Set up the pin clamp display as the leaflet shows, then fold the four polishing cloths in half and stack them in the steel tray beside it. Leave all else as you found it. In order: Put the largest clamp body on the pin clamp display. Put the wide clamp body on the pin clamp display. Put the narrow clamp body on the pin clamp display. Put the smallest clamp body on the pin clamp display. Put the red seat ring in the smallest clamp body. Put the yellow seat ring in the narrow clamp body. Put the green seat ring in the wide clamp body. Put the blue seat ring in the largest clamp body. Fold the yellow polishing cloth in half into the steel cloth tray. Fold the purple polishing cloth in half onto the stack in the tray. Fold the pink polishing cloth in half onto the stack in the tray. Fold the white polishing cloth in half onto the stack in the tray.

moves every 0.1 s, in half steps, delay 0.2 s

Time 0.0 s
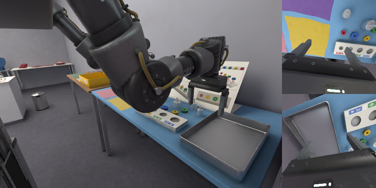C519 R561555367500600500444500583110e503513318 L507546465500600500556500417110e450505421

hold
B500500503
B500500510
B500500521
L498500501 B500500532
R497498503 L497500503 B500500543
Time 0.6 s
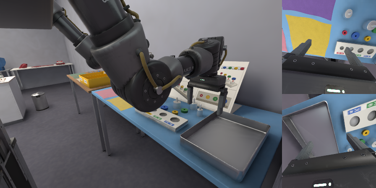C519 R561555369500600500442500582110e503513319 L505546466500600500558500418110e449505421

B500500551
R497498503 L496500502 B500500559
R499500503 B500500566
L497500499 B500500573
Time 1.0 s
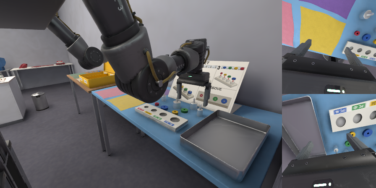C519 R554555388500600500432500573110e504513329 L486546477500600500568500426110e438505424

B500500576
B500500579
B500500582
B500500583
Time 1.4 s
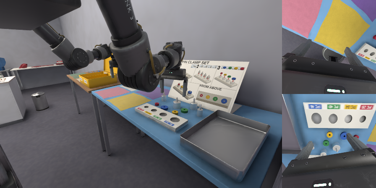C519 R539555415500600500418500557110e502513347 L453546487500600500582500443110e418505425

B500500580
B500500579
B500500574
B500500569
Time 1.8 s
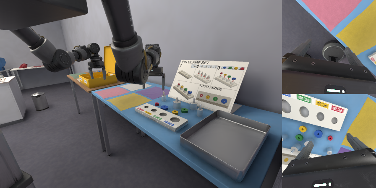C519 R515555441500600500407500536110e496513366 L414546491500600500593500464110e395505422

B500500562
B500500554
B500500546
B500500537
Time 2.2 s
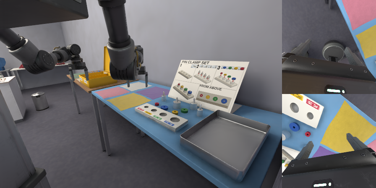C519 R491555458500600500401500517110e487513381 L383546486500600500599500483110e377505415

R504500498 L503500501 B500500526
B500500516
R505500497 L504498500 B501500505
L504498500 B509500493
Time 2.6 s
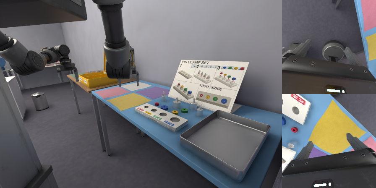C519 R478555464500600500400500507110e481513388 L368546482500600500600500493110e368505409

B521500480
B534499469
L505506511 B546498459
R504506509 B555498452
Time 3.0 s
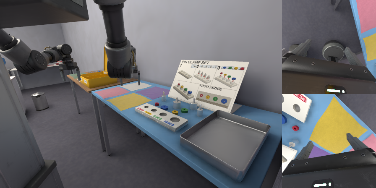C519 R483554467500600501400500510110e482513391 L373545488500600501600500490110e369505414

R504504505 B561497447
B564497443
R503500497 B564497444
B562497447
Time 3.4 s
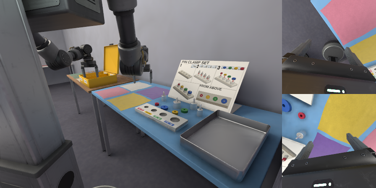C519 R506555481500600500403500524110e493513404 L400546518500600500597500476110e384505442

B555497452
B547498460
B536499470
R496494495 B523499481
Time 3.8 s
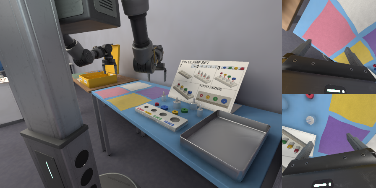C519 R532556491500600500408500539110e507513417 L433546544500600500592500461110e406505472

R493494494 B510499490
L493496494 B502500489
R494496496 B499500477
R501498497 B499500459
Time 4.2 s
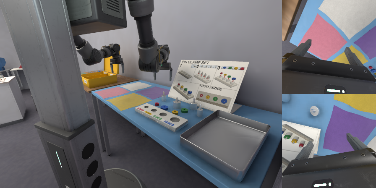C519 R540556493500600500410500543110e513513422 L444546552500600500590500457110e416505484

R506502499 L506500499 B500500445
R508504498 L511500499 B500500435
B500500431
B500499432
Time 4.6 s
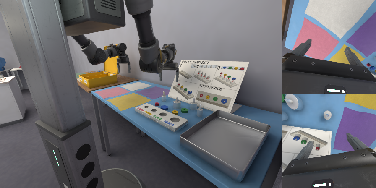C519 R552555479500600500416500554110e516513414 L464546549500600500584500445110e426505485

R497496497 B500499438
B499499448
B499499461
R499500503 B500499477
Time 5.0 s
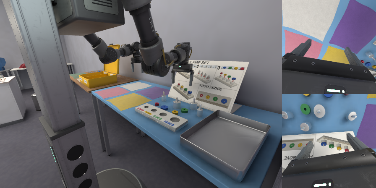C519 R567555454500600500428500570110e519513397 L494546540500600500572500430110e445505486

L496500502
R498500505 L495500503
hold
L498500501
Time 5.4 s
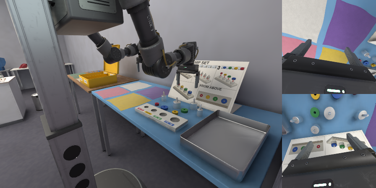C519 R571555447500600500432500574110e519513390 L503546536500600500567500426110e452505485

hold
hold
R491504495500500500496 B500500500
R480508489500502500488
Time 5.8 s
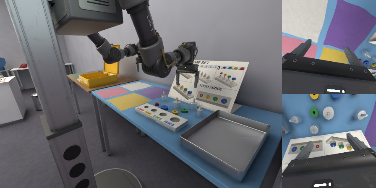C519 R570555447500600500432500574110e519513391 L502546537500600500568500426110e452505484

R465514485
R458518480500504500486
R452522476
R451528474500504500492
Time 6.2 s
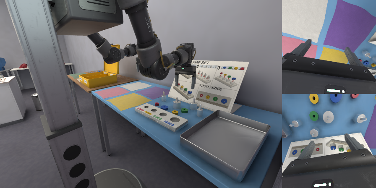C519 R566557445500600500433500574091e516515389 L502546537500600500568500426110e452505485

R454536477
R462546480500502500495
R474552486
R485552491
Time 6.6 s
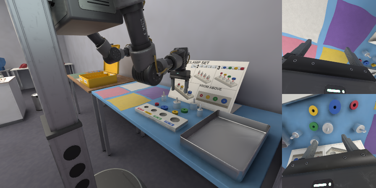C519 R557563441500600500435500576074e509519382 L502546537500600500568500426110e452505485

R494542496
R497530499
R497516499
R497506499500500500497
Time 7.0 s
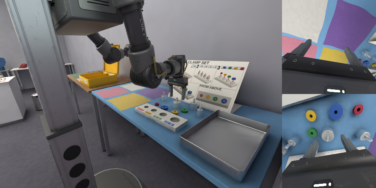C519 R554572439500600500435500576074e508521378 L502546537500600500568500426110e452505485

R500500500500500500497
hold
hold
hold
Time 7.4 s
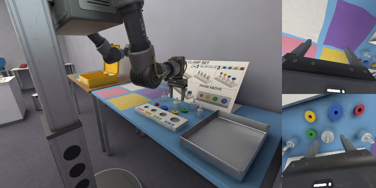C519 R554573439500600500435500576071e508521377 L502546537500600500568500426110e452505485

hold
R499506498
R499514498500500500495
R500524496
R503530497500500500492
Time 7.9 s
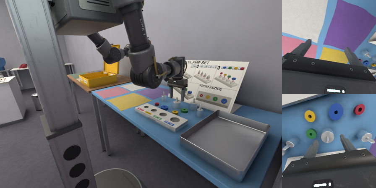C519 R554574439500600500435500576071e508521377 L502546537500600500568500426110e452505485

R502532495
R502532495
R501526497
R499518498
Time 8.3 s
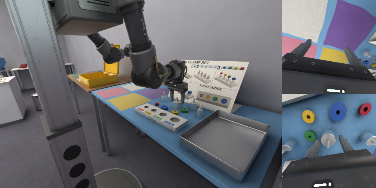C519 R554580438500600500435500576063e509521376 L502546537500600500568500426110e452505485

R500508500
R500502500500500500497
R500500500
R500500500500500500460
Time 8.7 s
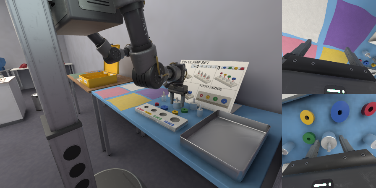C519 R554583438500600500435500576063e510521375 L502546537500600500568500426110e452505485

R500500500500500500460
R500500500500500500460
R500500500500500500490
R500500500500500500490
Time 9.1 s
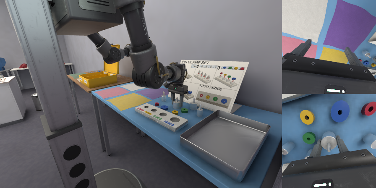C519 R554583438500600500435500576045e510521375 L502546537500600500568500426110e452505485

R500500500500500500490
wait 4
R500486500
R499470498
R499448498
R496436491
R490440469
R482456447
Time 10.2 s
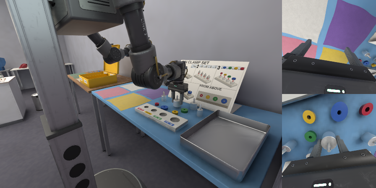C519 R554579438500600500435500576045e508521376 L503546537500600500568500426110e452505485

R479476430
R477490425
R477498420
R475498421
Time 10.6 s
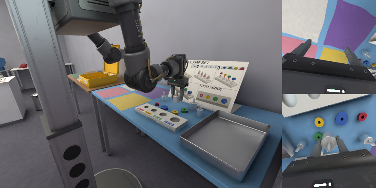C519 R552570429500600500435500576045e501523372 L502546537500600500568500426110e452505485

R475498421
R475498421
R477498420
R475498421e442496469
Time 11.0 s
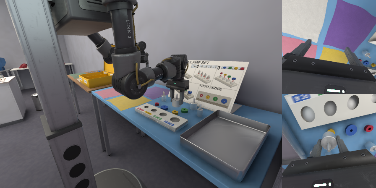C519 R547569414500600500435500576045e491524362 L503546537500600500568500426110e452505485

R477502425e444494473
R478506433e450494477
R485512454
R491514476
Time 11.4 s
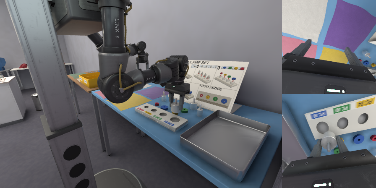C519 R543570399500600500435500576045e480524356 L503546537500600500568500426110e452505485

R498512490
hold
hold
R498496501
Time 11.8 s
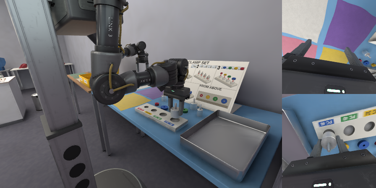C519 R541573392500600500435500576045e475523352 L502546537500600500568500426110e452505484

hold
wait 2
R498500501
R498504501
R498506501
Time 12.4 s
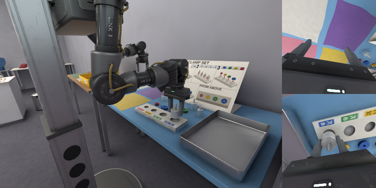C519 R541573392500600500435500576045e475523352 L502546537500600500568500426110e452505484

R498506501
R498506501
R498508501
R497508499
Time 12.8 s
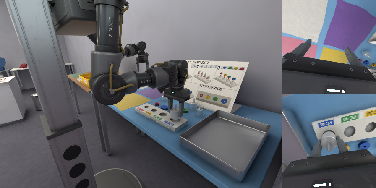C519 R541574393500600500435500576045e476523352 L502546537500600500568500426110e452505484

R499506498
R500506500
R500506500
R500506500
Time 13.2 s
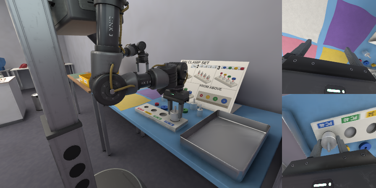C519 R540576393500600500435500576045e476523351 L502546537500600500568500426110e452505484

R499506498
R498508501
R498508501
R500506500
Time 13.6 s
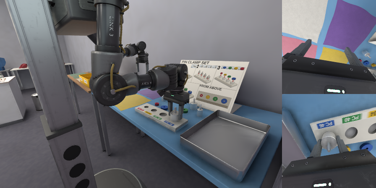C519 R541578393500600500435500576045e476523350 L502546537500600500568500426110e452505484

R500506500
R498506501
R498506501
hold
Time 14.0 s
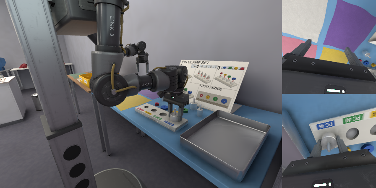C519 R540580393500600500435500576045e477523349 L502546537500600500568500426110e452505484

R500498500
hold
hold
hold
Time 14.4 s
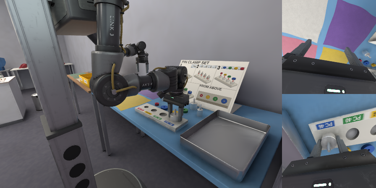C519 R540580393500600500435500576045e477523349 L502546537500600500568500426110e452505484

hold
hold
R497500499500500500515
hold
hold
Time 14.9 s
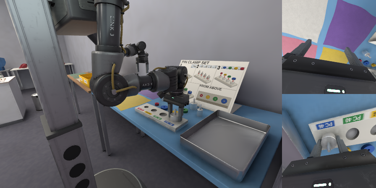C519 R540580393500600500435500576045e477523349 L502546537500600500568500426110e452505484

R500500500
hold
hold
hold
R500486500
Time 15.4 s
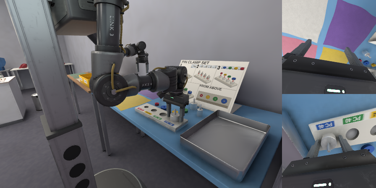C519 R540580393500600500435500576060e477523349 L502546537500600500568500426110e452505484

R500470500
R503450503
R506446508500502500500
R508460507
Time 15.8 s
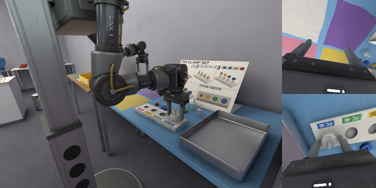C519 R540577393500600500435500576060e476523350 L502546537500600500568500426110e452505484

hold
hold
R500500500
hold
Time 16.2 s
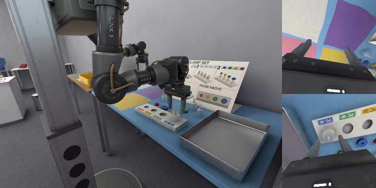C519 R541570394500600500436500577060e476523354 L502546537500600500568500426110e452505484

hold
R505500506500504500500
R512498512500510500500
R520496519500518500500
R526496523500522500497
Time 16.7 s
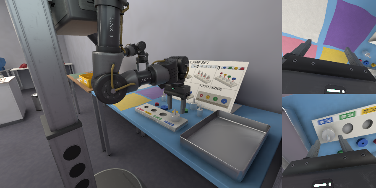C519 R542570394500600500436500577060e477523354 L502546537500600500568500426110e452505484

R531496530500526500500
R536496536502526499500
R542496544502522499500
R548496548500518500500
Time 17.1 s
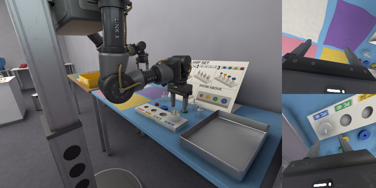C519 R546570398500600500447500585057e483524356 L502546537500600500568500426110e452505484

R553496553
R554498555500504500500
R552498555
R552498555
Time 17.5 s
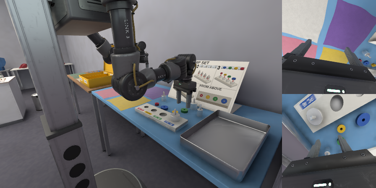C519 R555569408500600500458500591057e494524362 L502546537500600500568500426110e452505484

R554498555
R554498555
R552498555
R551504554
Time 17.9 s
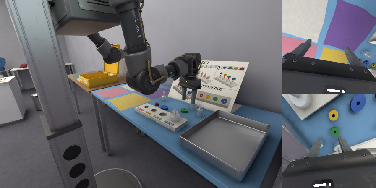C519 R565569418500600500459500591057e506523370 L502546537500600500568500426110e452505484

R546520547
R536538536
R521554521
R509558509
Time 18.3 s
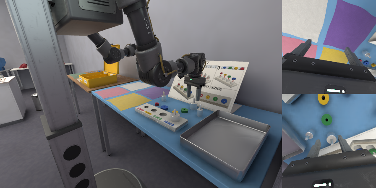C519 R575570429500600500459500591057e517519378 L502546537500600500568500426110e452505484

R501550502
R499534498
R499518498
hold
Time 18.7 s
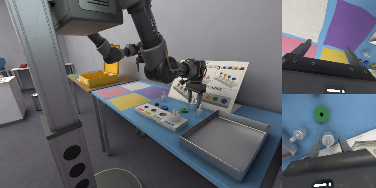C519 R578581432500600500458500591057e522517379 L502546537500600500568500426110e452505484

hold
R500500500500500500460
R500500500500500500460
R500500500500500500460
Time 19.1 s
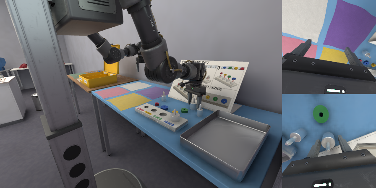C519 R578583432500600500458500591057e522517379 L502546537500600500568500426110e452505484

R498500501500500500460
R498500501500500500490
R498500501500500500490
R498500501500500500490
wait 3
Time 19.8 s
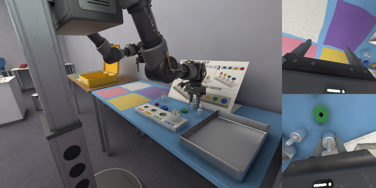C519 R578583431500600500459500591039e522517379 L502546537500600500568500426110e452505484

hold
R498486501
R498472501
R495452498
R485442491
R466450483
R446466474
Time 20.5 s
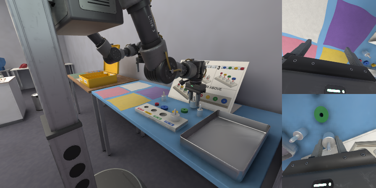C519 R577579432500600500458500591039e521517379 L503546537500600500568500426110e452505484

R432484467
R430492466
R427498465
R427500465
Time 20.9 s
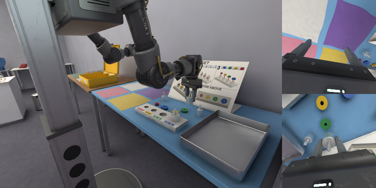C519 R569571427500600500459500591039e512521374 L502546537500600500568500426110e452505484

R428500467
R428498467
R428498467
R427500465e437502458
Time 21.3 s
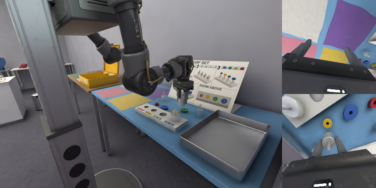C519 R555571420500600500458500591039e500524366 L502546537500600500568500426110e452505485

R429500464e441500457
R429500464
R432500467
R438502471
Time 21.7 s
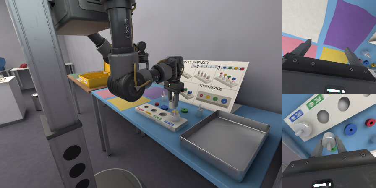C519 R541571414500600500459500591039e488524357 L503546537500600500568500426110e452505485

R456508481
R474512488
R489510494
hold
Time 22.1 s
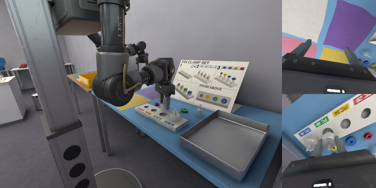C519 R529572408500600500459500591039e481524348 L502546537500600500568500426110e452505485

hold
hold
R500498500
R500502500
R502504499
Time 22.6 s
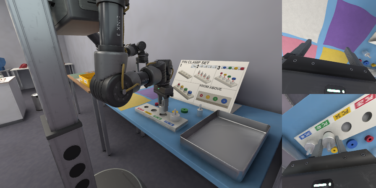C519 R528574407500600500459500591039e480523347 L502546537500600500568500426110e452505484

R502506499
R502506499
R502508499
R499508498
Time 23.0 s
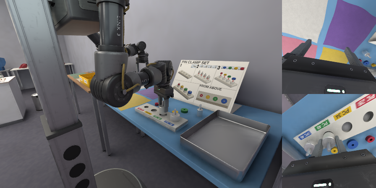C519 R528575407500600500459500591039e481523346 L502546537500600500568500426110e452505484

R499506498
R500506500
R500506500
R500508500
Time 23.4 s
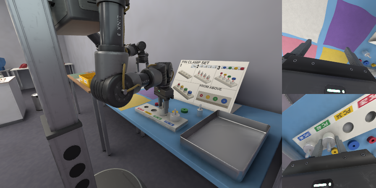C519 R528577407500600500459500591039e481523346 L502546537500600500568500426110e452505484

R498508501
R500508500
R500506500
R500506500
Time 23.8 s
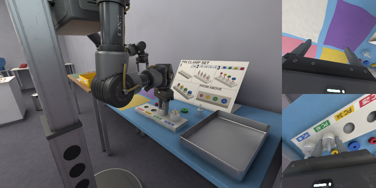C519 R528579407500600500459500591039e482523345 L502546537500600500568500426110e452505484

R500506500
R500506500
R500498500
hold
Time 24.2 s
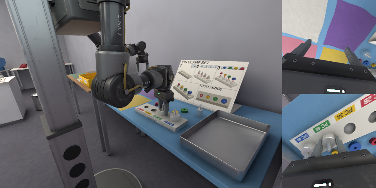C519 R528580407500600500458500591039e482523345 L502546537500600500568500426110e452505484

hold
hold
hold
hold
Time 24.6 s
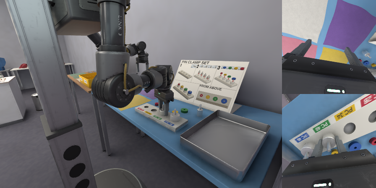C519 R529580407500600500459500591039e482523345 L502546537500600500568500426110e452505485

R500500500500500500515
hold
hold
hold
hold
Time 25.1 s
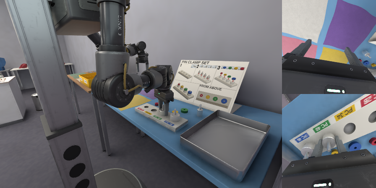C519 R528580407500600500459500591039e482523345 L502546537500600500568500426110e452505484

hold
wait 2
R499486498
R499472498
R498452501
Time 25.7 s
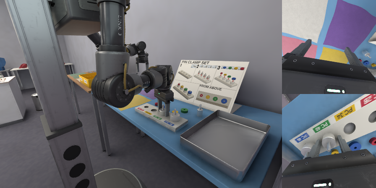C519 R528580407500600500459500591054e482523345 L502546537500600500568500426110e452505484

R500442504500502500500
R507442519
R517452536
R524470557
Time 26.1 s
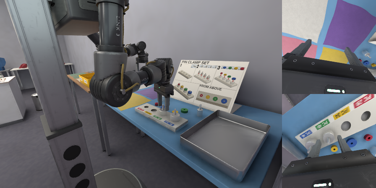C519 R528570408500600500459500591054e480523347 L502546537500600500568500426110e452505484

R528486566500500500497
R529496568500500500497
R527498563
R520500548
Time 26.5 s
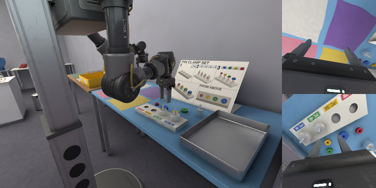C519 R533565418500600500459500591053e486524356 L502546537500600500568500426110e452505485

R513500534
R506500517
hold
hold
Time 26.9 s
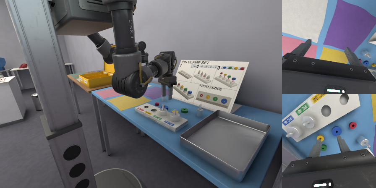C519 R537565427500600500459500591051e493524364 L502546537500600500568500426110e452505484

hold
B500500505
B500500519
L498500501 B500500535
R497498503 B500500543
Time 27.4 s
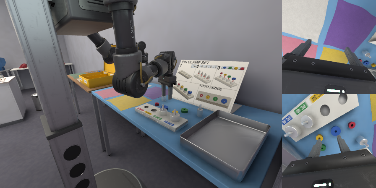C519 R536565428500600500458500591051e493524365 L501546537500600500568500427110e451505485

R497498503 L495500503 B500500538
B500500521
hold
L506498495
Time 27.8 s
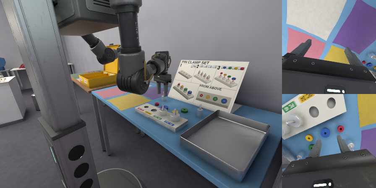C519 R531565440500600500449500586051e496524371 L484546544500600500576500435110e441505486

hold
hold
R498500501
hold
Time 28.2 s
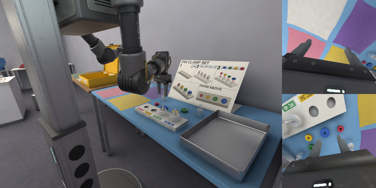C519 R532565439500600500449500586051e496524372 L485546543500600500576500435110e440505486

L502500499
hold
L502500499
hold
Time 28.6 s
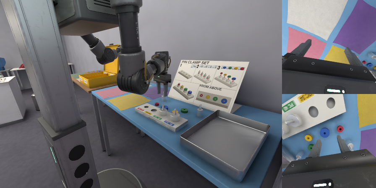C519 R531565439500600500449500586051e496524372 L484546544500600500576500435110e440505486

hold
R501500513500502500500
R506500523
R512502541500504500500
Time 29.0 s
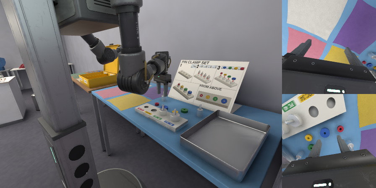C519 R531565439500600500449500586051e496524372 L484546544500600500576500435110e440505486

R513502551500506500500
R516502563500508500500
R516502568500508500500 L500500500
R518502569500508500500
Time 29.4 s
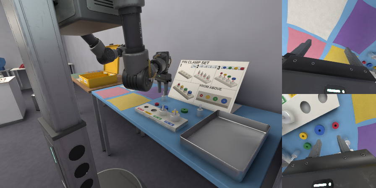C519 R534566447500600500452500588051e499523377 L484546544500600500576500435110e440505486

R516502569500506500500
R517508567500508500500
R515516561500508500500
R511536543
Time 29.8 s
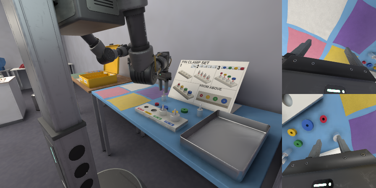C519 R537567461500600500456500590051e506520389 L484546544500600500576500435110e440505486

R506552523
R501562506
R500560500
R499548498
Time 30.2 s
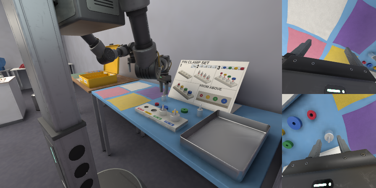C519 R539574469500600499459501591051e510517397 L484546544500600500576500435110e440505486

R500532500
R500516500
hold
hold
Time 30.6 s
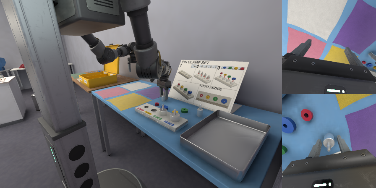C519 R539583469500600499459501591051e512517397 L484546544500600500576500435110e440505486

R499500498500500500460
R500500500500500500460
R500500500500500500460
R500500500500500500460
R500500500500500500466
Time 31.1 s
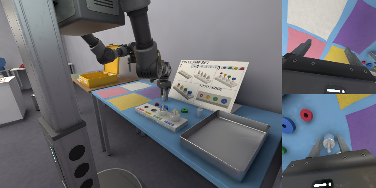C519 R539583468500600499459501591047e512517397 L484546544500600500576500435110e440505486

hold
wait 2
R500486500
R499472498
R497454495
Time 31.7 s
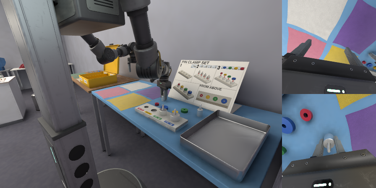C519 R539583469500600500459500591033e512517397 L484546544500600500576500435110e440505486

R494444487
R486450469
R475464450500500500500
R470484435
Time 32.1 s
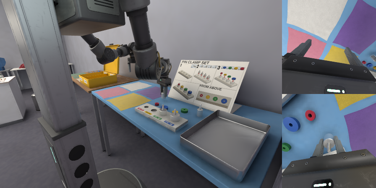C519 R538576467500600500459500591033e510518395 L484546544500600500576500435110e440505486

R469492433
R468500431
R468500431
R467500429
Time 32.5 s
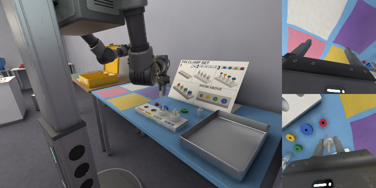C519 R533571457500600500459500591033e504522385 L484546544500600500576500435110e440505486

R467500429
R467500429
R468500431
R468500431e462500436
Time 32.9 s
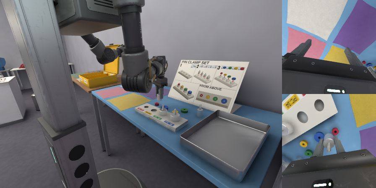C519 R527571443500600500459500591033e498524371 L484546544500600500576500435110e440505486

R468500431
R468500435
R473502442
R481508458
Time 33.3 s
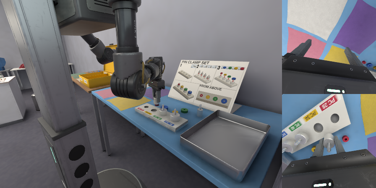C519 R521571430500600500459500591033e491524358 L484546544500600500576500435110e440505486

R488514475
R495512489
R498504496
hold
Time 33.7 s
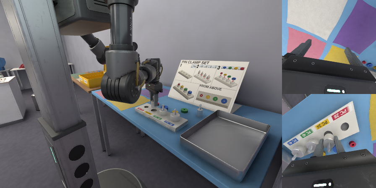C519 R517573421500600500459500591033e488523349 L484546543500600500576500435110e440505486

hold
hold
R500500500
R500504500
R500508500
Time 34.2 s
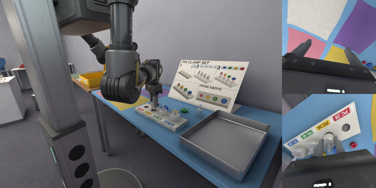C519 R517574420500600500459500591033e488523349 L484546544500600500576500435110e440505486

R500508500
R500508500
R500506500
R500508500
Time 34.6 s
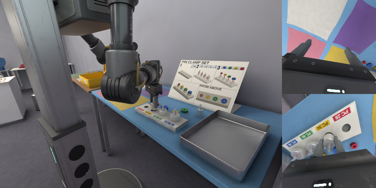C519 R517575420500600500459500591033e488523348 L484546544500600500576500435110e440505486

R500508500
R500508500
R500508500
R500508500
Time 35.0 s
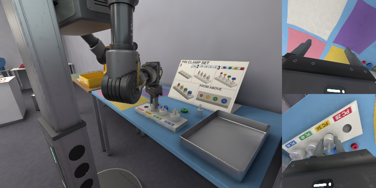C519 R517577420500600500459500591033e489523348 L484546544500600500576500435110e440505486

R498508501
R498506501
R500506500
R500508500
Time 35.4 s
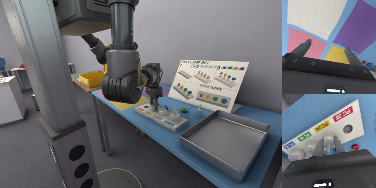C519 R517579420500600500459500591033e489523348 L484546544500600500576500435110e440505486

R500508500
R500506500
R500498500
hold
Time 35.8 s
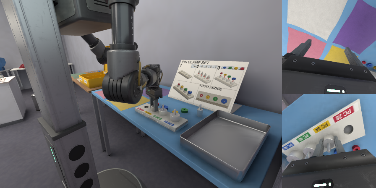C519 R517580420500600500459500591033e489523348 L484546544500600500576500435110e440505486

hold
hold
hold
hold
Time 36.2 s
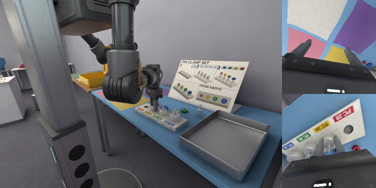C519 R517580420500600500459500591033e489523348 L484546544500600500576500435110e440505486

R500500500500500500515
hold
hold
hold
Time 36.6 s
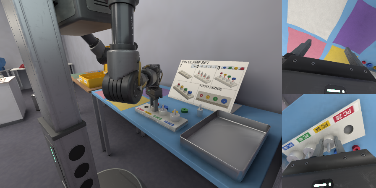C519 R517580420500600500459500591035e489523348 L484546544500600500576500435110e440505486

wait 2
R499486498
R499470498
R500452500
R505444502
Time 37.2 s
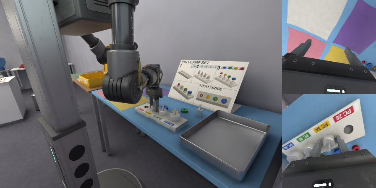C519 R517579420500600500459500591048e489523348 L484546544500600500576500435110e440505486

R525446511
R548458518
R565476521
R576490516500500500500
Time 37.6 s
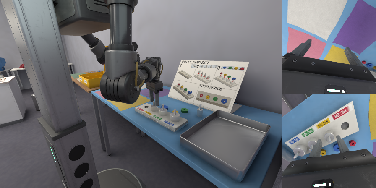C519 R519570421500600500459500591048e487523350 L484546543500600500576500435110e440505486

R579498505
R579500490
R576500478
R576500474
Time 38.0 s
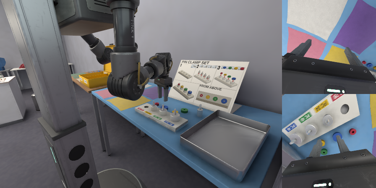C519 R532567424500600500459500591048e491524360 L484546544500600500576500435110e440505486

R576500474
R576500474
R576498474
R575498472
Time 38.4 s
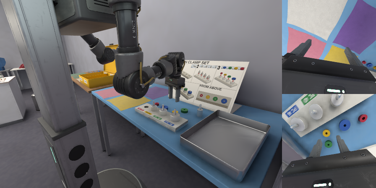C519 R547567420500600500459500591048e494524364 L484546543500600500576500435110e440505486

R575500472
R575500472500500500497
R576502474500502500497
R574506475
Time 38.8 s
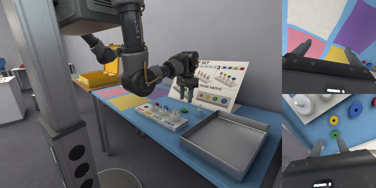C519 R562567415500600500459500591048e501524368 L484546544500600500576500435110e440505486

R559528480499500498500
R542550485
R520564491
R507564497
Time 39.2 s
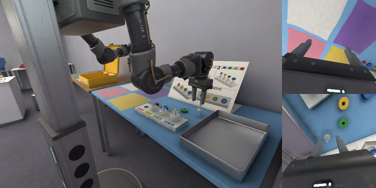C519 R575569410499600500459499591045e509523372 L484546544500600500576500435110e440505486

R499552498
R498538501
R500520500
hold
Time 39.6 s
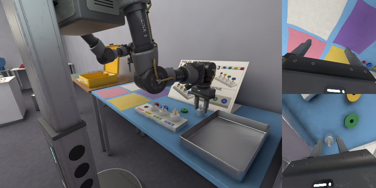C519 R578581409500600500459500591045e511523371 L484546544500600500576500435110e440505486

hold
R498498501500500500460
R498500501500500500460
R498500501500500500460
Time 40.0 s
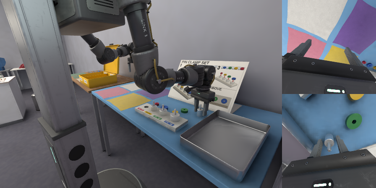C519 R578583409500600500459500591045e511523370 L484546544500600500576500435110e440505486

R500500500500500500463
hold
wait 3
R500486500
R500470500
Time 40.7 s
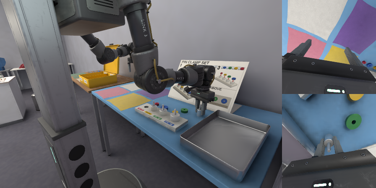C519 R578583409500600500459500591027e511523370 L484546544500600500576500435110e440505486

R493452503
R483446510
R462454522
R445472534
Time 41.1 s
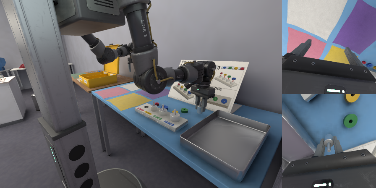C519 R577577410500600500459500591027e510523370 L485546544500600500576500435110e440505486

R432488540
R431496541
R431498542
R431500542
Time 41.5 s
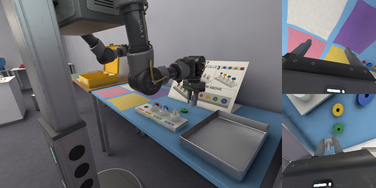C519 R567572416500600500459500591027e506524369 L484546544500600500576500435110e440505486

R431500542
R431500542
R431498542
R431498542
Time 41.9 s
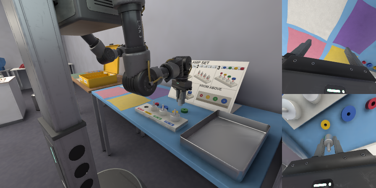C519 R553572424500600500459500591027e501524367 L484546544500600500576500435110e440505486

R431498542
R431498542
R429500541
R429500537
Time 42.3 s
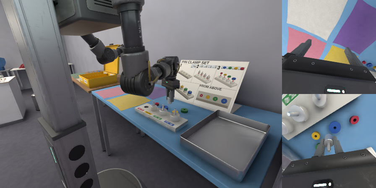C519 R540572432500600500459500591027e499524366 L484546544500600500576500435110e440505486

R426500530
R424498517
R420498499
R424498482
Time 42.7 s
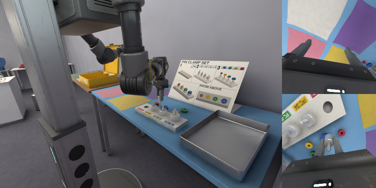C519 R526572439500600500459500591027e499524367 L484546544500600500576500435110e440505486

R428500473
R437502472e482500462
R453506480e487498471
R469510486e491498480
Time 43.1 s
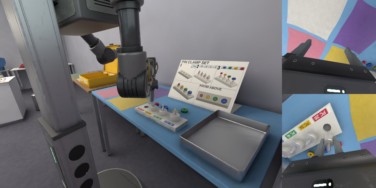C519 R512572436500600500459500591027e496525361 L484546544500600500576500435110e440505486

R486506493
hold
hold
R500500500
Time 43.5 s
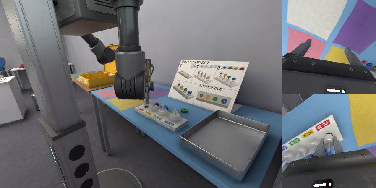C519 R506574433500600500459500591027e495524356 L484546544500600500576500435110e440505486

hold
R500502500
R501504502
R503506501
R503508501
R501508502
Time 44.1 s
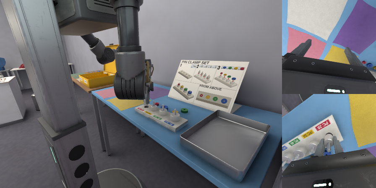C519 R506574433500600500459500591027e495524356 L484546544500600500576500435110e440505486

R500508500
R500508500
R500508500
R500508500
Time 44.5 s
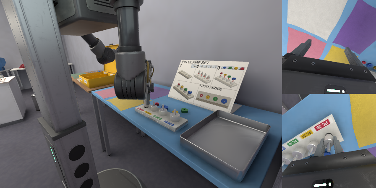C519 R507576433500600500459500591027e495524357 L484546544500600500576500435110e440505486

R500508500
R499510498
R500510500
R500508500
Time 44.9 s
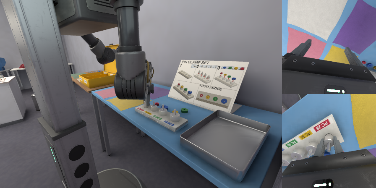C519 R507578433500600500459500591027e495524356 L484546544500600500576500435110e440505486

R500508500
R500508500
R500510500
R500506500
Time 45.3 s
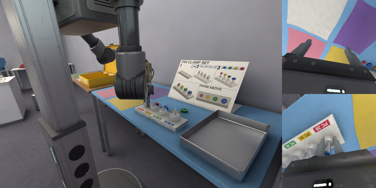C519 R507580433500600500459500591027e495524356 L484546544500600500576500435110e440505486

R500498500
hold
hold
hold
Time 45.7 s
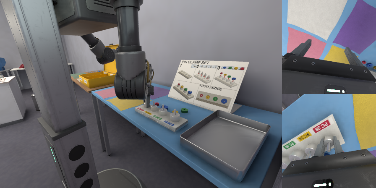C519 R507580433500600500459500591027e495524356 L484546543500600500576500435110e440505486

hold
hold
R500500500500500500515
hold
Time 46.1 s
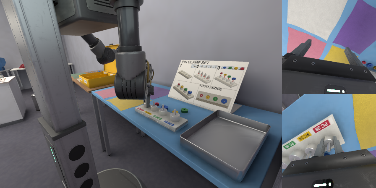C519 R507580433500600500459500591027e495524356 L484546544500600500576500435110e440505486

hold
hold
hold
hold
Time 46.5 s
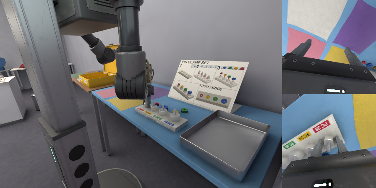C519 R507580433500600500459500591042e495524356 L484546544500600500576500435110e440505486

R500486500
R503472501
R512460512
R524460524
R540472539
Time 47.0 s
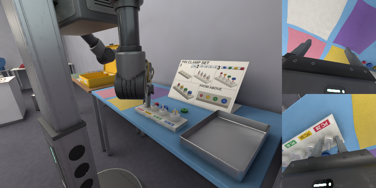C519 R507578433500600500459500591042e495524356 L484546544500600500576500435110e440505486

R552486551
R558496555
R558502555
R550520547
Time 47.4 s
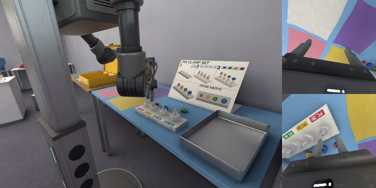C519 R514572440500600500459500591042e496524364 L484546543500600500576500435110e440505486

R539540537
R523556520
R510562508
R501552502502500499500
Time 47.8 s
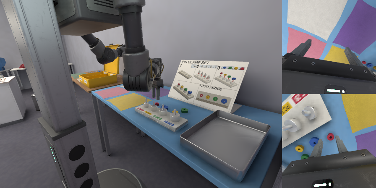C519 R523576449499600500459500591042e500523375 L484546544500600500576500435110e440505486

R499538498
R499518498
R499508498
hold
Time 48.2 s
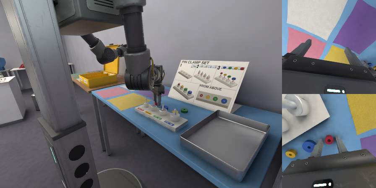C519 R525586451500600500459500591042e501523377 L484546544500600500576500435110e440505486

R500500500500500500460
R500500500500500500460
R500500500500500500460
R500498500500500500465
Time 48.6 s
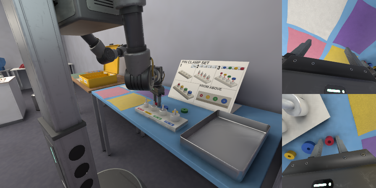C519 R525587450500600500459500591041e501523376 L484546544500600500576500435110e440505486

hold
hold
R500500500
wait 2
R500488500
R500474500
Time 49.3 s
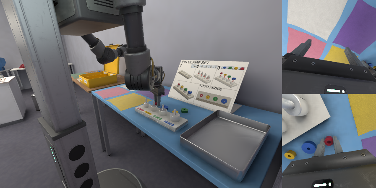C519 R525587450500600500459500591027e501523377 L484546544500600500576500435110e440505486

R500458500
R499448498
R497436499
R497432497
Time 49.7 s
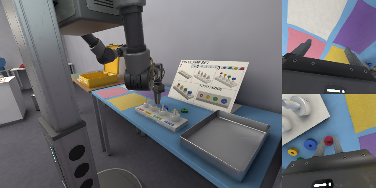C519 R525581450500600501459500591027e501523376 L484546544500600500576500435110e440505486

R489434490
R477442480
R465458468
R457476458
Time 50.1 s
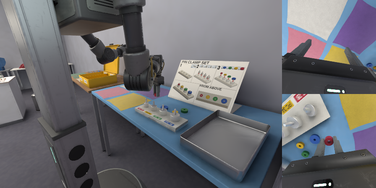C519 R523568449500600501459499591027e500523376 L484546544500600500576500435110e440505486

R450490453
R449498451
R451500454
R456502456
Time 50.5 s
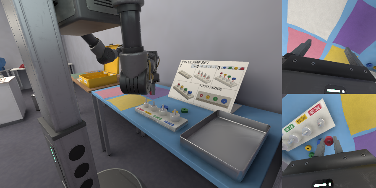C519 R515564441500600500459500591027e498524368 L484546544500600500576500435110e440505486

R468506468
R479510479
R490508492
hold
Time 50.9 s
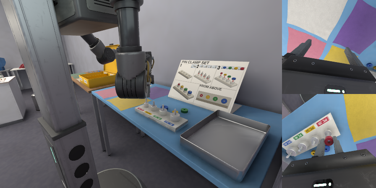C519 R507565434500600500459500591027e495524359 L484546543500600500576500435110e440505486

hold
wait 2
R499504498
R499508498
R499510498
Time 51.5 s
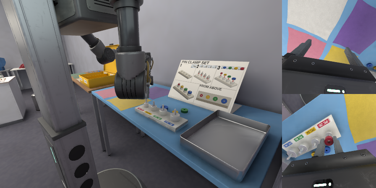C519 R506565433500600500459500591027e495524357 L484546544500600500576500435110e440505486

R498510501
R498510501
R500510500
R502510499
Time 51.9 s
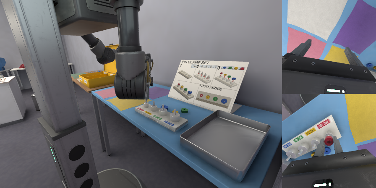C519 R506567433500600500459500591027e495524357 L484546544500600500576500435110e440505486

R500510500
R500510500
R500510500
R500510500
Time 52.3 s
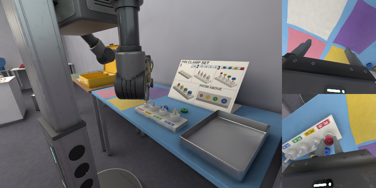C519 R506569433500600500459500591027e495524357 L484546544500600500576500435110e440505486

R499510498
R500508500
R500508500
R500508500
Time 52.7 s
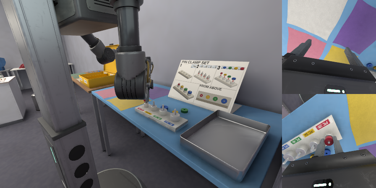C519 R506571433500600500459500591027e495524356 L484546544500600500576500435110e440505486

R500510500
R500510500
R500510500
R500510500
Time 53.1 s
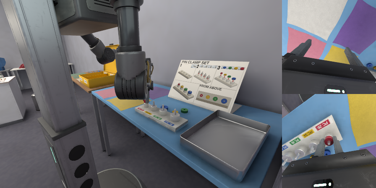C519 R506573433500600500459500591027e495524356 L484546544500600500576500435110e440505486

hold
R500500500
hold
hold
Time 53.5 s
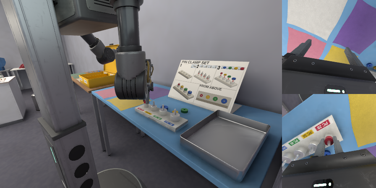C519 R506574433500600500459500591027e495524356 L484546543500600500576500435110e440505486

hold
hold
hold
R500500500500500500515
hold
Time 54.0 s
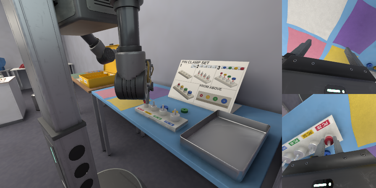C519 R506574433500600500459500591027e495524356 L484546544500600500576500435110e440505486

hold
hold
hold
hold
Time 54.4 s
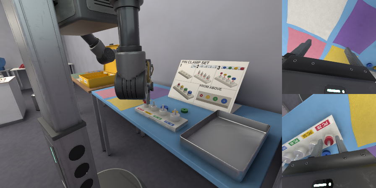C519 R506574433500600500459500591042e495524356 L484546544500600500576500435110e440505486

R502486499
R507474501
R526468508
R544474515
R564484515
R574494508499500498503
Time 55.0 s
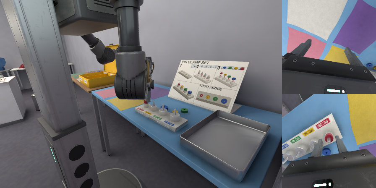C519 R508570434500600500459500591042e495524357 L484546543500600500576500435110e440505486

R576500489
R572500469500500500504
R569498458
R566498452
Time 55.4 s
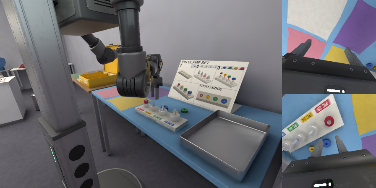C519 R521568435500600500459500591045e497524362 L484546544500600500576500435110e440505486

R566500452
R564502453499500498504
R564506453
R559516455
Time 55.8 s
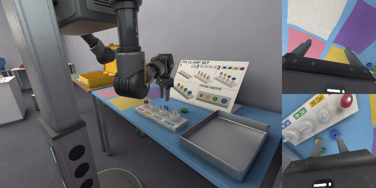C519 R534568426499600501459499591046e495524360 L484546543500600500576500435110e440505486

R544538467
R525560482
R510570493
R504568498
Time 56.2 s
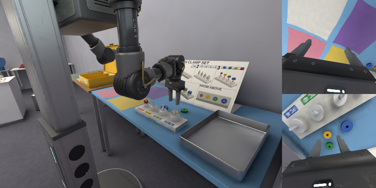C519 R546571418500600500459500591050e495524360 L484546544500600500576500435110e440505486

R500554500
R500538500
R500518500
R500506500
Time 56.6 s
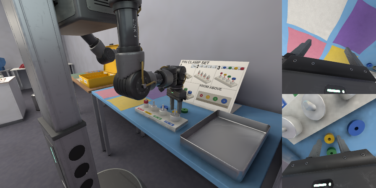C519 R547584418500600500459500591050e495524360 L484546544500600500576500435110e440505486

hold
R500500500500500500460
R500500500500500500460
R500500500500500500460
R500500500500500500460
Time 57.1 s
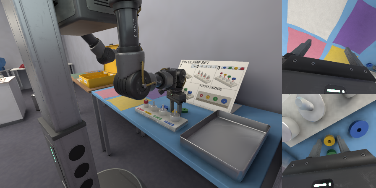C519 R547587418500600500459500591050e495524360 L484546544500600500576500435110e440505486

R500500500500500500467
hold
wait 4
R500486500
R500470500
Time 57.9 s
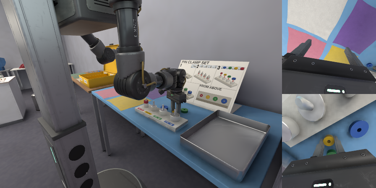C519 R547587418500600500459500591032e495524360 L484546544500600500576500435110e440505486

R500452500
R497442499
R496430500
R491428500
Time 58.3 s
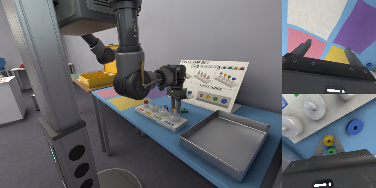C519 R547580418500600500459500591032e495524360 L484546544500600500576500435110e440505486

R475434503
R456446505
R437466507
R426484507
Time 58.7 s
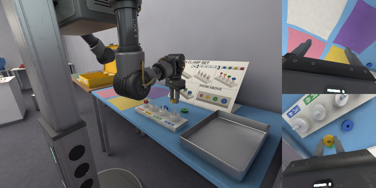C519 R544567418500600500459500591032e495524359 L484546544500600500576500435110e440505486

R422496507
R422500507
R425500508
R431502508
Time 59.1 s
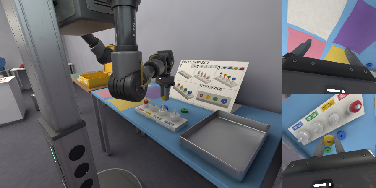C519 R530564419501600500459500591032e492524354 L484546544500600500576500435110e440505486

R450504505
R466506502
R483506501
hold
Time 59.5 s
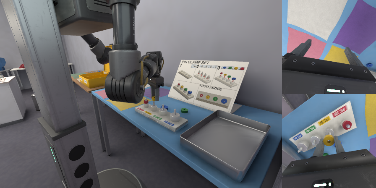C519 R518565420501600500459500591032e491523349 L484546544500600500576500435110e440505486

hold
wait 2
R500502500
R503506501
R503510501
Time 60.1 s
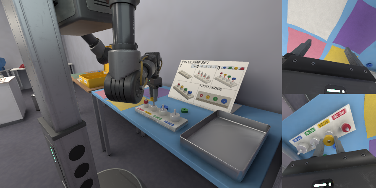C519 R517565420500600500459500591032e491523348 L484546544500600500576500435110e440505486

R503510501
R500510500
R500510500
R500510500
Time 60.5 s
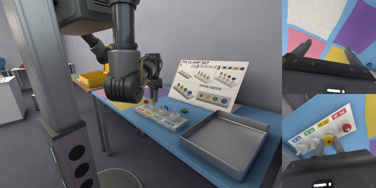C519 R517567421500600500459500591032e491523348 L484546544500600500576500435110e440505486

R500508500
R500508500
R500510500
R500510500
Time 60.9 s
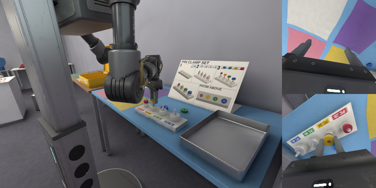C519 R517569421500600500459500591032e491523348 L484546544500600500576500435110e440505486

R500510500
R500510500
R500510500
R499510498
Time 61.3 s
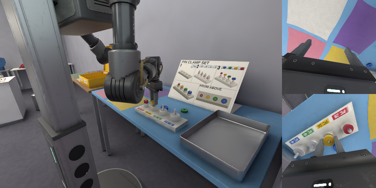C519 R517571421500600500459500591032e491523348 L484546544500600500576500435110e440505486

R499510498
R500508500
R500508500
R500508500
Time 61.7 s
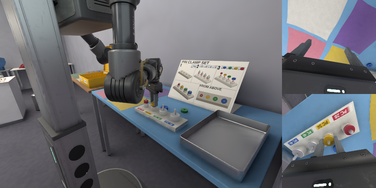C519 R517573421500600500459500591032e491523348 L484546544500600500576500435110e440505486

R500510500
hold
R500500500
hold
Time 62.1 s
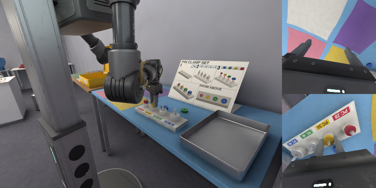C519 R517574421500600500459500591032e491523348 L484546544500600500576500435110e440505486

hold
hold
hold
hold
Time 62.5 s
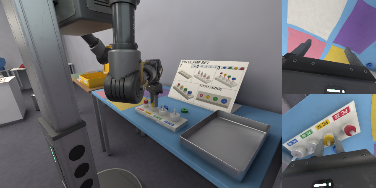C519 R517574421500600500459500591032e491523348 L484546544500600500576500435110e440505486

R500500500500500500516
hold
hold
hold
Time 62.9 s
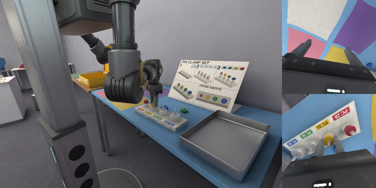C519 R517574421500600500459500591032e491523347 L484546544500600500576500435110e440505486

hold
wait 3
R500490500500506500500
R503482501500512500500
R516476506500516500500
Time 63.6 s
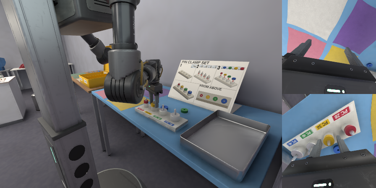C519 R517574421500600500459500591048e491523347 L484546544500600500576500435110e440505486

R532474512500514500500
R552482518500510500500
R567492517
R579498514
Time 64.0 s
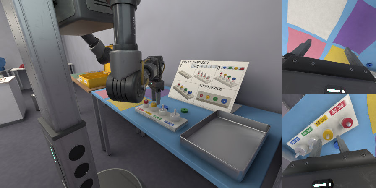C519 R521569422500600500468500595048e492523350 L484546543500600500576500435110e440505486

R580498507500500500504
R581500500
R582500496500500500506
R583500495
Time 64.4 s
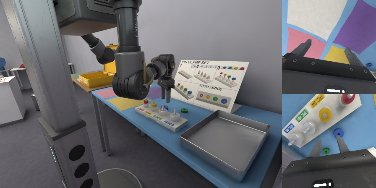C519 R536569425500600500469500595050e495524358 L484546544500600500576500435110e440505486

R581500494
R579504495
R574512494
R556534497
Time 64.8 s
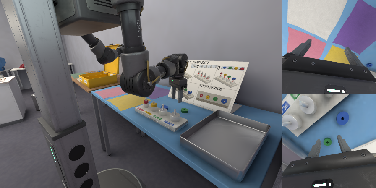C519 R552569424499600500469500595054e500524366 L484546544500600500576500435110e440505486

R536558497499500498503
R515570500
R506568499
R500554500
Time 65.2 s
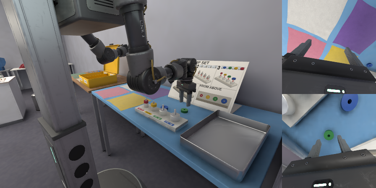C519 R562577423499600500469500595055e505524370 L484546544500600500576500435110e440505486

R499538498
hold
R500506500
hold
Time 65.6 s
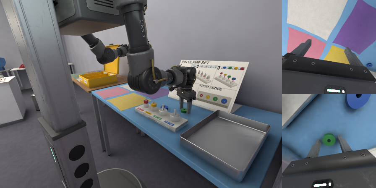C519 R562586423500600500469500595057e506524370 L484546544500600500576500435110e440505486

R498500501500500500460
R498500501500500500460
R499500498500500500460
R500500500500500500460
R500500500500500500490
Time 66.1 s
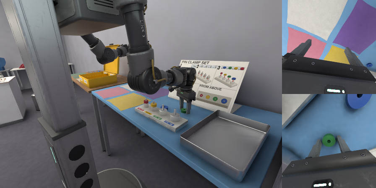C519 R562587423500600500469500595044e505524370 L484546544500600500576500435110e440505486

R500500500500500500490
R500500500500500500490
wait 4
R500486500
R500472500
R500454500
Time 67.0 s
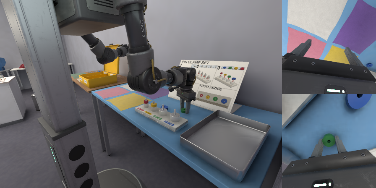C519 R562587423500600500469500595039e505524370 L484546544500600500576500435110e440505486

R499442498
R497430497
R493426494
R478434490
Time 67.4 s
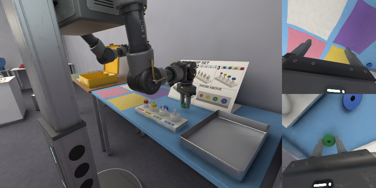C519 R562577423500600500469500595039e505524370 L484546544500600500576500435110e440505486

R461446483
R444466475
R435482468
R430494466
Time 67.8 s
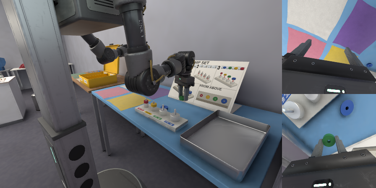C519 R557565421500600500469500595039e503524367 L485546544500600500576500435110e440505486

R430500466
R430502466
R430502468
R433500469e452492452
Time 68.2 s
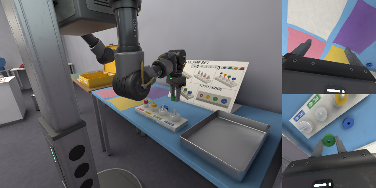C519 R544564414500600500469500595039e495524358 L484546544500600500576500435110e440505486

R440500470
R452504478
R470506487
R486506493
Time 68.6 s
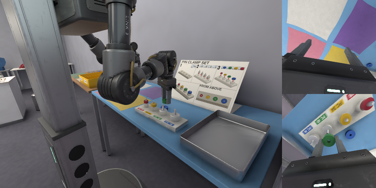C519 R531564408500600500469500595039e486523348 L484546544500600500576500435110e440505486

hold
hold
hold
hold
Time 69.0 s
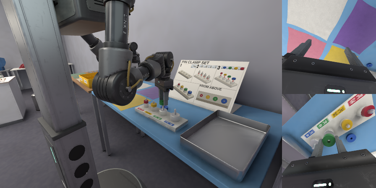C519 R529565407500600500469500595039e483522345 L484546544500600500576500435110e440505486

R498504501
R498508501
R500510500
R500510500
R500510500
R498510501
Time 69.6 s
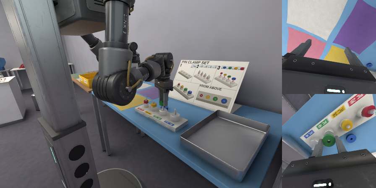C519 R528566407500600500469500595039e483522344 L484546544500600500576500435110e440505486

R500508500
R500508500
R499510498
R499510498
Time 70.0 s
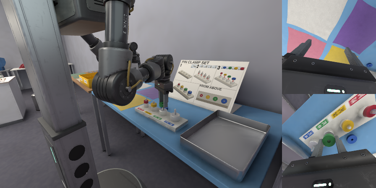C519 R528568407500600500469500595039e483522344 L484546544500600500576500435110e440505486

R500510500
R500508500
R500510500
R500510500
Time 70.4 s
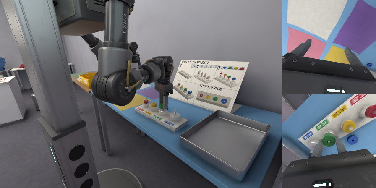C519 R528570407500600500469500595039e483522344 L484546544500600500576500435110e440505486

R500510500
R500508500
R500508500
R500510500
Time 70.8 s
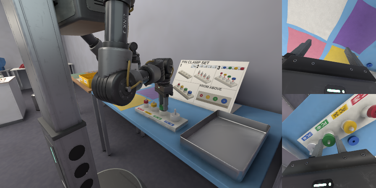C519 R528572407500600500469500595039e483522344 L484546544500600500576500435110e440505486

R500510500
R500510500
R500500500
hold
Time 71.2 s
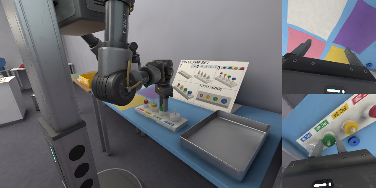C519 R528574407500600500469500595039e483522344 L484546544500600500576500435110e440505486

hold
hold
hold
hold
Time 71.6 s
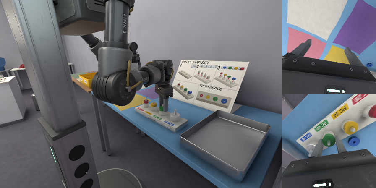C519 R528574407500600500469500595039e483522344 L484546544500600500576500435110e440505486

R500500500500500500515
hold
hold
hold
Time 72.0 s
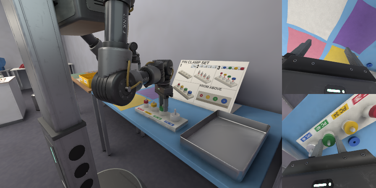C519 R528574407500600500469500595039e483522344 L484546544500600500576500435110e440505486

hold
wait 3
R500486500
R503474503
R517466512
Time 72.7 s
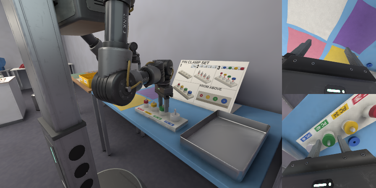C519 R528574407500600500469500595054e483522344 L484546544500600500576500435110e440505486

R532468523
R544478535
R548490546500500500503
R532498560
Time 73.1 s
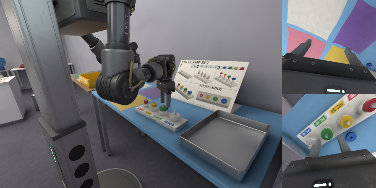C519 R532568410500600500469500595054e485523347 L484546543500600500576500435110e440505486

R512500569500500500506
R496498572
R489500571
R485514568
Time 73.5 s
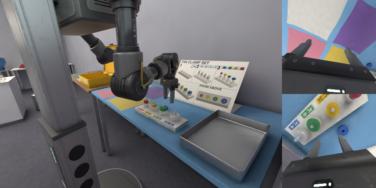C519 R537567422500600500469500595060e493524357 L485546544500600500576500435110e440505486

R487530559
R492550539
R495564518502500499503
R497568503
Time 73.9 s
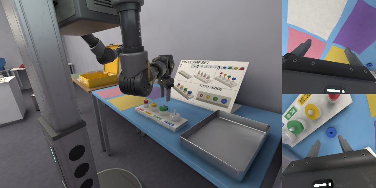C519 R535571434500600499469501595060e498524365 L484546544500600500576500435110e440505486

R499564498
R499550498
R500536500
R500518500
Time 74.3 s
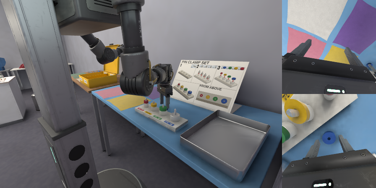C519 R535583435500600500469500595063e499524366 L484546543500600500576500435110e440505486

hold
hold
R500498500500500500460
R500500500500500500460
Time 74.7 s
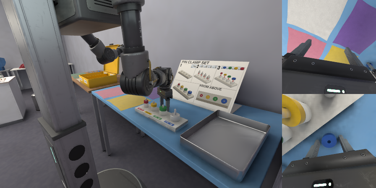C519 R535587435500600500469500595063e499524366 L484546544500600500576500435110e440505486

R500500500500500500460
R500500500500500500460
R500500500500500500460
R500500500500500500490
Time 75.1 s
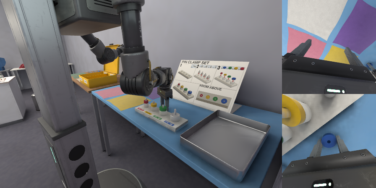C519 R535587435500600500469500595045e499524366 L484546544500600500576500435110e440505486

R500500500500500500490
R500500500500500500490
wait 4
R500486500500504500500
R500472500500508500500
R500454500500514500500
R501442497501518502500
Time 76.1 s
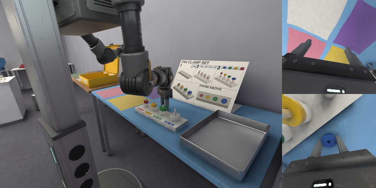C519 R535585435500600500470500595045e499524366 L484546544500600500576500435110e440505486

R501432497499520503500
R501428493498522501500
R502434481498522501500
R506444460500520500500
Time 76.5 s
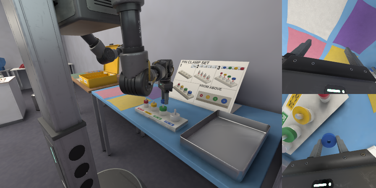C519 R535574435500600501482499598045e498524366 L484546544500600500576500435110e440505486

R508464441
R510480431
R510494425
R510498425
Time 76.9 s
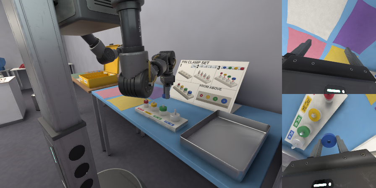C519 R536564427500600501492499600045e498524361 L484546544500600500576500435110e440505486

R510500425
R510500425
R511500424
R510500425
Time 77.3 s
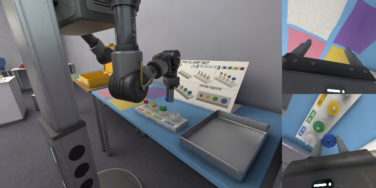C519 R538564412500600501492499600045e493524352 L484546544500600500576500435110e440505486

R510500430
R508502435
R506504451
R505506467
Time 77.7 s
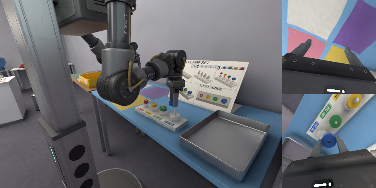C519 R540564398500600501492499600045e486522346 L484546543500600500576500435110e440505486

R504506485
hold
hold
hold
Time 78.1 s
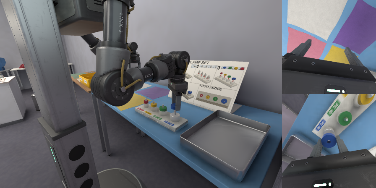C519 R541565392500600501492499600045e482521343 L484546544500600500576500435110e440505486

hold
R497502499
R497506499
R496510500
R498510501
R498510501
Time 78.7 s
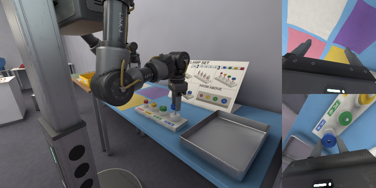C519 R541566392500600500492500600045e482521343 L484546544500600500576500435110e440505486

R500508500
R499508498
R499510498
R500510500
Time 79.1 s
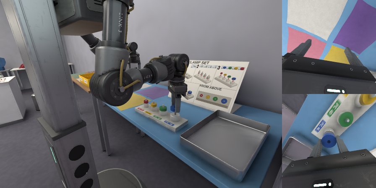C519 R540568393500600500492500600045e481521343 L484546544500600500576500435110e440505486

R500510500
R500508500
R500510500
R500510500
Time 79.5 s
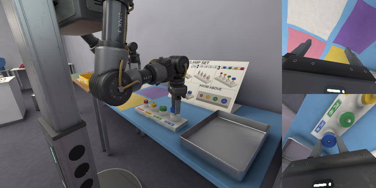C519 R540570393500600500492500600045e481521344 L484546544500600500576500435110e440505486

R500510500
R500508500
R500508500
R499510498
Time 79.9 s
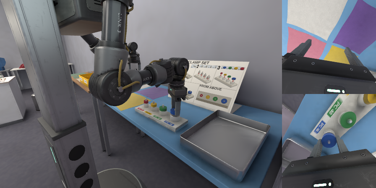C519 R540572392500600500492500600045e480521344 L484546544500600500576500435110e440505486

R497510499
R498510501
R500508500
R500500500
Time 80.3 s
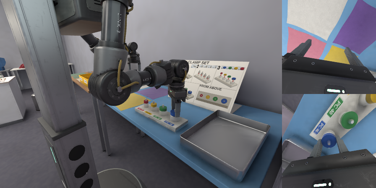C519 R540574392500600500492500600045e480521344 L484546544500600500576500435110e440505486

hold
hold
hold
hold
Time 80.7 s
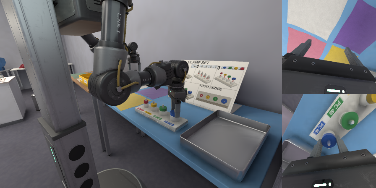C519 R540574392500600500492500600045e480521344 L484546544500600500576500435110e440505486

hold
R500500500500500500515
hold
hold
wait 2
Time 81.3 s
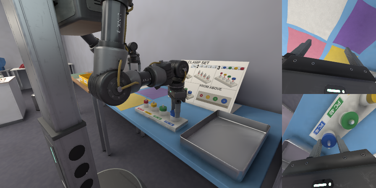C519 R540574392500600500492500600054e480521344 L484546544500600500576500435110e440505486

hold
R500490500 L495510494500502500494
R500478500 L490520483500504500483
R498464501 L483536473500506500500
R496456502498502501500 L480544465500508500470
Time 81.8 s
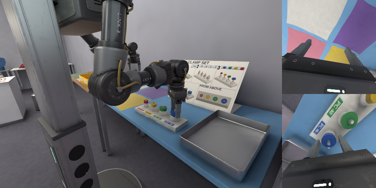C519 R540573393500600500492500600060e480521344 L484547543500600500576500434110e440505485

R492458510498506501500 L475554459500510500500
R484468523500510500497 L474556457500510500485
R475482536500516500500 L473558455500510500500
R467492544500520500500 L474558457500512500486
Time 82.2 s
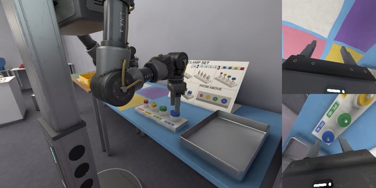C519 R539565394500600500495500600060e482521342 L480556536500600500572500430073e436510480

R464498547500522500500 L473560455500512500500
R464498547500522500500 L473558455500512500493
R464500547501520502500 L475548459500518500500
R463500548501520502497 L478536462500524500500
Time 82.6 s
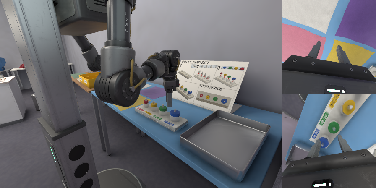C519 R533564402500600499508501600057e486522341 L475567527500600500566500425046e428516473

R465500549501520502500 L483522468500530500500
R465500549500522500500 L486514474500534500500
R465500549500522500500 L487510477500538500500
R464500547502522499500 L489508476500538500500
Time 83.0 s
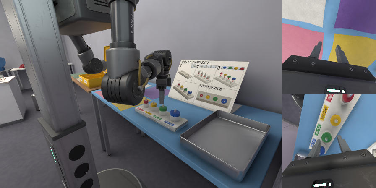C519 R526564411500600499522501598054e490522343 L471573520500600501553501415046e422519467

R464500547503520501500 L489506476498538501500
R463500548501520502497 L487506477498536501500
R463500550501520502500 L487506477500538500500
R463498550500522500495 L489506476500538500500
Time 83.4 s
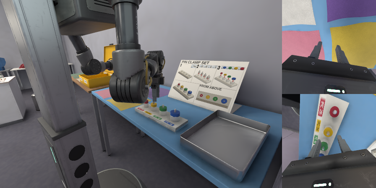C519 R519564420500600500536500593054e494523347 L469575516500600500529500404046e420520464

R465498549500522500500 L489504476500538500500
R464500547500520500500 L489504476500536500500
R464500547500520500500 L490506478500536500500
R463500548501522502500 L491506480500538500500
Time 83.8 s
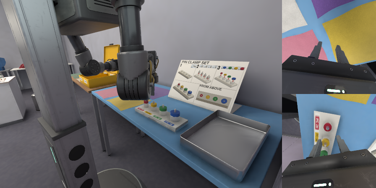C519 R512564430500600499549501587049e498524354 L466576511500600500505500400046e420521460

R464500547501522502500 L490506483498538501500
R464500547502522499497 L490504483498538501500
R464502547502520499500 L492504482500536500500e489504481
R465506544500518500500 L492504482500536500500
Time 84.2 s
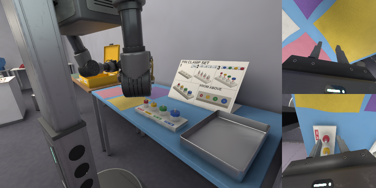C519 R505564439500600499561501579049e499524362 L465577507500600500479500402046e419521457

R465510543501516502500 L490506483500536500500
R463514543500516500500 L490504483500538500500e488504483
R464518545500518500500 L491504484500538500500e484504483
R466522542500518500500 L491504484500538500500e484504485
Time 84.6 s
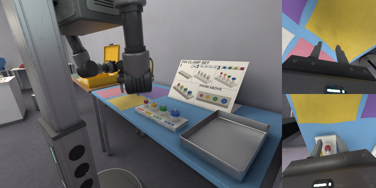C519 R498565448500600500570500571046e500524370 L463578504500600500456500410046e418522454

R470530536501516502500 L492504486500538500500e490502487
R476540529503512501500 L493504485500536500500e491504489
R481546522502510499500 L493504485500534500500e490504487
R489546514500508500500 L493504485500532500500
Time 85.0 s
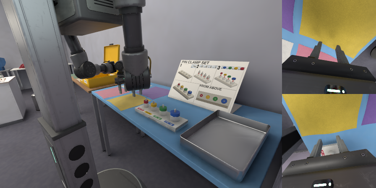C519 R492570455500600499578501563046e498523378 L461579501500600500435500424046e415523451

R493538510 L495502489500526500500
R496526506501504502500 L497502493500518500500
R498514501502502499500
hold
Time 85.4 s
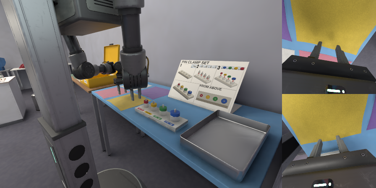C519 R490579458500600499580501559046e496523381 L460579499500600500421500439046e414523448

hold
hold
R498504501 L499504498
R498510501 L497510499
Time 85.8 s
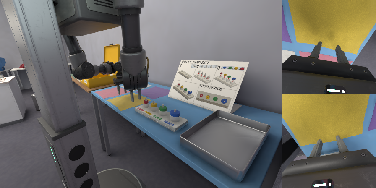C519 R490580458500600500581500559046e496523381 L460580498500600500420500441046e414523448

R496516502 L497518499500502500500
R497520499 L496520500
R495522498 L497522499
R497522497500498500500 L497522499
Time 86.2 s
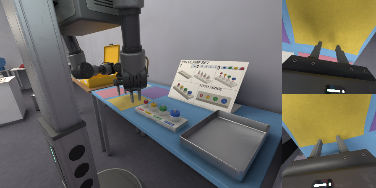C519 R489582458500600500581500559046e495523381 L460582498500600500419500441046e412523450

R496518500 L497520497
R498512501 L497514499
R498506501
L498502501
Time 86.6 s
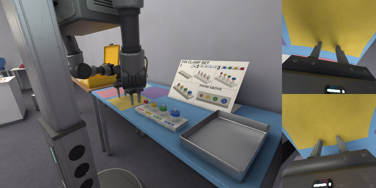C519 R489586458500600500580500560046e494523381 L459586498500600500419500441046e406524455

hold
hold
R500500500
R500504500 L500502500
R500506500 L500506500
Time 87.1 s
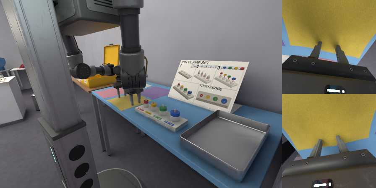C519 R489586458500600500580500560046e494523381 L459586498500600500419500441046e405524456

R500506500 L500506500
R500506500 L500506500
hold
hold
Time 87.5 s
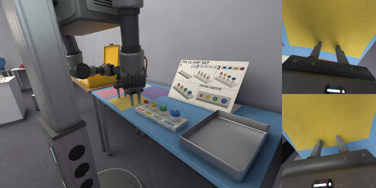C519 R489587458500600500580500560046e494522381 L459587498500600500419500441046e404524456

hold
R500506500500500500495 L500504500500500500494
hold
R500504500500500500495
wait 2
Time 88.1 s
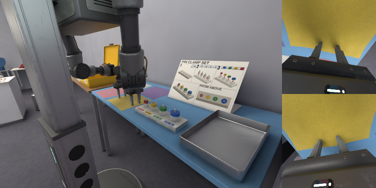C519 R489587458500600500580500560044e494522382 L459587498500600500419500441040e404524457

hold
R500506500500500500494 L500504500498500501495
hold
hold
R500504500 L500504500500500500500
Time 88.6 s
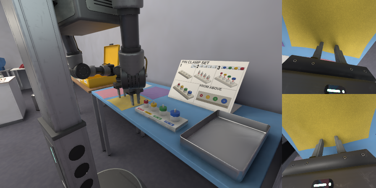C519 R488587458500600500580500560036e494522382 L459587498500600500419500441036e405524457

R500504500500500500494 L500504500500500500495
hold
hold
R503506501
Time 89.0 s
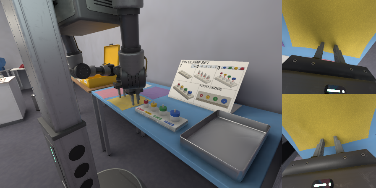C519 R488587458500600500580500560030e494522382 L459587498500600500419500441031e404524457

R503506501501500502495 L499506498500500500494
hold
R500504500 L498504501
hold
R500506500500500500494 L500504500498500501495
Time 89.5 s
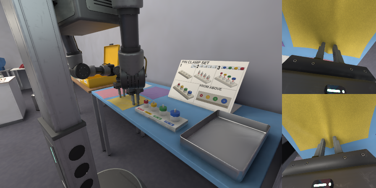C519 R488587458499600500580501559026e494522381 L459587498500600501419500441025e404524457

hold
hold
hold
R500504500500500500495 L498506501500500500494
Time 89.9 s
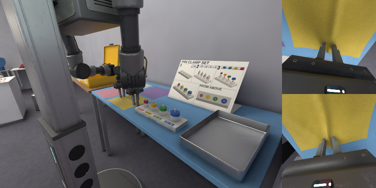C519 R488587458500600500580500559020e494522381 L459587498500600500419500441021e405524457

hold
L497504499
R502506499
R502506499500500500494 L498504501498500501494
hold
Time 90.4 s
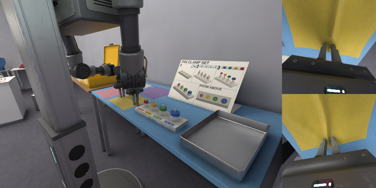C519 R488587458500600500580500559016e494522381 L459587498500600500419500441015e404524457

L498506501
hold
R502506499500500500495 L498504501500500500495
R502506499500500500495 L498504501500500500495
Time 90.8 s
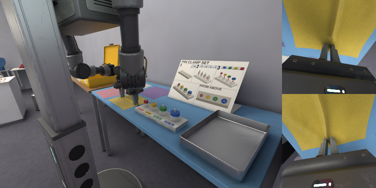C519 R488587458500600500580500559010e494522381 L459587498500600500419500441010e405524457

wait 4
L498506501
hold
hold
L498504501
hold
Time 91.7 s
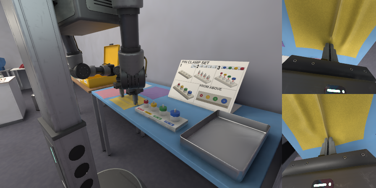C519 R488587458500600500580500559002e494523381 L459587498500600500419500441002e404524457

hold
hold
hold
hold
hold
L498506501
hold
hold
L498504501
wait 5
L498506501
hold
L498504501
hold
hold
hold
hold
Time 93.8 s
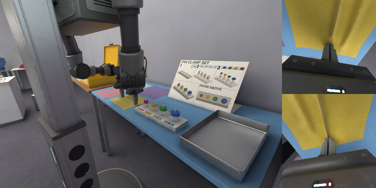C519 R488587458500600500580500559002e494523381 L459587498500600500419500441002e405524457

L498506501
hold
hold
L498504501
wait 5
L498506501
hold
L498504501
hold
hold
hold
hold
L498506501
hold
hold
L498504501
hold
hold
hold
Le492500493
Le489502481
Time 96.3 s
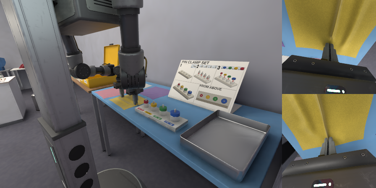C519 R488587458500600500580500559002e494523381 L459587498500600500419500441002e405524457

Le485502476
Le484502479
Le484502483
Le486502484
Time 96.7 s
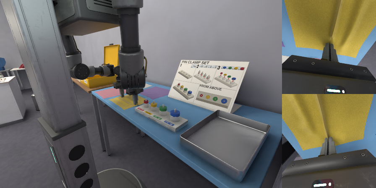C519 R488587458500600500580500559002e494522381 L459587498500600500419500441002e404524453

hold
Le486500489
hold
R502504499
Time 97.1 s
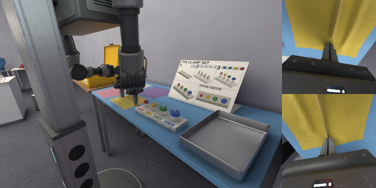C519 R488587458500600500580500559002e494523381 L459587498500600500419500441002e402524450

R502500499 L498498501
R502492499499502498500 L498490501
R502478499500502496500 L498476501502498499500e492500486
R500464500502500495500 L498464501503498497500
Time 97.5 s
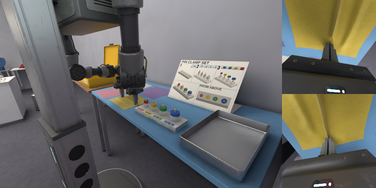C519 R488587458500600500580500559002e494522381 L459587498500600500419500441002e401524449

R501456497 L499456498503500497500
R501452497503500497500 L500452500505500496500
R502452499504500494500 L499450503505500496500
R500450500504500494500 L499450503505500496500
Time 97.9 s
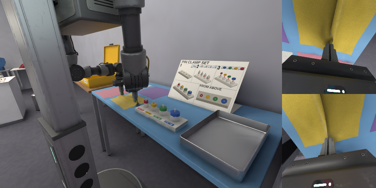C519 R488581458502600501581498559002e497523381 L459581498502600501420502441002e400524446

R500450500502500495500 L498450501503500497500
R499448498503500497500 L500450500503500497500
R501450497502500495500 L500450500503500497500
R502450499502500495500 L501448502505500496500
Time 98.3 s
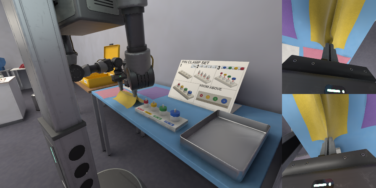C519 R488571458506600504581493559002e502522380 L459571498505600504420506441002e400524443

R502450499502500495500 L501450502505500496500e501500497
R504450500502500495500 L503450503505500496500
R511452499504500494500 L508452503505500496500
R518454501504500494500 L517452503506500493500
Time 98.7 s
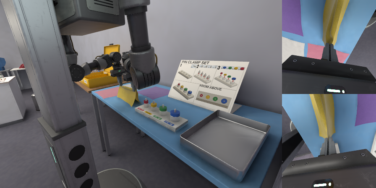C519 R489561458509599506580489559002e507522382 L459561498508599506420510441002e402524441

R527458501506500493500 L527458505506500493500
R534462502505502491500 L536464506507502492500
R539470504505502491500 L541470508507502492500
R542474505505502491500 L543474507507502490500
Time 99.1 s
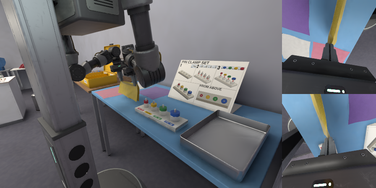C519 R491552458513599510580484558002e512520384 L462552498513599509420516441002e404524441

R544474504507502490500 L545474508507502490500
R546476503507502490500 L547474507507502490500
R545476502505502491500 L549474506507500492500
R546476503505500491500 L547476507507500492500
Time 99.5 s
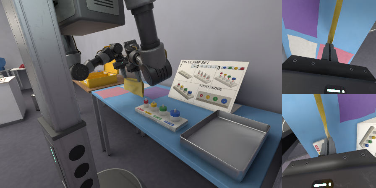C519 R499546459519597513579477556002e519519385 L470547500519597513421523443002e408524444

R546474503506500489500 L547476507507502490500
R544474504506502489500 L545476508507502490500
R541478503505502491500 L545476506507502490500
R538478502506502493500 L540478506506500493500
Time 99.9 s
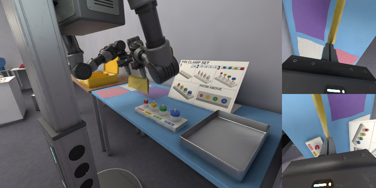C519 R508542460524595517578470555002e526517385 L479542501524596517422529445002e412523448

R531484501504502494500 L533484505504500494500
R525486502502502495500 L524488504505500496500
L514494502
R504496500501500497500
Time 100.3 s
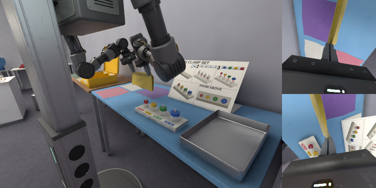C519 R515537461530593520577464553002e531515385 L486537502529594520423535446002e415523451

L501500502
hold
hold
hold
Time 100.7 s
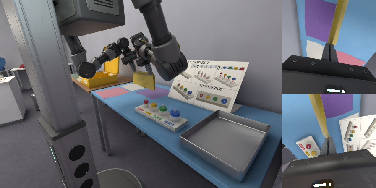C519 R517536461531593521576462552002e533514385 L488537502530593521424537447002e416523452

hold
hold
hold
hold
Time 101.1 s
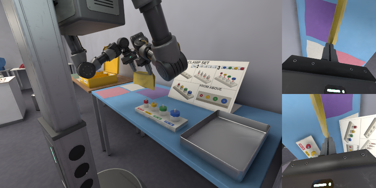C519 R517536461531593521576462552002e533514385 L488536502530593521424537447002e416523452

hold
hold
hold
hold
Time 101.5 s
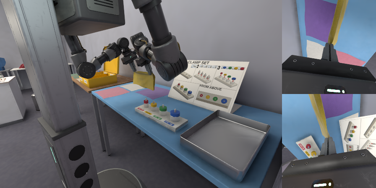C519 R517536461531593521576462552002e533514385 L488536502530593521424537447002e416523452

hold
hold
hold
hold
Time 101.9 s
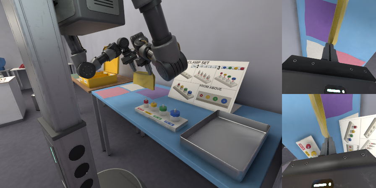C519 R517536461531593521576462552002e533514385 L488536502530593521424537447002e416523452

hold
B505500496
B518500487
L502502504500500500500 B534499475
R510506507 L510506508 B543499468
B543499469
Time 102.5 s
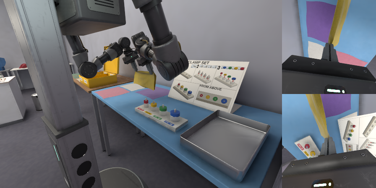C519 R520536461532592521577462550002e535514386 L493536503531593521423538449002e419523455

B535499476
L494496496 B518500487
B505500494
B499500491
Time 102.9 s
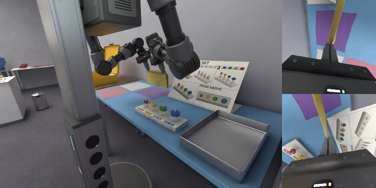C519 R540537468533593517582463544002e545514390 L516537512532593517418536455002e436523468

B499500482
B499500474
B500500466
L507504501 B501500458
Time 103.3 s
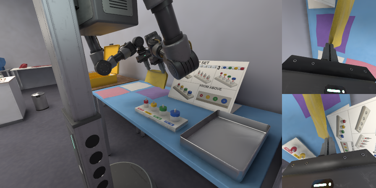C519 R539536463534592517583462541002e545514388 L517536508534593516417537458002e439522469

B500500451
R495498494 B499500445
B500500440
B500500433
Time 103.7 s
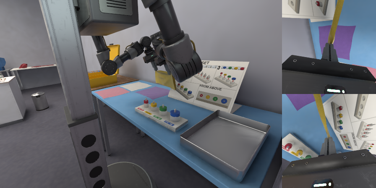C519 R547536452536593512588462530002e543514377 L531537499535593512412537469002e447523470

R504502500 B500500428
B500500425
B500500421
L499498498 B500500417
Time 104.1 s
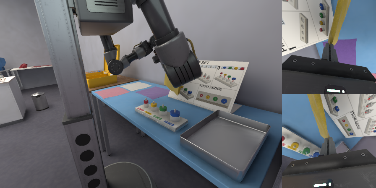C519 R555536432537593505592462512002e535514359 L548537481537593505408537487002e459523470

L499500498500502500500 B500500416
B500500416
B500500415
L501500502 B500500416
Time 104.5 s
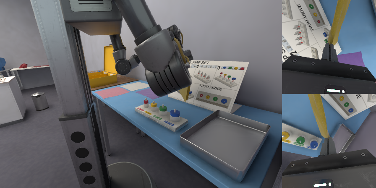C519 R557536405537593495592462489002e521514340 L563536455537593495408537511002e474522466

B500500417
B500500418
B500500422
B500500426
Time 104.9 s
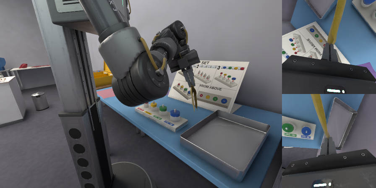C519 R554536379535593486586462467002e503514325 L572537426534593486413537534002e488522458

B500500429
B500500434
B500500441
B500500446
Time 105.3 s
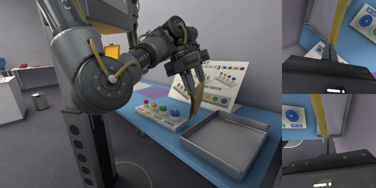C519 R545536357531593479577462449002e483514315 L573537399530593479423537551002e498522448

B500500454
L502500504 B500500461
R501500502 B500500468
B500500475
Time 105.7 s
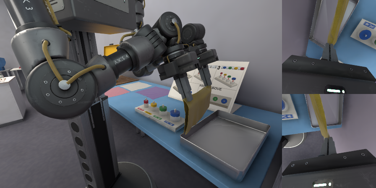C519 R537536343528593475569462438002e468514311 L571537380527593475431537563002e504522440

B500500484
R501500502 L500500504500498500500 B500500493
hold
L502500504
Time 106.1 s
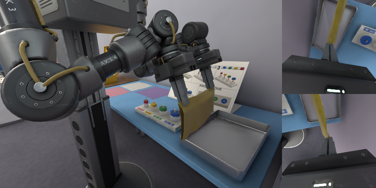C519 R533536338526593473564462433002e461514310 L569537373525593473435537567002e507522436

hold
hold
hold
hold
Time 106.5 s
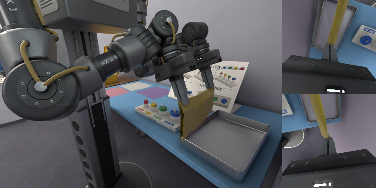C519 R533536338526593473564462433002e461514310 L569537373525593473435537566002e507522436

hold
hold
R500500500
L500500500
hold
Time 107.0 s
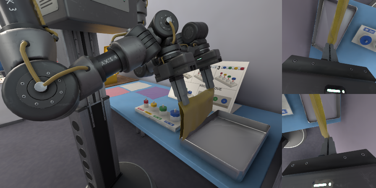C519 R533536338526593473564462433002e461514310 L569537373525593473435537566002e507522436

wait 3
R506500499 L508500498
R516502497502500499500 L518500496499502498500
R528504494502502499500 L530502493
R536506492 L540506491500504500500
R543506493500504500500 L547508487502504499500
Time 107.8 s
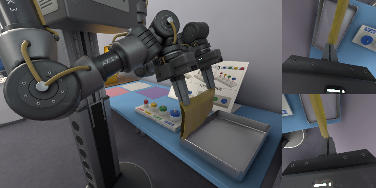C519 R534537338526593473564462433002e462514311 L570537373525593473435537567002e507522435

R547506492500504500500 L552506485
R550506490500504500500 L555506486499504498500
R550508490500504500500 L555506486
R549508491500504500500 L554508484500504500500
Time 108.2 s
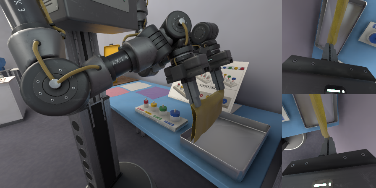C519 R542538337526593473563463432002e466514314 L579538370525593473437537568002e512521431

R549506491500504500500 L554506484502504499500
R551506492499504498500 L555506486500504500500
R550506490499504498500 L555506486499504498500
R550508490500504500500 L555508486499504498500
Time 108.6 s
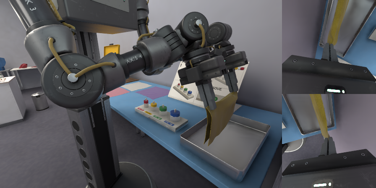C519 R552539335524593473561463430002e472512317 L589539367524593472439537570002e519518425

R550506490500504500500 L553508487499504498500
R549510493500504500500 L552510485500504500500
R547514492499504498500 L552514485500504500500
R541524488 L546522485
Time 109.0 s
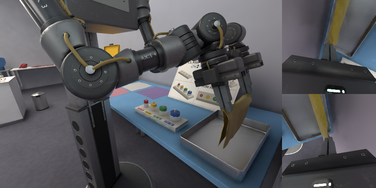C519 R562541333523593472559463428002e479509321 L600541365524593471441537572002e526515421

R534534489 L536534488
R524542489 L522542490
R515546493 L514546492
R505548496 L505546496
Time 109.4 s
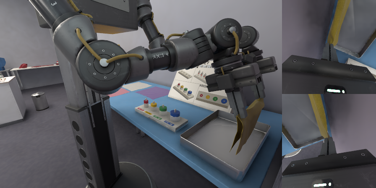C519 R570546331523593471558463427002e484507325 L609546362523593471442537573002e533511419

R500544500 L502544499
R498536501 L500536500
R498526501500500500500 L500526500
R500514500 L498514501
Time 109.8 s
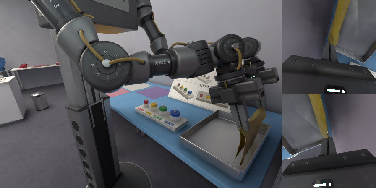C519 R572555330523593471558463427002e484507327 L611555361523593471442537573002e535511421

hold
hold
hold
hold
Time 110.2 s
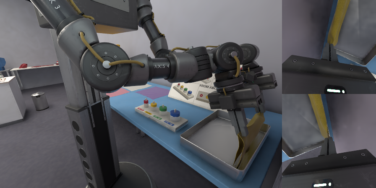C519 R572558330523593471558463427002e484508328 L611558361523593471442537573002e535511422

hold
hold
hold
hold
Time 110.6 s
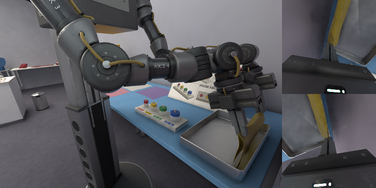C519 R572558330523593471558463427002e484508328 L611558361523593471442537573002e535512422

hold
hold
hold
hold
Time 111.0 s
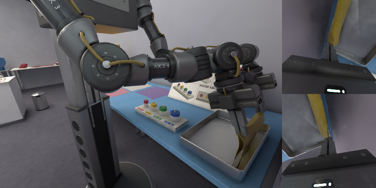C519 R572558330523593471558463427002e484508328 L611558361523593471442537573002e535512422

R497504503 L498502501
R495508504 L497506503502502499500
R493512508 L495512509
R492514510500502500500 L492514512
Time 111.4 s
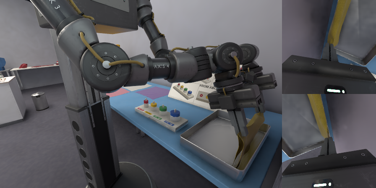C519 R572558331523593471558463427002e484508328 L611558361523593471442537573002e535512422

R487516515 L488516517
R484516518 L486516517
R483514521 L485516520
R485516520 L485514520
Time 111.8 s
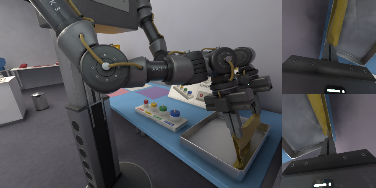C519 R570561333523593471557463427002e483509329 L609561364523593471443537573002e534513424

R486516517 L485516520
R486518517 L486518517
R486518517 L488520517
R486522517 L486522517
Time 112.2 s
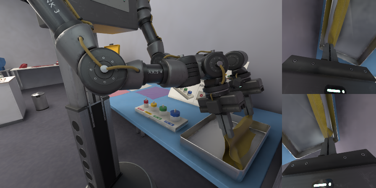C519 R567564337523593471557463427002e481510330 L606564367523593471443537573002e530515427

R486522517 L488520517
R486520517 L488520517
R488518517 L488520517e479508507
R487520515 L488520517e477508508
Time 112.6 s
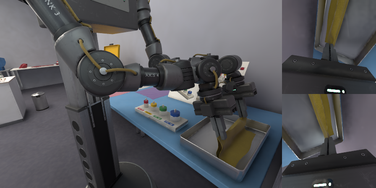C519 R564569340523593471557463427002e479511331 L603568370523593471443537573002e527517430

R487520515 L485520516e481508511
R486520517 L488520517499500498500
R486520517 L488520517
R486522517 L486522517
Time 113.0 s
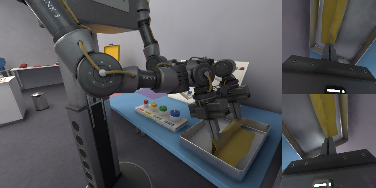C519 R562572343523593471557463427002e478512332 L601572374523593471443537573002e524518431

R488520517 L488520517
R488520517 L488520517
R487520515 L488520517
R485522516 L486522517
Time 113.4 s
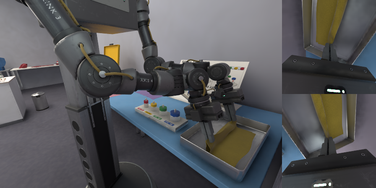C519 R559576346523593471557463427002e476513334 L599576377524593471443538573002e521520434

R486520517 L488520517
R488520517 L486520517
R489518514 L490520516
R490518511 L491518513
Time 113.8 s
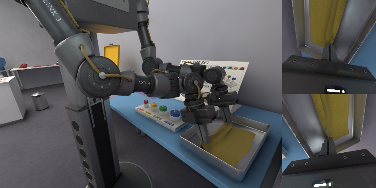C519 R557580349523593471557463427002e475514336 L596580380524593471443538573002e518521437

R492514510 L492514510
R493510508 L493510508
R495506504 L497506503
hold
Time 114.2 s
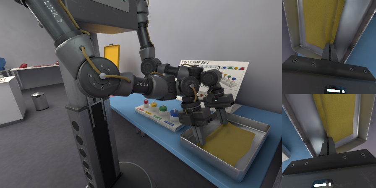C519 R555583352523593471557463427002e474515338 L594583382524593471443538573002e517522439

L500500500
R500500500
hold
hold
R500500500500500500516 L500500500500500500516
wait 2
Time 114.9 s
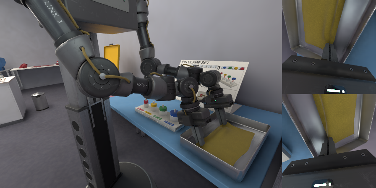C519 R555584352523593471557463427002e474515338 L594584383524593471443538573002e516522440

hold
R498496501 L498496501
R497490503 L497490503501500502500
R494482507498500501500 L494482507
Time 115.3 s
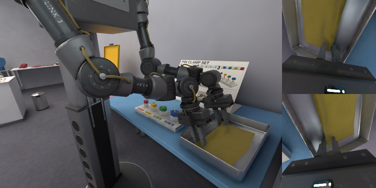C519 R555584352523593471557463427018e474515338 L594584383524593471443538573018e516522440

R493472510 L493474508
R492466510 L490468511
R491462509500498500500 L490464511500498500500
R489460509500498500505 L489460509501498502505
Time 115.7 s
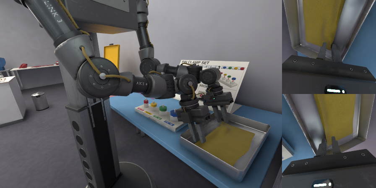C519 R554581353523593470557462427018e474515337 L593581384523593471443537573018e515522439

R488458508503500503500 L488458508
R489458505506500504510 L486458504504500505512
R488458503507500506500 L486458504507500506500
R488458503507500506507 L487456501507500506507
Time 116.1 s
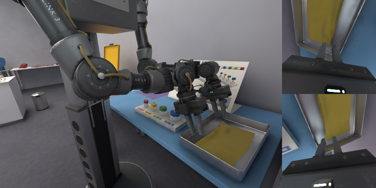C519 R552573355523593471558463427023e473515334 L591573386523593471442537573023e511522438

R488458503507500506500 L487458500507500506500
R487460501507500506506 L487460500507500506506
R489462501505500506500 L487462500507500506500
R491468500504500505500 L489468501507500506503
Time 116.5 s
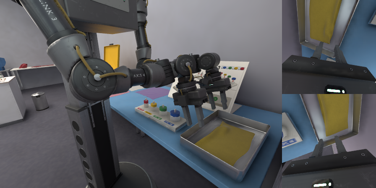C519 R550565356520595476559469426037e472515332 L588565386519595475441532574037e510522435

R494476501503500503500 L491476500
R494486501503502503500 L496484500503500503500
hold
R498498501500500500503
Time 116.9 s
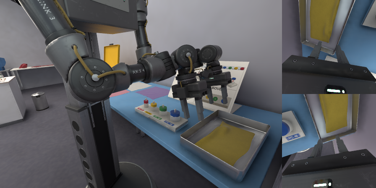C519 R548559356517596479560473425043e472515330 L586559386516596479440527575046e511521432

hold
hold
hold
hold
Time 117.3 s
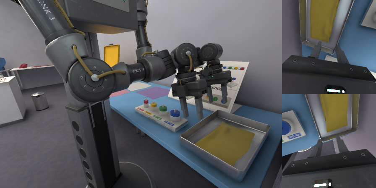C519 R547558356516597480560474424046e472515330 L586558386516597480440526576046e511521432

R495498494501502502500 L493500494500502500500
R486498484 L485498487502502499500
R477498473503500503500 L475498474503502501500
R469496466503500503500 L467496467503500503500
R463496458504500505500 L461496458503498503500
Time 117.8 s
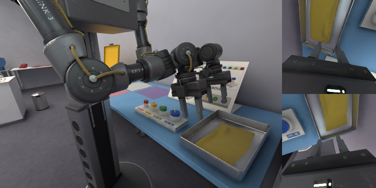C519 R546558354515597480560475424046e472515329 L584558384516597480440525576046e510521432

R459494453504498505500 L458494456503498503500
R456496452504498505500 L455496455504500505500
R459494453503498503500 L455494455504500505500
R460496457503500503500 L458496456504500505500
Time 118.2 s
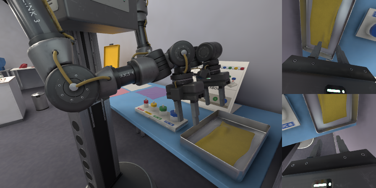C519 R539557346513598483561479424046e465517325 L577557377514598483439522576046e511521433

R464496459503500503500 L462496460503498503500
R470498468503500503500 L471496469
R480498476 L479496479503500501500
R488500488501500502500 L488498488
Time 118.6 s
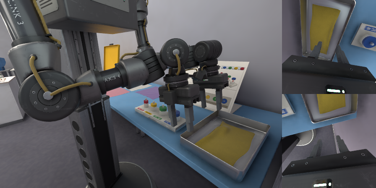C519 R531556338512598486562482423046e456519320 L569556368512598486438519576046e512521431

R496500495 L495500494501500502500
hold
hold
hold
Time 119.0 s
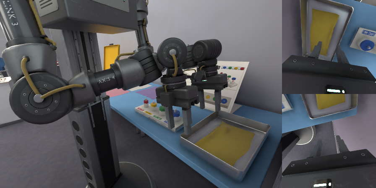C519 R529556335511599487562483423046e453519319 L567556366511598487438517577046e512521430

B500500501
B500500506
B500500513
L501500502 B500500521
R501498502 B500500528
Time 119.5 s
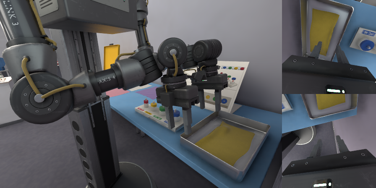C519 R530556336511599487562483424046e454519319 L567556367511598487438517576046e512521430

L502500504 B500500535
B500500542
R501500502 B500500548
B500500553
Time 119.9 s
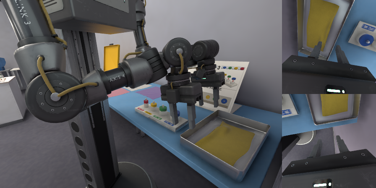C519 R535556342512599487568483429046e461519320 L570556376512598488432517571046e510521435

B500500559
R500500500500498500500 B500500565
L499500503 B500500569
R501500502 B500500573
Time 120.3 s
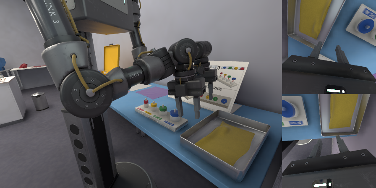C519 R544556356513599489578483440046e474519323 L573556395514598490422517560046e505521444

B500500577
B500500580
B500500582
B500500585
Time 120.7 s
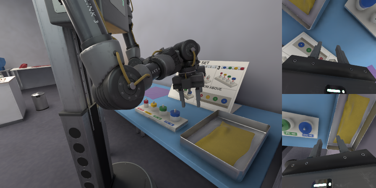C519 R553556377515599493590483459046e491519330 L573556422516598493411517542046e495521454

B500500586
B500500586
B500500586
B500500586
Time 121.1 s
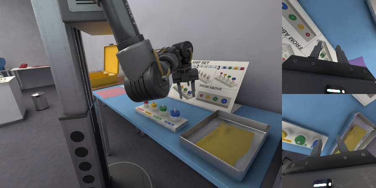C519 R557556404517599497597483482046e509519342 L565556451517598497403517518046e482521464

B500500585
B500500584
B500500581
B500500578
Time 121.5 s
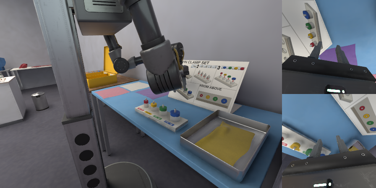C519 R554556430517599501598483507046e523519359 L550556479517598501402517494046e467521470

B500500573
B500500570
B500500565
B500500561
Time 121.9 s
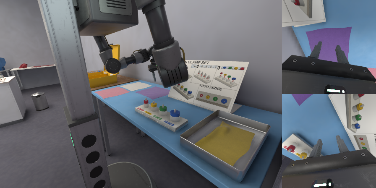C519 R546556454516599505594483530046e532519377 L531556500517598505406517471046e451521472

B500500554
B500500549
R501500497 L502498499 B500500543
B500500537
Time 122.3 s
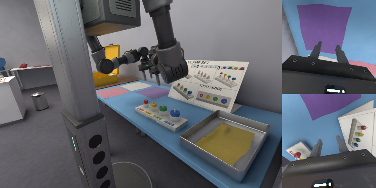C519 R535556470515599508587483546046e536519392 L512556513515598508413517454046e439521471

B500500530
B500500522
L502500499 B500500515
R502500499500502500500 B500500508
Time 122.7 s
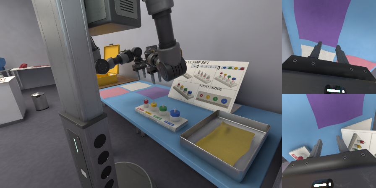C519 R528556479514599509581483556046e537519402 L500556519514598510418517445046e432521469

hold
hold
hold
hold
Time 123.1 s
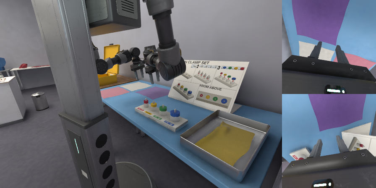C519 R526556481514599510580483558046e538519405 L497556520514598510420517442046e431521469

hold
Re489504496
Re480508489
Re473508488
Re471508489
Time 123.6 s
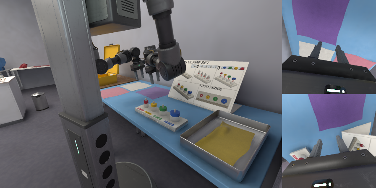C519 R526556481514599510580483557046e537519404 L497556520514598510420517442046e431521469

R502502504 L502502504
R502506510499498503500 L504506509498498501500
R507512519 L507512519497498503500
R509518529498498505500 L510516526496498506500
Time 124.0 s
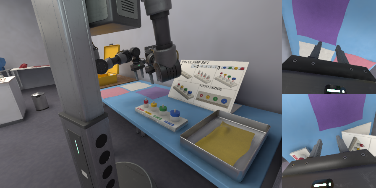C519 R526556481514599510580483557046e532521402 L497556521514598510420517443046e431520469

R510522537496498506500 L511522533494500507500
R510524542494498507500 L512524536494500507500
R511526543494500507500 L515528537494500507500
R515530542494500507500 L517528536494498507500
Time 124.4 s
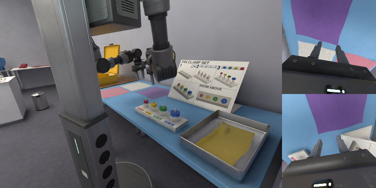C519 R527559486511599508580487559046e528521406 L499559525511599508420513441046e434519474

R518532536496500506500 L519530533496498506500
R522534529496500506500 L524532529496500506500
R524534524498500505500 L526536523
R528536522498500505500 L529536520497500503500
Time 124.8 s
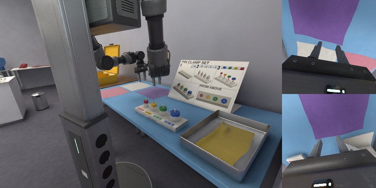C519 R530565494506600504580493559046e523519415 L502565532506600504420507440046e439515482

R529538520497500503500 L529538520497500503500
R528538518497500503500 L529536520497500503500
R525538517497500503500 L525538517497500503500
R520542515 L522542514497500503500
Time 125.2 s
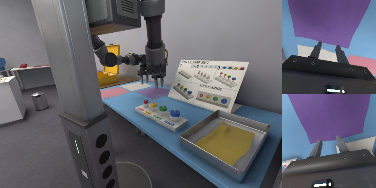C519 R535572499502600502580497559046e521517421 L507572536503600502420503440046e444510490

R516542510499500503500 L515542509
R511542504 L509542505
R503536501e507496506 L503536501
R500528500e508498503 L501528502
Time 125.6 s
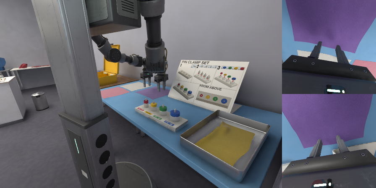C519 R539580502500600500580500560046e521514427 L511580540500600500420500440046e451504497

R502516499e505498502 L500516500
R500508500e498500501
L500500500
hold
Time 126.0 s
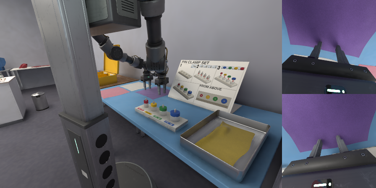C519 R540586502500600500580500559046e522513428 L512586540500600500420500440046e454501499

hold
L500502500
R500502500 L500504500
R500504500 L500504500
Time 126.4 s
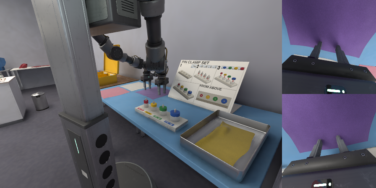C519 R540586502500600500580500559046e522513428 L512586540500600500420500440046e453501499

R500506500 L500506500
R500506500 L499506498
R500508500500500500497 L499506498
L500508500
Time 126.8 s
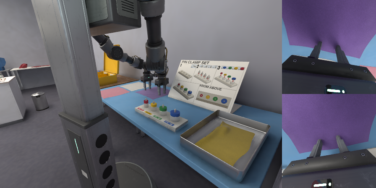C519 R540587502500600500580500559046e522513428 L512587540500600500420500440046e454500499

R500506500
R500506500500500500494 L499506498498500501493
hold
hold
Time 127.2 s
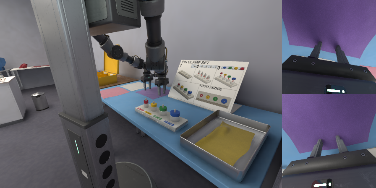C519 R540587502500600500580500559039e522513429 L512587540500600500420500440046e455499499

L497506499500500500500
R500506500500500500493 L497506499500500500493
hold
R502506499 L500508500
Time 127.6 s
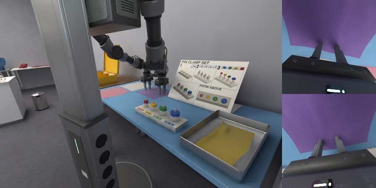C519 R540587502500600500580500559034e522513429 L512587540500600500420500440034e454500499

hold
R502506499500500500494 L500506500500500500494
hold
R502508499500500500493 L500506500498500501493
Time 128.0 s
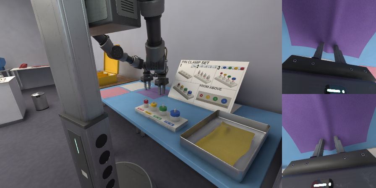C519 R540587502500600500580500559028e522513429 L512587540500600500420500440028e454500499

hold
R502506499500500500493 L500506500500500500494
hold
hold
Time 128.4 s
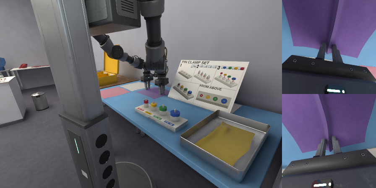C519 R540587502500600500580500559015e522513429 L512587540500600500420500440016e455499499

hold
R502508499500500500495 L499508498498500501494
hold
R502506499500500500495 L499506498498500501495
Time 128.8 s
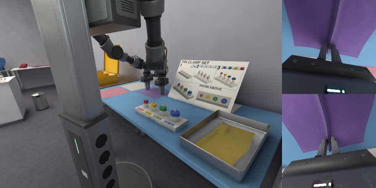C519 R540587502500600500580500559011e522513429 L512587540500600501420500440010e454500499

R502506499500500500495 L499506498500500500495
R503506501500500500495
hold
R502508499 L500508500
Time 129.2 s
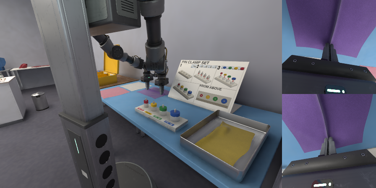C519 R540587502500600500580500559002e522513428 L512587540500600501420500440002e455500499

hold
R502506499
L500506500
hold
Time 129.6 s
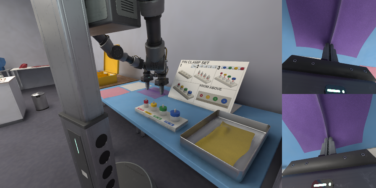C519 R540587502500600501580500559002e522513429 L512587540500600501420500440002e455500499

R502508499
hold
hold
R502506499
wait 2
R502508499 L500508500
hold
L500506500
hold
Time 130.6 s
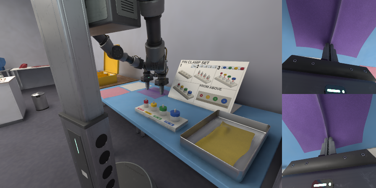C519 R540587502500600500580500559002e522513428 L512587540500600501420500440002e455500499

R502506499
hold
hold
R502508499
hold
L500508500
R502506499
L500506500
hold
R502508499
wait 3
R502506499 L500508500
hold
R501506502 L498506501
R502508499
hold
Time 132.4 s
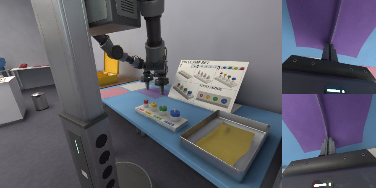C519 R540587502500600501580500559002e522513428 L512587540500600501420500440002e455500499

R500506500
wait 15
R502508499 L500508500
hold
hold
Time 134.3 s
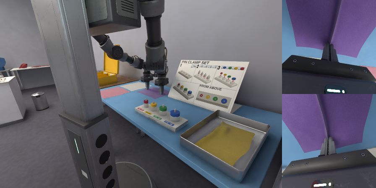C519 R540587502500600500581500559002e522513429 L512587540500600500420500440002e454500499

R502506499 L500506500
R500500500499500498500 L497500499
R500492500 L497492499499502498500
R499478498501500497500 L497478499501502497500
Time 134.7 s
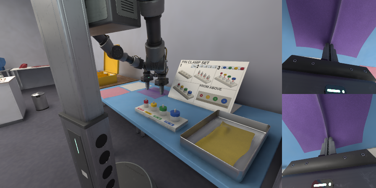C519 R540587502500600500580500559002e522513429 L512587540500600501420500440002e455500499

R497464497503500497500 L497464497503502497500
R496456495503500497500 L494456496503500497500
R496454495502500495500 L494452496502500495500
R496452495502500495500 L495450498502498495500
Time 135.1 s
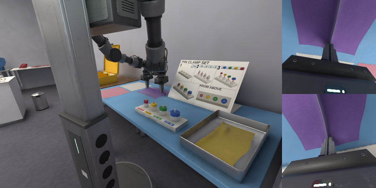C519 R539582502502600501580498559002e522514426 L511582539502600501419502441002e451504497

R495452498502500495500 L495450498505500496500
R495450498503500497500 L493450499505500496500
R496450495505500496500 L494452496503500497500
R496450495505500496500 L494452496502500495500
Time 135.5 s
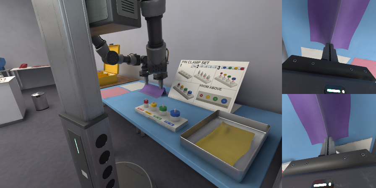C519 R538573501505600503580494559002e523516423 L510573539505600504419506441002e446508493

R496452495502500495500 L496452495503500497500
R496452495502500495500 L494452496505500496500
R493452494502500495500 L494452496505500496500
R491454491504500494500 L490454492504500494500
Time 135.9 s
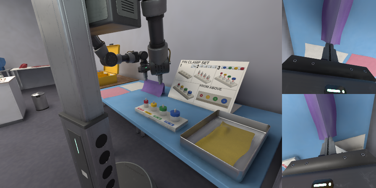C519 R537563500508599506580490559002e525517420 L509563538508599506420510441002e444511489

R488454488504500494500 L485454487504498494500
R486458484507498490500 L480458481506496493500
R481460482507496490500 L477460478507496492500
R479464479507496490500 L473464475508496490500
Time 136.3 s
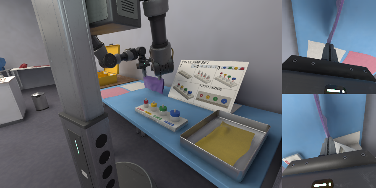C519 R536554499512599509580485559002e529517418 L507554536513599509421515441002e443513484

R477466478507496490500 L470466474508496490500
R476468476508496490500e523502478 L468468473508496490500
R476468476508494490500e524500480 L470470472507496490500
R475468474507494490500 L470470472507496490500
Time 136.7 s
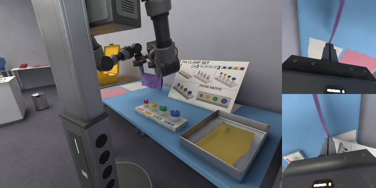C519 R531547494519597514576476560002e534517415 L502547531519597515424524440002e438517476

R476468476507496490500 L470468472507496492500
R477472478507496490500 L470470474507496492500
R480474481507496492500 L474474477507496492500
R484480483 L479480483506496493500
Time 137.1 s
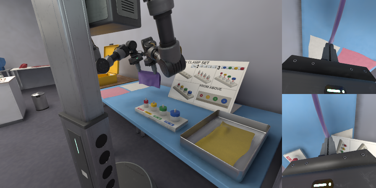C519 R527541490525595521573468561002e540517412 L496541526525595520427532439002e433520467

R488484488503498497500 L485486487505498496500e477506488
L492492493
R499496498501500497500
L498500501500498500500
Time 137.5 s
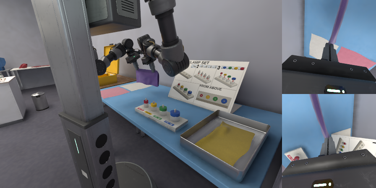C519 R524537487528593524570463561002e543516411 L493537522528593524430537439002e429521462

hold
hold
L500500500
hold
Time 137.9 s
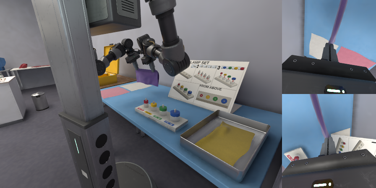C519 R524537487528593524570463561002e544515411 L492537522528593524430537439002e428522462

hold
hold
hold
hold
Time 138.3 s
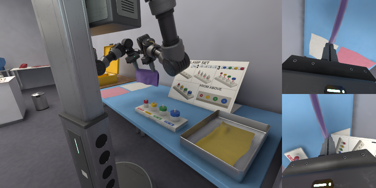C519 R524537487528593524570463561002e544515411 L492537522528593524430537439002e428522462

hold
hold
hold
hold
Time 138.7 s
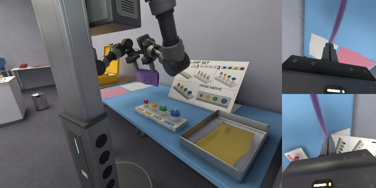C519 R524537487528593524570463561002e544515411 L492537522528593524430537439002e428522462

hold
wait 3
Le494502505
Le484504514
Le479504521
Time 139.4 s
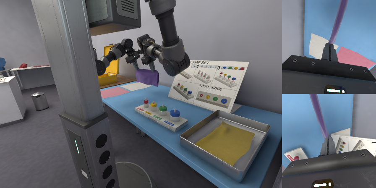C519 R524537487528593524570463561002e544515411 L492537522528593524430537439002e428522462

R500500500
hold
R500500500 L500498500
hold
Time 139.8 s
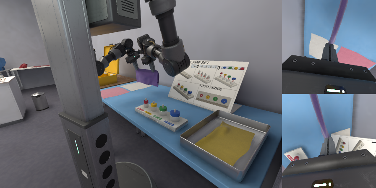C519 R524537487528593524570463561002e544516411 L492537522528593524430537439002e425522465

L500500500
hold
hold
B500500497
B500500490
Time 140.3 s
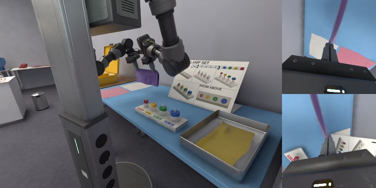C519 R524537487528593524570463561002e544516411 L492537522528593524430537439002e425522465

R501500497 B500500481
B500500474
R503500497 L502498499500502500500 B500500467
L502498499 B500500460
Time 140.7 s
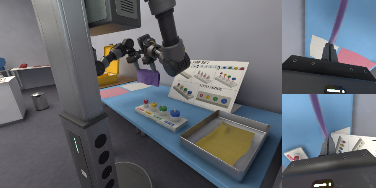C519 R526537485529593523572463559002e544516409 L495537521529593523428537441002e427522466

B500500453
B500500448
L500500500 B500500442
R501500497 B500500437
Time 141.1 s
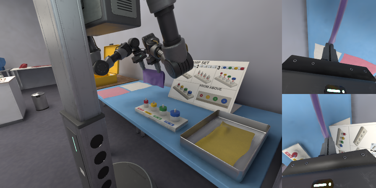C519 R534537476531593520578463551002e544516398 L508537515532593520422537450002e434522467

L502500499 B500500432
B500500428
B500500424
B500500421
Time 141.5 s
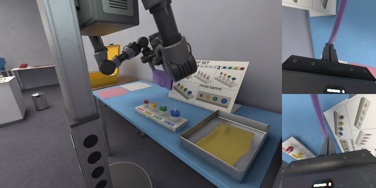C519 R545537459535593514586463536002e541516381 L527537503535593513414537465002e446522470

B500500417
B500500416
B500500415
B500500414
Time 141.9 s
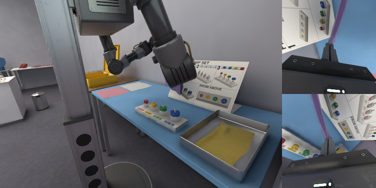C519 R555537436537593506592463515002e532516361 L548537482537593505408537486002e461522469

B500500413
B500500415
B500500416
B500500417
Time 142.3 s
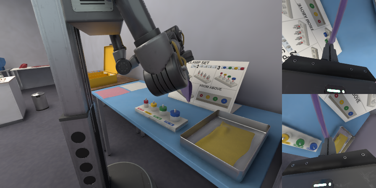C519 R559537408537593496592463491002e518516341 L564537455537593496408537510002e476522464

B500500419
B500500423
B500500426
B500500431
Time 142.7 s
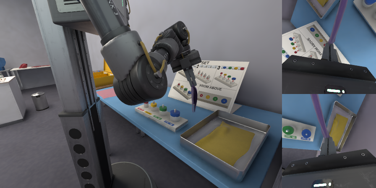C519 R556537382535593487587463469002e500516327 L572537426535593487413537532002e489522456

B500500435
B500500440
B500500445
B500500452
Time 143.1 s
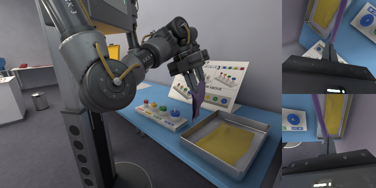C519 R549537360532593480579463451002e483516318 L574537400531593480421537549002e499522447

B500500458
B500500466
R501500502 L500500504 B500500472
B500500479
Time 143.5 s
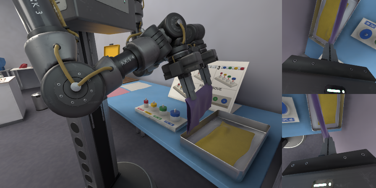C519 R541537346529593476571463440002e470516315 L571537382528593476429537560002e504522440

B500500486
L501500502
hold
hold
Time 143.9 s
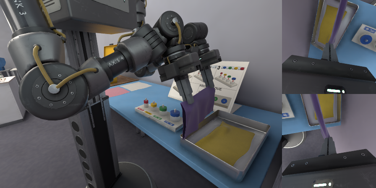C519 R537537340527593474567463436002e464516314 L569537374526593474433537565002e506522436

L500500500 B500500500
hold
hold
hold
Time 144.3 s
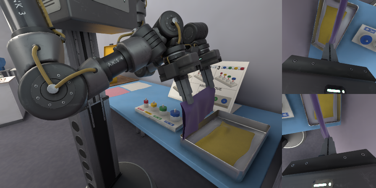C519 R537537340527593474567463436002e463516314 L570537374526593474434537565002e506522436

R500500500
hold
R504500500 L504500500
R511500499 L513500499
R521502497500502500500 L523502494
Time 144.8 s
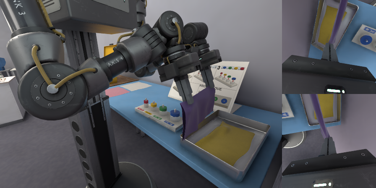C519 R537537340527593474567463436002e463516314 L569537374526593474434537565002e506522436

R531504495 L535504490500502500500
R539506493500504500500 L545506488500504500500
R546506494500506500500 L550506488500504500500
R548506494500506500500 L553506487499504498500
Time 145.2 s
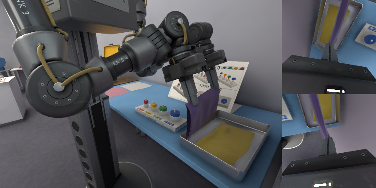C519 R541537340526593474566463435002e466515315 L575537373526593474434537565002e509522434

R548506494499506498500 L553506487499506498500
R548506494 L553508487
R548506494500504500500 L553508487500506500500
R548506494502506499500 L553506487502506499500
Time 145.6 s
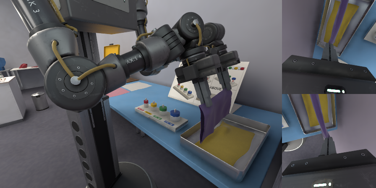C519 R551539338525593472563462432002e472513318 L585539370525593472437537568002e514519429

R548506494502506499500 L553504487500506500500
R548508494499506498500 L553506487499504498500
R548506494499506498500 L551506487499504498500
R547506492499506498500 L553508487500506500500
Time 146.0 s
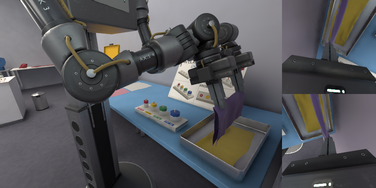C519 R560540337524593472561463430002e478511321 L595540368524593472439537570002e521516424

R546510494500506500500 L552510485500508500500
R543516493500504500500 L548516485
R538526491 L542524487
R530534488 L533534489
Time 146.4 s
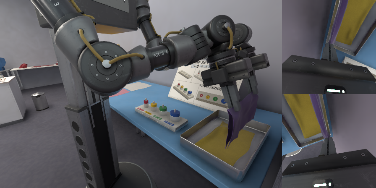C519 R569542336523593471558463428002e485508324 L605542365523593471442537573002e529512421

R520542491 L521542493
R511544495 L511546495
R504544498 L503542497
R502538499 L500536500
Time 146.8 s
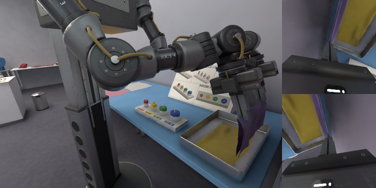C519 R574549334523593471558463428002e488506327 L611549363523593471442537573002e535510421

R500528500 L498528501
R500516500 L500518500
R498508501
hold
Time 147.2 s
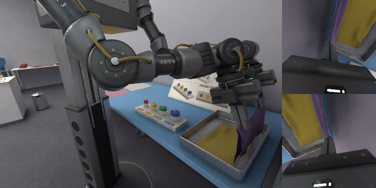C519 R575556334523593471558463428002e488507328 L611556363523593471442537573002e536511423

hold
hold
hold
hold
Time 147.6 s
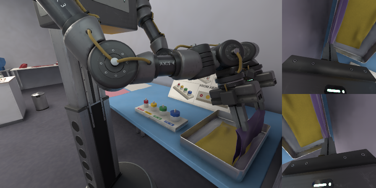C519 R575557334523593471558463428002e487507328 L612557363523593471442537573002e536511423

hold
hold
hold
hold
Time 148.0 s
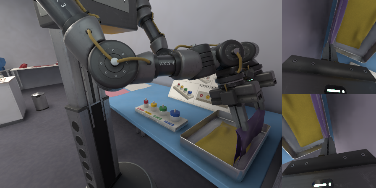C519 R575557334523593471558463428002e487507328 L612557363523593471442537573002e536511423

R499502503500502500500 L498504501
R497506503 L495508504
R494512507 L493512508
R492516510 L490514511
R487516515 L487516515
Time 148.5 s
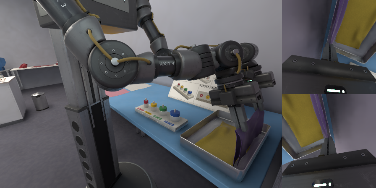C519 R575557334523593470557463427002e488507329 L611558363523593471442537573002e536511424

R486516517 L486518517
R484516518 L487516519
R485516520 L485516520
R486516517 L487516519
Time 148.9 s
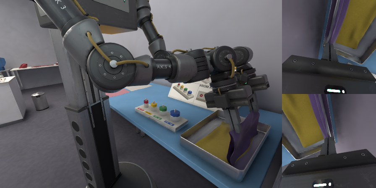C519 R572561337523593470557463427002e486508329 L609561366523593471442537573002e533513426

R486518517 L486518517
R486520517 L486520517
R486520517 L488520517
R488520517e491506515 L488522517
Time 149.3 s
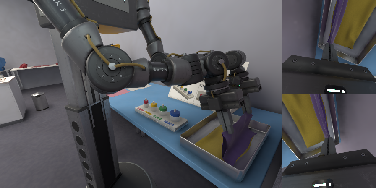C519 R569564341523593470557463427002e484509330 L606564369523593471442537573002e530515429

R488520517e492506517 L488522517
R488520517 L487520515
R488520517 L485520516
R487520515 L487520515
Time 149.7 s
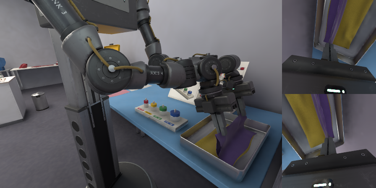C519 R567568344523593471557463427002e483511333 L604568373523593471442537573002e527517431

R487520515 L488520517
R487520515 L488520517e482508508
R488520517 L488520517
R486522517 L487520515
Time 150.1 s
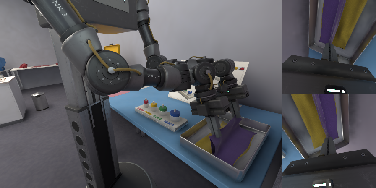C519 R565572347523593470557463427002e481512334 L601572376523593471442537573002e525518434

R486522517 L487520515
R488520517 L487520515
R488518517 L488520517
R488520517 L486522517
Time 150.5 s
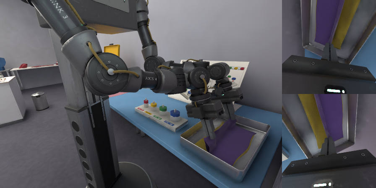C519 R562576350523593470557463427002e480513336 L599576379523593471442537573002e521520436

R488520517 L488522517
R489518514e495502503 L490518516
R489518514e495502498 L491516513
R491514509 L492514510
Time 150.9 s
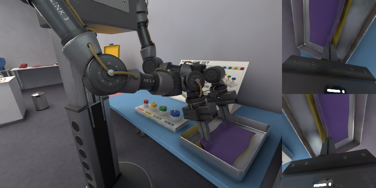C519 R560580353523593470557462427002e479513338 L596580382523593471442537573002e519521438

R493510508 L493510508
hold
R499502503
L500500500
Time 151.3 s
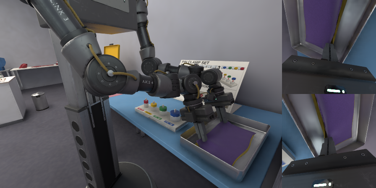C519 R558582355523593470557463427002e478514338 L595583384523593471442537573002e517521440

hold
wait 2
R498500501500500500516 L500500500500502500516
hold
hold
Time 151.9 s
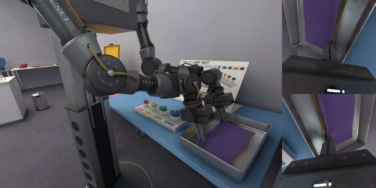C519 R558582355523593470557463427002e478514339 L595583384523593471442537573002e517521440

hold
hold
hold
R500496500 L498496501
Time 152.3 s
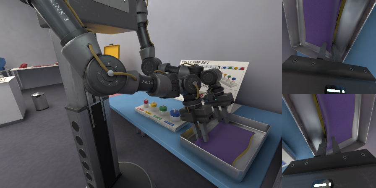C519 R558583355523593470557463427018e478514339 L595583384523593470443537573018e517521440

R499490503 L497490503
R495482504 L495482504
R493474508e494504501 L493476508
R491468509e494502501 L491468509
R488462512e497502497 L488462512
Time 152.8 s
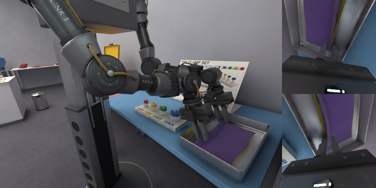C519 R558581356523593471557463427018e478514338 L594581384523593470443537573018e516522440

R486460508500500500506e498498486 L489458509502500499505
R485458505503500501500 L487458506503500501500
R482458499506500504513 L486458502506500504512
R481458498507500506500 L483458501507500506500
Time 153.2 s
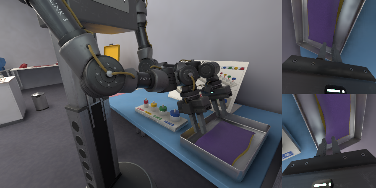C519 R556574358523593471557463427018e477514337 L592574386523593471443537573018e513522440

R479460497507500506507 L484458499507500506507
R478460495505502506500 L484460499507500506500
R480460494507502506505 L484462499507500506506
R482464495507500506500 L484464499507500506500
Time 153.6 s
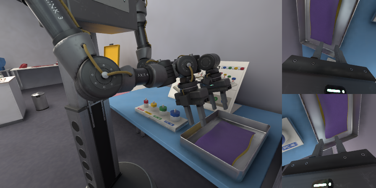C519 R552566357521594475558467426038e476514333 L589566387521594474442533575037e511522437

R485470496505500506503 L488468499506500504503
R486476498504500505500 L490474498504500505500
R492484497 L494484501
hold
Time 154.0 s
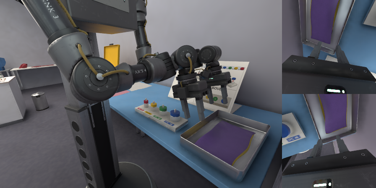C519 R548559356517596479559473424046e475514329 L586559386518596478441528576046e511521433

R500498500
L500500500
hold
R499500498 L499500498
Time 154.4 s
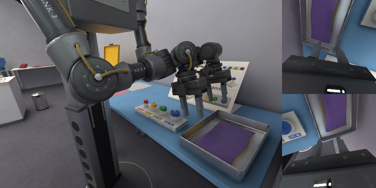C519 R547557356516597480559474424046e474514328 L586557386516596479441526576046e510521432

R497500493501496502500 L494500496502496499500
R494500483499490503500 L487498495503490501500
R492500473499484503500 L477498493503484501500
R488498464501482502500 L468498488503482503500
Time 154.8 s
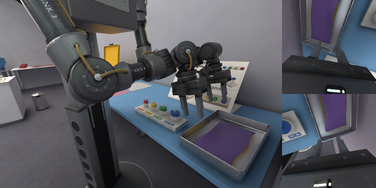C519 R547557355516597480561475425046e474514328 L585557386516597480440526575046e511521432

R486498456503478503500 L462498484503478503500
R486498451503476503500 L457498482503476503500
R486500449504474505500 L454500481502474504500
R486498451503474503500 L454500481502474504500
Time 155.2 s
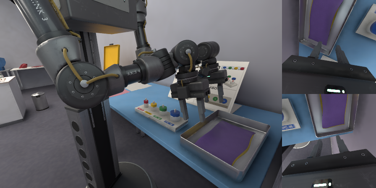C519 R545556348517597483570476433046e469516326 L579556384517597484430523567046e510522436

R486498451502474504500 L454498481503474505500
R489498452502474504500 L453498480503474505500
R491498456502476504500 L455498479503476505500
R491500460502478504500 L458498480502478504500
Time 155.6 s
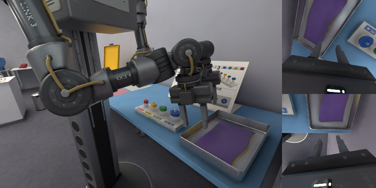C519 R543556339517598488582480446046e462519326 L570556380517598489418520554046e510522441

R493500470502482504500 L467498485502482504500
R494500478501486502500 L475500489501486502500
R499498487 L486500493
hold
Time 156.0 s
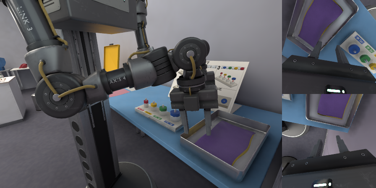C519 R541556331516598493589482458046e458520328 L563556376516598493411518542046e511522442

R499500498
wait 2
B500500501
B500500504
B500500509
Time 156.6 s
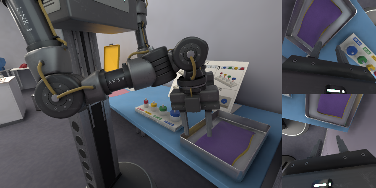C519 R541556330516598493590482460046e458520328 L561556376516598493410518540046e511522442

B500500515
B500500520
B500500525
R501500502 L501500502 B500500529
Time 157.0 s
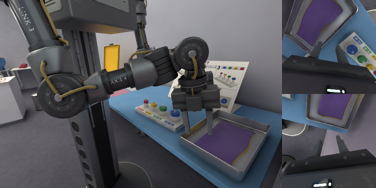C519 R542556332516598493591482462046e460520328 L562556378516598493409518538046e511522443

B500500534
B500500538
R501498502 B500500543
B500500548
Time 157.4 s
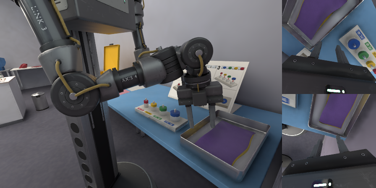C519 R548556340517598494594482469046e466520330 L564556388517598495406518531046e507522448

B500500553
L499498503 B500500556
B500500559
R500500500 B500500563
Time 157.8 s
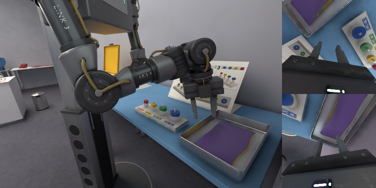C519 R557556355517598497597482483046e477520333 L566556404517598497403518517046e501522456

L500500500 B500500568
B500500571
B500500574
B500500576
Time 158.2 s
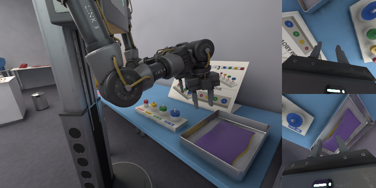C519 R564556375518598500598482501046e490520339 L564556425518598500402518499046e491522464

R498500501498498501500 B500500579
B500500581
R501500502500500500500 B500500582
B500500585
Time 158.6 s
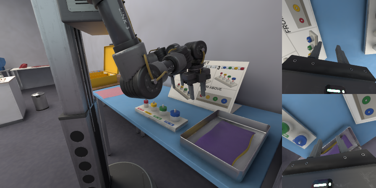C519 R568556402517598504596483524046e504520349 L557556451517598504404518477046e477522472

L498500501 B500500587
L498500501500498500500 B500500587
B500500588
B500500589
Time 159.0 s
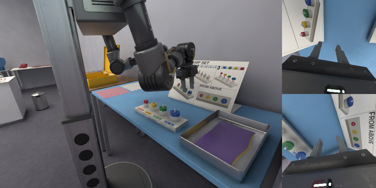C519 R566556432515598508587483546046e517520365 L543556475515598508413518454046e460522476

B500500588
B500500590
B500500588
B500500588
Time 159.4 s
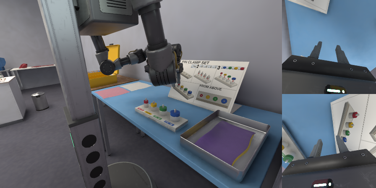C519 R555556461513598512572483567046e525520384 L521556497513598512429518432046e441522476

B500500588
B500500585
B500500584
B500500582
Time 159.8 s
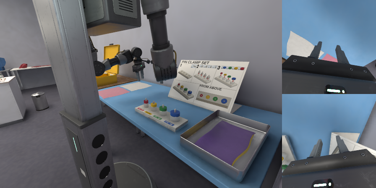C519 R538556486509598515552483584046e529520404 L495556512509598515449518416046e423522471

B500500580
B500500577
B500500575
B500500572
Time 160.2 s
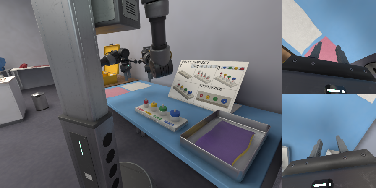C519 R516556505506598516530483594046e527520423 L468556520505598517470518406046e408522463

R501500497 B500500570
B500500565
B500500562
B500500559
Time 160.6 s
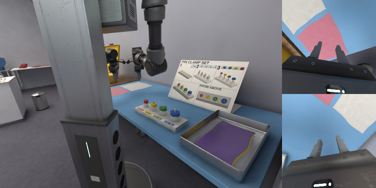C519 R493556517502598517509483598046e522520439 L443556521501598517491518402046e397522452

B500500555
B500500550
B500500546
L503500501 B500500541
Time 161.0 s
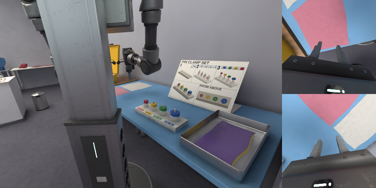C519 R473556522499598517492483598046e515520451 L423556518498598517509518402046e390522442

B500500537
B500500532
L500500500500502500500 B500500527
R502498499 B500500522
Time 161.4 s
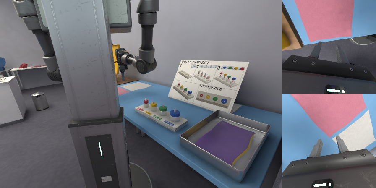C519 R459556524497598517480483596046e509520458 L410556514496598517521518404046e386522435

B500500517
R504500500 L503498501 B500500512
B500500507
hold
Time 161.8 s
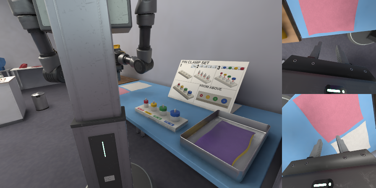C519 R451556524496598517473483595046e506520462 L402556511495598517527518405046e384522430

R500500500
hold
hold
R500504509498498501500 L502504504497496499500
R503508521497494499500 L505510506497494499500
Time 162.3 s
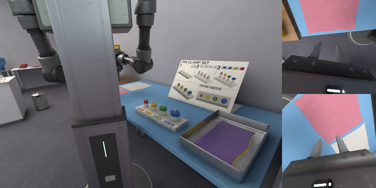C519 R449556524495598517472483594046e505520463 L401556510495598517528518406046e384522430

R502516534495488498500 L510516513495488498500
R503522545495484498500 L512524517495484498500
R502528552492480497500 L516528521492480497500
R502530556492478497500 L517530523491480495500
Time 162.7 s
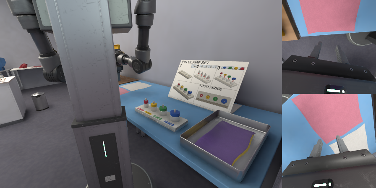C519 R450557528495599515468485594046e502520463 L402557512495599515531516406046e384522431

R500530557491478495500 L519530522491478495500
R502532556491478495500 L519532522491478495500
R502534552493480494500 L518534520491480495500
R500538544494484496500 L515538519493484494500
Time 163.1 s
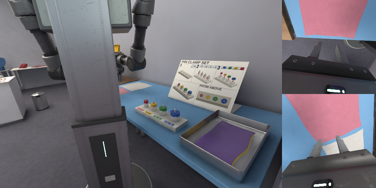C519 R450563538496600508455491589046e493517468 L405563516496600508544509411046e387520438

R501540535494488496500 L511542515494486496500
R500546529495490498500 L510546513496488495500
R501548522497490497500 L509548509497492497500
R501550517497492497500 L507552506497494497500
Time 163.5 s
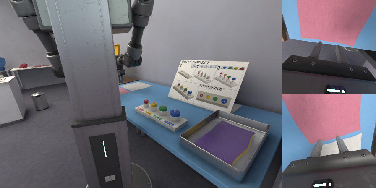C519 R450571547498600503445497584046e487512477 L408571520498600503555503417046e390518443

R500548509 L504548505
R500546504 L504546505
R501536502 L503536501
R502524499 L502526499
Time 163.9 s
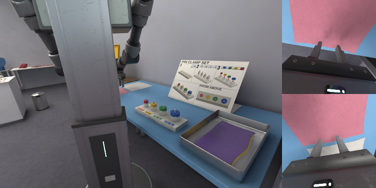C519 R450580551500600500441500580046e484507483 L410580521500600500559500419046e391517446

R502512499
L500504500
hold
hold
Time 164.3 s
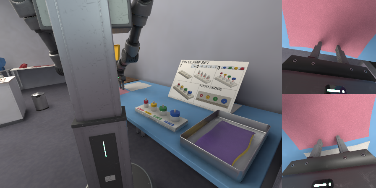C519 R450586551500600500441500581046e483506485 L410586521500600500559500419046e391517447

R500500500
hold
R500502500 L500502500
R500504500 L500504500
R500506500 L500506500
R500506500 L500506500
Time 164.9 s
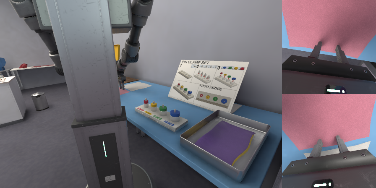C519 R450586551500600500441500581046e483506485 L410586521500600500559500419046e391517447

R500506500 L500506500
R500508500 L500508500
hold
R500508500500500500493 L500506500500500500493
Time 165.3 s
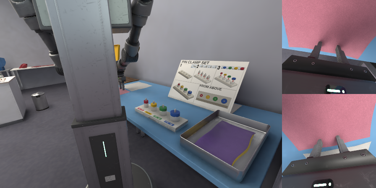C519 R450587551500600500441500581046e482506485 L410587521500600500559500419046e391516448

R500506500
hold
hold
R500508500500500500494 L498506501500500500493
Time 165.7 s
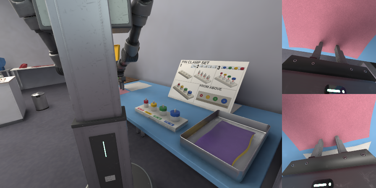C519 R450587551500600500441500581039e482505486 L410587521500600500559500419040e391516448

hold
R500506500500500500493 L498506501500500500494
hold
R498506501500500500493 L498504501500498500493
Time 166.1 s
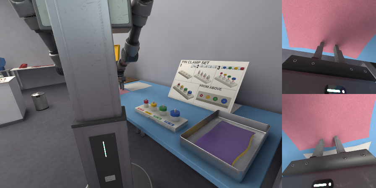C519 R450587551500600500441500581028e482505486 L410587521500600500559500419028e391516448

hold
R499506498500500500494 L498506501500500500493
hold
hold
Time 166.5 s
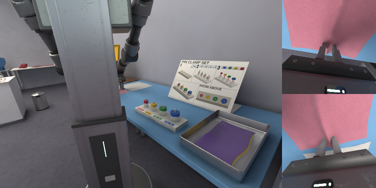C519 R450587551500600500441500581016e482505486 L410587521500600500559500420016e391516448

hold
R500506500498500501494 L497506499500500500494
R502508499 L498506501
R502508499500500500495 L497506499500500500495
R502508499500500500495 L497506499500500500495
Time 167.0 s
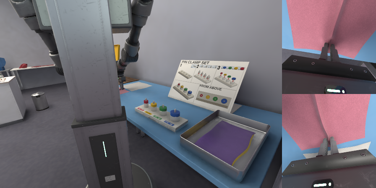C519 R450587551500600500441500580010e482505485 L410587521500600500559500419009e391516448

L499508498
R502506499 L499508498498500501500
hold
L499506498
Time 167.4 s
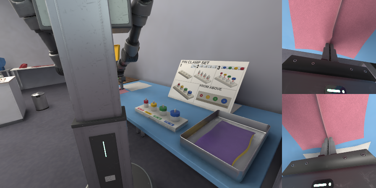C519 R450587551500600500441500580002e482505485 L410587522500600501559501419002e391516448

R502508499
hold
hold
hold
R502506499
L499508498
hold
R502508499
L499506498
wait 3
R502506499
hold
L499508498
R502508499
L499506498
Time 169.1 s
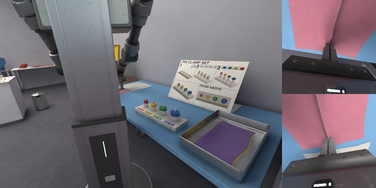C519 R450587551500600500441500580002e482505485 L410587522500600501559501419002e391516448

hold
hold
hold
R502506499
hold
L499508498
R502508499
L499506498
hold
hold
hold
R502506499
L499508498
hold
R502508499
L499506498
hold
hold
hold
hold
R502506499 L499508498
hold
hold
R502508499 L499506498
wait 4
R502506499 L499508498
hold
hold
hold
Le491500504
Le484498509
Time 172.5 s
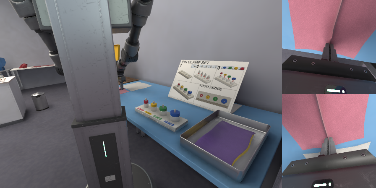C519 R450587551500600500441500580002e482505485 L410587522500600501559501419002e391516448

Le478496514
Le477492517
Le477490522
L497508499e476488524
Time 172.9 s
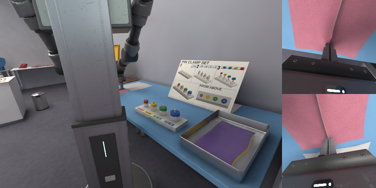C519 R450587551500600500441500580002e482506485 L410587522500600501559501419002e389516449

Le476488529
Le475484531
Le474482534
Le474478538
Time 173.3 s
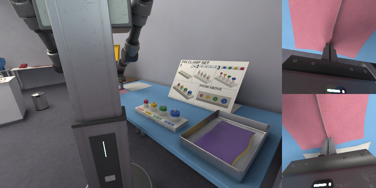C519 R450587551500600500441500580002e482505485 L410587522500600501559501419002e385514454

Le473474541
Le473472543
Le475470542
Le475468542
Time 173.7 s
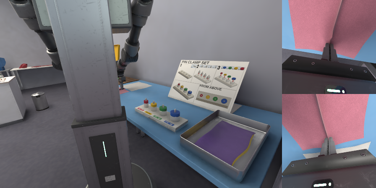C519 R450587551500600500441500580002e482506485 L410587522500600501559501419002e380510460

Le478466543
Le482466541
Le483466541
Le487464539
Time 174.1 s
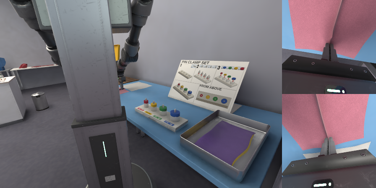C519 R450587551500600500441500580002e482505485 L410587522500600501559501419002e375504468

Le490464535
Le492464535
Le493466534
Le497464532
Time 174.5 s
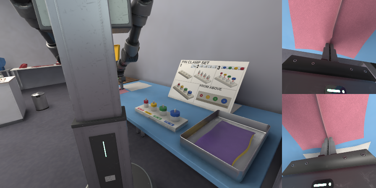C519 R450587551500600500441500580002e482505485 L410587522500600501559500419002e372498476

Le500464533
Le503464531
R502502499 L499502498
R504494498501502502500 L499494498499500503500e499482512
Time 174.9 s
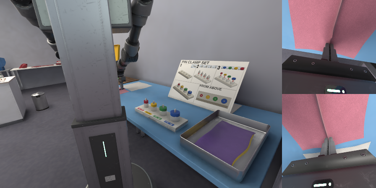C519 R450587551500600500441500580002e482505485 L410587522500600500559500419002e371491482

R503482497 L498482496501500502500e491488509
R503468497503500503500 L500468496503500503500
R502458495503500503500 L501458493503500503500
R504452494505500502500 L504452494504500505500
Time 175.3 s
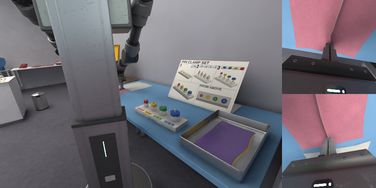C519 R450586551499600501441499581002e483507483 L410586522499600500559501419002e371487486

R502450495505500502500 L502450495504500505500
R503450497504500505500 L503450497503500503500
R503452497504500505500 L503450497503500503500e486476513
R505450496503500503500 L503450497504500505500e489466520
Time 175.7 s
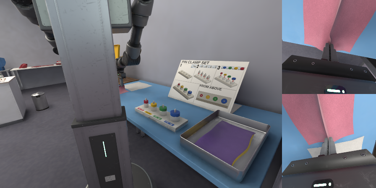C519 R451577550498600504441495581002e486511479 L411577520497600504559505419002e366484487

R504450494503500503500 L503450497504500505500e494458525
R505450496503500503500 L503450497504500505500e494456525
R505452496506500504500 L505452496503500503500e496452526
R503454492 L501452493504500505500e498452525
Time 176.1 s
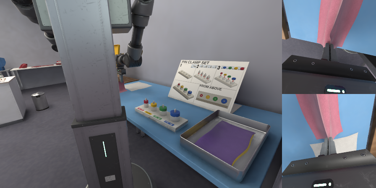C519 R452567549495600507441492581002e488513476 L411567520495600507559509419002e364478490

R500456487504504505500 L497454493504502505500e496450524
R499456483506508504500 L494456492506508504500e492448521
R500464476506514504500 L486464493506514504500e489448518
R501470469506518504500 L483470497506520504500e488448517
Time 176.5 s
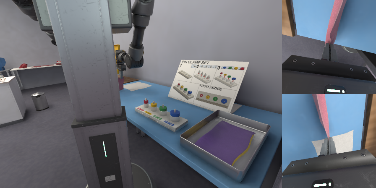C519 R452558548493599510442487581002e491514473 L412558519492599510558513420002e363469495

R501476464506522504500 L479474498506522504500e488446517
R499476463508524503500 L479476498506524504500e484448514
R496478462508524503500 L479478498506524504500e482458508
R496478462508524503500 L479480498506524504500
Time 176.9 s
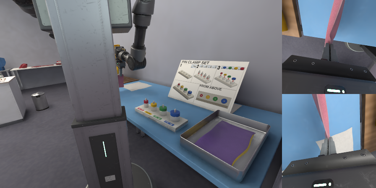C519 R452551542491598516452482586002e495517469 L409551518491598516548518414002e361459498

R494480459506524504500 L479480498508524503500
R493480457506524504500 L479478498508524503500
R492480459508524503500 L481478498508524503500
R492480459508524503500 L481478498508524503500
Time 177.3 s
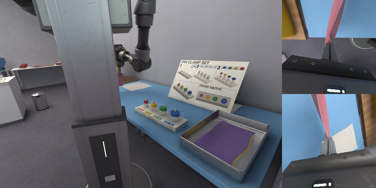C519 R451547535492597522467476591002e503519468 L405547518492597522533523409002e356452499

R492480459507524501500 L484480499507524501500
R492480458507524501500 L484480499507524501500
R490478458507522501500 L484480499509524500500
R488480459507522501500 L485480500509524500500
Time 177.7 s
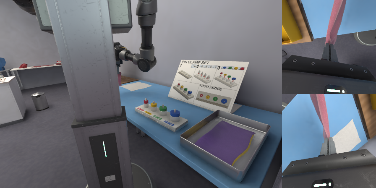C519 R450543526495596529483471594002e512518471 L401543517495596528518528406002e351449498

R489480461507522501500 L487480500509522500500
R489482466506522499500 L488482499507520501500
R491484471504518500500 L491486500506516499500e467500485
R492488477504512500500 L493490499504512500500
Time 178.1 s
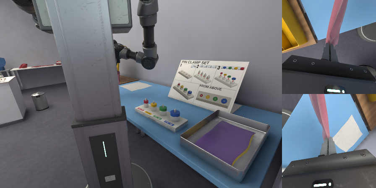C519 R448539519499594534497466594002e517515478 L398539517499594534503534406002e344446495

R496494486503508501500 L496494500502508499500
hold
hold
hold
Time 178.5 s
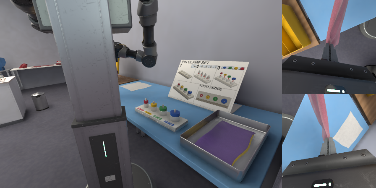C519 R446537514502593537506462592002e517512482 L397537517502593537494537407002e339446493

hold
hold
hold
R497500499 L499500498
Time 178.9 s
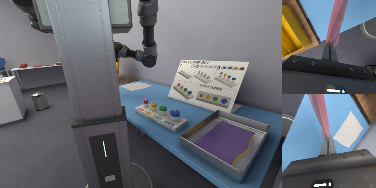C519 R447537514502593537507463593002e517512482 L397537517503593537494537407002e339446493

L499502498
hold
hold
hold
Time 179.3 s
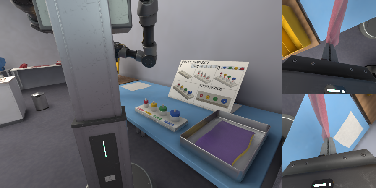C519 R446537514502593537507463593002e516512482 L397537517503593537494537407002e339446493

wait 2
B500500495
B500500486
L500498500 B500500474
R504498500 L503498501 B500500463
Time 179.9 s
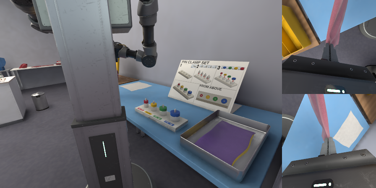C519 R447537514503593537508463592002e517512482 L398537517503593537493537407002e339446493

B500500453
B500500444
B500500436
R502500499 L502498499 B500500431
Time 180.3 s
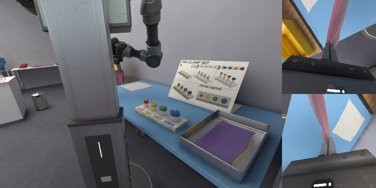C519 R460537513507593537518463591002e524512475 L411537523507593536482537409002e348446504

B500500426
B500500422
L502500499 B500500419
B500500418
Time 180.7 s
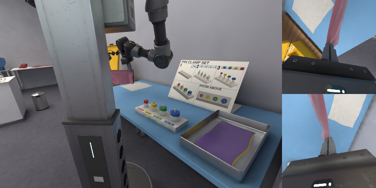C519 R482537509514593534537463585002e537512459 L436537528515593534464537414002e370446522

B500500420
B500500423
B500500425
B500500431
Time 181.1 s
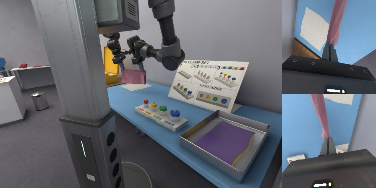C519 R506537499522593530556463574002e547512437 L466537528522593529444537425002e400446538

B500500437
B500500446
L498500501 B500500455
B500500464
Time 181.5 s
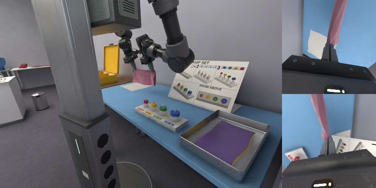C519 R523537486528593525570463561002e551512416 L490537523527593524431537438002e429446546

L496500502 B500500474
R498500501 B500500485
R496502502 L496500502
hold
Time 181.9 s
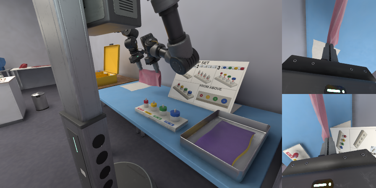C519 R530537478530593522575463554002e551512405 L501537518530593521425537445002e444446547

R498500501
hold
hold
hold
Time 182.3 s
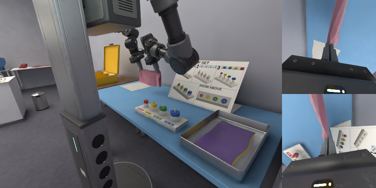C519 R530537478530593522575463554002e551512404 L501537519530593521425537445002e445446548

hold
hold
hold
hold
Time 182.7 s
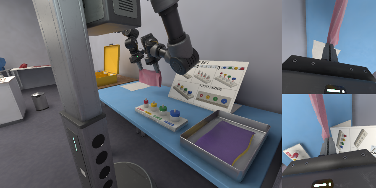C519 R530537478530593522575463554002e551512404 L501537518530593521425537445002e445446548

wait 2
B500500499
B500500495
B500500488
B500500479
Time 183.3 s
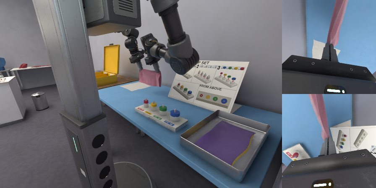C519 R530537478530593522575463554002e551512404 L501537518530593521425537445002e445446548

L502498499 B500500471
B500500464
R501498497 B500500458
R501498497 L501500497 B500500451
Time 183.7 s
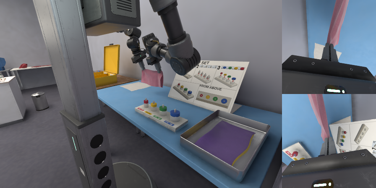C519 R534537474531593520578463550002e551512399 L507537516531593520422537449002e453446548

B500500445
B500500439
L502500499 B500500433
B500500429
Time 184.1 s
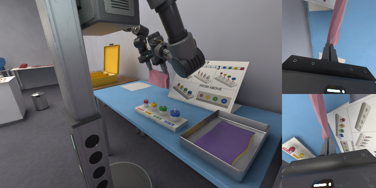C519 R543537461534593516584463538002e549512385 L522537506533593515416537461002e473446546

B500500425
B500500421
R499500498 B500500419
B500500416
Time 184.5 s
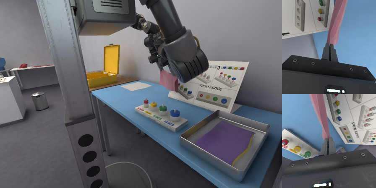C519 R552537441536593509591463520002e542512365 L541537489536593508409537479002e501446538

B500500416
B500500413
L499498498 B500500414
B500500415
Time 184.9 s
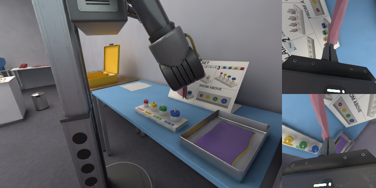C519 R558537415537593499593463497002e529512343 L559537465537593499407537502002e532446522

B500500417
B500500419
B500500422
B500500426
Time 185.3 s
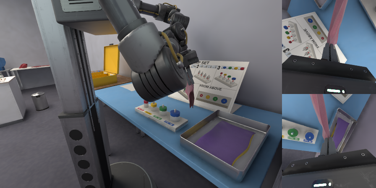C519 R556537388536593490589463474002e511512326 L570537435535593490410537525002e558446497

B500500430
L499500503 B500500435
B500500439
B500500445
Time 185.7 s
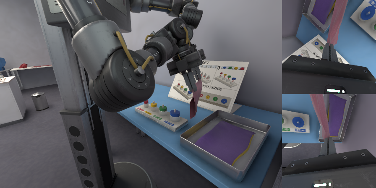C519 R550537365533593483581463455002e492512314 L573537408532593482418537544002e576446471

B500500452
B500500459
R501500502 L501500502 B500500466
B500500474
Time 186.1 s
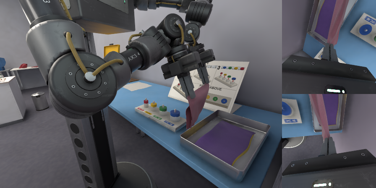C519 R541537349530593477573463442002e476512309 L572537388529593477427537557002e585446450

L502500504 B500500481
R501498502 B500500489
R501500502
hold
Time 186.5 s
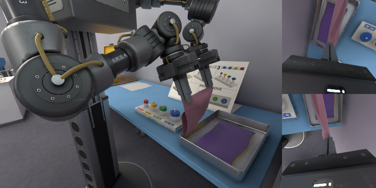C519 R536537342528593475568463436002e468512307 L570537378527593475432537563002e588446439

hold
hold
hold
R507500497 L507500497
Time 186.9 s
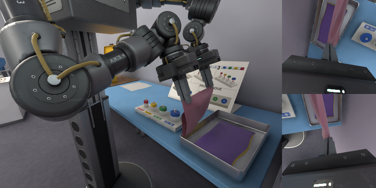C519 R536537341527593475567463436002e467512307 L570537378526593475432537564002e588446438

R515500495499502503500 L519502493499502498500
R528502494499504503500 L533504489499504498500
R536506492500506500500 L542506487500506500500
R543506489499506498500 L550506484500506500500
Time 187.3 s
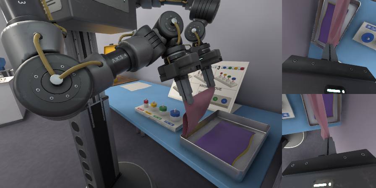C519 R538537341526593474567463436002e468512308 L572537377527593474433537564002e588446439

R545508488500506500500 L553506480500506500500
R547506487500506500500 L554506479500506500500
R547508487500506500500 L556506479500506500500
R550506488499506498500 L556508479499506498500
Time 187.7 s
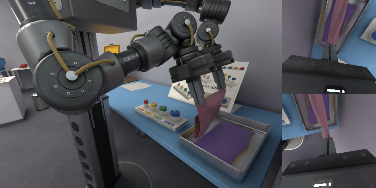C519 R546538339525593473565463433002e472512311 L582538373526593473435537567002e589447442

R550508488499506498500 L558508478499506498500e500496496
R550508488499506498500 L557508480500506500500e500496496
R549508486500506500500 L556506479500508500500e499494489
R549508486500508500500 L556508479500508500500
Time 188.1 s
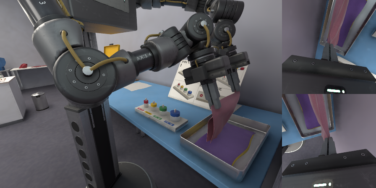C519 R556540337524593472562463431002e478510315 L593540369525593472438537569002e589447442

R547510487500508500500 L555510477499508498500
R545514488499506498500 L553516480
R542522487 L546524481
R533534485 L536534483500502500500
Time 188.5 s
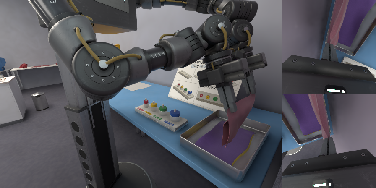C519 R565542334523593471558463428002e484508319 L604542365523593471442537572002e589446440

R525544487 L525542487
R514548492 L512546492
R505544497 L505544497
R500536500 L500538500
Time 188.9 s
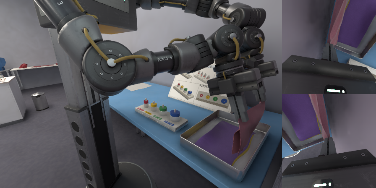C519 R571549331523593470558463427002e486508324 L610549362523593471443537573002e587451435

R498526501 L500526500
R499514498 L500514500
L500504500
hold
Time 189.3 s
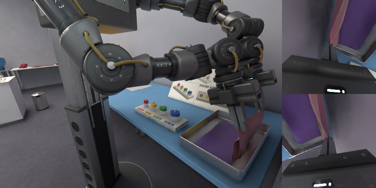C519 R572555331523593470558462427002e486509326 L611556362523593471443537573002e585456433

hold
hold
hold
hold
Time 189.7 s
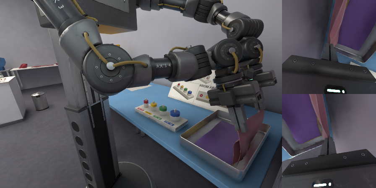C519 R572556331523593470558462427002e485509326 L611556362523593471443537573002e585457433

R497500499 L499498498
L498498496
R499500498
hold
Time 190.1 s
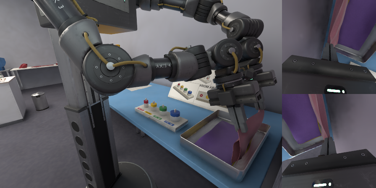C519 R572556331523593470558462427002e485509326 L611556362523593471443537573002e585457433

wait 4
L500500500
hold
R498500501500502500500 L501502502
R497504503 L499506503
R496508506502502499500 L496510506
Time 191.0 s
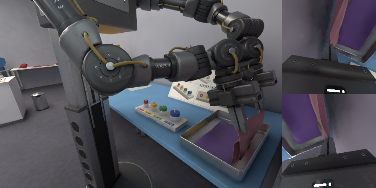C519 R572556331523593470558462427002e485509326 L611556362523593471443537573002e585457433

R493514510 L493514510
R491516513 L491516515
R488516517 L488518517
R485516520 L487516519499500498500
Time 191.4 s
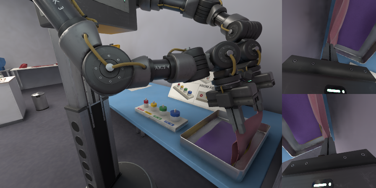C519 R571558332523593471557463426002e485509327 L610558363523593471443537573002e584458433

R485516520 L485516520
R485516520 L485516520e502504514
R486518517 L486518517
R486518517 L485518516
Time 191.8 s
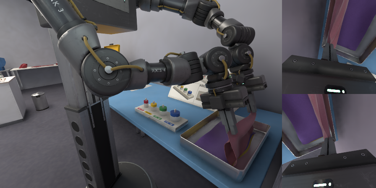C519 R568561336523593471557463426002e483511328 L607561367524593471443538573002e584460437

R485520516 L486520517
R486520517 L486520517
R486520517 L489520518
R488520517 L488520517
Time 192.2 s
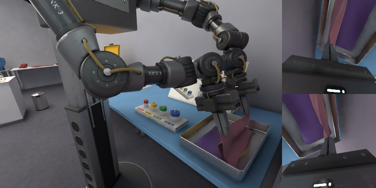C519 R566564339523593471557463426002e481512329 L605565370524593471443538573002e584461439

R488520517 L488520517
R488520517 L487520515
R486520517 L488520517
R486520517 L486520517
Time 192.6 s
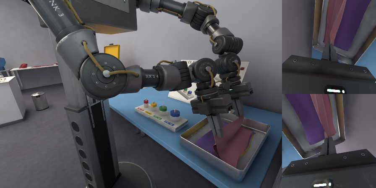C519 R563568342523593471557463426002e480513330 L602569373524593471443538573002e584464442

R486520517 L486520517
R488520517 L488520517
R488520517 L488520517
R488520517 L487520515
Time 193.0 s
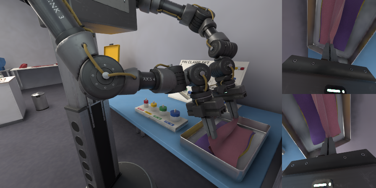C519 R561572346523593471557463426002e478514332 L600573376524593471443538573002e583466444

R486520517 L485520516
R486520517 L486520517
R488520517 L488520517
R488520517 L488520517
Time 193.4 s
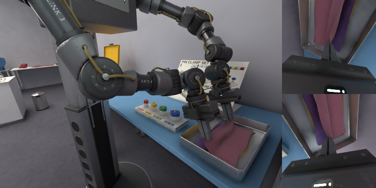C519 R558576349523593471557463426002e477515334 L597577379524593471443538573002e582469446

R489518514 L490520516
R490516511 L491516513
R493512508 L493512508
R494508507 L494508505
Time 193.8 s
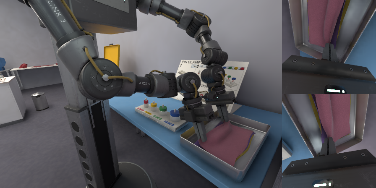C519 R556580352523593471557463426002e476515336 L595580382524593471443538573002e581472448

hold
hold
L500500500
hold
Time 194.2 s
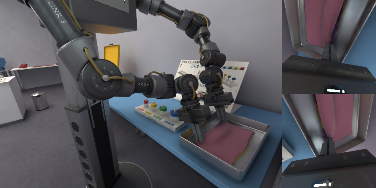C519 R555581353523593471557463426002e475516337 L594582383524593471443538573002e581473449

R500500500500500500513 L500500500500500500513
hold
hold
hold
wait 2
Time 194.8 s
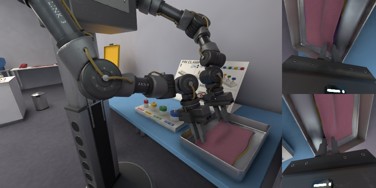C519 R555581353523593471557463426015e475516337 L594582383524593471443538573015e581473449

Re503498488
Re503496479
hold
R497500499501500502500e502498486 L498500501501500502500
R496500502503500503500e501498493 L497498503503500505500
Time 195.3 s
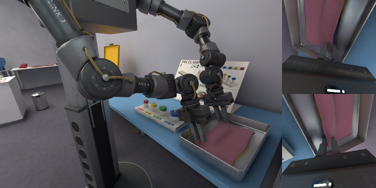C519 R555581353523593471557462427015e476515335 L594582383524593471443538573015e581473449

R495500504505500506500e497500499 L495498504505500506500
R494502507508500507500 L496498506508500507500
R493502508510498508500 L493502508510500508500
R493500508513498509500 L493500510512500508500
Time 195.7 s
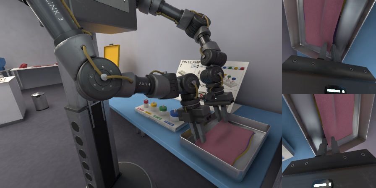C519 R555581353521594472557465426015e476515334 L594582384521594472442535573015e581472449

R493500508513500509500 L491500509513500509500
R493500510513500509500 L493500508513500509500e501490473
R493498510510500508500 L493496508513500509500e502488475
R493492510510500508500 L493492510510500508500e504486480
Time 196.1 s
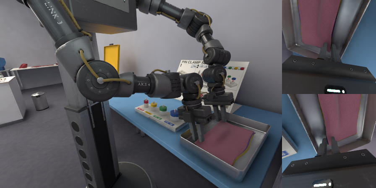C519 R554582355516597479560474424015e474516337 L592582385516596479440526576015e581471446

R494480505507500506500 L493480508507500506500
R494468505 L494468507
R494460505 L495460504
R494458505500500500505 L495460504500500500505
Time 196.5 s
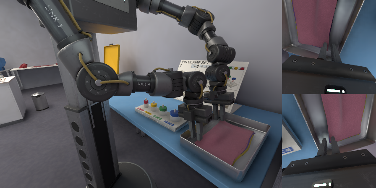C519 R552580356511598486561483422015e473517340 L591580387511598485439518577015e582469442

R493460503 L495460504
R494460501497500499511 L492460502500500500511
R491460500 L490458498
R490460498497500499508 L488460497499500498508
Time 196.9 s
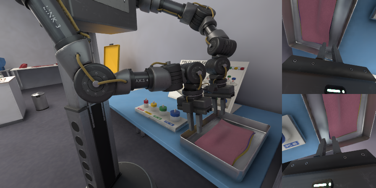C519 R551572357511599487561483422020e472517339 L590573388511598486439518577020e584464445

R488462497 L488460497497500499500
R489460496497500499506 L487460495497500499506
R489462496 L489462496497500499500
R492466497497500499503e502496481 L489466496499500498503
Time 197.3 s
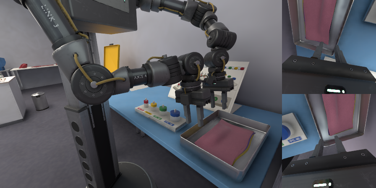C519 R549565357511598485561481423036e471517336 L588565387511598485439519577036e586459447

R492474497e504496485 L492472497
R495480498 L492480497
R497488497500500500500
L497496499
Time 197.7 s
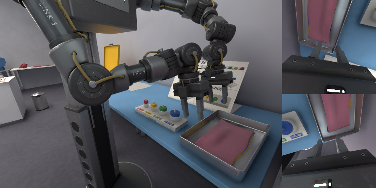C519 R547558357512598484561480423045e471517333 L586558387512598484439520577045e587455448

L500498500
hold
hold
R493500494 L495500494
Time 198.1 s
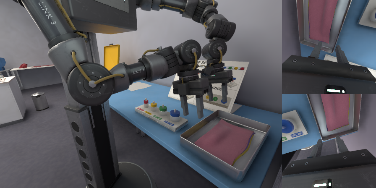C519 R547556356512598484561480423045e471517333 L585557387512598484439520577045e588455448

R484500485502500499500 L486500484
R475502474503500501500 L477500473501500502500e496502467
R469502466503502503500 L471500465503502503500e494500454
R461502458504502505500 L466500459503502503500e490504445
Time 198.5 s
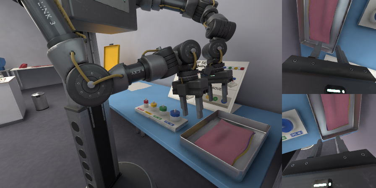C519 R546557355512598484561480423045e470517332 L585557385512598484439520577045e588455447

R459500455 L464502455503502503500e488506444
R460502457503502503500 L465502457503500503500
R465502461503502503500 L466500460503502503500
R471502469503502503500 L473500470503502503500
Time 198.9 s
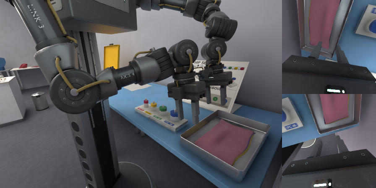C519 R539557348510599487560483422045e463520329 L579557378510598486440517578045e586455438

R478500477 L481500478
R488500488501500502500 L490500487
hold
hold
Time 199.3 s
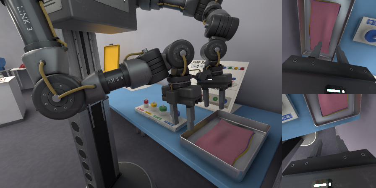C519 R533557341509599489560486421045e456521327 L573557371508599488440515579045e584456430

hold
hold
B496500499
B486500499
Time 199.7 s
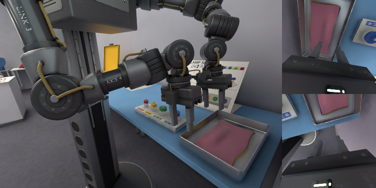C519 R533557341508599489560486421045e456521327 L573557371508599488440515579045e583457429

B471500500
B457500500
B446500500
B442500500
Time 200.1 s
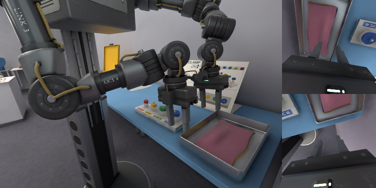C519 R529558343508599489560487421045e451521330 L569558373508599488440514579045e578457432

B442500500
B448500500
B457500500
B471500500
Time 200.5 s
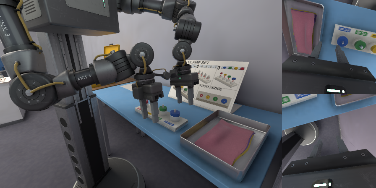C519 R506557355509599489560486421045e430521341 L546556385509599488440515579045e558457443

B487500500
B497500503
B501500509
B501500516
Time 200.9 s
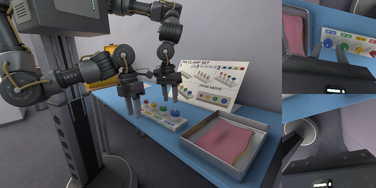C519 R494557361509599489560486421045e418521347 L534556391509599487440515579045e546457449

B501500523
R496496506 L496496506500500500500 B500500530
B500500537
B500500543
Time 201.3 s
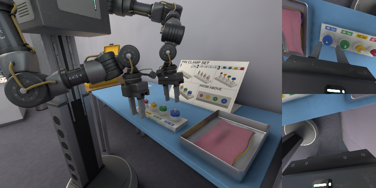C519 R498557364509599489563486424045e422521347 L537557395509599488437515576045e545457454

B500500549
B500500555
B500500560
R499498503 L497498503 B500500565
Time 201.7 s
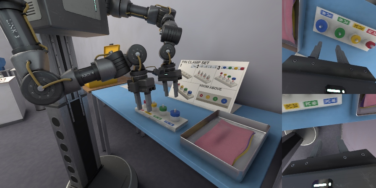C519 R505557375510599490572486432045e431521349 L540557411510599490428514568045e541456471

B500500570
B500500573
B500500577
B500500580
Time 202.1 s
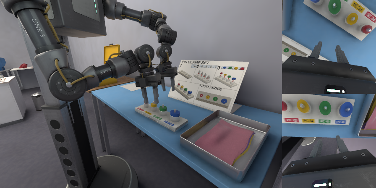C519 R513557393512599492583486447045e446521354 L540557436512599492417515553045e530456494

B500500582
B500500585
B500500585
B500500587
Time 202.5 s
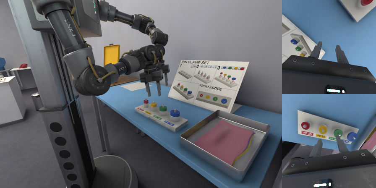C519 R518557418513599495594486468045e462521364 L534557465513599495406514532045e511456520

B500500587
B500500587
R498500501 B500500585
B500500584
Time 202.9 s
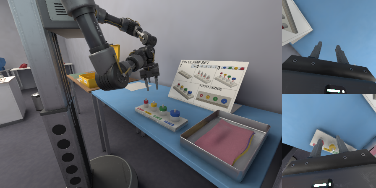C519 R517557445514599499599486493045e476521378 L521557495514599498401514507045e484456541

B500500582
B500500580
B500500576
B500500573
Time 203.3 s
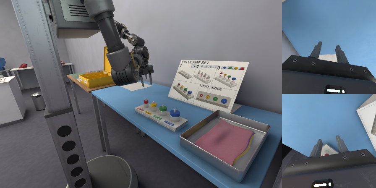C519 R509557470514599502598486517045e486521395 L500557519514599502403514483045e453456555

B500500569
B500500563
B500500558
R501500497 B500500553
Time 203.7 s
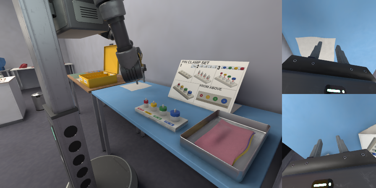C519 R497557490513599505591486538045e491521412 L478557536514599505409514462045e425456561

B500500547
L502500499 B500500542
B500500535
R502500499 B500500528
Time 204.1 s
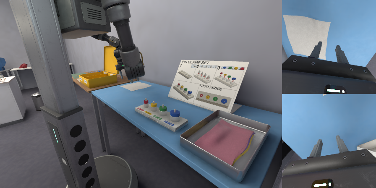C519 R486557502512599507584486552045e493521424 L460557545513599507416515448045e403456561

B500500521
B500500514
R502500499 L504500498 B500500507
B505500502
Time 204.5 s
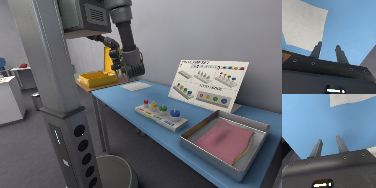C519 R479557508511599508579486559045e492521431 L449557548512599508421515441045e391457560

B518500500
B534500500
L504506509 B546500500
B551500500
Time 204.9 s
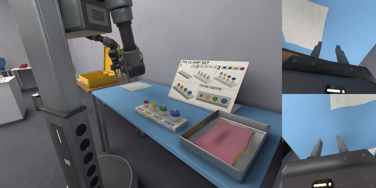C519 R479556511511599509578486560045e494521435 L449556550512599509422515440045e391457562

B551500499
B542500500
R496496491 B527500500
hold
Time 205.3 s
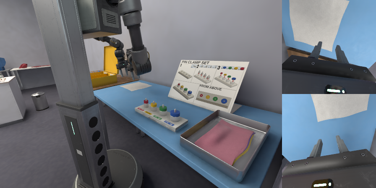C519 R490558531511599508579486560045e503521453 L459558570512599508421514440045e401457580

hold
hold
hold
hold
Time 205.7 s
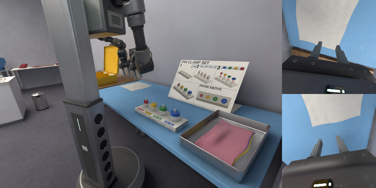C519 R493557536511599508579486560045e506521459 L462557576512599508421514440045e404457586

hold
R500498500e492502497
Re482504495
Re474504492
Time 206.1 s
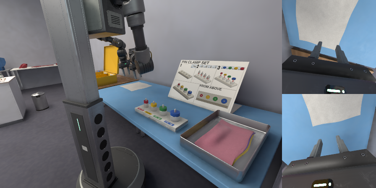C519 R493557536511599508579486560045e507521459 L462557576512599508421514440045e404457586

Re472504493
R502502504 L502502504
R502506510e482502504 L502506510499500503500
R505512515499502503500e485498511 L505510515499502503500
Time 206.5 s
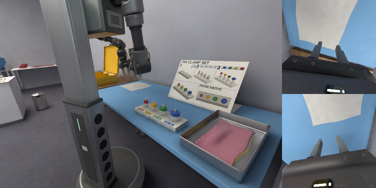C519 R492557535511599508578486560045e502522457 L462557575512599508421515440045e404457586

R505518524497502503500e485496520 L506518523497502503500
R508524532497502503500 L508524532495502504500
R509528538496500506500 L509530538496500506500
R510530542496500506500 L510532542496500506500
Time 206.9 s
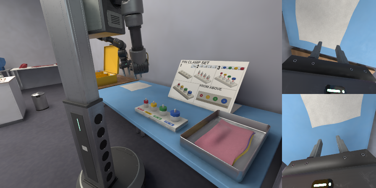C519 R493559538510599507579488560045e499521459 L463559578511599507421513440045e405457585

R510532542496502506500 L512532541496500506500
R510532537496502506500 L512532541496500506500
R510534535496500506500 L512534536496502506500
R511538533496500506500 L511540533496502506500
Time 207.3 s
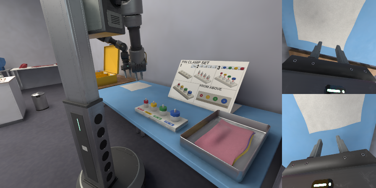C519 R495565546506600504580492560045e497520466 L465565586506600504420508440045e410460582

R510542531498500505500 L510542531496500506500
R510544526497500503500 L509546524
R509546520497500503500 L507548521498500505500
R507548515497500503500 L504550514
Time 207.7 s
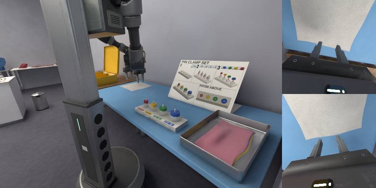C519 R497572553502600501580498560045e495517474 L467572593502600501419502441045e419465576

R503546507 L504546509499500503500e560554420
R502540504e509494511 L503540505
R499530503 L504530505502498499500
R500520500 L503520503
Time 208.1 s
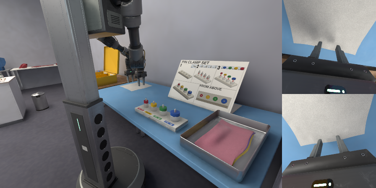C519 R498582556500600499580501560045e495515479 L468582596500600499419499441045e431475563

R499512498 L501512502502500499500
hold
hold
hold
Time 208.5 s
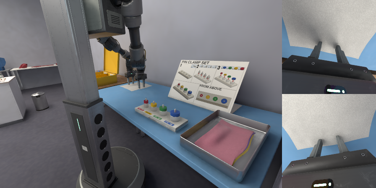C519 R498586556500600499580500560045e496514480 L468586596500600499420499440045e434481555

hold
hold
hold
R498500501 L498500501
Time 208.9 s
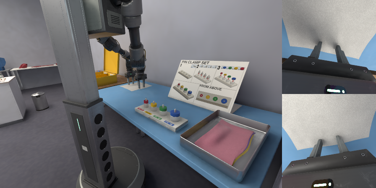C519 R498586556500600500580500560045e496514480 L468587596500600500420500441045e434481555

hold
hold
R500500500
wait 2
R500502500 L500502500
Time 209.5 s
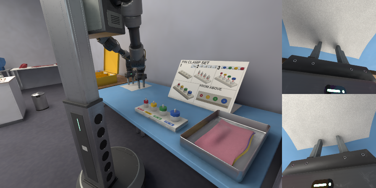C519 R498586556500600500580500560045e496514480 L468587596500600500420500441045e434481555

R500504500 L500504500
R500506500 L500506500
R500508500 L499508498
hold
R500506500 L500506500
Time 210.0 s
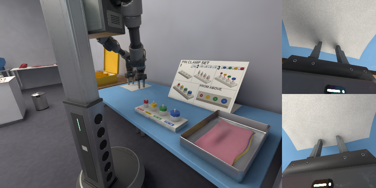C519 R498587556500600500580500560045e496514481 L468587596500600500420500441045e434482554

hold
R500506500500500500494 L499506498500500500494
hold
L499504498
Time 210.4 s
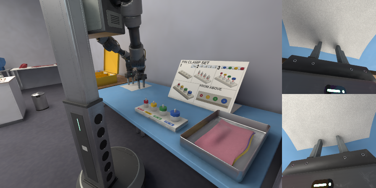C519 R498587556500600500580500560045e496514481 L468587596500600500420500441045e434482554

L500504500
R500508500500500500493 L500504500498500501493
R500506500 L500506500
R500506500500500500493 L500506500500500500494
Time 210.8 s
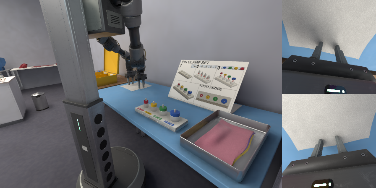C519 R498587556500600500580500560040e496514481 L468587596500600500420500440040e434482554

hold
R502506499500500500494 L499506498498500501493
hold
R502506499500500500493 L499506498498500501493
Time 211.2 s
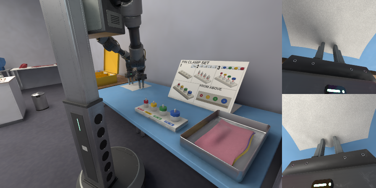C519 R498587556500600500580500560027e496514481 L468587596500600500420500440028e434482554

hold
R502506499500500500494 L497504497500500500494
hold
R502508499498500501495 L499506498498500501495
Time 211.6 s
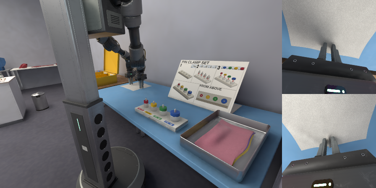C519 R498587556500600500580500560015e496514481 L468587596500600500420500440015e434481554

R502508499498500501495 L499506498498500501500
L499506498
R502506499
hold
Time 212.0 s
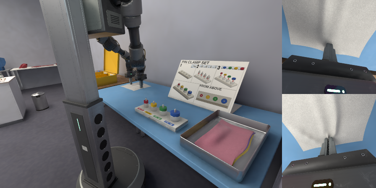C519 R497587556499600500580501560003e496514481 L468587596500600500420500440000e434481554

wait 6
R501508497
hold
hold
R502506499
hold
hold
hold
hold
R501508497
hold
hold
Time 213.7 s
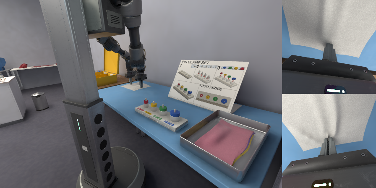C519 R497587556499600500580500560003e496514481 L468587596500600500420500440000e434481554

R502506499
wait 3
R501508497 L499504498
hold
L499506498
R501506497
hold
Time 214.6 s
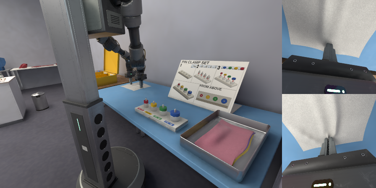C519 R497587556499600500580501560003e496514481 L468587596500600500420500440000e434481555

hold
hold
R502508499
hold
hold
hold
R501506497
hold
hold
hold
R502508499
hold
hold
hold
R501506497
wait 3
R502508499
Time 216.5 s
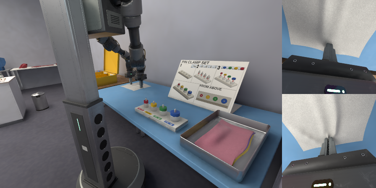C519 R497587556499600500580500560003e496514481 L468587596500600500420500440000e434481555

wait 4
L497502499e495490513
L497496499500500500526e492480526
L499490498e490474531
L502486499500500500540e493478528
L503490497498500501540e494484516
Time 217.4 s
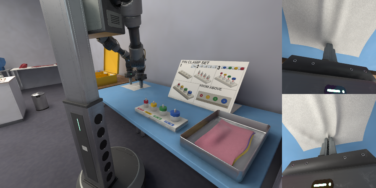C519 R497587556499600500580501560003e496514481 L468587596500600500420500440000e433480557

L501498497498500501534e498496505
L501504497e502504495
L502508499e504508489
L500510500e505514482
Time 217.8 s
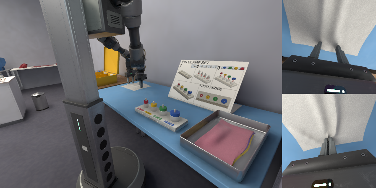C519 R498587556499600500580501560003e496514481 L468585596500600500420500440052e432477560

L501510502e504516480
Le502514486
hold
hold
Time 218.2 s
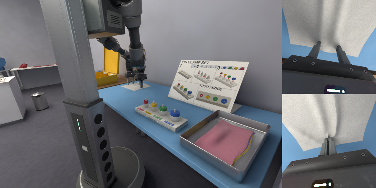C519 R498587556499600500580501560003e496514481 L468587595500600499420499440052e433479558

hold
hold
hold
L503502501
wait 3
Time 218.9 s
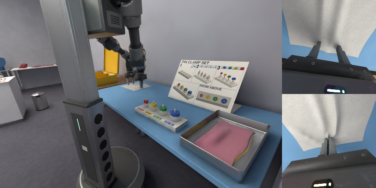C519 R497587556499600500580501560003e496514481 L468587595500600500420500440052e434480557

hold
hold
L501504502
L501506502
L500508500
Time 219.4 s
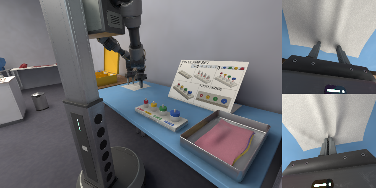C519 R497587556499600500580501560003e496514481 L468587595500600500420499440052e434480556

hold
hold
hold
hold
L500506500500500500496
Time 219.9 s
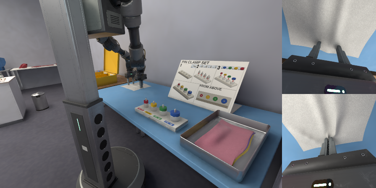C519 R497587556500600500580500560003e496514481 L468587596500600500420500440051e434481555

hold
L500506500498502501495
hold
L497506499500500500495
hold
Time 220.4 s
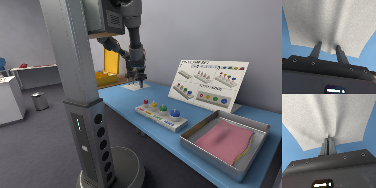C519 R498587556500600500580501560003e496514481 L469587596500600500420500440046e434481555

L497508497498500501495
hold
L499508498498500501493
hold
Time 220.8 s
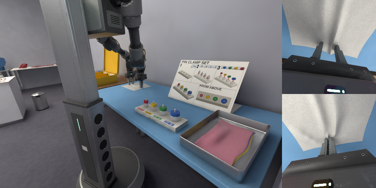C519 R497587556499600500580501560003e496514481 L469587596500600500420500441038e434481555

L497508497500500500495
hold
L497508497498500501494
hold
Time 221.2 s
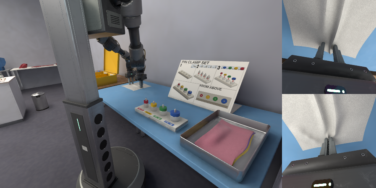C519 R498587556499600500580501560003e496514481 L469587596500600500420500441027e434481555

L497508499498500501494
hold
L497508497500500500493
hold
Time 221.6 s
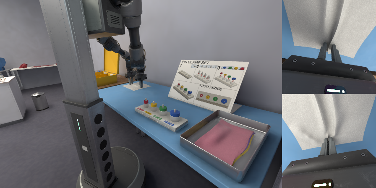C519 R498587556499600500580501560003e496514481 L469587596500600500420500440016e434481555

L499508498500500500495
L499508498498500501495
R502506499
L503506501
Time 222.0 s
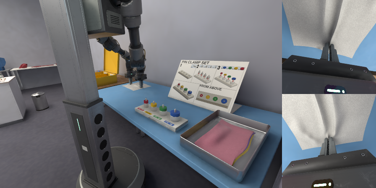C519 R497587556500600500580500560003e496514481 L468587595500600500420500440003e434481555

hold
hold
hold
hold
hold
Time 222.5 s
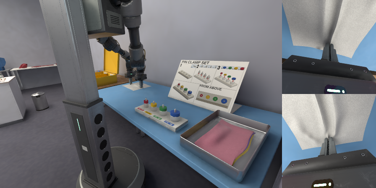C519 R498587556500600500580500560003e496514481 L468587596499600499420499440002e434481555

hold
L502508499
hold
hold
L503506501
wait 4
L502508499
hold
hold
L502506499
hold
hold
hold
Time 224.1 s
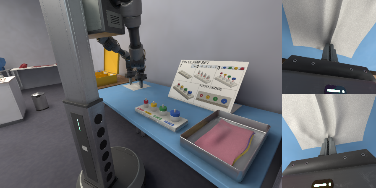C519 R498587556499600500580500560003e496514481 L468587595499600500420499440002e434481555

L503508501
hold
hold
L502506499
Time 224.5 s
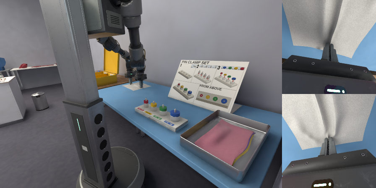C519 R498587556499600500580500560003e496514481 L468587596499600500420499440002e434481555

hold
hold
hold
hold
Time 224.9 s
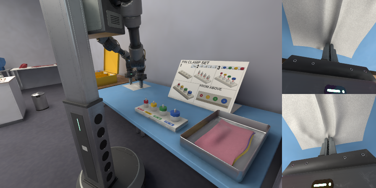C519 R498587556499600500580501560003e496514481 L468587596499600500420499440002e434481555

L503508501
hold
hold
hold
L502506499
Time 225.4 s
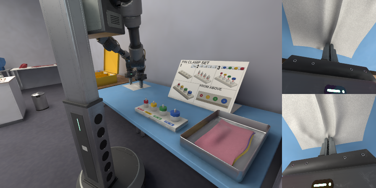C519 R498587556500600500580500560003e496514481 L468587596499600500420499440002e434481554

hold
hold
hold
hold
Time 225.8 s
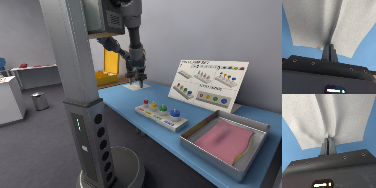C519 R498587556499600500580501560003e496514481 L468587596499600500420499440002e434481555

hold
L503508501
hold
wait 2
L502506499
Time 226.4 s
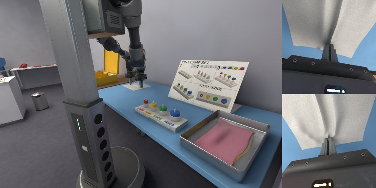C519 R498587556500600500580500560003e496514481 L468587596499600500420499440002e435482554

hold
hold
hold
hold
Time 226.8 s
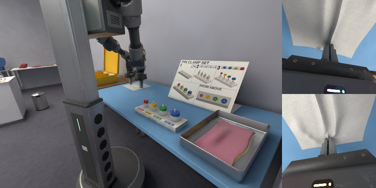C519 R498587556499600500580501560003e496514481 L468587596499600500420499440002e434481555

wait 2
R501500497499500498500 L500502500501500497500
R498492496501500497500 L497494499
R498480496 L494484496
R496470495501500497500 L496470495501502497500
R493462494503500497500 L494456496503502497500e434462577
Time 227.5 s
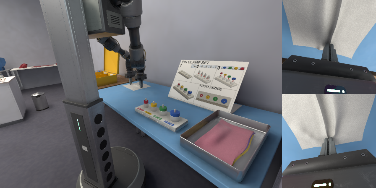C519 R498586556500600500580500560002e496515480 L468587595501600500420501440002e433480557

R493456494504500494500 L493450494504500494500e430464572
R493454494 L493450494
R493454494502500495500 L493452494502500495500
R493454494503500497500 L493454494502500495500
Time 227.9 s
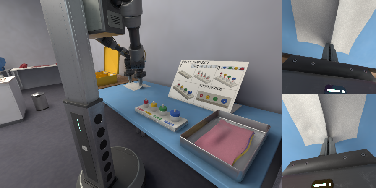C519 R497579555503600502580497560002e496516477 L467580595503600502420503440002e422473571

R493454494505500496500 L494452496504500494500
R493454494504500494500 L491454495
R492454493 L491452495503500497500
R493454494502500495500 L490454493503500497500
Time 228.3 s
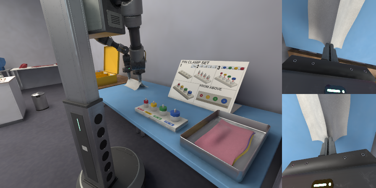C519 R495570554505600504580493560002e496517474 L466570594506600504420508440002e412467579

R493454494503500497500 L493454494504500494500
R494454492504500494500 L491456491504500494500
R492454488504500494500 L490456487504500494500
R492456484506498493500 L489456481504498494500
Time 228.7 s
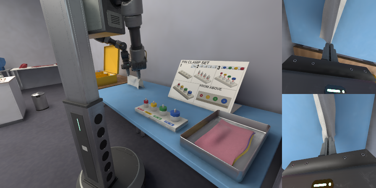C519 R494561553509599507580489560002e498517473 L464561593509599507420511441002e405461584

R494458483506494493500 L487458475505494491500
R497462479507490490500 L484460470507490490500
R498464477508490490500e518506481 L485462467508490490500
R497464475508490490500 L484464465508490490500
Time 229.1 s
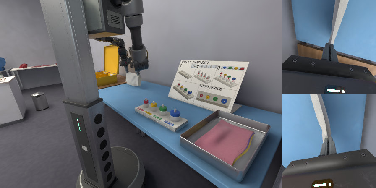C519 R492552550513599511578483560002e500518471 L462553589514599510422517440002e398458587

R498466472508490490500 L483466464508490490500
R497466475508490490500 L484466461508490490500e483488506
R497466475508490490500 L484466461510490489500e489486505
R498468477508490490500 L484468465509490491500e500482504
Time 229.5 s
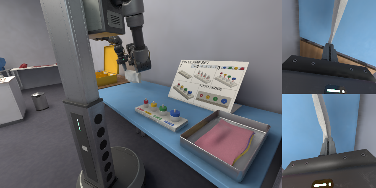C519 R492545546519597517572474564002e504519467 L459545583520597517428526436002e391456589

R498470477507490490500 L485472467507490492500e506482504
R498476481506492493500 L490476474506492495500
R499482487505494496500 L493484479505496496500
R499490494 L497490488503498497500
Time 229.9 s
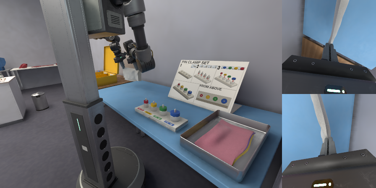C519 R491539541524594524566466567002e510519464 L456539576525594524435535433002e390453590

hold
hold
R500500500 L498500501
hold
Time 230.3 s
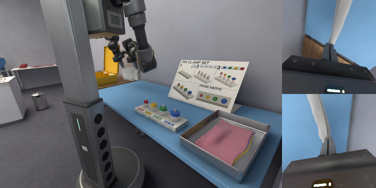C519 R491537539525593527563463568002e511519463 L455537573526593527437538432002e391452590

hold
hold
hold
hold
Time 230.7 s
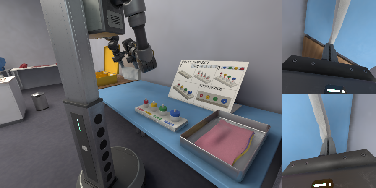C519 R491537539525593527563463568002e511519463 L455537573526593527437538432002e391452590

hold
hold
hold
hold
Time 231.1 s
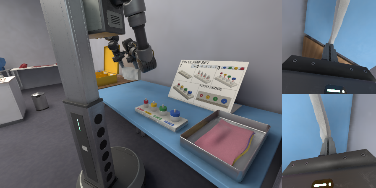C519 R491537539525593527563463568002e511519463 L455537573526593527437538432002e391452590

hold
hold
hold
hold
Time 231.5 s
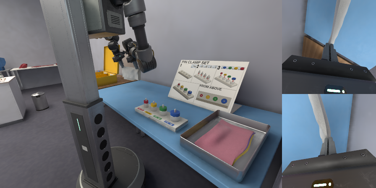C519 R491537539525593527563463568002e511519463 L455537573526593527437538432002e391452590

hold
hold
hold
B499500500
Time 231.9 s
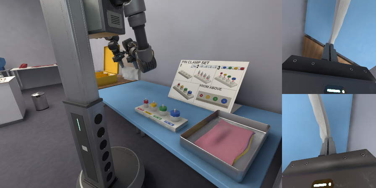C519 R491537539525593527563463568002e511519463 L455537573526593527437538432002e391452590

B491500500
B476500500
B460500500
B451500500
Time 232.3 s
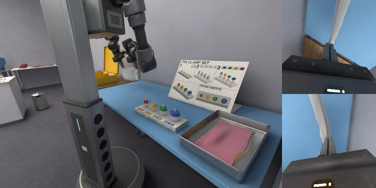C519 R491537539525593527563463568002e510519462 L455537573526593527437537432002e390452589

B448500500
R497496493502500499500 B452500500
B462500500
B478500500
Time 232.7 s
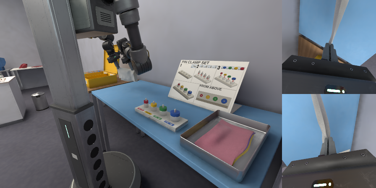C519 R481536521525593527563463568002e501519445 L445536554526593527437538432002e381452572

B493500498
B500500494
B501500487
B500500480
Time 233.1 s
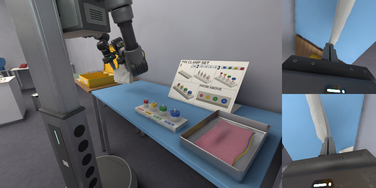C519 R476536511526593528563462568002e497519435 L440536545527592527437538432002e377452563

R499496494 L499494494 B500500472
L502494495 B500500466
B500500460
L503502503 B500500454
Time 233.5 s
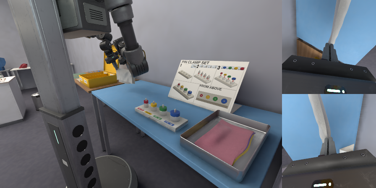C519 R481537508527593526567463564002e497519431 L447537544528593525433538436002e384452565

R503500501 B500500448
B500500443
B500500437
L501498497 B500500433
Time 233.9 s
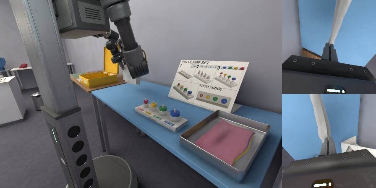C519 R492537499530593522575463555002e497519420 L463537539531593521425538445002e403452567

B500500429
R502500499 B500500425
L500500500 B500500421
R501500497500502500500 B500500419
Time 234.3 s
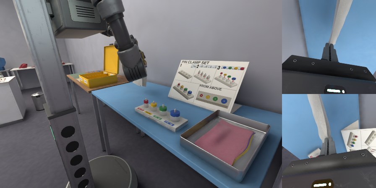C519 R505536481534593516584463539002e494519403 L484536526534593515416538461002e431452566

B500500418
B500500415
B500500413
B500500414
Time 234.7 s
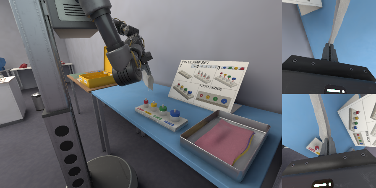C519 R515536458537593507591463518002e487519385 L506537507537593506409538482002e464452558

B500500414
B500500414
B500500416
B500500417
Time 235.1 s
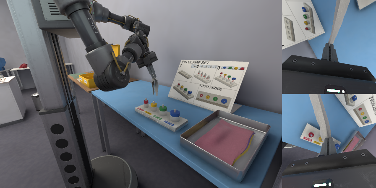C519 R520537431537593497593463494002e474519367 L523537480537593497407538506002e496452540

B500500419
B500500423
B500500427
B500500431
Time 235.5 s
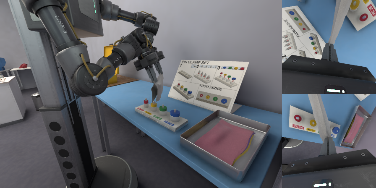C519 R518537404535593488588463471002e458519354 L533537451535593488412538528002e521452517

B500500434
B500500439
B500500444
B500500450
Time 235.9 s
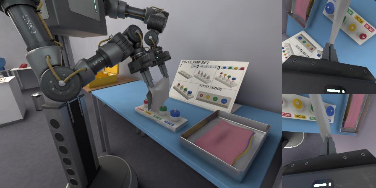C519 R511536383532593481580463453002e442519346 L536537426532593481419538546002e538452492

R499500503 B500500456
B500500463
B500500468
R501498502 L501500502 B500500475
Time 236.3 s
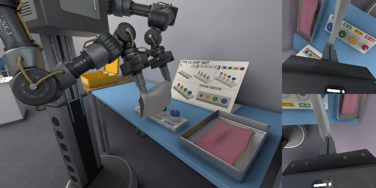C519 R504537368529593477572463442002e429519343 L535537407529593476427538558002e547452472

L501500502 B500500482
R501502502500498500500 L500502504 B500500490
R501502502 B501500496
B509500499
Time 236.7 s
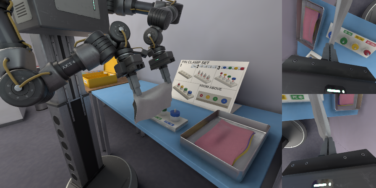C519 R499536362527593474567463436002e423519342 L533537398527593474432538563002e550452462

B523500500
B539500501
B550500501
B556500501
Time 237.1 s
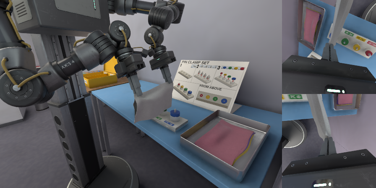C519 R501536360528593474567462436002e426519340 L535536396527592473433538564002e554452459

B558500500
B553500500
L495496503 B544500500
B532500500
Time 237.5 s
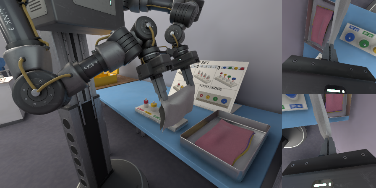C519 R523537348527593475568463436002e446519329 L557537384526593474433537564002e574452448

B517500500
hold
hold
hold
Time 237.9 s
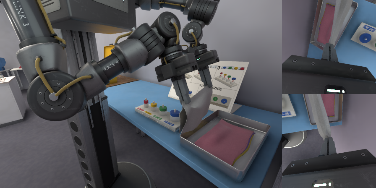C519 R536537341527593475568463436002e458519322 L570537377526593474432537564002e586452442

hold
hold
hold
R500500500
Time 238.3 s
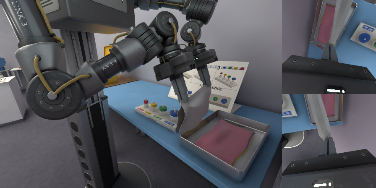C519 R534536342527593474568463436002e458519322 L568536378527593473433538564002e586452442

hold
hold
hold
hold
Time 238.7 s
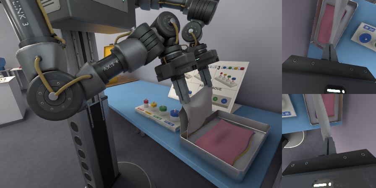C519 R535537342527593474568463436002e458519322 L569537378527593474433538564002e586452442

hold
hold
hold
hold
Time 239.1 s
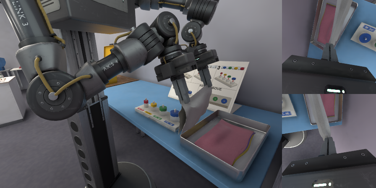C519 R535537342527593474568463436002e458519322 L569537378527593474433538564002e586452442

hold
hold
hold
hold
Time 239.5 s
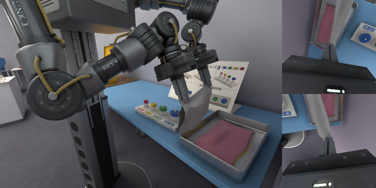C519 R535537342527593474568463436002e458519322 L569537378527593473433538564002e586452442

hold
hold
hold
hold
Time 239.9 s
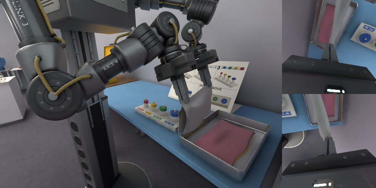C519 R535537342527593474568463436002e458519322 L569537378527593474433538564002e586452442

hold
hold
hold
hold
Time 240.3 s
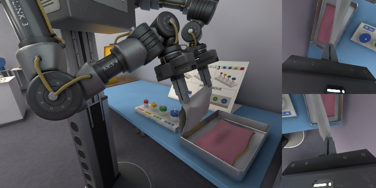C519 R535537342527593474568463436002e458519322 L569537378527593474433538564002e586452442

hold
hold
hold
hold
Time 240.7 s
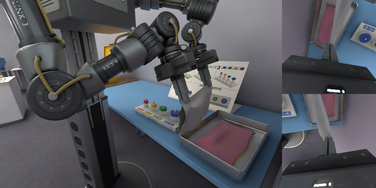C519 R535537342527593474568463436002e458519322 L569537378527593474433538564002e586452442

hold
hold
hold
hold
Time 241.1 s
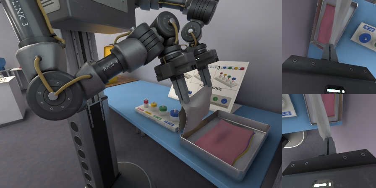C519 R535537342527593474568463436002e458519322 L569537378527593474433538564002e586452442

hold
R505500497500502500500 L507500497
R514500496 L517500494502502499500
R525502493500504500500 L528502489
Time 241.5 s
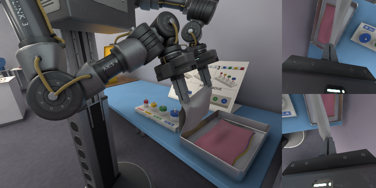C519 R535537342527593474568463436002e458519322 L569537378527593474433538564002e586452442

R533504491500504500500 L538504487502504499500
R540506491500506500500 L545506484500506500500
R543506489500506500500 L552506483500506500500
R545508488500506500500 L552508483500506500500
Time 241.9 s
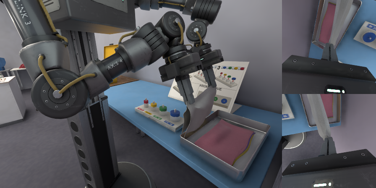C519 R539537341526593474566463435002e462518323 L573537376527593474434537565002e586452443

R545508488500504500500 L551506481
R545506488500504500500 L550506479500506500500
R545506488500506500500 L552506478500506500500
R545506488499506498500 L553508480500506500500
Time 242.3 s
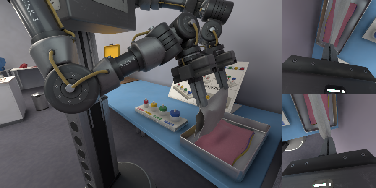C519 R547539339525593473564463432002e468516323 L583539373526593473436537567002e587452445

R545508488499506498500e534482493 L552508483500506500500e501494493
R545508488500506500500e536480492 L551508481e500494491
R545506488e535480495 L551506481499506498500e499496487
R545508488502506499500 L552508478499506498500e498500486
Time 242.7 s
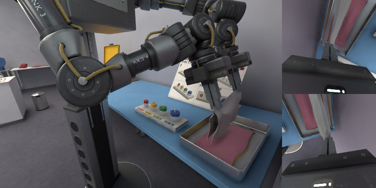C519 R556540336524593472561463430002e475513323 L594540369524593473439537570002e587451444

R543510489501506497500 L550508479500506500500
R542514487499506498500 L546514481500504500500
R540520486 L543522483
R533532485 L533534485
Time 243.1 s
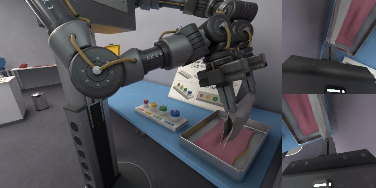C519 R565542334523593471558463428002e482509323 L604542365523593471442537572002e586451441

R524540489 L523540487
R512544492 L512542492
R505540496 L506540495
R500532500 L502532499
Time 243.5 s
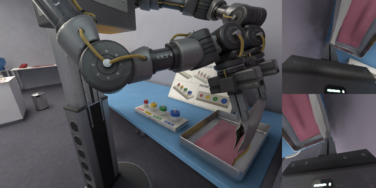C519 R572548332523593470557463427002e486507325 L611548362523593471442537573002e584455436

R500524500 L500524500
R500514500 L500512500
hold
hold
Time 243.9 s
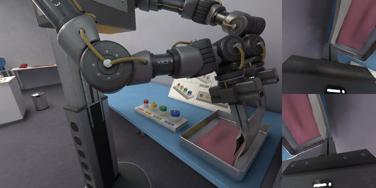C519 R573554331523593470557462427002e486507325 L611554361523593471442537573002e583459434

hold
hold
hold
hold
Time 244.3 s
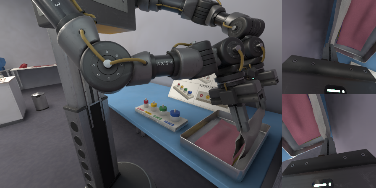C519 R573555331523593470557462427002e485507325 L611555361523593471442537573002e582459434

hold
L498498501
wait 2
L500500500
hold
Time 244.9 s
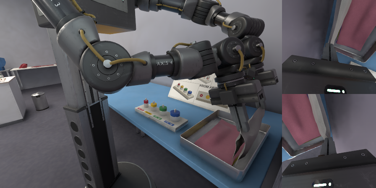C519 R573555331523593470557462427002e485507325 L611555362523593471442537573002e582459434

hold
R497502503 L498504501498502501500
R495504504 L495508504
R491510509 L493512510
R490514511 L490514511
R488516517 L489516514
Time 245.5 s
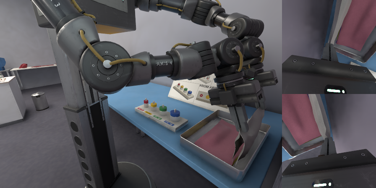C519 R572556331523593470557463427002e485508325 L611556362523593470443537573002e582460435

R486516517 L486516517
R484516518 L485516520
R484516518 L485516520
R485516520e491508515 L484516518
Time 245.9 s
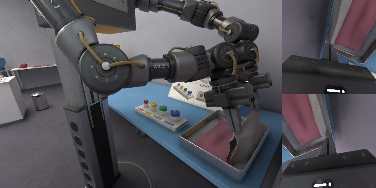C519 R570558334523593470557462427002e484509326 L609558364523593470443537573002e582462437

R485518520 L487518519
R485520520 L486520517
R488520517500500500500 L486520517
R487520515 L487520515
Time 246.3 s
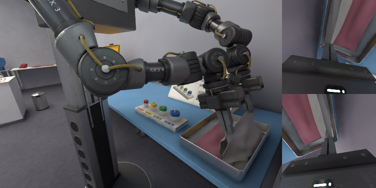C519 R567562338523593471557463427002e482510328 L606562368523593470443537573002e582464441

R487520515 L488520517
R486520517 L488520517
R486520517 L486520517
R487520519 L488520517
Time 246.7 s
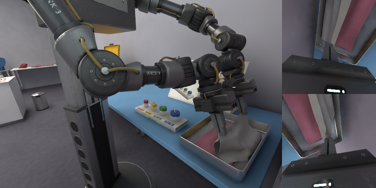C519 R565566341523593471557463427002e480511329 L604566371523593470443537573002e582466443

R488520517 L488520517
R488520517e493506519 L487520515
R487520515 L485522516
R486520517 L486522517
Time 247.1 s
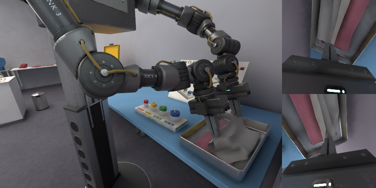C519 R562570344523593471557463427002e479512331 L601570374523593470443537573002e581469446

R488520517 L489520518
R486520517 L488520517
R487520515 L486520517
R487520515 L485520516
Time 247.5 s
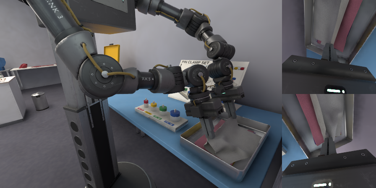C519 R560574347523593471557463427002e477513334 L599574378523593470443537573002e580471449

R488520517 L487520515
R488520517 L489520514
R489516514 L490518516
R492512510 L492512510
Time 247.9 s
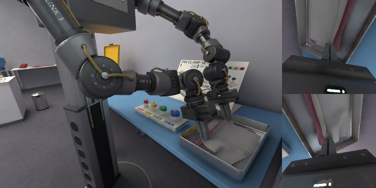C519 R557577350523593471557463427002e476514335 L596578381523593470443537573002e579474451

R493510508 L493508508e501500502
L497504503
L498502501
hold
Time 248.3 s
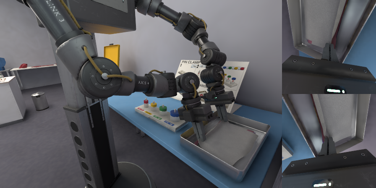C519 R556580353523593471557463427002e475515337 L594581383523593470443537573002e578475452

hold
R499500503501500502500
L499498503503500501500
R497500503503500503500 L496498506505500502500
R495500504506500504500 L494498507506498504500
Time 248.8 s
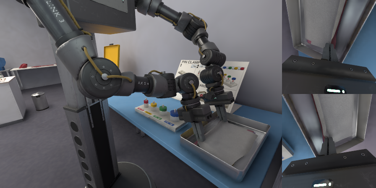C519 R555581353523593471557463427002e475515337 L594581383523593470443537573002e578475452

R494500505507498506500 L493500508507498506500
R494498505507498506500 L494498507507498506500
R495498504507498506500 L494498507507498506500
R496498506506498504500 L494498507506498504500
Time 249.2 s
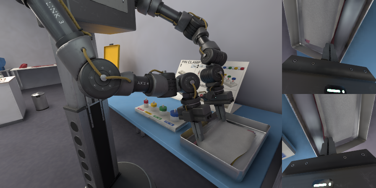C519 R554581354520594474559467426002e474515338 L593581384521594474441533574002e579474451

R497500503504498505500 L494500507506498504500
R497500503
L496500502
hold
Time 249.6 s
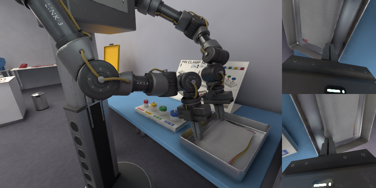C519 R554580355518596478561472426002e473516340 L592580386518596478440529574002e579474450

L498500501
hold
hold
R500500500502500499511 L500500500500500500511
hold
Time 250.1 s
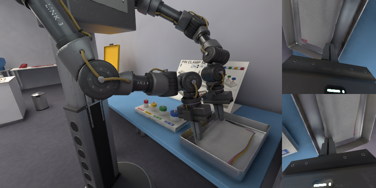C519 R554580355517596478561472426002e473516340 L592580386518596479439528575002e579474450

hold
hold
hold
Re502498490
hold
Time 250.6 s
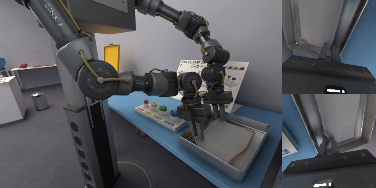C519 R554580355517596479561473425013e473516340 L592580386518596479439528574013e579474450

hold
R496500502503502501500 L498500501502502504500
R494500505506504504500 L497500503504502505500
R493498508509504505500 L495498504507502506500
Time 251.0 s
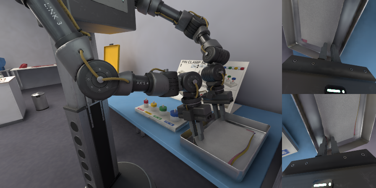C519 R554580355517596479561473426013e473516339 L592580386518596479439528575013e579474449

R492494510507502506500 L494494507507502506500
R490486511506500504500 L492486510506502504500
R491478513503500503500 L491478513503502503500
R490472511 L492470510
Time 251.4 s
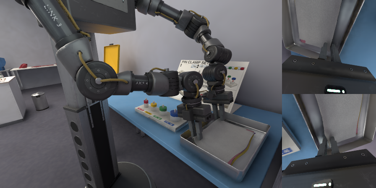C519 R552580356514597483560478423013e472516341 L591580387514597482440523576013e579473448

R491468509 L493468508
R493466503 L493466503
R494466501 L494466501
R496466500 L495464498
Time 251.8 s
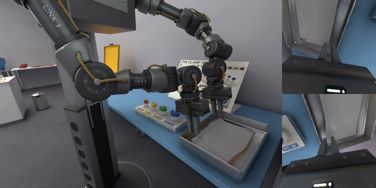C519 R551575358513598484560479423013e471517340 L589575389513598483440521577013e581470450

R496466500500500500509 L494466501501500502509
R496464500 L496466502
R493464499500500500528 L496464502500500500528
R494466496 L498464501
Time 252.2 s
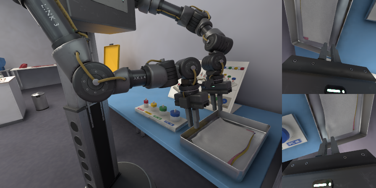C519 R550568358513598484560479423013e471517338 L588569389513598483440521577013e583466452

R494466496501500502521 L500464500500500500530e510474502
R494466496 L500466500e510472498
R495466498500500500518 L499466503502500499519e509474500
R495466498 L498466501
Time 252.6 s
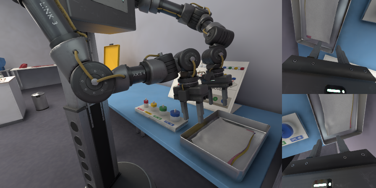C519 R548562358513598484560479423055e471516335 L588562389513598483440521577055e584462454

R497464497498500501519 L501466502500500500519
R496464495 L500464500
R496466495500500500516e503498497 L500466500501500502515
R495470498 L500468500
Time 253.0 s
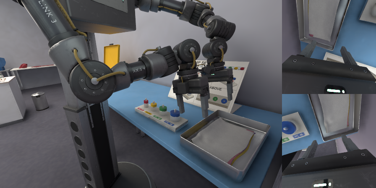C519 R547555358513598484560479423087e473516333 L588555389513598483440521577088e586457455

R495474498500500500507 L500474500500500500507
R497480497 L498480501
R497486499 L498486501
L500492500
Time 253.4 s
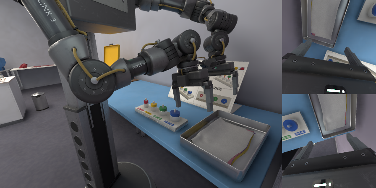C519 R547549357513598484560479423110e473515332 L588549390512598484440521577110e587454455

hold
hold
hold
hold
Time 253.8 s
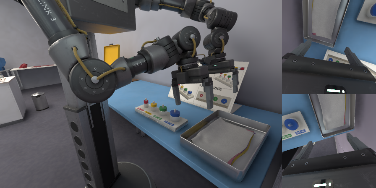C519 R546547357513598484560479423110e473515331 L588547390513598483440521577110e587453456

hold
hold
hold
hold
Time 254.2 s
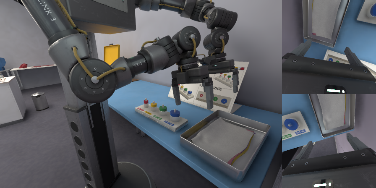C519 R546547357513598484560479423110e474515331 L588547390513598483440521577110e587453456

hold
hold
hold
hold
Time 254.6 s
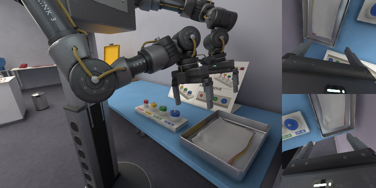C519 R546547357513598484560479423110e474515331 L588547390513598483440521577110e587453456

done
